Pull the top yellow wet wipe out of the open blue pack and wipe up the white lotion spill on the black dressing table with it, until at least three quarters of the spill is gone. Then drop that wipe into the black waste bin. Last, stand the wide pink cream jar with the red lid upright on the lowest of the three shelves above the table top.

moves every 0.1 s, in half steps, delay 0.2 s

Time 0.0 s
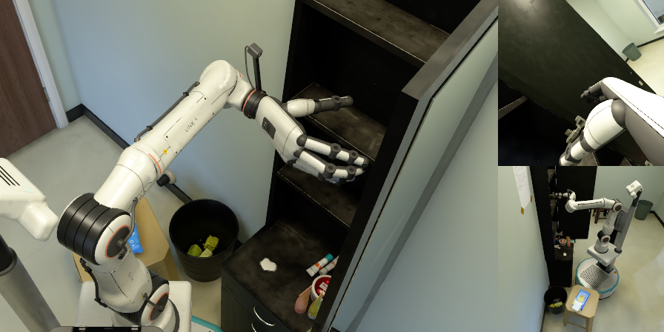C552 R559693426600508505504505400136t521485675i530648677m506649678r482650673l460647646e442695366

hold
Ri499500500m500497500
Ri497500500m500473498r500485502l500497502
Ri494500500m501438479r501441491l502469509
Ri493500499m502425446r502417458l509424494
Rm503449441r503434425l510416453
Rm502480460r501474440l505453435
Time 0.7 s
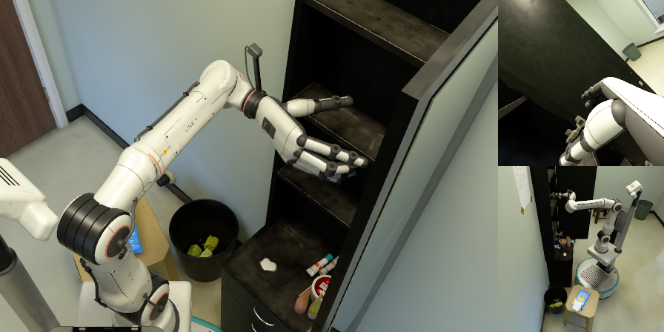C552 R559693426600508505504505400117t521484675i525648677m506596664r483603669l462623654e442695366

Rm501496486r501495474l502489452
Rm500499491r501500497l500500485
Ri500501500r501500495l501500494
R490510508496496502500t500506501i500496500
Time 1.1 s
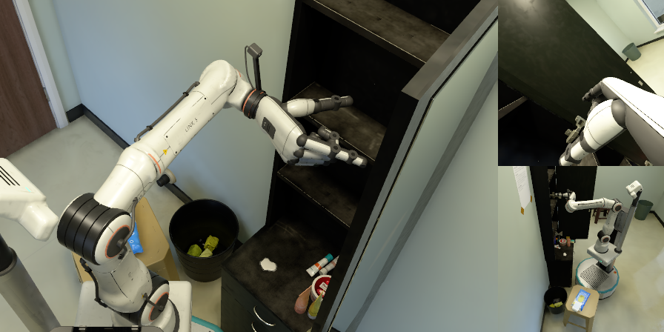C552 R559693426600508505504505400097t521484675i522643678m509562612r485556599l470555589e442695366

R475524525490490504500t500511501i500490500
R456544544482484509500t500513501i500488500
R441562561475478513500t500513500i500489500r500500499
R433572571471474515500t500512500i500488500
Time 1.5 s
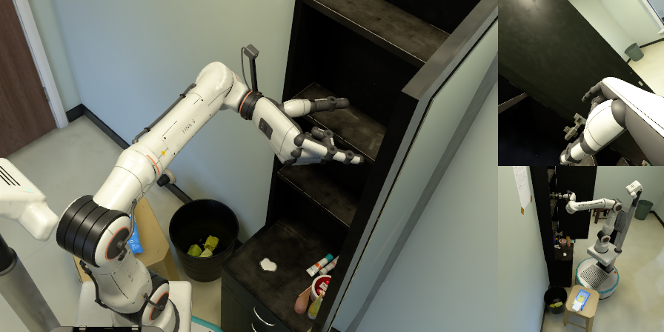C552 R556695428599510508508501400087t522491676i522637678m509561606r486557595l470555585e442695365

R430576574471472515500t500512500i500489500
R429576572471472515500t500512500i500489500
R427576570471470515500t500511500i500488500
R427576570471468515500t500510500i500488500
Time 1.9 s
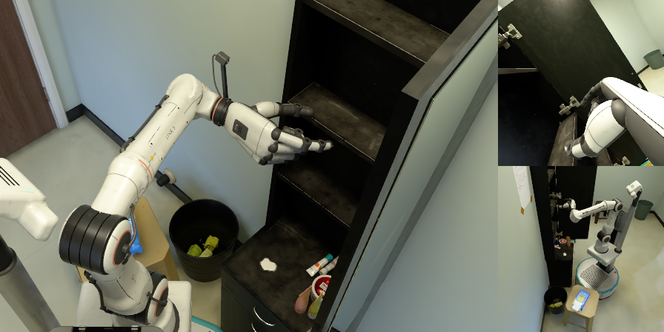C552 R542711443595522522526483405063t522508677i522621678m509561606r486557594l470555585e444696361

R427578568471466517500t500510500i500488500
R427576564471466517500t500510500i500488500
R425576560471466515500t500510500i500488500
R423576558471464515500t499510500i499493500
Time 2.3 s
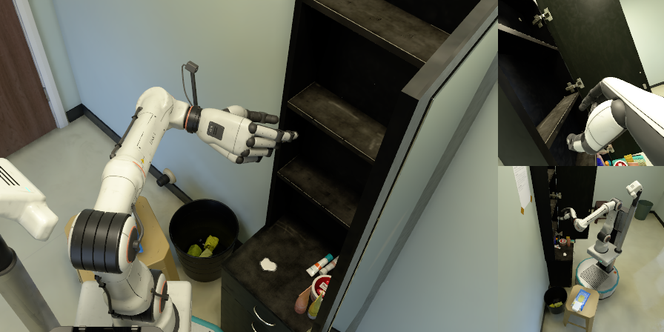C552 R524730461584541536551466421038t522523677i522604678m509561606r486557594l470555585e448696361

R425574556473462515500t499510500i499494500
R428572550475462515500t500506500i500498500
R426572548475462517500t501506499i501489498m500501498r500500498l500501498
R428568544475462517500t501502500i500498500m500501500r500500499l500501500
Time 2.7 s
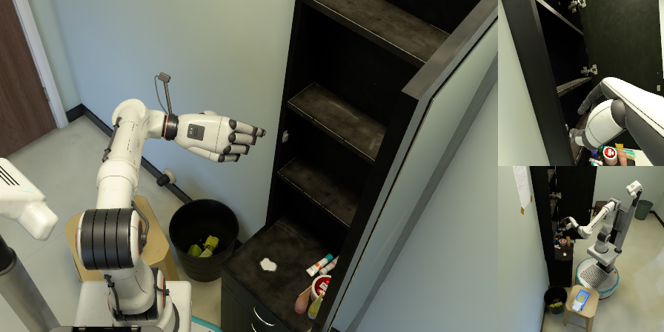C552 R507747474569557545572458444021t521536677i521594679m509561606r486557594l470555585e450695362

R428568540475460515500t500502499i500497499
R430566535477458515500t501512497i501490497m500500498r500500498l501500498
R432566533479458517500t499501500i499502500m500500501r500500501l500499500
R433564531479460517500t500501500i499500500m500499500r500500501
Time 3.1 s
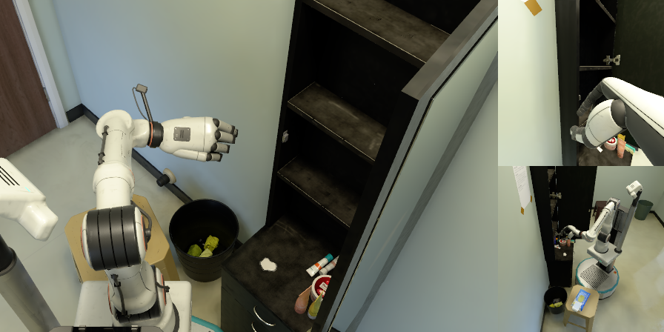C552 R492761482552570549585457470016t522539676i522590678m509562605r486557593l470556584e451695362

R431564529479458515500t500496502i499507502m500500501
R431564527481458515500m499500500
R433562525481458515500t500499501
R435562521481458515500i500502500
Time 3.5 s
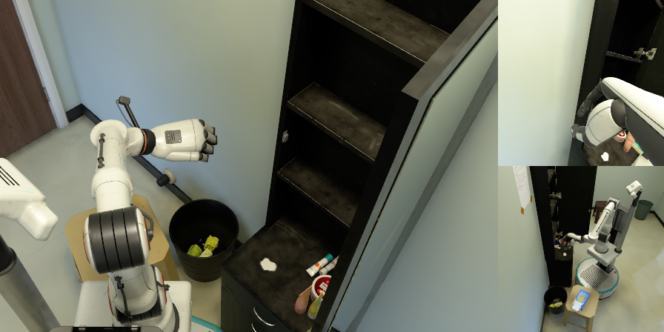C552 R477776489530582549593464503011t522543676i522588677m509562605r486557593l469555584e452696362

R435562519483458517500
R437562517485458517500
R437562517485456515500i500501500
R437562515487456515500m499500500
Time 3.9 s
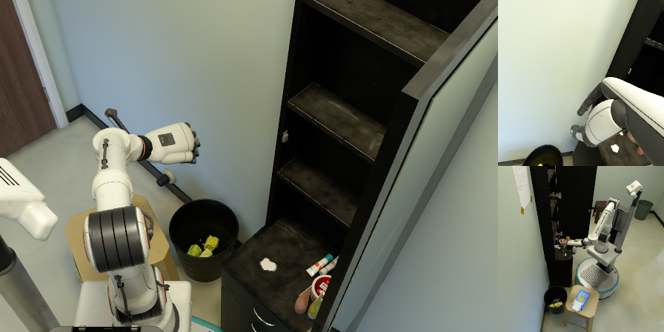C552 R461791494508590542591476535014t522541677i522590678m508562606r486557593l469555584e452696362

R437562515487458515500
R439564513487458515500
R439566513489456515500i501501500m499499500
R438568511491456514500
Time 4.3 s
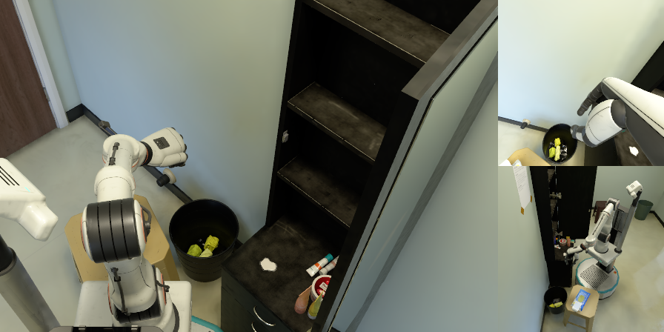C552 R446805497487595530577490563014t522541677i523590678m508562606r486557593l469555584e450695367

R438570511493458514500m498500500
R438574511495458512500i501501501
R436576509495456512500
R436580507497456514500i501501500
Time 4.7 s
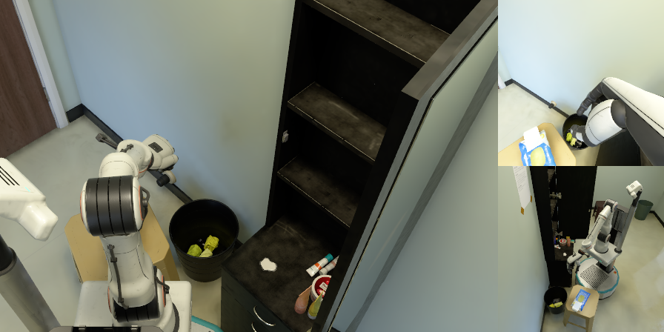C552 R430823499470594513550504587014t522541677i524590678m506562606r486557593l469555584e447695385

R440582507501456514500m499500499
R444584507505456512500i501501500
R444590505507456512500m499499500
R448596505507458514500m499499500
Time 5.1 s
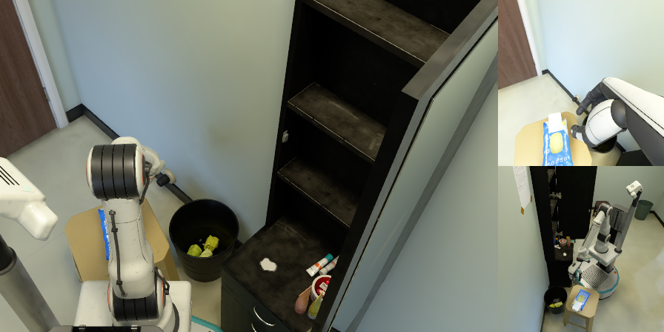C552 R415842499460592498517509598014t522541677i526591678m505562606r486557593l469555584e446700409

R454602502507460512500m499500500
R462604500508466510500i501501500m498500500
R470606497508474510500
R482594497506484508500
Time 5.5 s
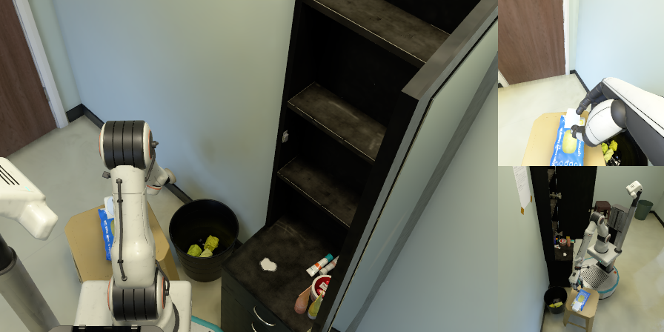C552 R404861500456589488488507599014t522541677i527591678m504562606r486557594l469555584e445711429

R490576496504494504500
R494556498i500501500m499500499
R496538498502500502500i501500500m498500499
R500520498
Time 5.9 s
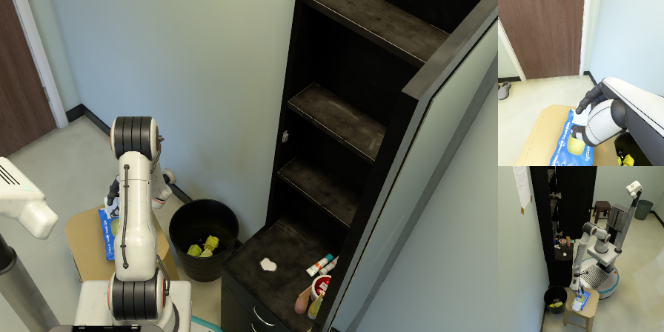C552 R399883498454588484473503596014t522541677i529591678m503562606r486557594l469555584e444730448

Rm498500500
Ri500501500
Rm498500500
Ri500501500
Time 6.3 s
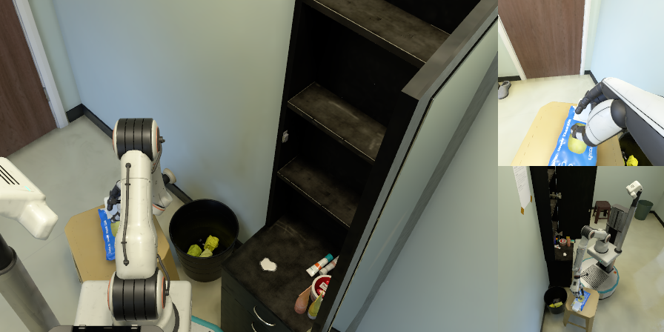C552 R398887498454587485473502596014t522541677i530591678m502562606r486557594l469555584e444733450

hold
hold
hold
Rr499500500
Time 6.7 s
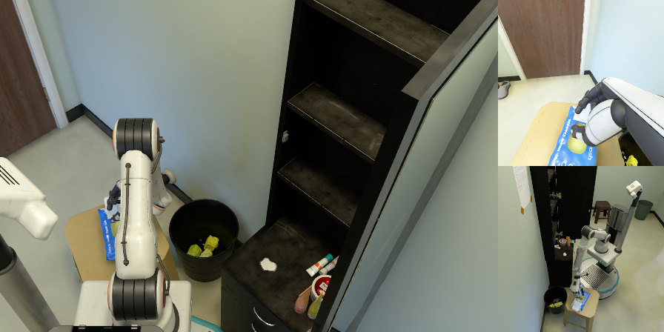C552 R398887498454587485473502596014t522541677i531591678m501562606r486557594l469555584e444732450

hold
hold
R500500498
R504510496
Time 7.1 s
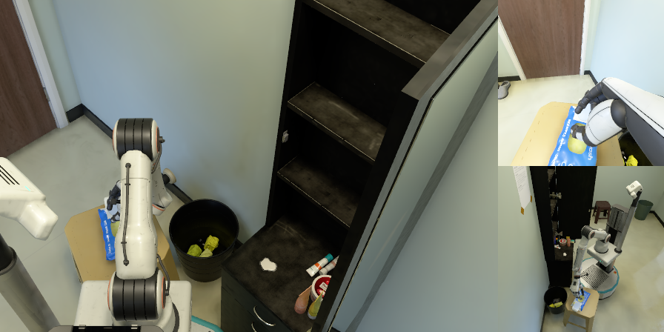C552 R398887498454587485473502596014t522541677i531591678m501562606r485557594l469555585e444732450

R506524492
R509534490
R509538490502498500500
R509538490
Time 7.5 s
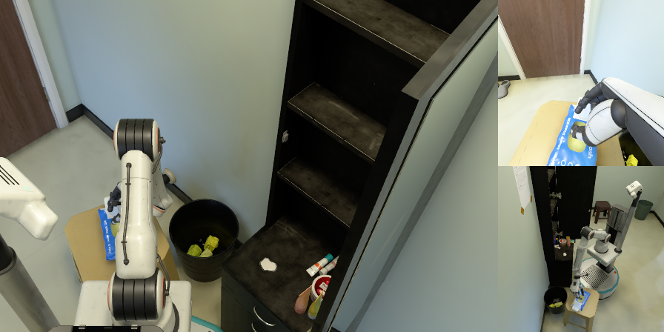C552 R399889498454587485473502596014t522541677i531591678m501562606r485557594l469555585e444735452

R509536490
R508532492
R504528496r499500500
R502522498
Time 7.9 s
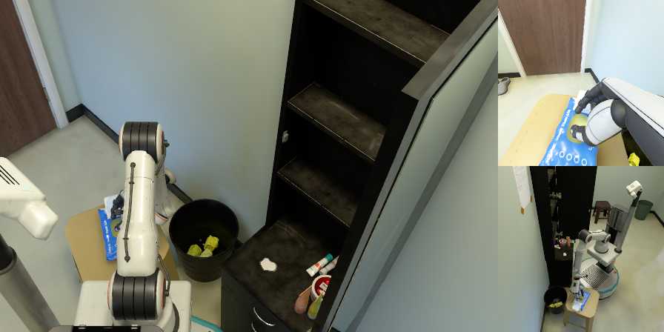C552 R401899495454587485472502596014t522541677i531591678m501562606r485557594l469555585e446744457

R502518500
R502512498
R500506498
R500504500
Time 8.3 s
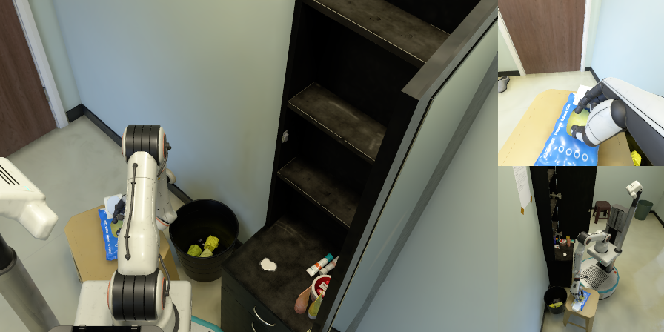C552 R401904495454587485472502596014t522541677i531591678m501562605r484557594l469555585e446747458

R500504500
R502502500
R502502498
R500504500
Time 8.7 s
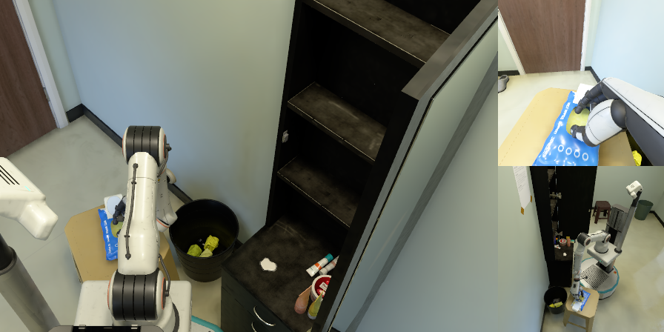C552 R401905495454587485472502596014t522541677i531591678m501562605r484557594l469555585e446749459

R500504500
R500502500
R502502498
R502504498
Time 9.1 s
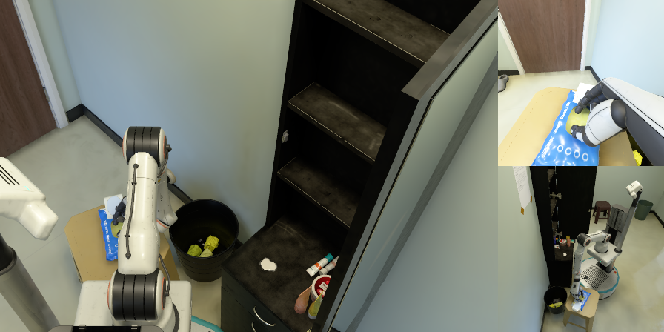C552 R401906495454587485472502596014t522542677i531591678m501562605r484557594l469555585e446750459

R500504498i498500500m501500500r501500500
R500504498i496500500m502500500
Rt499499500i496500500m503500500
Rt498499500i496499500m503501500
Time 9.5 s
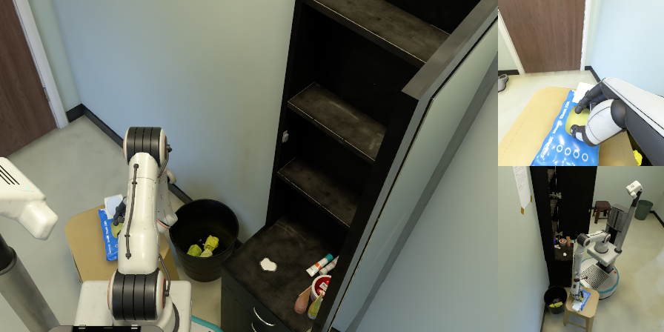C552 R401907495454587485472502596014t522542677i531592678m501562605r484557594l469555585e446750460

Rt498502499i496501499m503501500
Rt499509498i497495498m503501498r500500497l501501498
Rt500514497i499490497m502500495r501500496l502501496
Rt500518495i500484495r501500496
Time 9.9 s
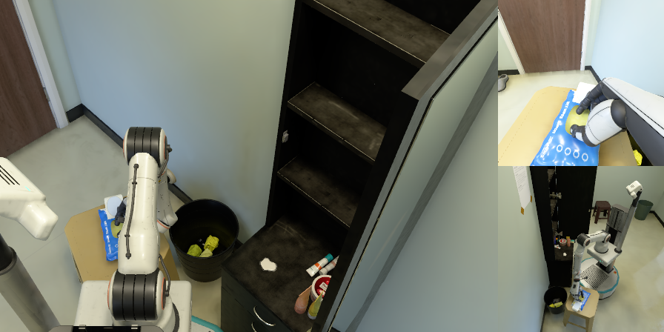C552 R402907495454587485472502596013t523542676i526592678m505562604r485557594l469555585e446750460

Rt500514496m501500496r500500496l501501496
Rt499504499i499497499m501500496r500500496l501501497
Rt499498501i499502501m501500496r500501496l500501497
Rt499497502i499503502m500500496r500501496l500501497
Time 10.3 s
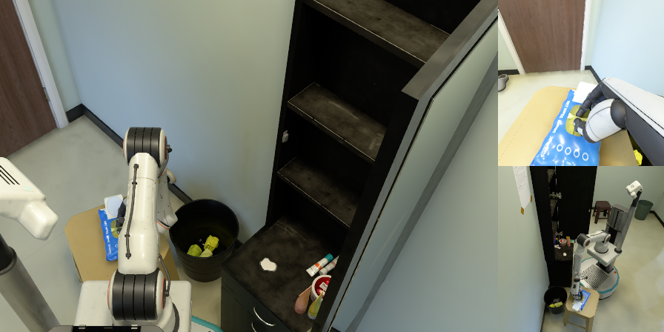C552 R401908495454588485472502596000t523559672i525579674m508562599r486557589l470556580e446751460

Rt499495502i498504502m501500496r500501496l500501497
Rt499495502i498504502m501501496r500501496l500501497
Rm500501499r499502498l500500499
Ri499503501m500501502r499501501l501500501
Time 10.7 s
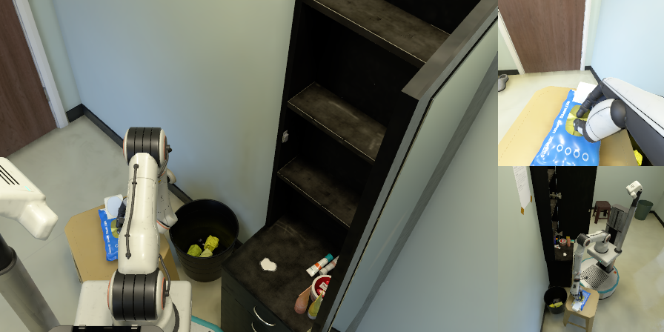C552 R401907495454588485472502596000t522556674i523583676m509562593r486558583l469558575e446751460

Rt500502500i500498500m500500504r500500503l501499503
Rt501510497i502489497
Rt501519493i503481493m499500500r500500499l501500500
Rt501519493i503481493m500501497r500501497l500501498
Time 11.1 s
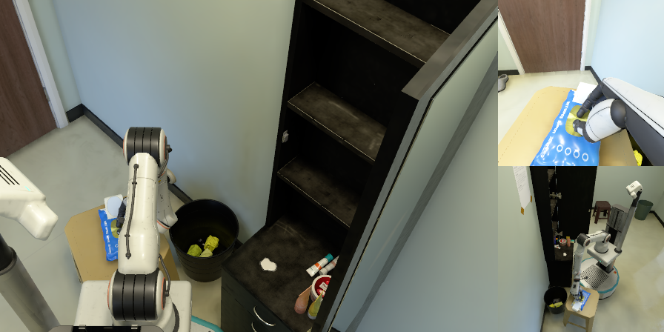C552 R401907495454588485472502596000t522556675i523582677m509563595r486559584l469558576e446751460

Rm500500496r500501496l500501497
Rt501519493m500501496
Rt501520492i503481492r499501498l500501498
Rm500501498
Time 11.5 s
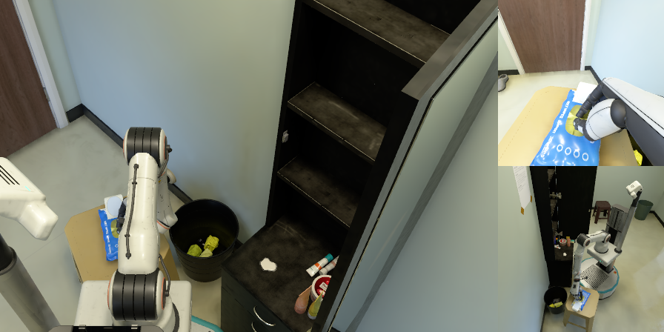C552 R401907495454587485472502596000t523559674i523579676m509563593r486560582l469558574e446751460

Rr500501499
Rr500501499
hold
Rt501515494i503485494m500500499
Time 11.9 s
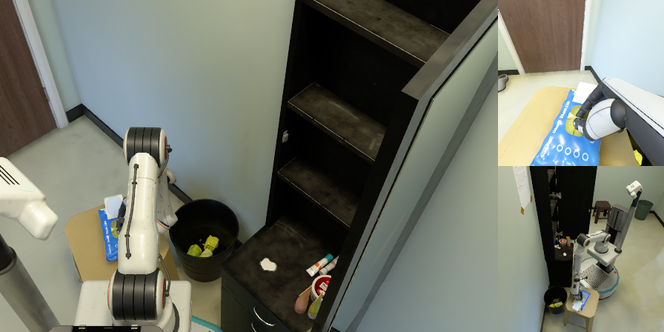C552 R401907495454588485472502596000t523559674i523579676m509564590r486561580l469559573e446751460

R500494498t501510497i502490497
R500486498t500507498i501494498
R500478498t499504499i500496499
R500472500t499503499i500497499
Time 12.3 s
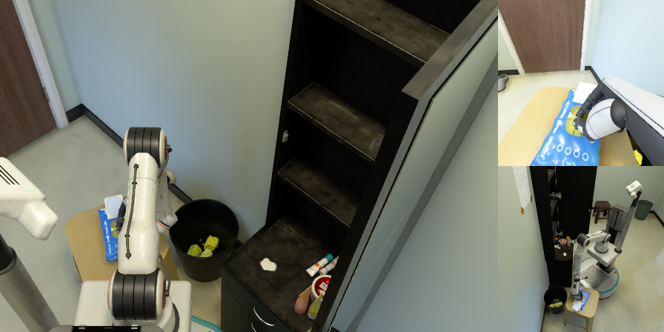C552 R401907495454587485472502596000t523559674i524579676m509564589r486561580l469559572e446750460

R500468502t499502500i500498500
R500462498t499501500
R500452498i500499500m500500501
R500444500i500498500m500499501
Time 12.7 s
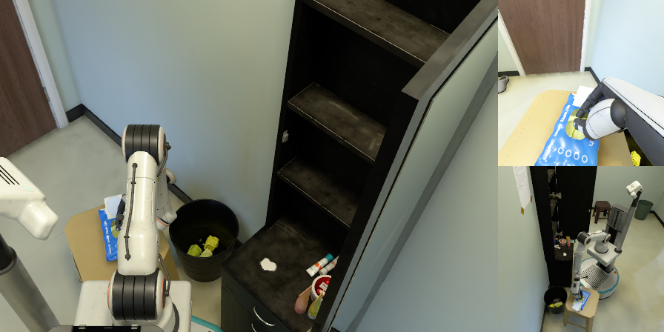C552 R401901495454588485472502596000t522559675i523580677m509564589r486561580l469559572e446743457

R500440500m500499502r500500501l501499501
R500440498m500499502
R500442498m500500502r500499502l501499502
R500444498m500500502
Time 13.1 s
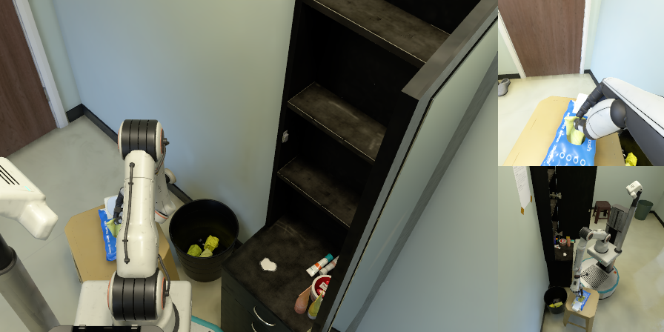C552 R401890495454588486472501596000t522559675i523580677m510563590r486561580l469559573e446735452

R502450498
R500454500m499500502r500500501l501500501
R500462498
R500472498
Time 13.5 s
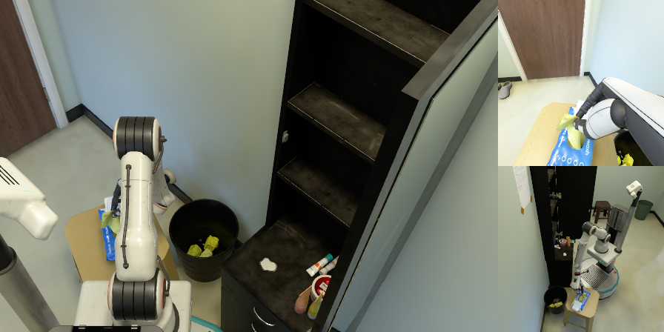C552 R401878495454588486473501596000t522559675i523580677m510563592r486560582l469558574e446725444

hold
hold
hold
hold
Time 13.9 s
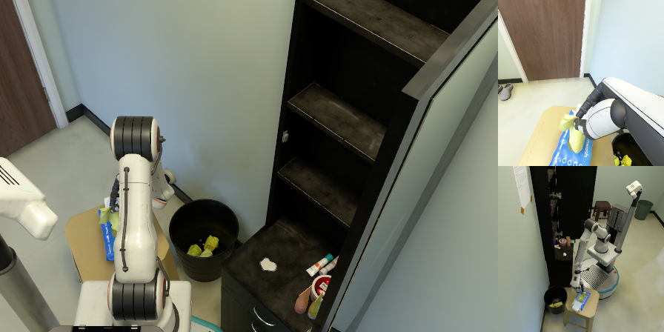C552 R401873495454588485472502596000t522559675i523580677m509563593r486560583l470558575e446721440

hold
hold
hold
hold
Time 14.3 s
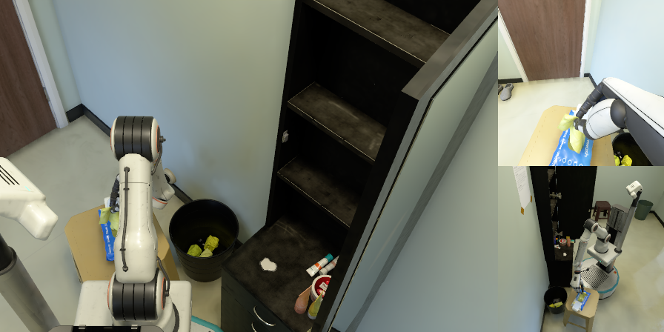C552 R401873495454588485472502596000t522559675i523580677m509563593r486560583l470558575e446721440

hold
R500478498
R502456498500502500500t501505499i501495498
R506440498500514498500t501509498i502492497m500500499r500500499l500500499
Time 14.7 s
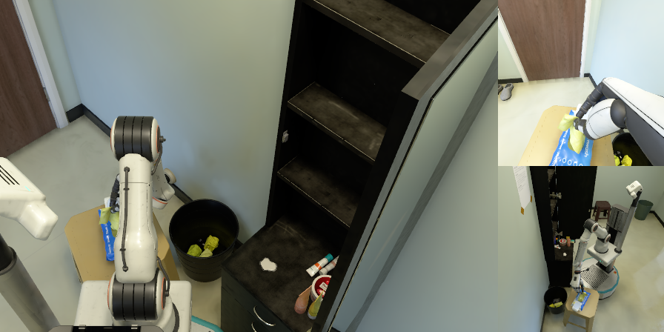C552 R401873495454588485472502596000t522559675i523580677m509563593r486560583l470558575e446721440

R512440497498526498500m500500497r499501498l500501498
R518458499498532498500i501491497r499501497
R524478501498536498500t500508497m500501497
R532490500498538496500i501490497l500500499
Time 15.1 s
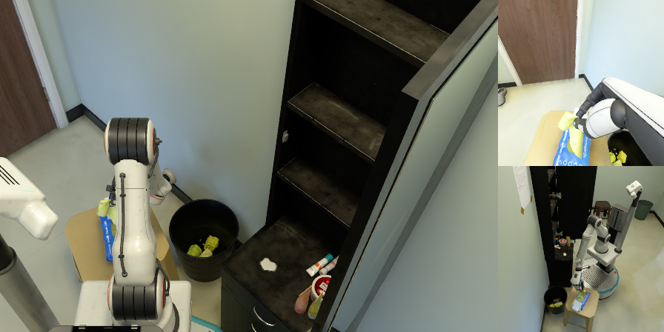C552 R403862495453588490483502598000t522560675i524580677m509563592r486560582l469558574e446712430

R538490500498538496500
R540492500498538496500r500501499
R544492502500538496500
R548492502498540496500
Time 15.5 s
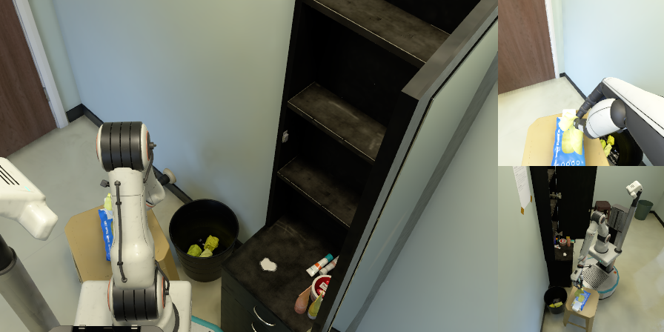C552 R409858496454589501511504599000t522560675i523579677m509564589r485561580l468559573e444707422

R550492500498540496500
R552492499498538496500
R556492499498538494500
R558490499498538494500
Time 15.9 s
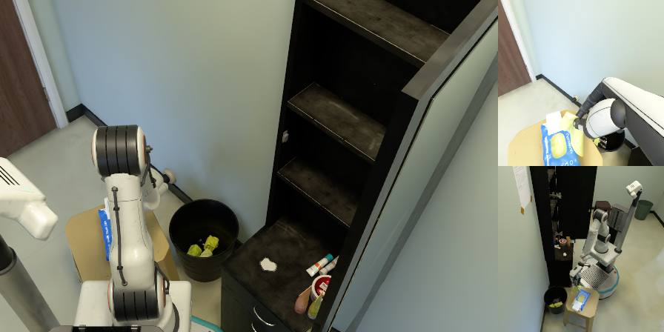C552 R420856497458589514542505591000t522560675i523579677m509564589r485561580l468559572e443703416

R560490497498540496500
R560492495500540496500
R560490495500540494500
R562490493498540494500
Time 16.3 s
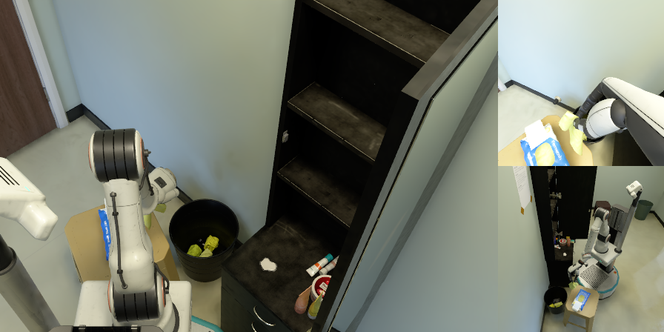C552 R431854497463590523563506578000t522560675i523579677m509564589r485561580l468559572e443702413

R562488491498540496500
R561488487500540496500
R561488483500540496500
R559486481498538496500
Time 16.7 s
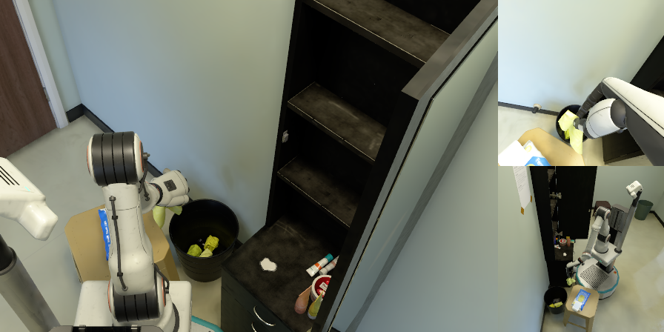C552 R446851496474591533585505553000t522560675i523579677m509564589r485561580l468559572e444700409

R561484479500540496500
R563484477500540494500
R563484475500540494500
R563482473500540496500
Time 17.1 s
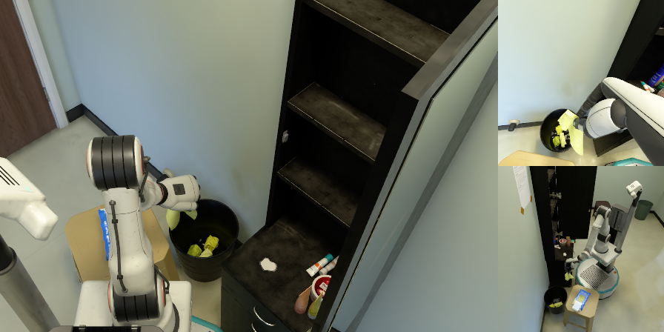C552 R459848493486591539596504526000t522560675i523579677m509564589r485561580l468559572e444699406

R563482471500540496500
R561482469500538496500t500509497
R560482467502538496500
R560482467502540496500
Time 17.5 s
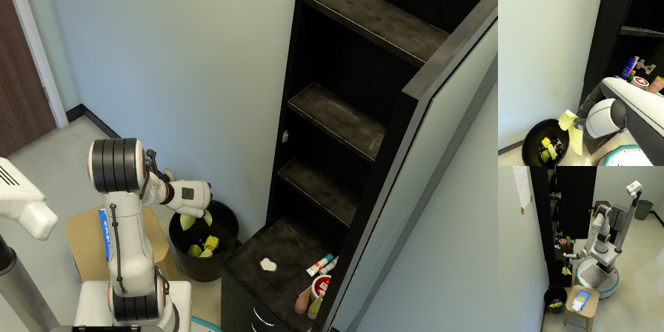C552 R473844487499591542600502498000t522559675i523579677m509564589r485561580l468559572e446698403

R562482467502540496500
R564482465502540496500
R562484463502540496500
R562484463502540496500
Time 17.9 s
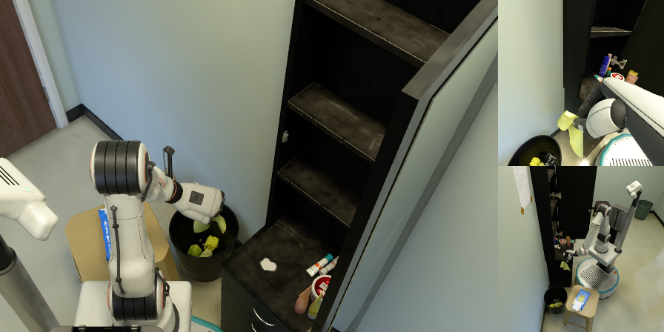C552 R487840480513590543595501469000t522559675i523579677m509564589r485561580l468559572e448698402

R562486463500538496500
R562490463500538496500
R562494461502540496500
R564496461502540496500
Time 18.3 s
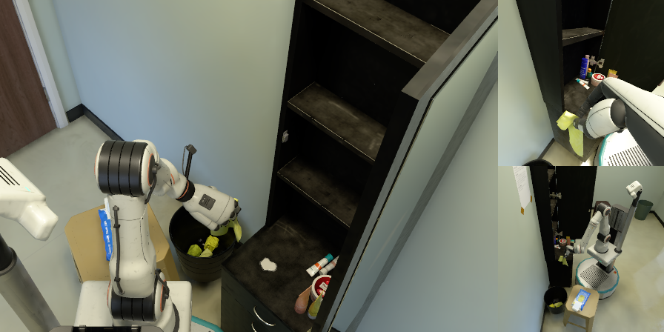C552 R499837473524589539585500447000t522559675i523579677m509564589r485561580l468559572e450698402

R564498459502538496500
R556502463502534496500
R547504470500528496500
R535504478500522498500
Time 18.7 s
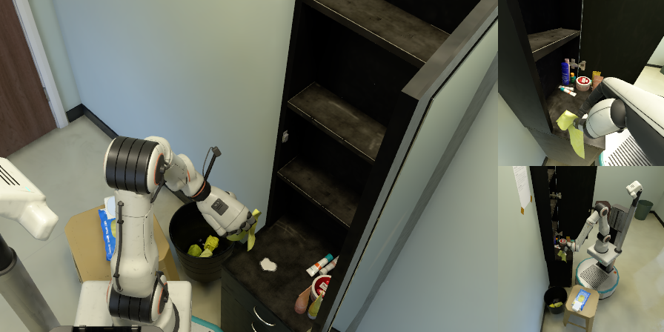C552 R513836464536587532566500425000t522559675i523579677m509564589r485561580l468559572e454699405

R523504485500514498500
R512502491
hold
R500500498
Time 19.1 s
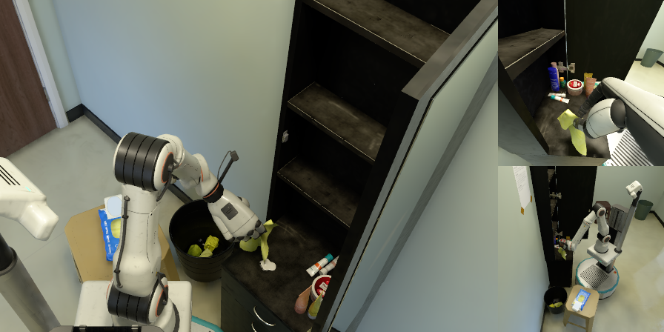C552 R522837459542587526552500415000t522559675i523579677m509564589r485561580l468559572e457701409

hold
R500500500500502500500
hold
hold
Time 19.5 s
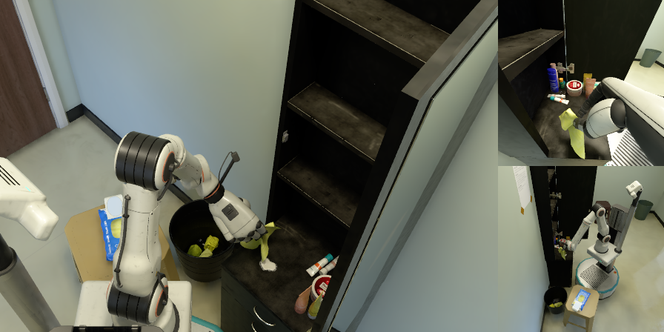C552 R522837459543587526552500415000t522559675i523579677m509564589r485561580l468559572e457701409

R500498498
hold
hold
hold
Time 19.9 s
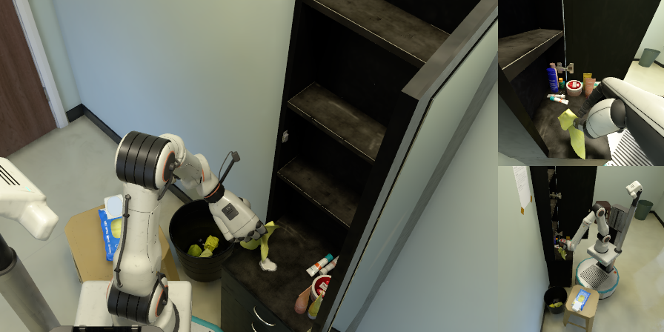C552 R522837459543587526552500414000t522559675i523579677m509564589r485561580l468559572e457701409

hold
hold
hold
hold
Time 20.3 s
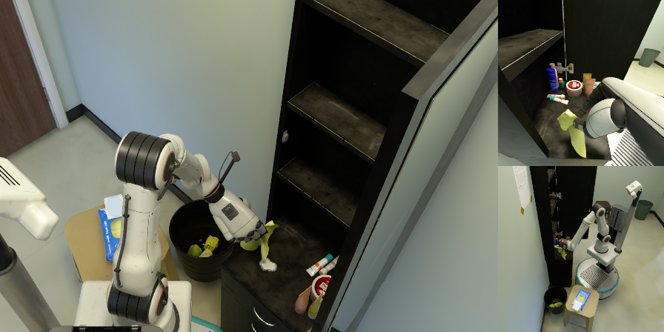C552 R522837459543587526552500414000t522559675i523579677m509564589r485561580l468559572e457701409

hold
hold
hold
hold
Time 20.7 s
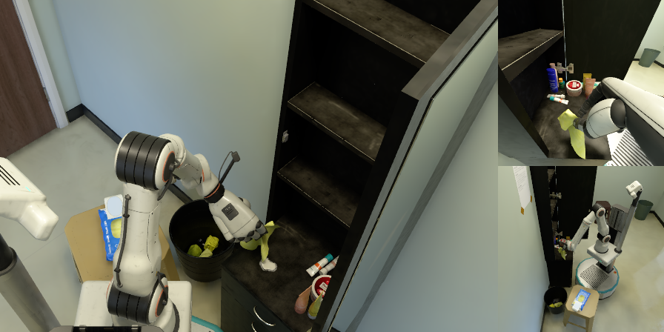C552 R522837459543587526552500414000t522559675i523579677m509564589r485561580l468559572e457701409

hold
hold
hold
hold
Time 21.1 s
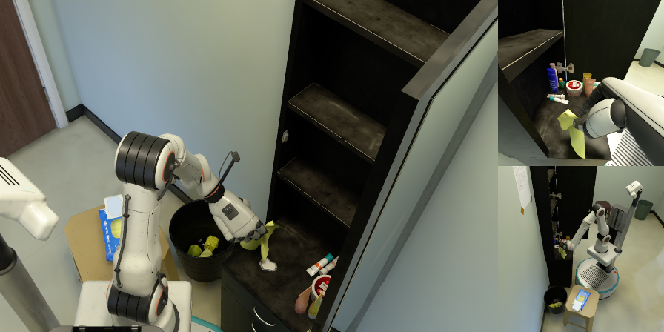C552 R522837459543587526552500414000t522559675i523579677m509564589r485561580l468559572e457701409

hold
hold
hold
hold
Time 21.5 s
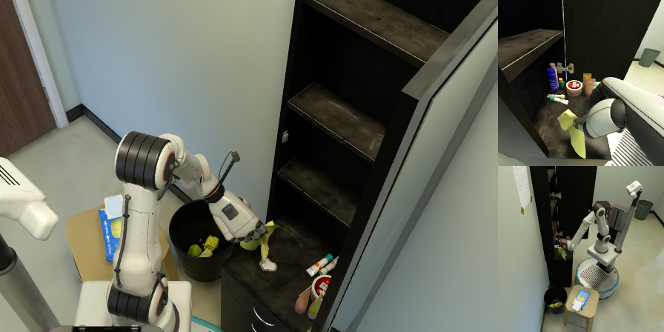C552 R522837459543587526552500414000t522559675i523579677m509564589r485561580l468559572e457701409

hold
hold
R496510498500498500500
R490524498t501511496i502489496
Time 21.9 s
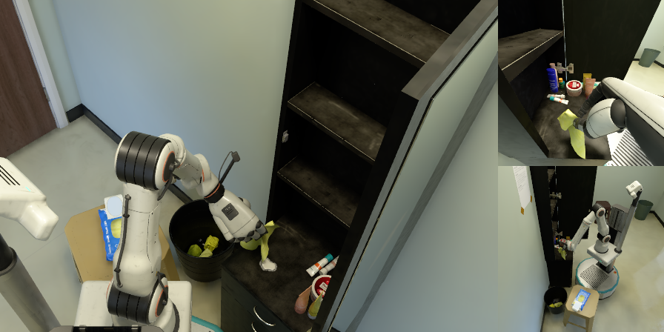C552 R522837459543587526552500414000t522559675i523579677m509564589r485561580l468559572e457701409

R484536499500498500500i502488496
R482540499500498500500
R486540497502498500500t501512496
R494538496502498500500
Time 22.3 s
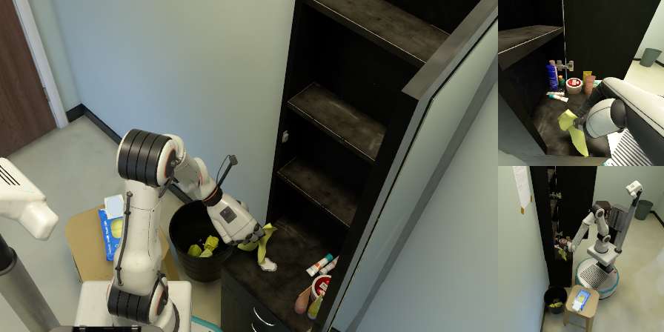C552 R520843458542587526553500415000t522560675i523579677m509564589r485561580l468559572e458703415

R500534496
R502532496
R504530496
R504530494
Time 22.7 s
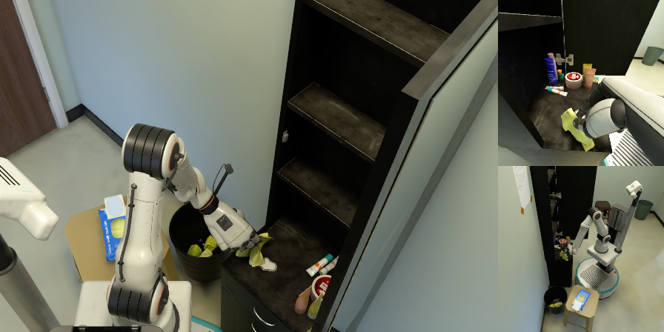C552 R518850458543586527554500416000t522560676i523579677m509564589r485561580l468559572e459706420

R502528494
R502530496
R504530496
R504528496
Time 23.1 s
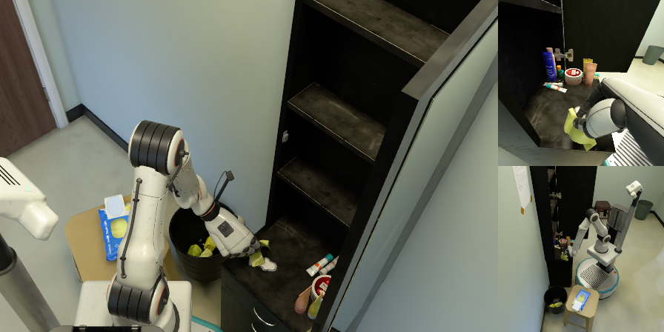C552 R519858457542586527554500416000t522560676i523579677m509564589r485561580l468559572e461711427

R502526494
R502524494
R502522496
R502518498
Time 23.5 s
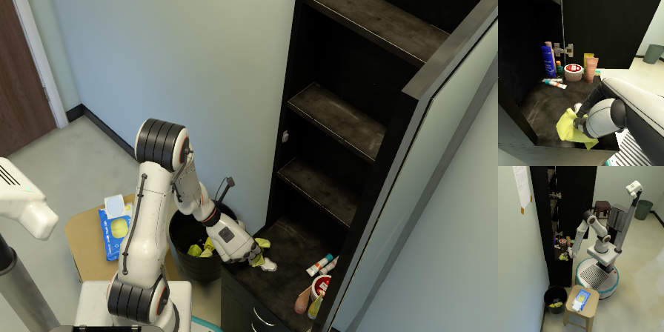C552 R520865456542587527553500415000t522560676i523579677m509564589r485561580l468559572e463715432

R500510498
R500502498
hold
hold
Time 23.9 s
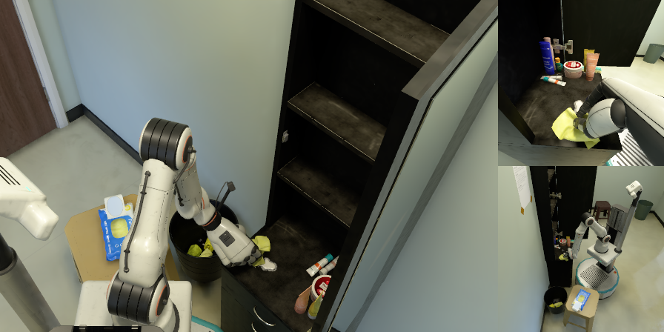C552 R520868456542587527553500415000t522560676i523579677m509564589r485561580l468559572e464717434

hold
R502500498
R508502492500498500500
R511502487
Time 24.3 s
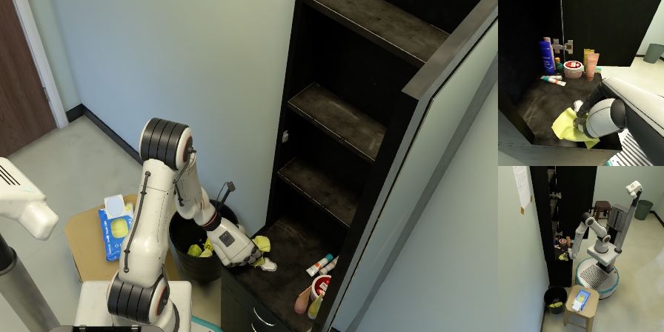C552 R520868456542587527553500415000t522560676i523579677m509564589r485561580l468559572e464717434

R513502485500498500500
R513502485
R513502483
R513500485
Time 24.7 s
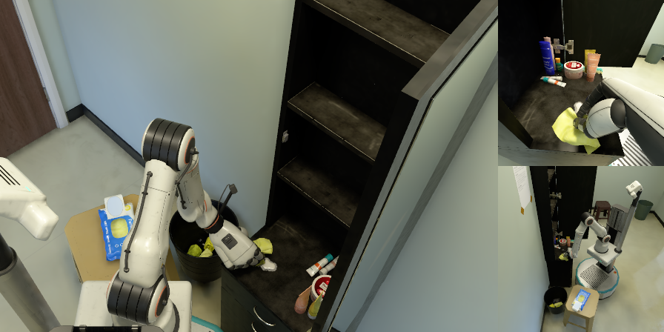C552 R523869453542587527555500416000t522560676i523579677m509564589r485561580l468559572e466717433

R513500485
R513500485
R513500485
R513500485
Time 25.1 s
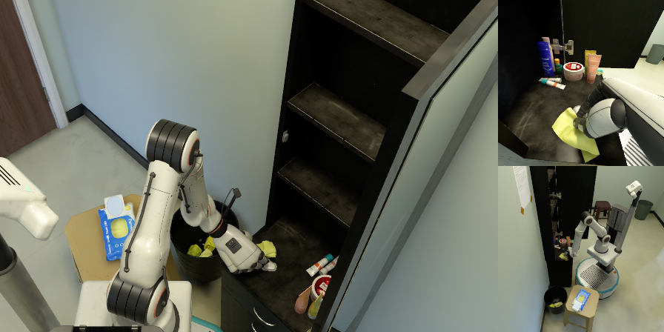C552 R526869450542587527555500416000t522560676i523579677m509564589r485561580l468559572e469716432

R513502485
R513502485
R513500485
R513500485
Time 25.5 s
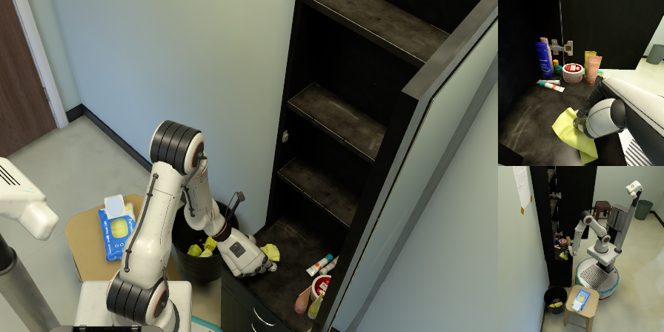C552 R528869448542587527555500416000t522560676i523579677m509564589r485561580l468559572e470716431

R515500485
R513500487
hold
hold
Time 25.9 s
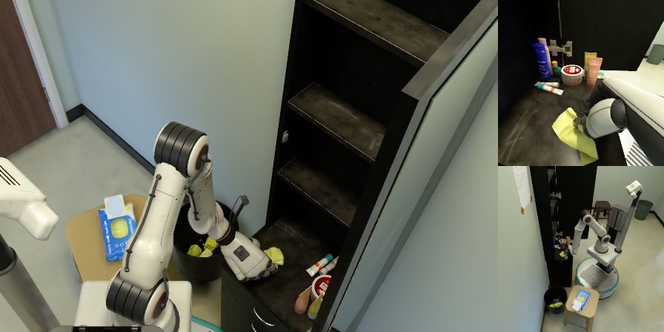C552 R532870444541587527555500416000t522560676i523579677m509564589r485561580l468559572e473716430

hold
hold
hold
hold
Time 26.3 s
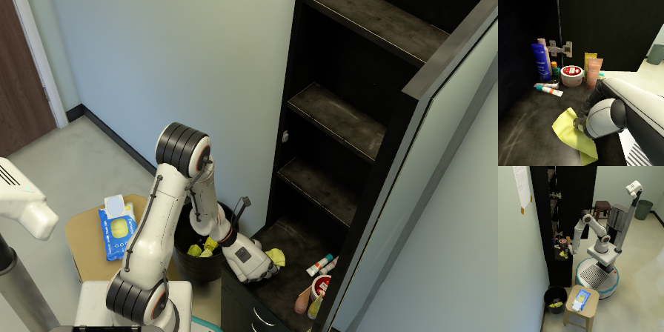C552 R532870444542587527555500416000t522560676i523579677m509564589r485561580l468559572e474716430

hold
hold
hold
hold
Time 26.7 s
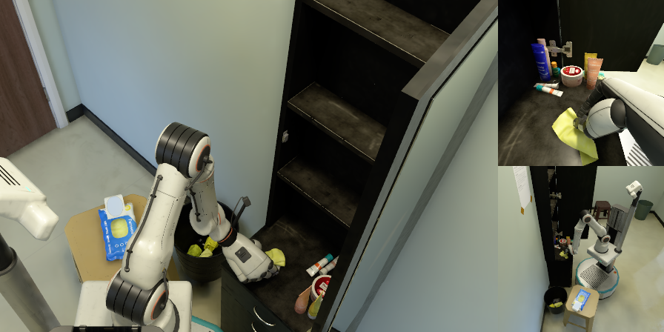C552 R532870444542587527555500416000t522560676i523579677m509564589r485561580l468559572e474716430

hold
hold
hold
hold
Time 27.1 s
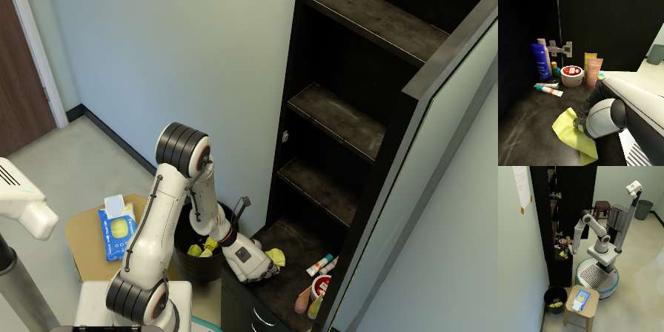C552 R532870444542587527555500416000t522560676i523579677m509564589r485561580l468559572e474716430

hold
hold
R500486498
R500470498
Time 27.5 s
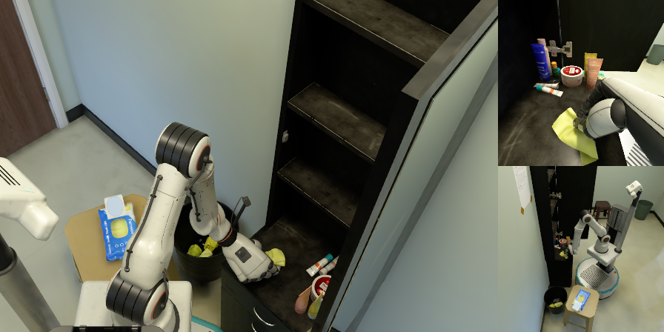C552 R532870444542587527555500416000t522560676i523579677m509564589r485561580l468559572e474716430

R502456498500502498500
R502450498
R500444498
R502440496
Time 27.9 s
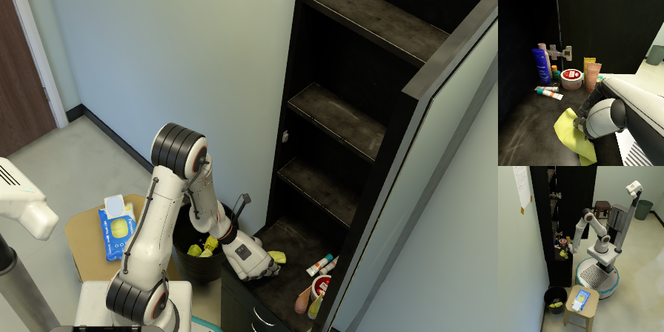C552 R532864444542587527554500416000t522560676i523579677m509564589r485561580l468559572e471712425

R506436494
R509434490
R515436481
R523444473
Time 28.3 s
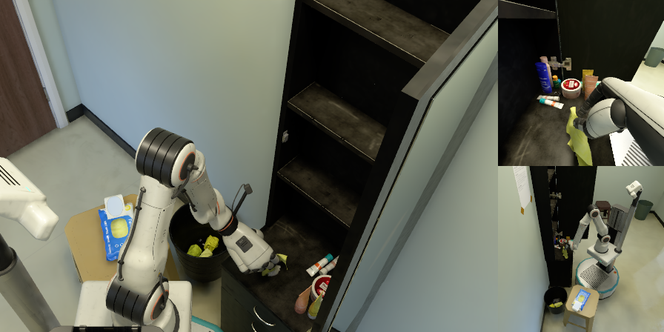C552 R533849443542586527554500416000t522560676i523579677m509564589r485561580l468559572e464702409

R528462465
R532482460
R532492462
R526496467
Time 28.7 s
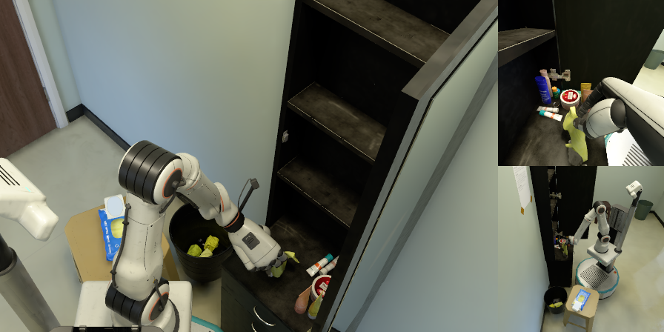C552 R538839437542586527555500416000t522560676i523579677m509564589r485561580l468559572e462698399

R515498479
hold
hold
R498500500498502500500
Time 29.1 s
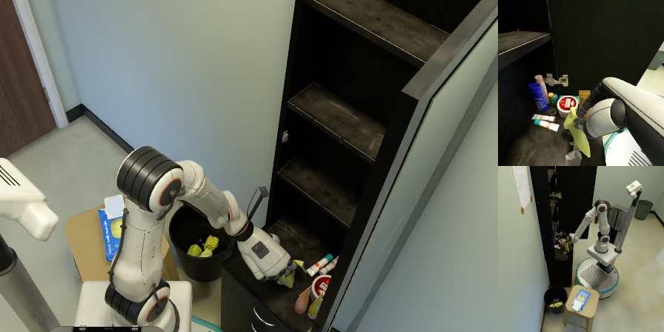C552 R543838431542586528555500416000t522560676i523579677m509564589r485561580l468559572e462697395

hold
R500498500
hold
hold
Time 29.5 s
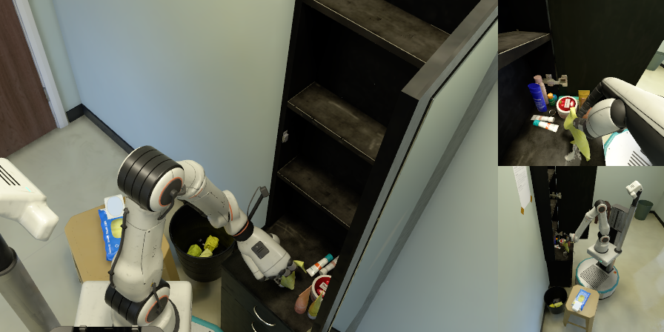C552 R543838431542587526554499416000t522560676i523579677m509564589r485561580l468559572e462697396

hold
hold
hold
hold
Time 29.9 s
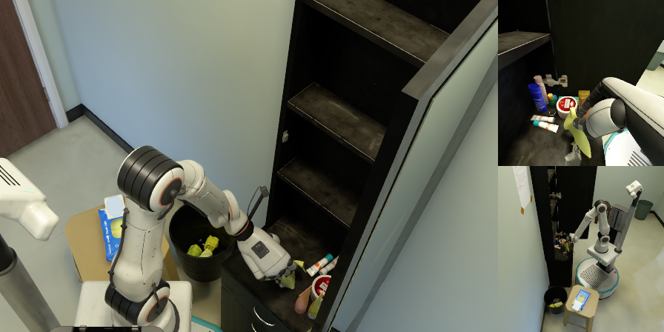C552 R543838431543587526554499416000t522560676i523579677m509564589r485561580l468559572e462697396

hold
hold
hold
hold
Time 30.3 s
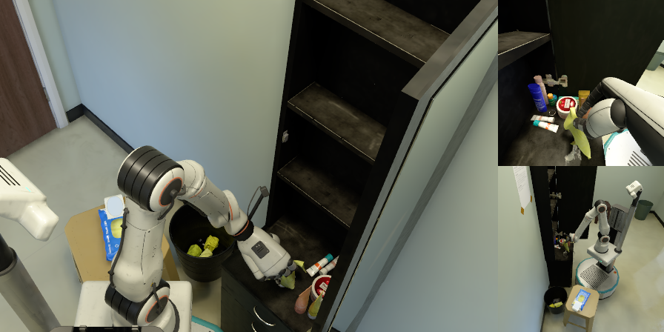C552 R543838431543587526554499416000t522560676i523579677m509564589r485561580l468559572e462697396

hold
hold
hold
R500516500
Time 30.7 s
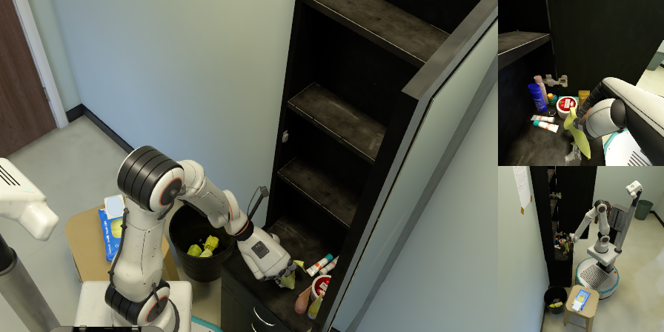C552 R543838431543587526554499416000t522560676i523579677m509564589r485561580l468559572e462697396

R500536500
R498550500502498500500
R498554500
R496556500
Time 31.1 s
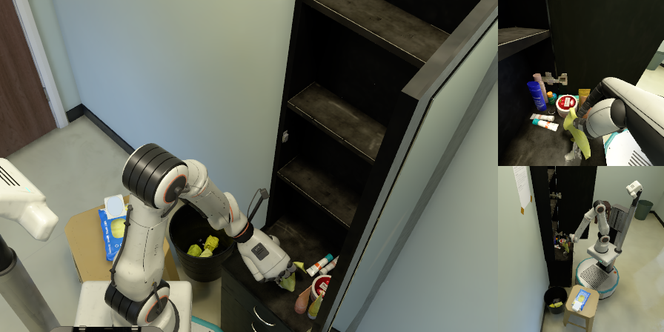C552 R543843431542587527554499416000t522560676i523579677m509564589r485561580l468559572e467700402

R494552504
R494548504
R494546504
R494548504
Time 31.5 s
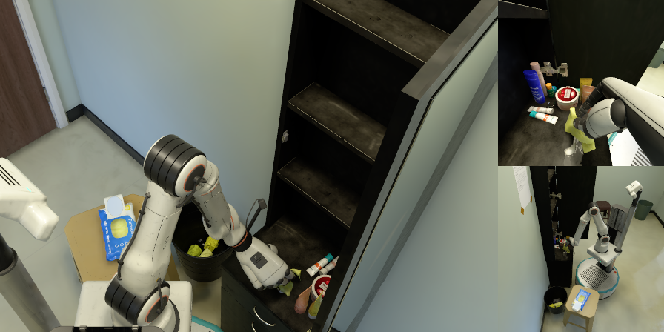C552 R542855431542586527554500416000t522560676i523579677m509564589r485561580l468559572e474706413

R494546506
R490540508
R487528513
R483518517
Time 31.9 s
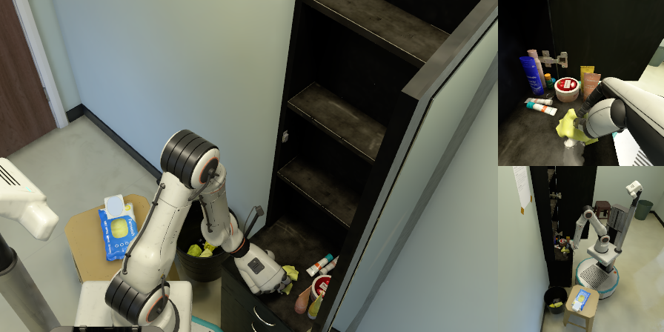C552 R541866432542586527554500416000t522560676i523579677m509564589r485561580l468559572e480713422

R481506519
R479500521
R479500523
R479500523
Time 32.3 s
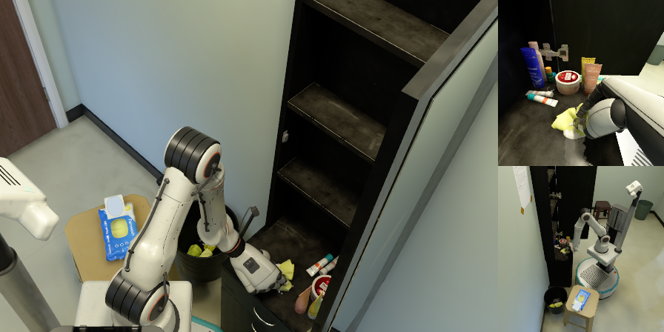C552 R537869436543586527554500416000t522560676i523579677m509564589r485561580l468559572e478715427

R479500523
R479500521
R479500521
R479498521
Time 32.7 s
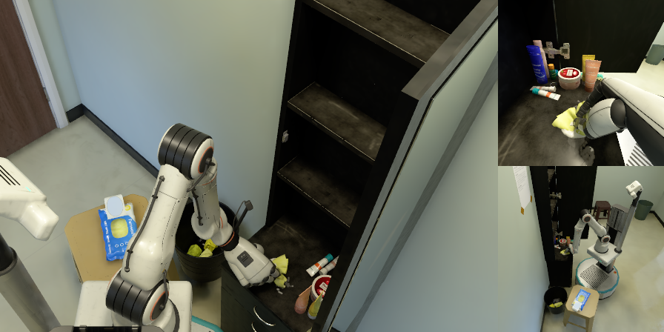C552 R533869441543586527554500416000t522560676i523579677m509564589r485561580l468559572e475716429

R481500519
R485500515
R487500513
hold
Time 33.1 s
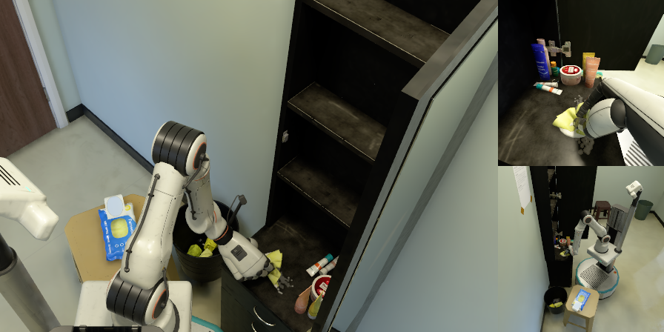C552 R529869445542586527554500416000t522560676i523579677m509564589r485561580l468559572e471716431

hold
hold
hold
hold
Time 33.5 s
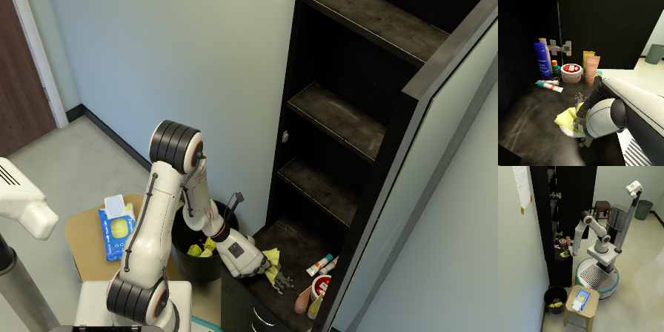C552 R527869447542586527554500416000t522560676i523579677m509564589r485561580l468559572e470716432

hold
hold
hold
hold
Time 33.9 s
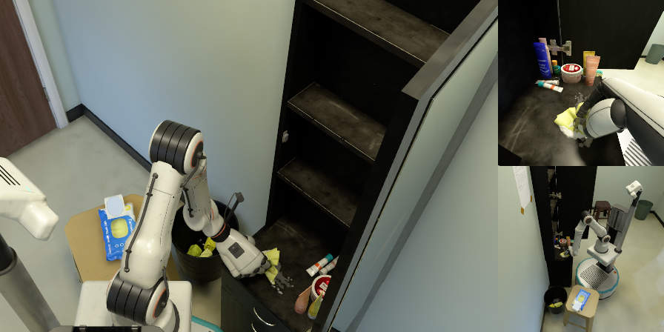C552 R527869447542587527554500416000t522560676i523579677m509564589r485561580l468559572e470716432

hold
hold
hold
hold
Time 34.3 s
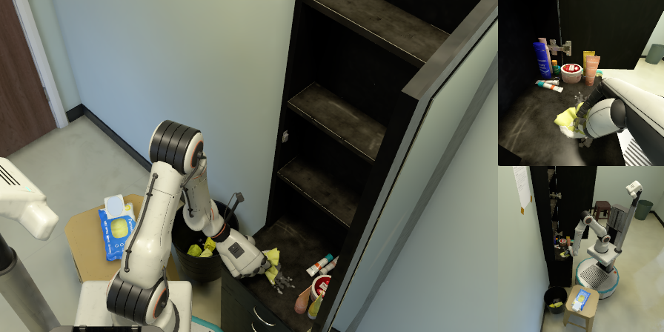C552 R527869447542587527554500416000t522560676i523579677m509564589r485561580l468559572e470716432

hold
hold
hold
R494500504
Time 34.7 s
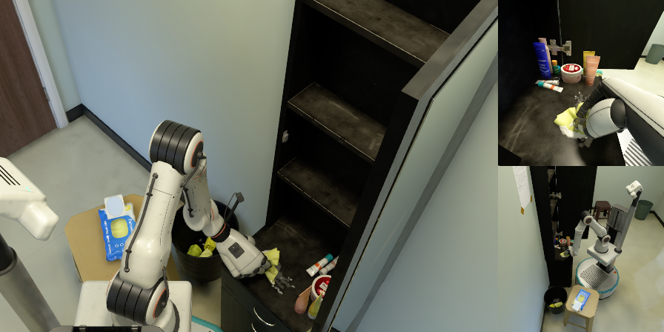C552 R527869447542587527554500416000t522560676i523579677m509564589r485561580l468559572e470716432

R489496511
R491476510
R494452506
R500434500
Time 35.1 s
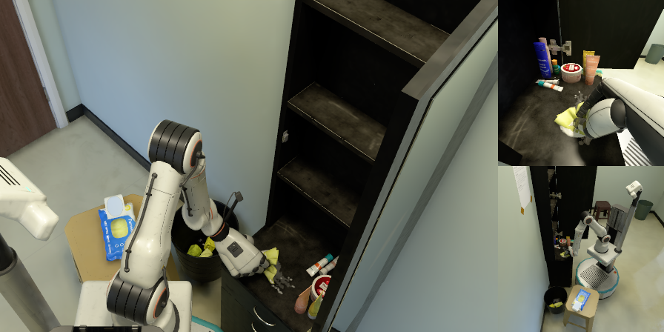C552 R526869448542587527554500416000t522560676i523579677m509564589r485561580l468559572e469716432

R504426498
R498418504
R487414517
R472424533
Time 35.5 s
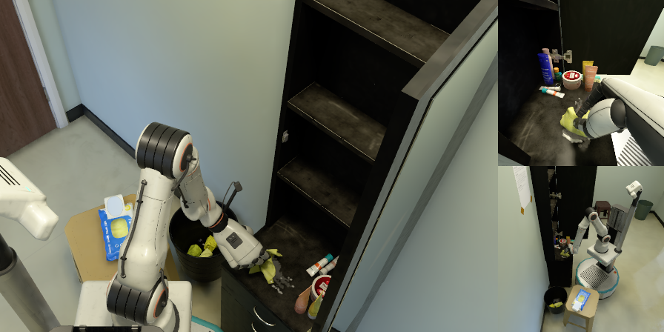C552 R526856449542587527554500416000t522560676i523579677m509564589r485561580l468559572e464707421

R458438548
R443466561
R439496563
R456534546
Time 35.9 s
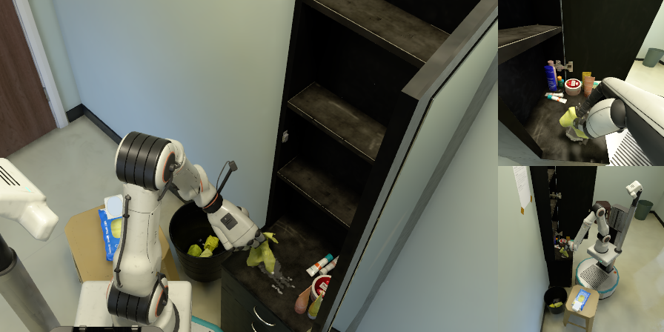C552 R520839456542586528554500416000t522560676i523579677m509564589r485561580l468559572e457700408

R481560521
R498566504
R506560496
R508556492
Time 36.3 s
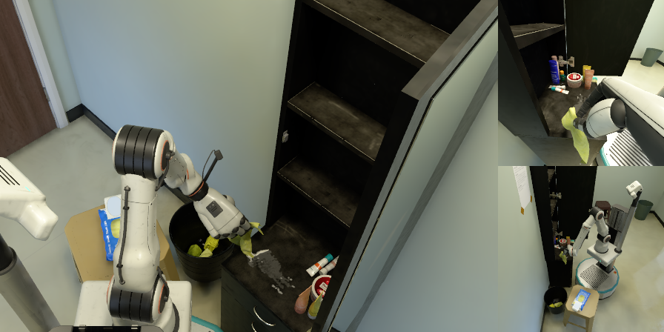C552 R511847465543586527554499416000t522560676i523579677m509564589r485561580l468559572e455707422

R508554492
R508552492
R508550492
R508546490
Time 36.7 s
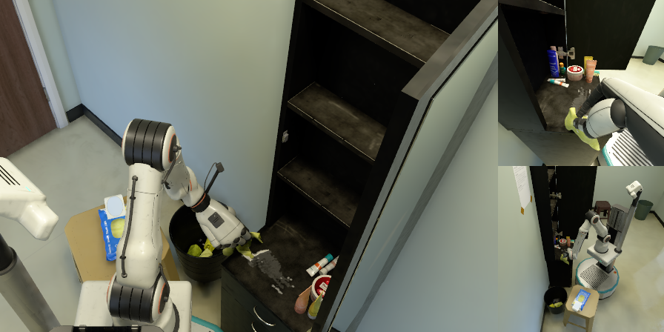C552 R512859464543586527554500416000t522560676i523579677m509564589r485561580l468559572e457713431

R511538487
R517524483
R523510477
R523502473
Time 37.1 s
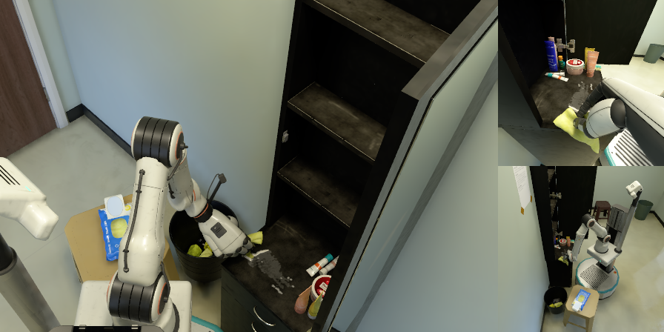C552 R514868462542586527554500416000t522560676i523579677m509564589r485561580l468559572e460718437

R525500473
R527500473
R527500473
R527500475
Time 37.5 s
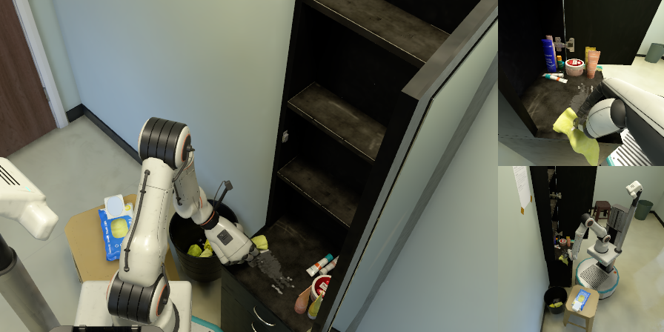C552 R519870457542586528554500416000t522560676i523579677m509564589r485561580l468559572e463718436

R527500475
R525498473
R525500473
R525500477
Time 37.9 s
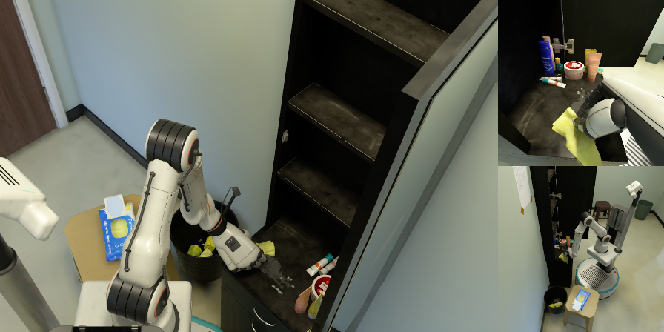C552 R525870452542587528554500416000t522560676i523579677m509564589r485561580l468559572e468717433

R521498479t500507498i501492498
R519500481t500508497i501492497
R515500483t500510497i501490497
R508500492t500511496i501489496
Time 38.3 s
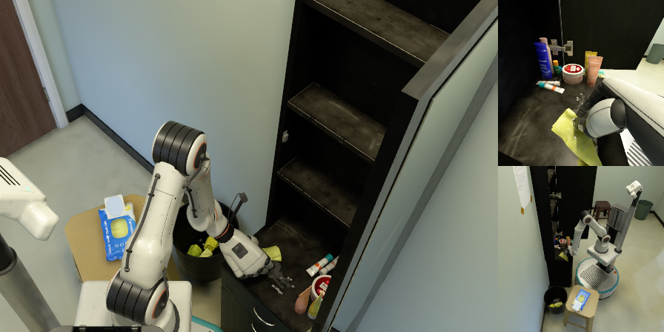C552 R531870446542587527554500416000t522559676i523579678m509564589r485561580l468559572e473716430

Rt501513496i502488496
hold
hold
Ri502487495
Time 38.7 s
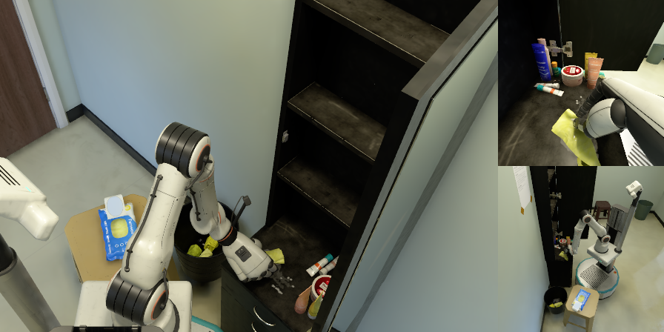C552 R532870445542587527554500416000t522559676i523579678m509564589r485561580l468559572e473716430

hold
hold
hold
hold
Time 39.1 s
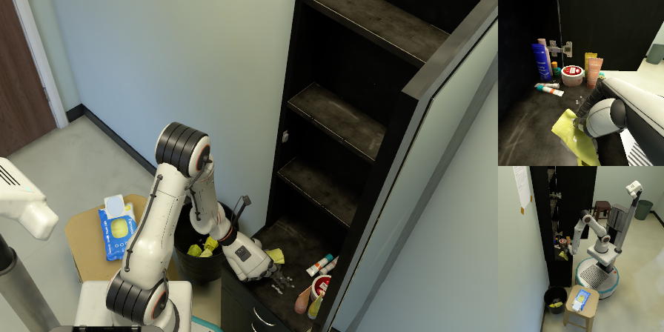C552 R532870445542587527554500416000t522560676i523579678m509564589r485561580l468559572e473716430

hold
hold
hold
hold
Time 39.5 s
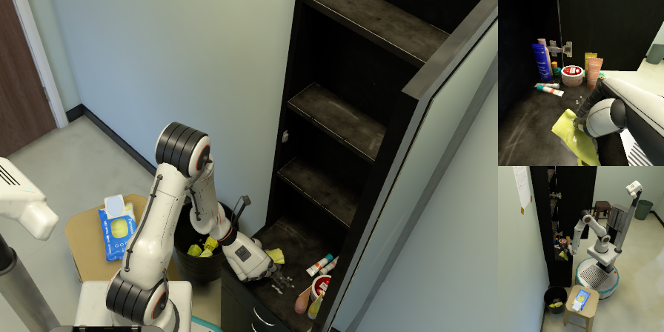C552 R532870445542587527554500416000t522560676i523579678m509564589r485561580l468559572e473716430

hold
hold
hold
hold
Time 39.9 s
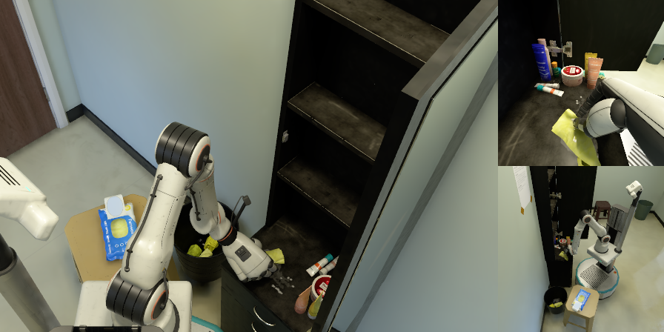C552 R532870445542587527554500416000t522560676i523579678m509564589r485561580l468559572e473716430

hold
R506500494
R511500487
R515500483
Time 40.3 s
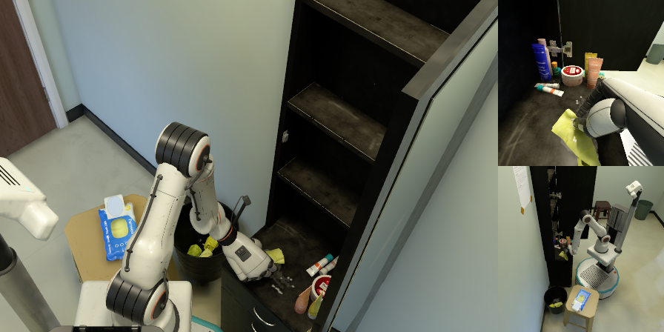C552 R532870445542587527554500416000t522560676i523579678m509564589r485561580l468559572e473716430

R517500479
R521498477
R521492479
R515470485t501511496i502489496
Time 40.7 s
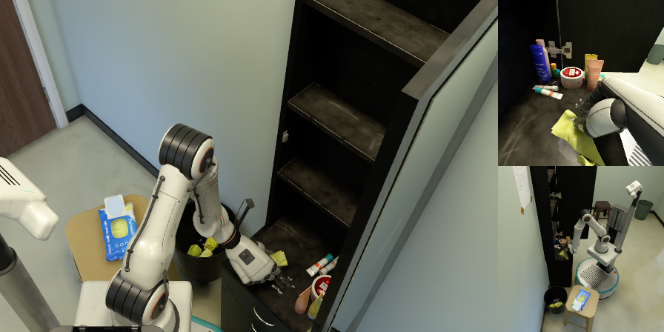C552 R536869441542587527554500416000t522560676i523579678m509564589r485561580l468559572e477716428

R508446490t500506498i501493498r500500499
R504436490t500504499i501495499
R504434490t500506498i501493498
R507434484t500508497i501491497
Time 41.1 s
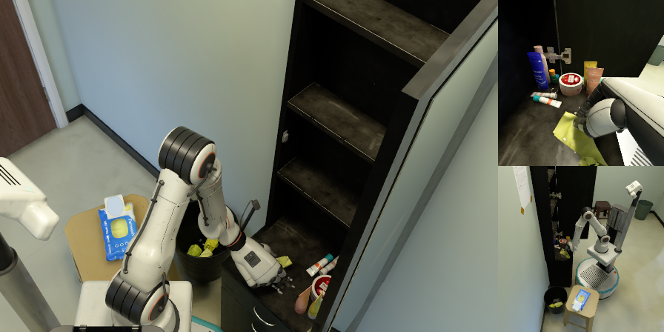C552 R539863438542587527554500416000t522560676i523579678m509564589r486561580l468559572e476711421

R513434481t500510497i501490497
R513438479t501512496i502489496
R513444479t501513495i502487495
R511452481t501514495i502486495
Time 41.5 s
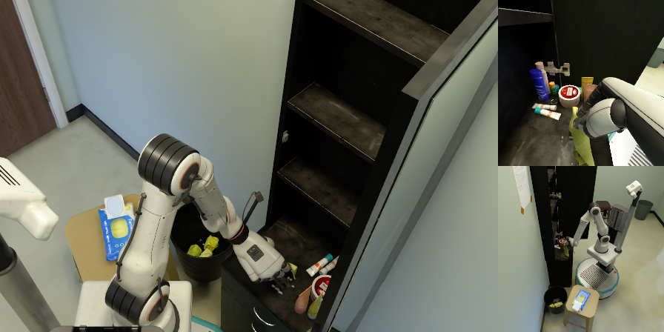C552 R541849435542587528555500416000t522559676i523579678m509564589r486561579l468559572e468702407

R509462486
R506478492
Rt501511496i502489496
Rt500507498i501493498l501501500
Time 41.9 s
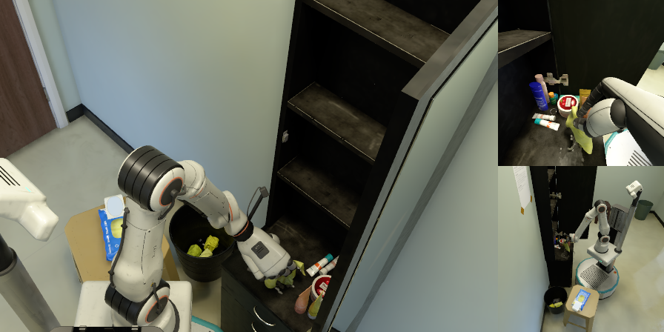C552 R543838431542586528555500416000t522560676i523579678m509564589r486561579l468559572e462697395

Rt500505498i501495498
Rr500500501l501500500
Rm500500501l501499501
hold
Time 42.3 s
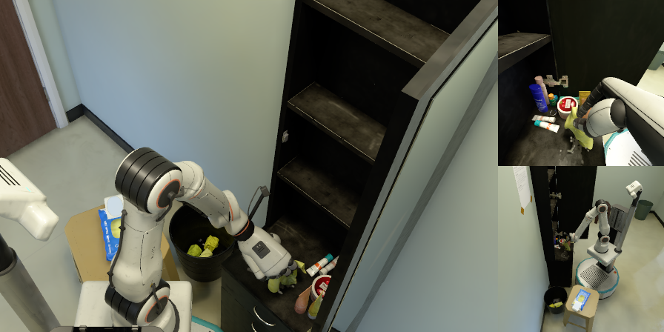C552 R543837431542586528555500416000t522559676i523579678m509564589r486561579l469560572e462697395

hold
hold
hold
hold
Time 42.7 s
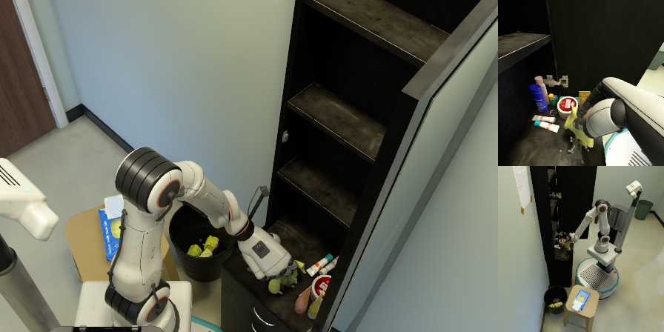C552 R543837431542586528555500416000t522559676i523579678m509564590r486561580l469559573e462697395

hold
hold
hold
hold
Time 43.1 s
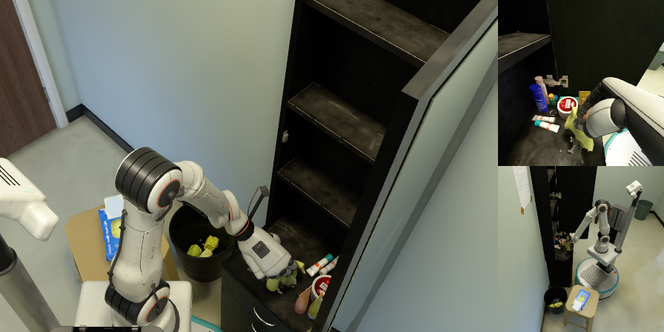C552 R543837431542586528555500416000t522559676i523579678m509564590r486561580l469559573e462697395

hold
hold
hold
hold
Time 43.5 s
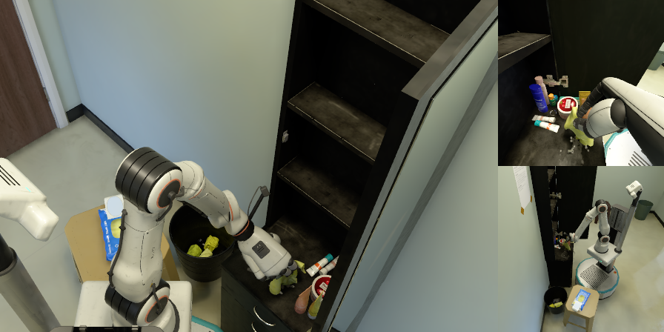C552 R543837431542586528555500416000t522559676i523579678m509564590r486561580l469559573e462697395

hold
hold
hold
hold
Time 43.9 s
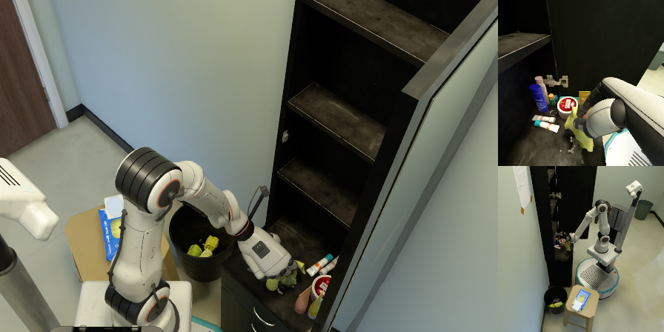C552 R543837431542586528555500416000t522559676i523579678m509564590r486561580l469559573e462697395

R498518498498500500500
R498536498
R498552498t500506498i501493498
R496558496
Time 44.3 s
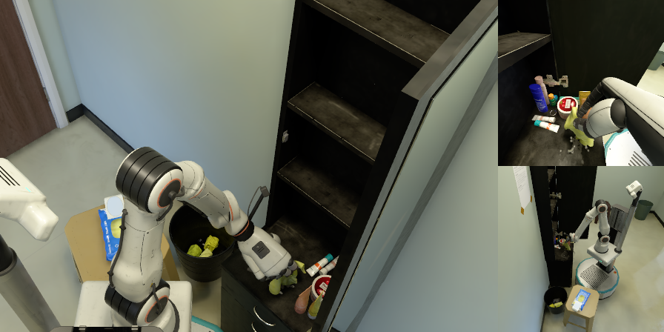C552 R543840430542587527555499416000t522559676i523579678m509564590r486561580l469559573e464698398

R494560498t500508498i501492498r500500499
R494554502t500510497i501491497m500500499
R494550502t501511496i502489496l500501499
R494550502t501512496i502488496
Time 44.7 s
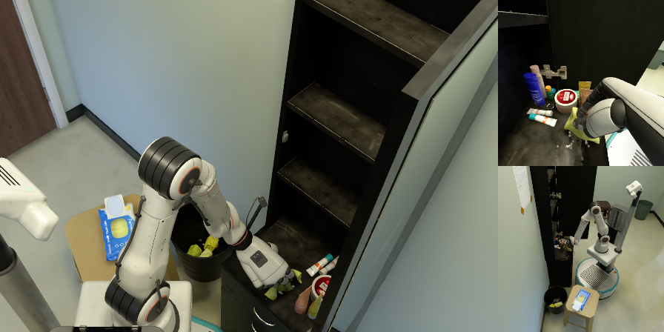C552 R542853430542587527554499416000t522559676i523579678m509564590r486561580l469559573e473704410

R494550502t501514495i502486495
R494548504t501511496i502488496
R490538506t501513496i502487496
R485528513t501514495i502486495
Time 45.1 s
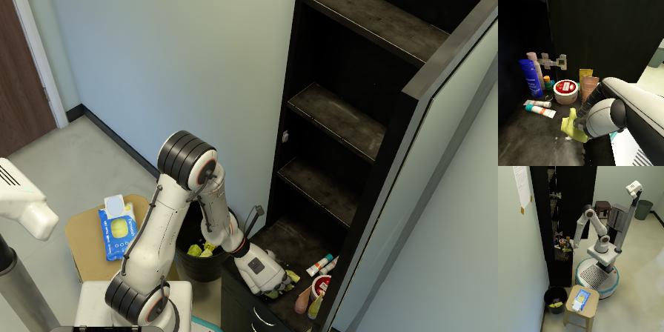C552 R541863431542587526554499416000t522560676i523579678m509564589r486561580l468560572e478710418

R481514519t501512496i502489496
R477504521t501507498i501493498
R473502523i501493498
R473502525t500508497i501492497
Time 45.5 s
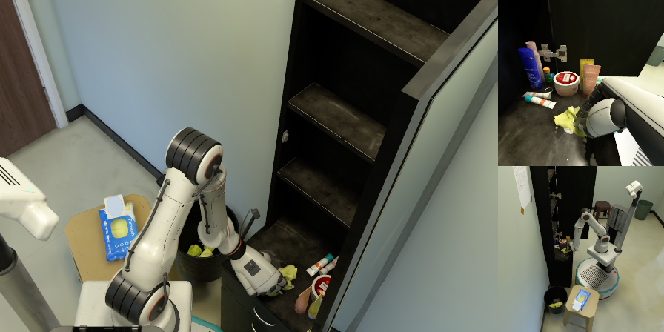C552 R538869434543587526554499416000t522560676i523579678m509564589r486561580l468560572e478715426

R473502525t501509497i502490497
R473502525t501511496i502489496
R471502527t501512496i502487496
R473502527t501514495i502486495
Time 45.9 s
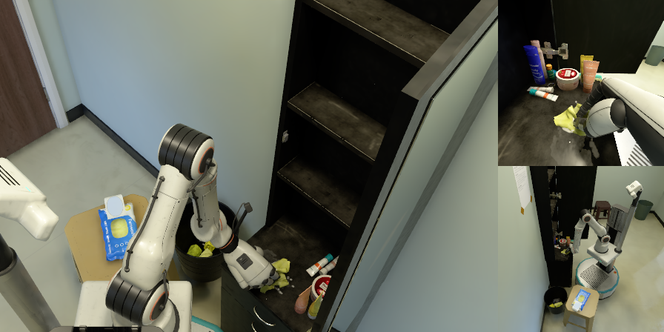C552 R533869439543587526554499416000t522560676i523579678m509564589r486561580l468560572e475716429

R473502525
R473502525
R473502525
R473502525
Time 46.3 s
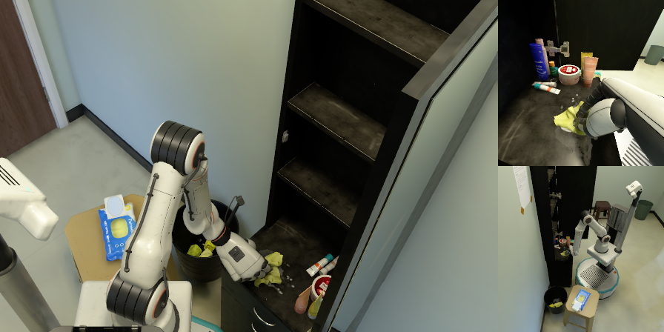C552 R526869445543587526554499416000t522560676i524579678m509564589r486561580l468560572e469716432

R473502525
R473498525
R475478521
R481454517
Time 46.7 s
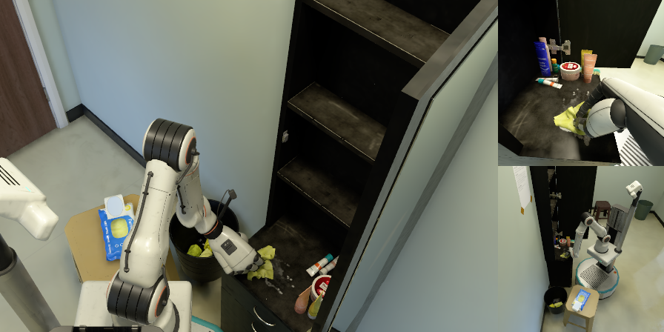C552 R521869451543587526554499416000t522560676i524579678m509564589r486561580l468560572e464717434

R485436515t501512496i502487495
R487432511t501514495i502486495
R485426515
R481422519
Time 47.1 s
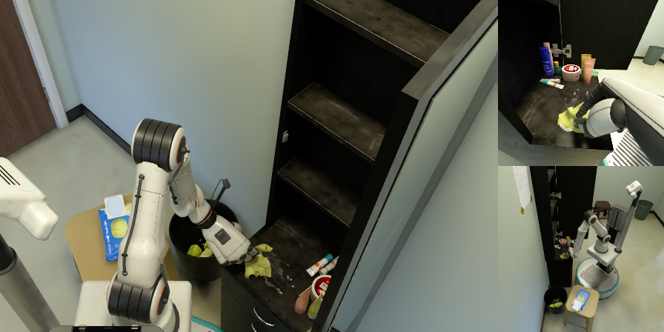C552 R516859455542587527554499416000t521560676i524579678m509564589r486561580l468560572e459709425

R477426523
R479434521
R481444519
R485454515
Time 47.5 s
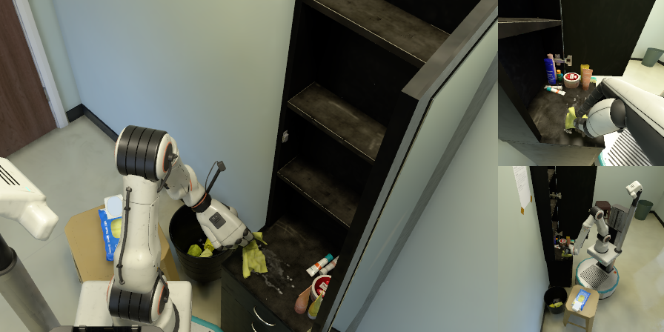C552 R512843459542587527554499416000t521560676i523579678m509564589r486561580l468560572e454702413

R492472508
hold
R500498500t501511496i501488496
Rt501507498i501493498
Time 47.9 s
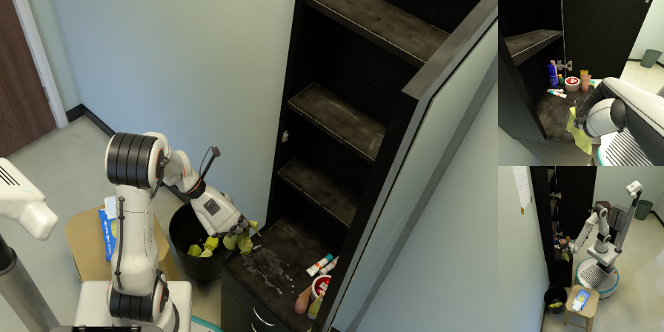C552 R509835462542587527554499416000t521560676i523579678m509564589r486561580l468560572e452700408

Rt501505499i501494498
Rl501500501
Rt501506498m500500501
Rr500500501
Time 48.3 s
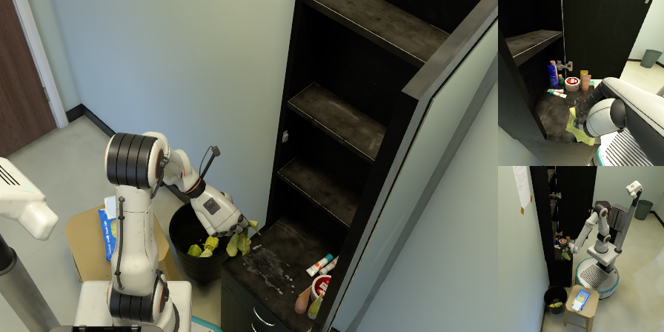C552 R509835462542587527554499416000t521560676i523579678m509564589r486561580l468560572e452700408

hold
Rl501499500
hold
hold
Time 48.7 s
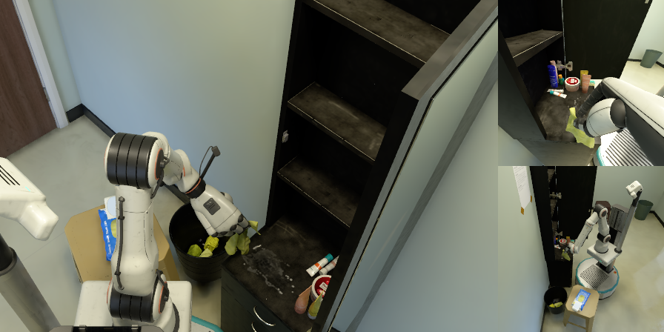C552 R509835462542587527554499416000t521560676i523579678m509564590r486561580l469559573e452700408

hold
hold
hold
hold
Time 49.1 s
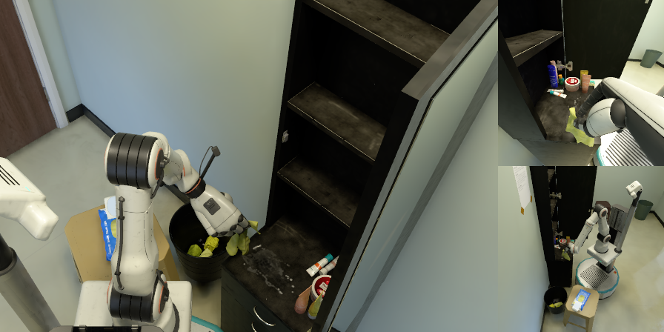C552 R509835462542587527554499416000t521560676i523579678m509564590r486561581l469559573e452700408

hold
hold
hold
hold
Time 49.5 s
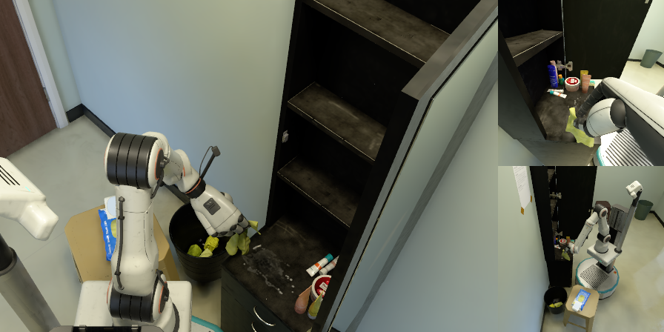C552 R509835462542587527554499416000t521560676i523579678m509564590r486561581l469559573e452700408

hold
hold
hold
hold
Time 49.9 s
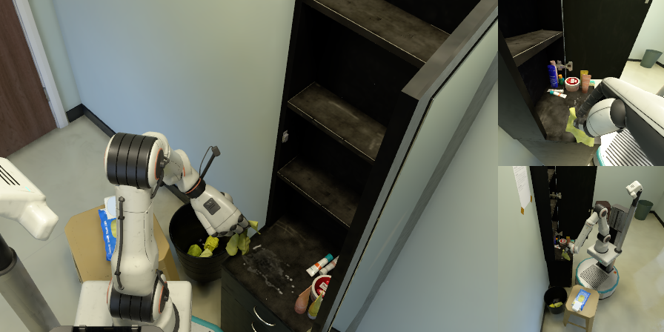C552 R509835462542587527554499416000t521560676i523579678m509564590r486561581l469559573e452700408

hold
hold
hold
R489500517
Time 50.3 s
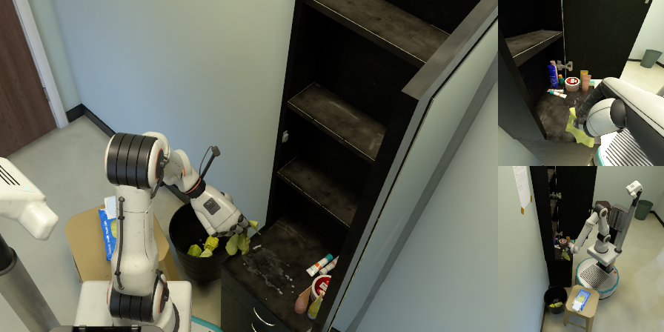C552 R509835462542587527554499416000t521560676i523579678m509564590r486561581l469559573e452700408

R474502537502498500500
R461512562502494498500
R452524576504492498500
R452538578504492498500t501507498i501493498
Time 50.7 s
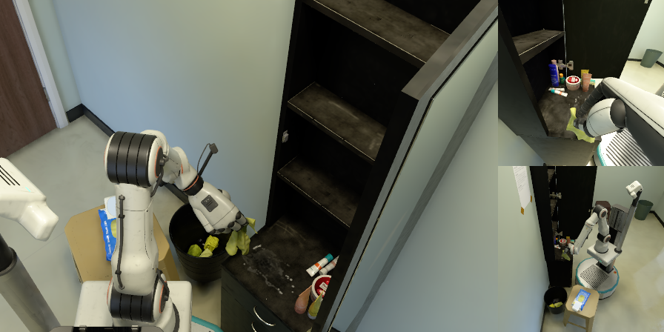C552 R506835466542586527555500416000t521560676i523579678m509564590r486561581l469559573e452701411

R456550576504490498500t501508497i501491497r499500499
R461560572504490498500t501510497i501490497m500500499l500501500
R465566570506490498500t501511496i501488496
R467572568506490498500t502513496i502487496
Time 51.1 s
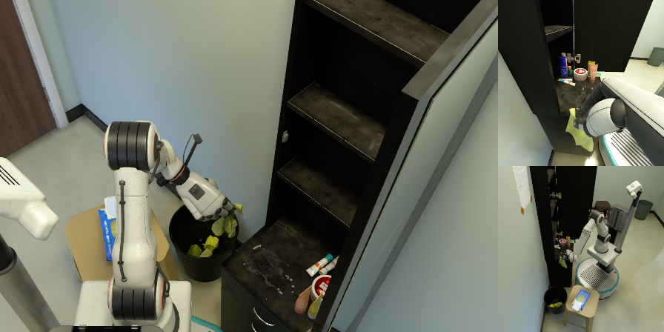C552 R495845485543585531560499420000t521560676i523579678m509564590r486561580l469559573e446711430

R469574564506488498500t502514495i502486495
R471574561506488498500
R471576561506490498500
R473578559506490498500
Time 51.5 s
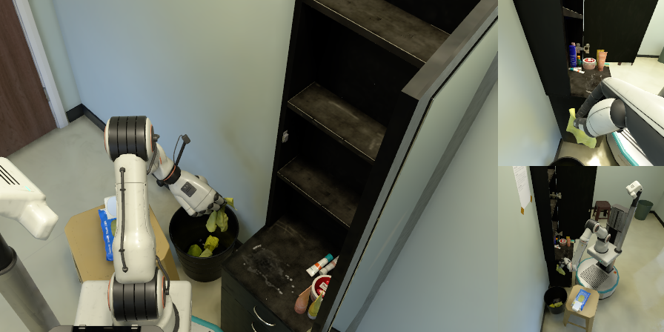C552 R488861500543582537565500424000t521560676i523579678m509564589r485561580l469559573e441726445

R473580559506488498500
R475580555506488498500
R477580553506488498500
R476584551506488498500t502514495
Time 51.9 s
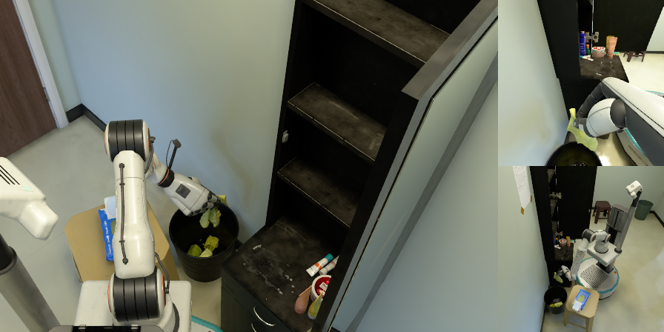C552 R482878513543580542570500429000t521560676i523579678m509564589r485561580l469559573e436744456

R480588547506488498500
R486588535504490498500
R489586523504492500500
R494572510
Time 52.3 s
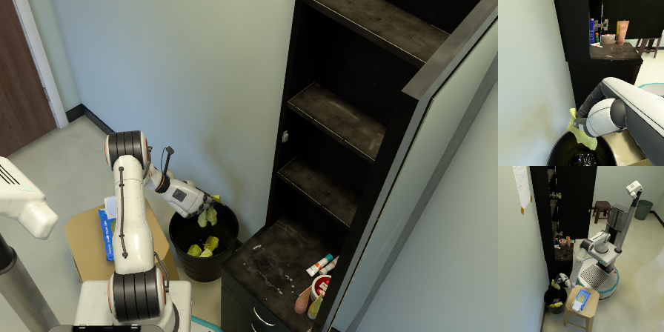C552 R478894523542578547574500433000t521560676i523579678m509564589r485561580l469559573e433759461

R498556502502496502500
R500538500
R502522500
R502510500t502512496i502488496l501500499
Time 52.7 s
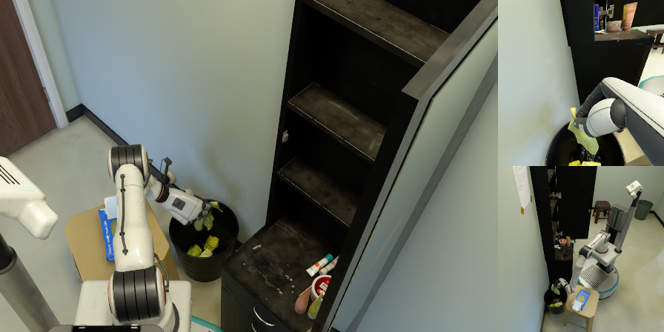C552 R476912526541577549577500436000t521560676i523579678m509564589r485561580l469559573e432776464

Rt501507498i501492497r500501499
Rt501506498i501494498r500500499l501500500
Rm500500501
Rr500500501
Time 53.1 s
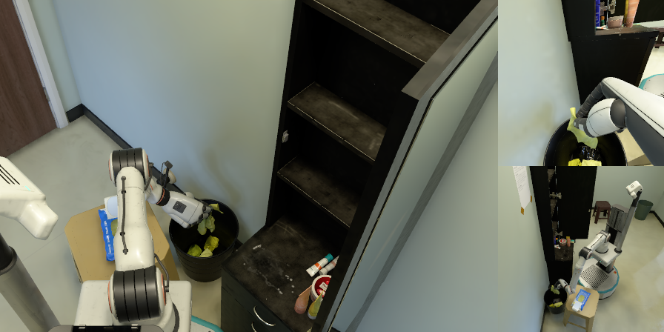C552 R476914527541577549577500436000t520560676i523579678m509564589r485561580l469559572e432778464

hold
R502498498
hold
Rl501500501
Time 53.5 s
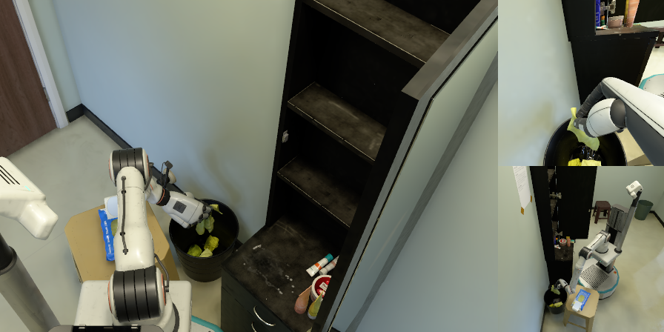C552 R476914527540577549577500436000t520560676i523579678m509564590r486561580l469559572e432777464

hold
hold
hold
hold
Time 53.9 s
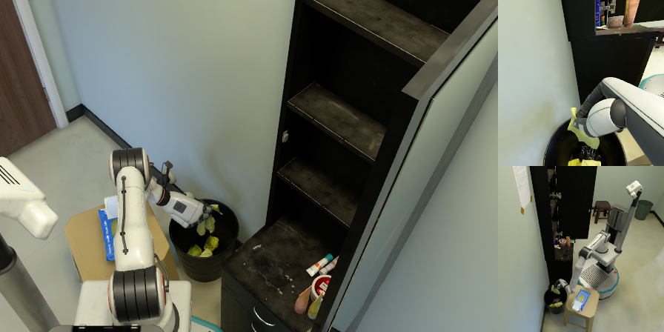C552 R476914527540577549577500436000t520560676i523579678m509564590r486561581l469559573e432777464

hold
hold
hold
hold
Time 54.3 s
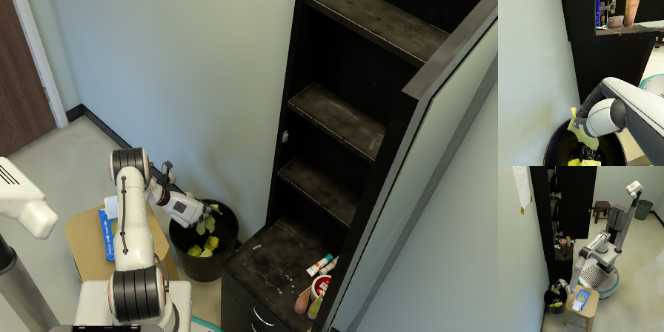C552 R476914527540577549577500436000t520560676i523579678m509564590r486561581l469559573e432777464

hold
hold
hold
hold
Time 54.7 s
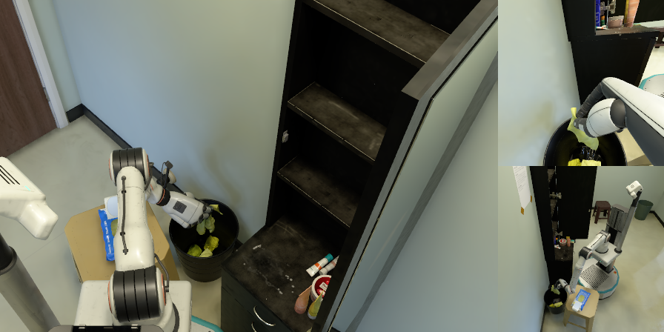C552 R476914527540577549577500436000t520560676i523579678m509564590r486561581l469559573e432777464

hold
hold
hold
hold
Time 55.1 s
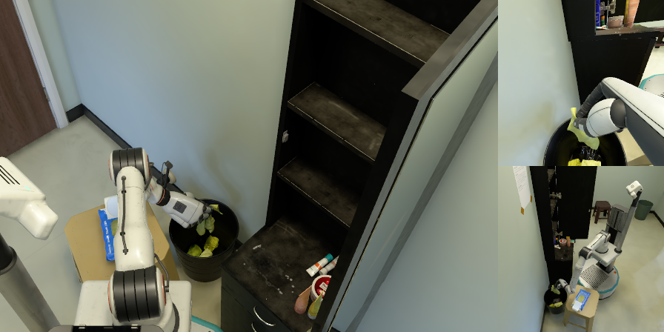C552 R476914527540577549577500436000t520560676i523579678m509564590r486561581l469559573e432777464

hold
Rt502505499i501494498m500499501r500499500
Rt501496500i500502499m500498505r500499502l501499502
Rt501484501i499511500m500496508r500496506l501497507
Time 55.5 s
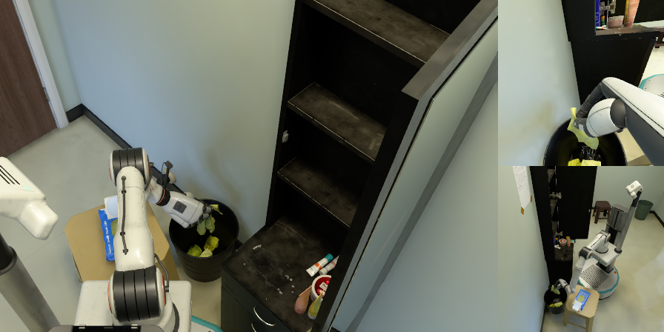C552 R476914527540577549577500436000t520560676i523579678m509564590r486561581l469559573e432777464

Rt500479500i498515500m499501509r500497510l501497510
Rt500484500m500500509r500498508
Rt500492500i499506500m500500507r500500506l501499504
Rm500500503
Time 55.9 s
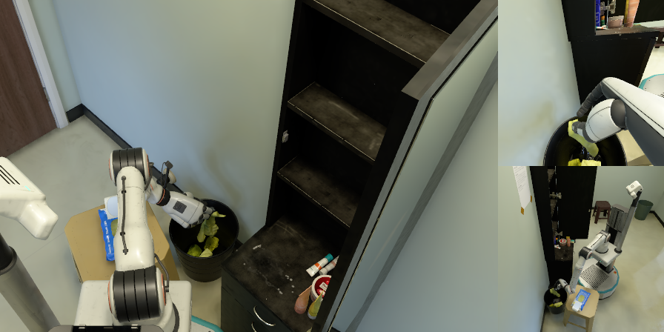C552 R476914527540577549577500436008t521546677i522589678m509561598r486557588l470556580e432777464

Rm500500502r500500502l500500501
hold
hold
hold
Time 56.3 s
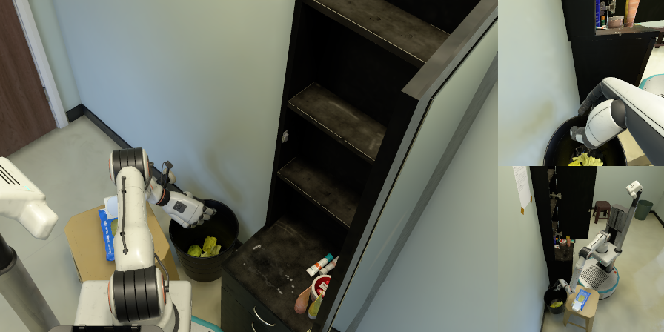C552 R476914527540577549577500436020t521538677i521595678m509562605r486557593l470555584e432777464

hold
hold
hold
hold
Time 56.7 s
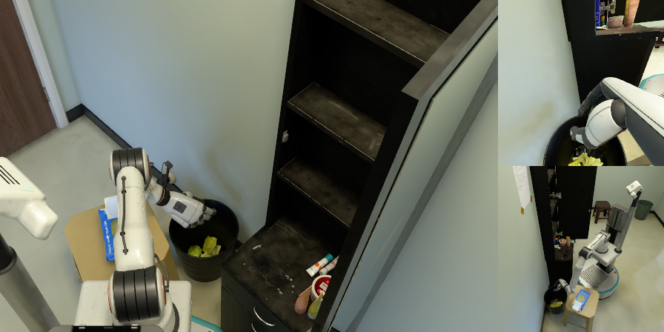C552 R476914527540577549577500436020t521538677i521595678m509561606r486557594l469555585e432777464

hold
hold
hold
hold
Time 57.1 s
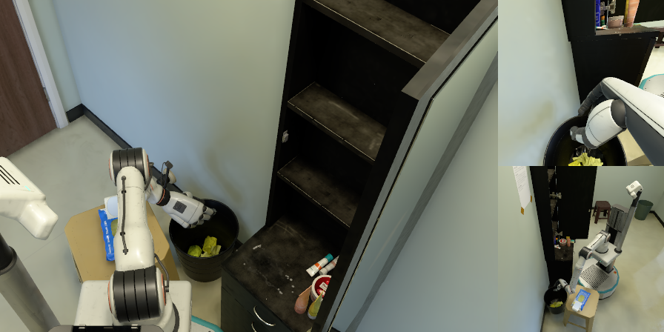C552 R476914527540577549577500436020t521538677i521595678m509561606r486557594l469555585e432777464

hold
R509480488496498500500t500497500i500503500
R521458473490498500500t500491500i500509500
R532436458484498501500t500486500i500514500
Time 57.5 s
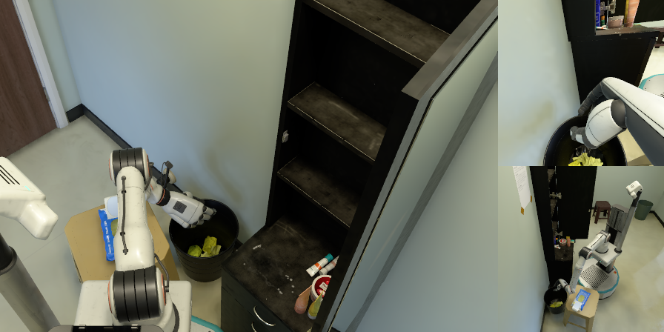C552 R476914527540577549577500436020t521538677i521595678m509561606r486557594l469555585e432777464

R540424448480496503500t501484500i500516500
R545416442478496503500t501483500i500516500
R545418442478496501500t500483500i500516500
R545420442478496501500t500486500i500514500
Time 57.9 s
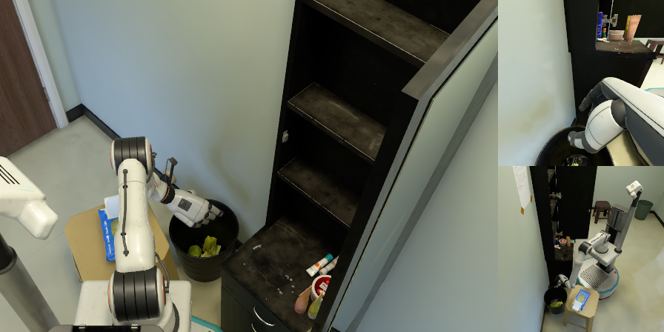C552 R483900516537583541579494440045t522521677i522612678m509561606r486557594l469555585e438756461

R547420440478496501500
R549422438478496503500
R551424437480496503500
R553428437480496503500
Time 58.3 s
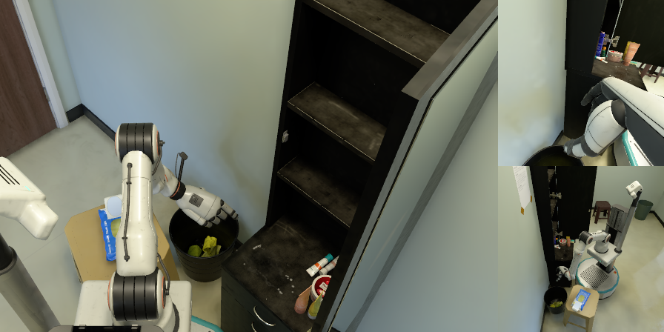C552 R491885505534589531582487444069t522505677i521628678m509561606r486557594l469555585e443741455

R555432435480496503500
R559436433482494503500
R563438431482494503500
R565442429484494505500
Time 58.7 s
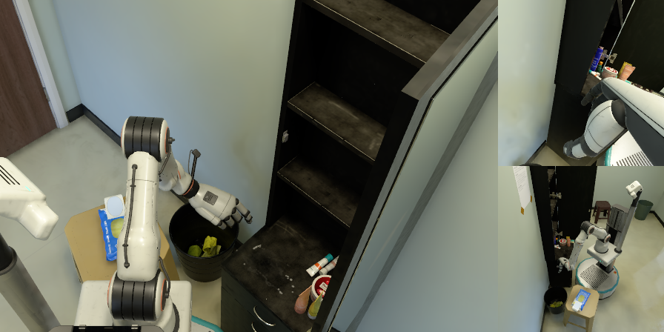C552 R504868489529594518585483451070t522504677i521629678m509561606r486557594l469555585e453721441

R567446429484492505500
R567450429486492507500
R567452429486492507500
R568452427488490507500
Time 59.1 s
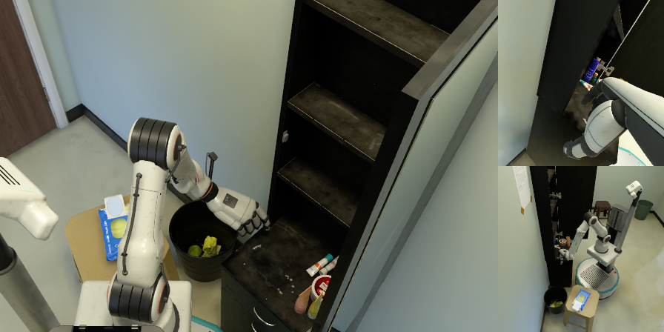C552 R516857475525596510589481458070t522504677i521629678m509561606r486557594l469555585e459712429

R566454425488490507500
R564454425488490505500
R566454425488488505500
R566454427490488506500
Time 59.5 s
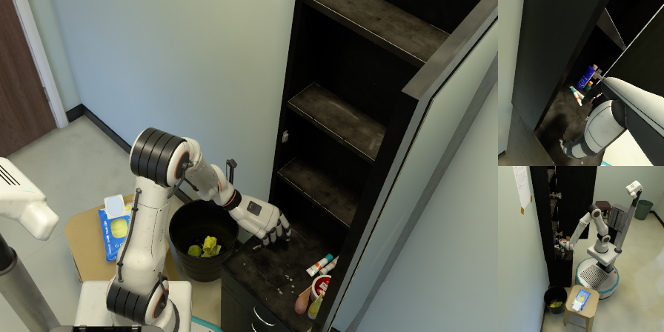C552 R530848459517598503593485467070t522504677i521629678m509561606r486557594l469555585e464703412

R566456427490488506500
R566456425490488504500
R566458423490486504500
R566464427490484506500
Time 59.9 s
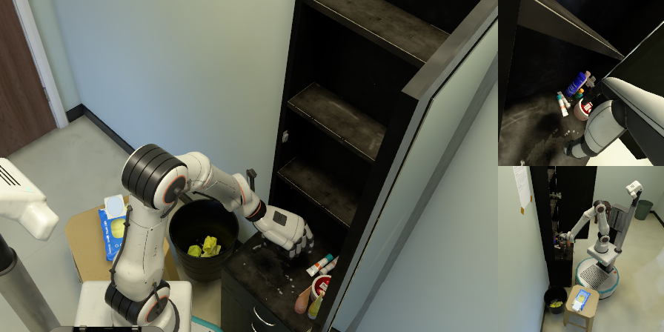C552 R545838443512599498597488478070t522504677i522629678m509561606r486557594l469555585e464698396

R567470433490482506500
R560486449492484504500
R547504472494488504500
R531514488496492502500
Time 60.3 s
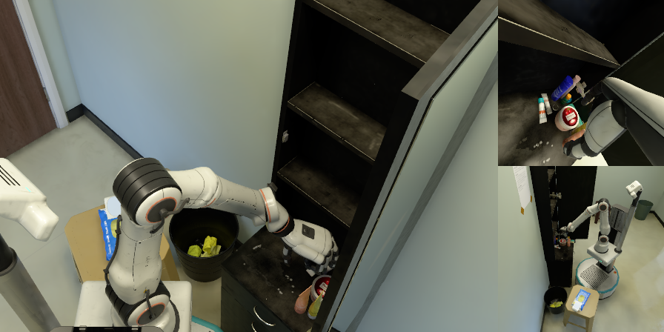C552 R560830426507599492599493492070t522504677i522629678m509561606r486557594l469555585e462696386

R520512497
hold
hold
hold
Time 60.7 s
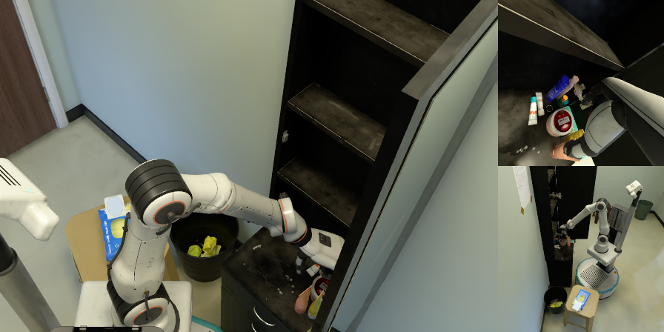C552 R567832422504599490600495499070t522504677i522629678m509561606r486557594l469555585e467697387

hold
hold
hold
R498500502
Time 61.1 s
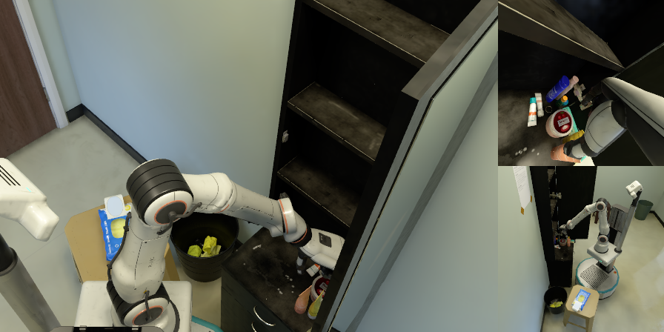C552 R567832422505599490600495498070t522504677i521629678m509561606r486557594l469555585e467697388

hold
hold
hold
R506508502
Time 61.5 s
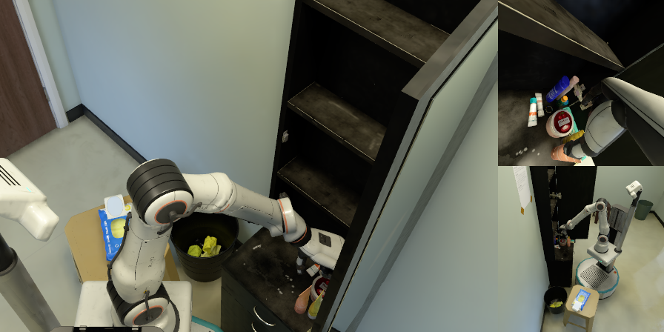C552 R567833422505599490600495498070t522504677i522629678m509561606r486557594l469555585e467697388

R512518501
R520530501
R524538501
R520544501
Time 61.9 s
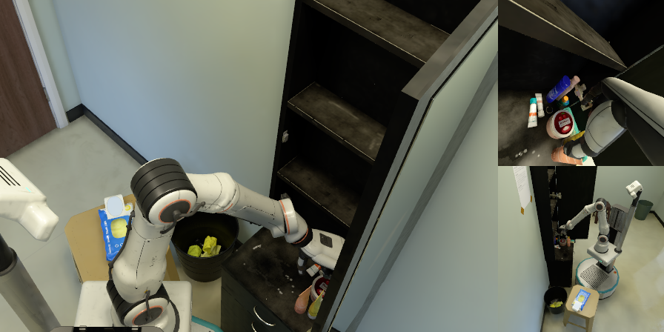C552 R569835423505599490600495498070t522504677i522629678m509561606r486557594l469555585e470698389

R514544503
R506544502
R502544502
R500544502
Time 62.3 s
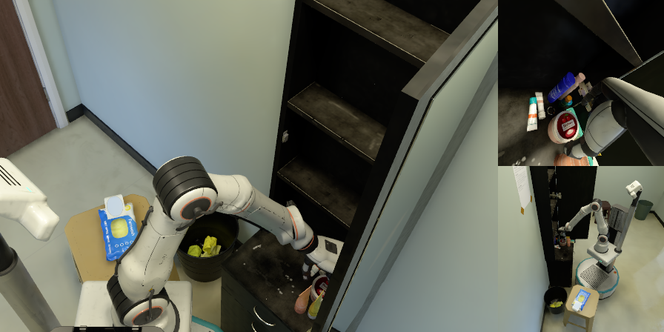C552 R573845423504599489600496498070t522504677i522629678m509561606r486557594l469555585e481702394

R500544502500500498500
R498538500
R498530500
R498522500
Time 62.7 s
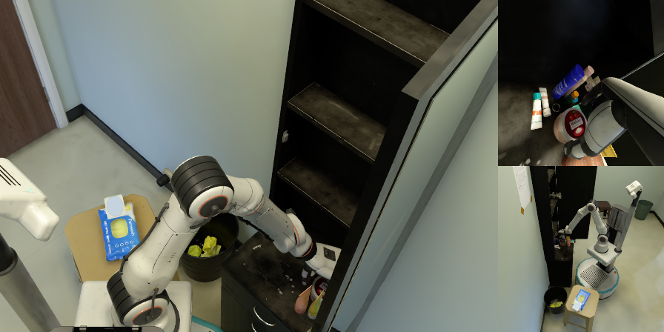C552 R573854423504599489600495498070t522504677i522629678m509561606r486557594l469555585e487706398

R500514500
hold
hold
hold
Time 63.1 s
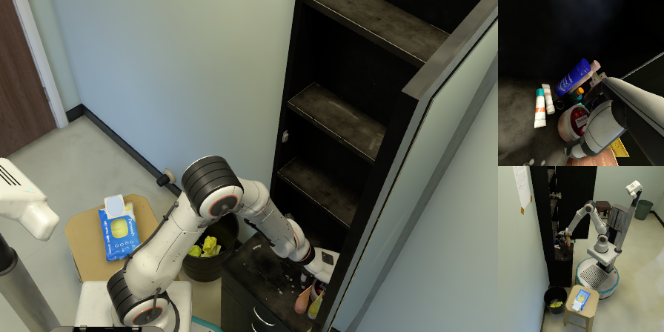C552 R573860423505599489600495498070t522504677i522629678m509561606r486557594l469555585e491708400

hold
Rt500502500i500497500
Rt500504500i500495500
Ri500495500
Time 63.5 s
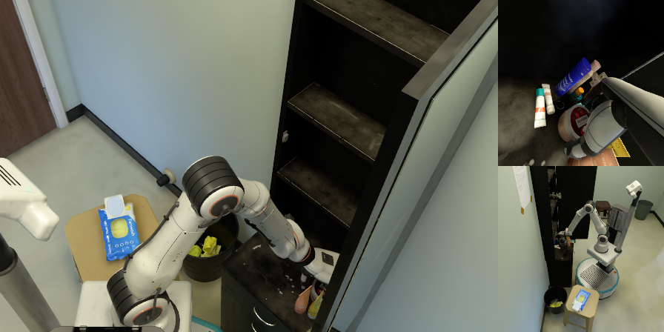C552 R573860423505599489600495498070t522504677i522629678m509561606r486557594l469555585e491708400

Rt500504500i500495500
Rt500504500i500495500
Ri500495500
Rt500504500i500495500
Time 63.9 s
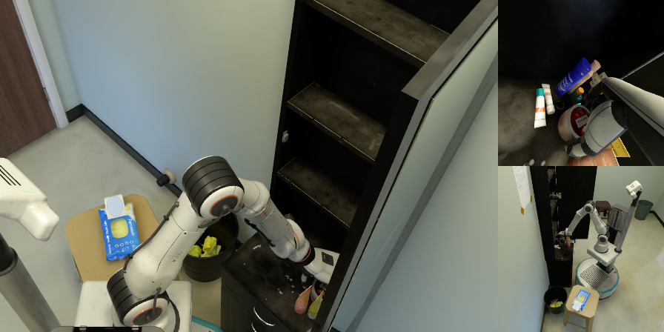C552 R573860423505599489600495498063t522508677i522623678m509561606r486557594l469555585e491708400

Ri499500500
Rt500499500i500501500
Rt500505500i501493500m500500498r500500499l501500499
Rt500512499i501486499m500499495r500500496l501500496
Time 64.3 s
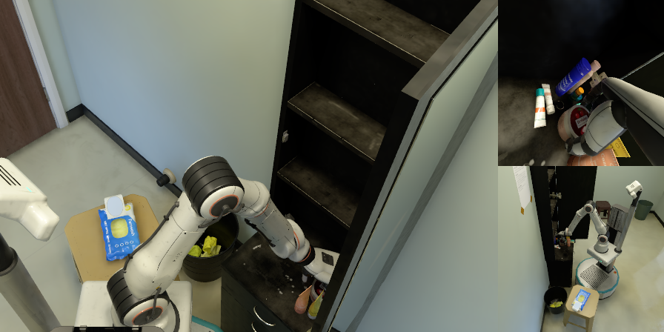C552 R573860423505599489600495498058t522511677i521620678m509561606r486557594l469555585e491708400

Rt500518499i501481499r500500496
R498496500i501483499m500500495r500500496l501501496
R498482500t501520499i501481499m500500495r500500496l501501496
R498466498m500500495r500500496
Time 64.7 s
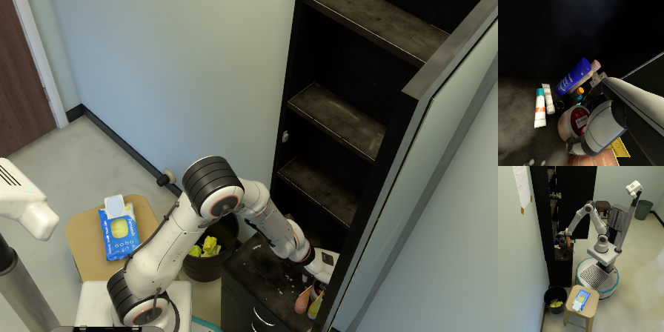C552 R573860423505599489600495498055t522513677i521616678m509561601r486557590l470556581e491708400

R498444498i501482498m500500496r500501496l500501497
R498428498m500500496r500501496l500501497
R498422500m500500496r500501496l500501497
R496424500m500501496r499501496l500501497
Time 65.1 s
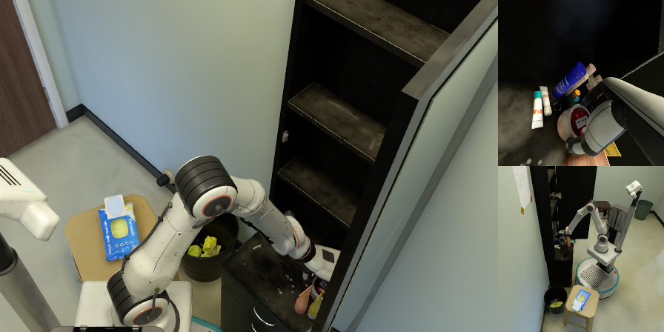C552 R573852423505599490600495498054t522513677i521616678m509561595r486558585l470557577e483703396

R496422500
R496422498m500502498r499502498l500501498
R490420498
R478416501
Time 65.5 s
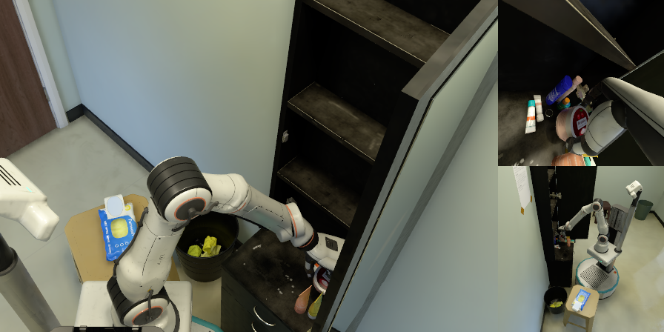C552 R573835423506599490600494498055t522513677i521616678m509562590r486559581l469558573e471698389

R464412502498498500500m500501499r500502499
R454412502498496498500
R456406506498494496500
R466404508498494498500
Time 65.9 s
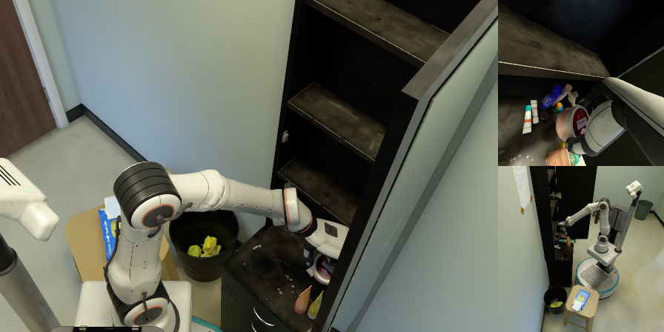C552 R568817423507599489600492499056t522513677i521616678m509564589r486561579l469559572e455695381

R476404509498496500500
R487402513498496498500
R495404518500496498500
R501410524500494500500
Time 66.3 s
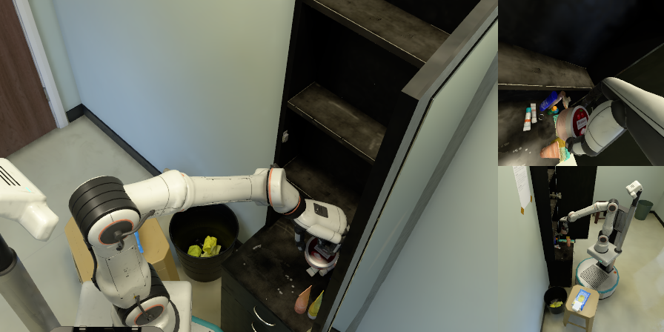C552 R561796425511599489599489503056t522513677i521616678m509564589r486561579l469559572e441695372

R518436537500494502500
R533470550500496502500
R539492556502496502500
R539500554502496502500
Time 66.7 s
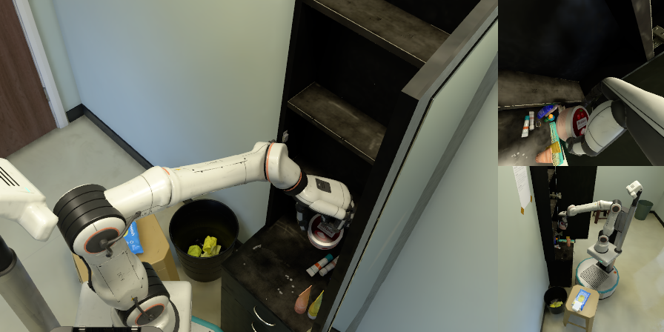C552 R564780431512599489599488507056t522513677i521616678m509564589r486561579l469559572e443694373

R539502552502494502500
R537504550
R532502544504496500500
R526502535504496500500
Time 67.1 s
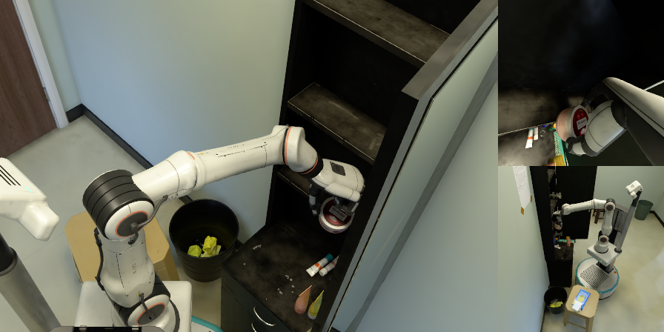C552 R572780443510599490599491510056t522513677i521616678m509564589r486561579l469559572e454694382

R519500525
R513502519
hold
hold
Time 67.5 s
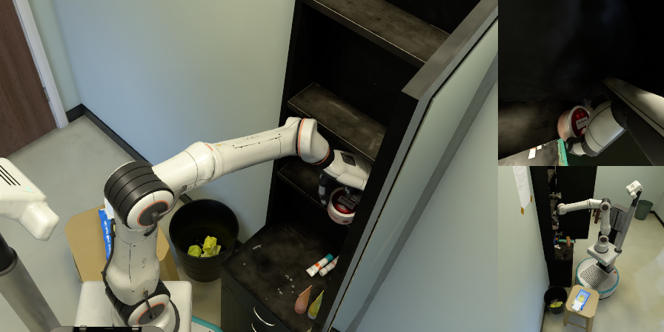C552 R578781451510599492599491512056t522513677i521616678m509564589r486561579l469559572e460695386

hold
hold
hold
hold
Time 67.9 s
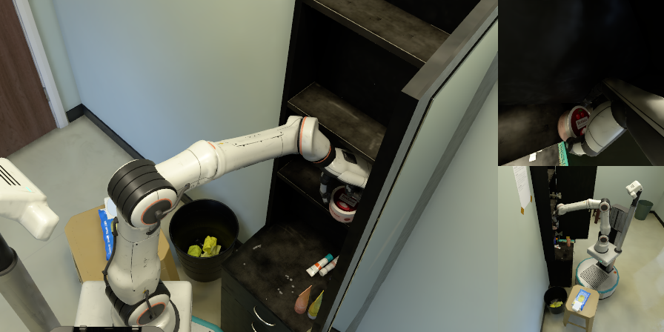C552 R578781451510599492599491512056t522513677i521616678m509564589r486561579l469559572e460695386

hold
R500500500
R502500502
R504502502
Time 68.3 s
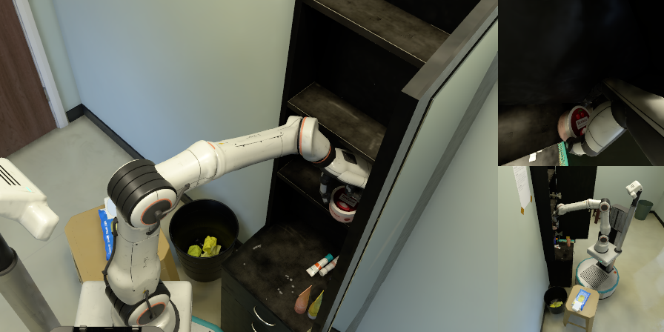C552 R578781451510599492599491512056t522513677i521616678m509564589r486561579l469559572e460695386

R502502502
R498498500500500500500
R500498500
hold
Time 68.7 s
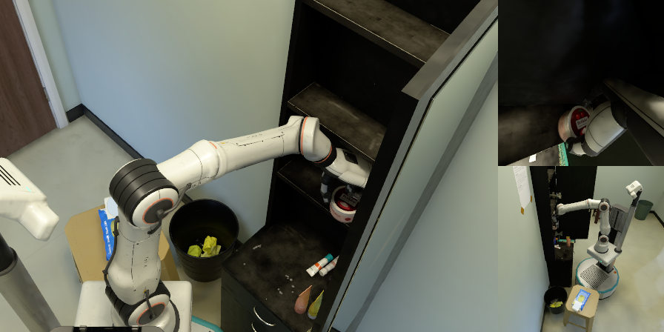C552 R578782452510599492599491512056t521513677i521616678m509564589r486561579l469559572e460696386

hold
hold
hold
Rt501518499
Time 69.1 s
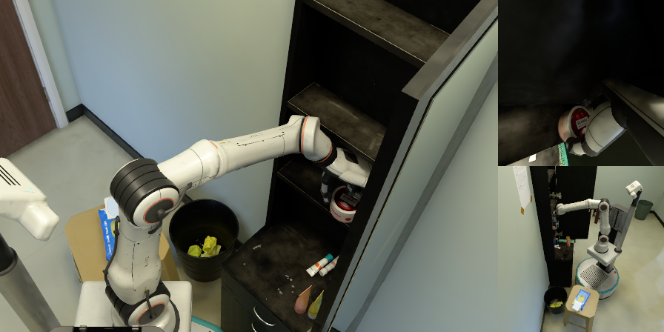C552 R579782452510599492599491512056t521513677i521616678m509564589r486561579l469559572e461696386

Rt500509500i501492500
Rt500499500i500501500
hold
Rt500499500i500501500
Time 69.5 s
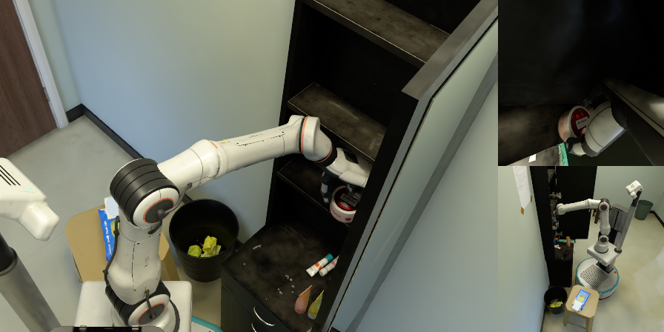C552 R579782452510599492599491512057t521512677i521616678m509564589r486561579l469559572e460696386

R500498500t500498500i500501500
Rt500497500i500503500
Rt500494500i500509500m500498507r500499502l500499502
Rt500496500i500507500m500499508r500497509l501497508
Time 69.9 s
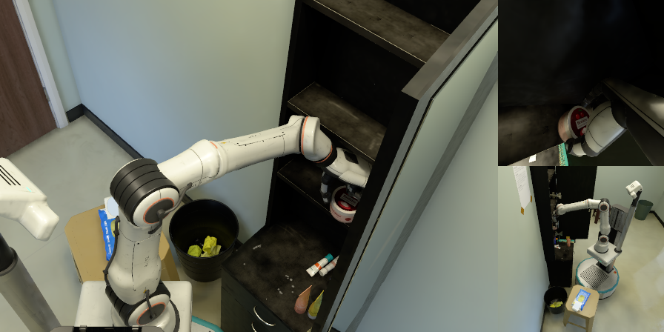C552 R579782452510599492599491512061t521510677i521619678m509564589r486561579l469559572e461696386

Rt500499500m500500508r500498506l501498506
Rm500500508r500496506l502497505
R498498494m500499507r500497505l501498504
R499498482m500499506
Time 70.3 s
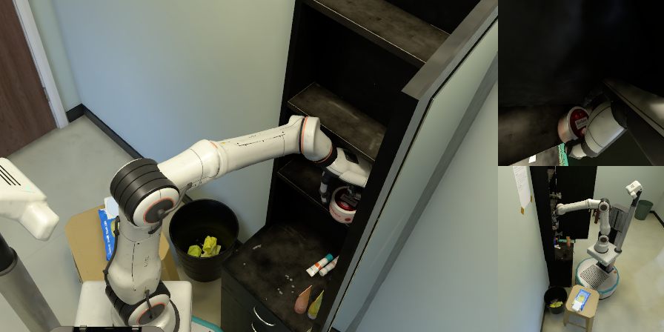C552 R579781452510599492599491512067t521506677i521626678m509563598r486558586l469556579e461696386

R502496468r500500503l500500502
R504494458500502500500r500501502l500501502
R499492448498506500500r500501502
R493488442496510500500r500501502l501501502
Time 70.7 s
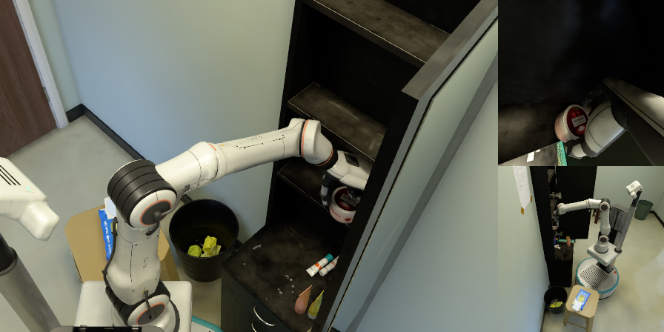C552 R579781448510599492599491512066t521506677i521626678m509562605r486556591l470554582e459695385

R479484439490514500500
R465478438486520501500
R459476442486524499500
R464478452488522501500
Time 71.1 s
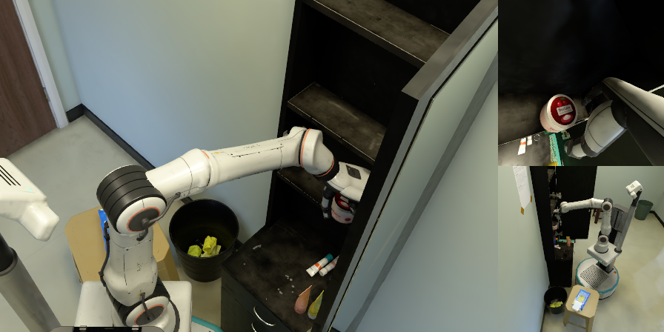C552 R577778434509599487600491504066t521506677i521626678m509562605r486557594l470555585e452694380

R472484465488516503500
R481490475490512502500
R487494487
hold
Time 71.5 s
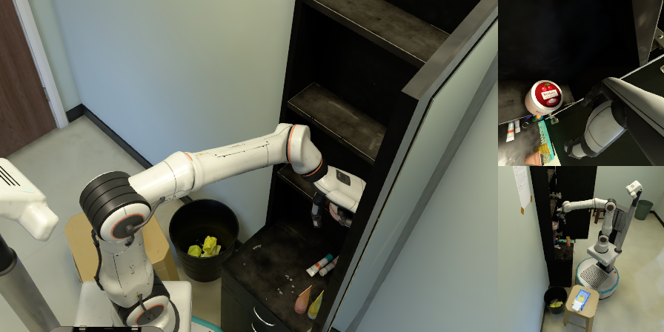C552 R570774424507597479599491490066t521506677i521626678m509562605r486557594l470556585e448694377

R498500500
hold
hold
hold
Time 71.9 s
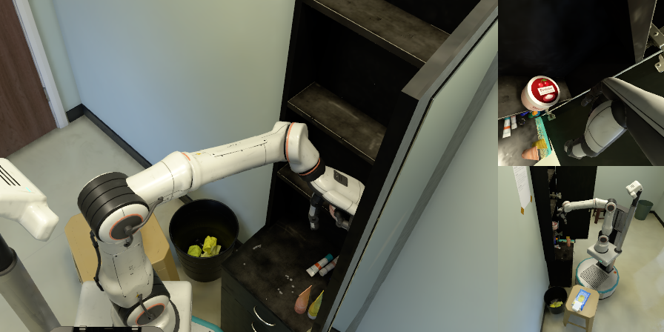C552 R569774423506597477599491488066t521506677i521626678m509562605r486557594l470556585e448694377

hold
hold
hold
hold
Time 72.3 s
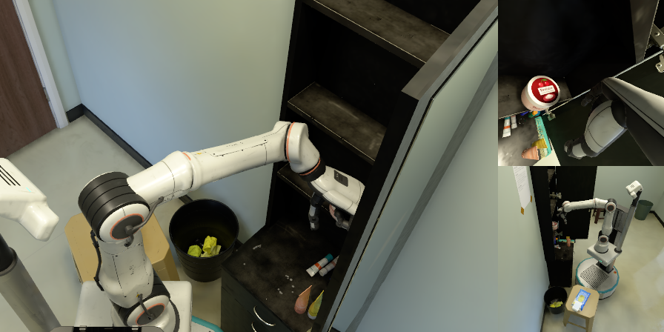C552 R569774423506597477599491488066t521506677i521626678m509562605r486557594l470556585e448694377

hold
hold
hold
hold
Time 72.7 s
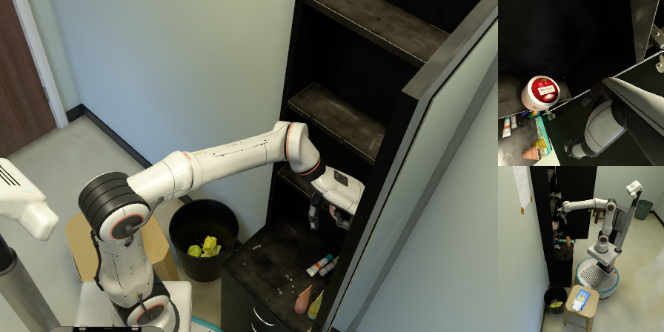C552 R569774423506597477599491488066t521506677i521626678m509562605r486557594l470556585e448694377

hold
hold
hold
hold
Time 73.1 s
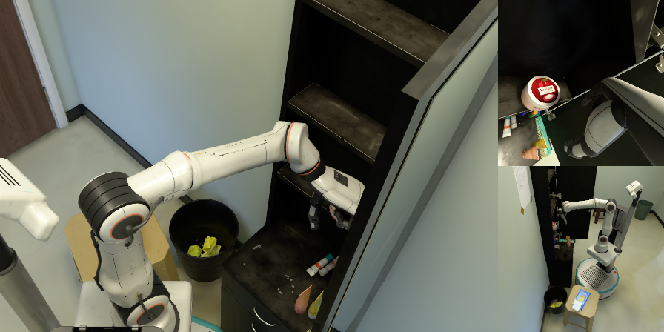C552 R569774423506597477599491488066t521506677i521626678m509562605r486557594l470556585e448694377

done
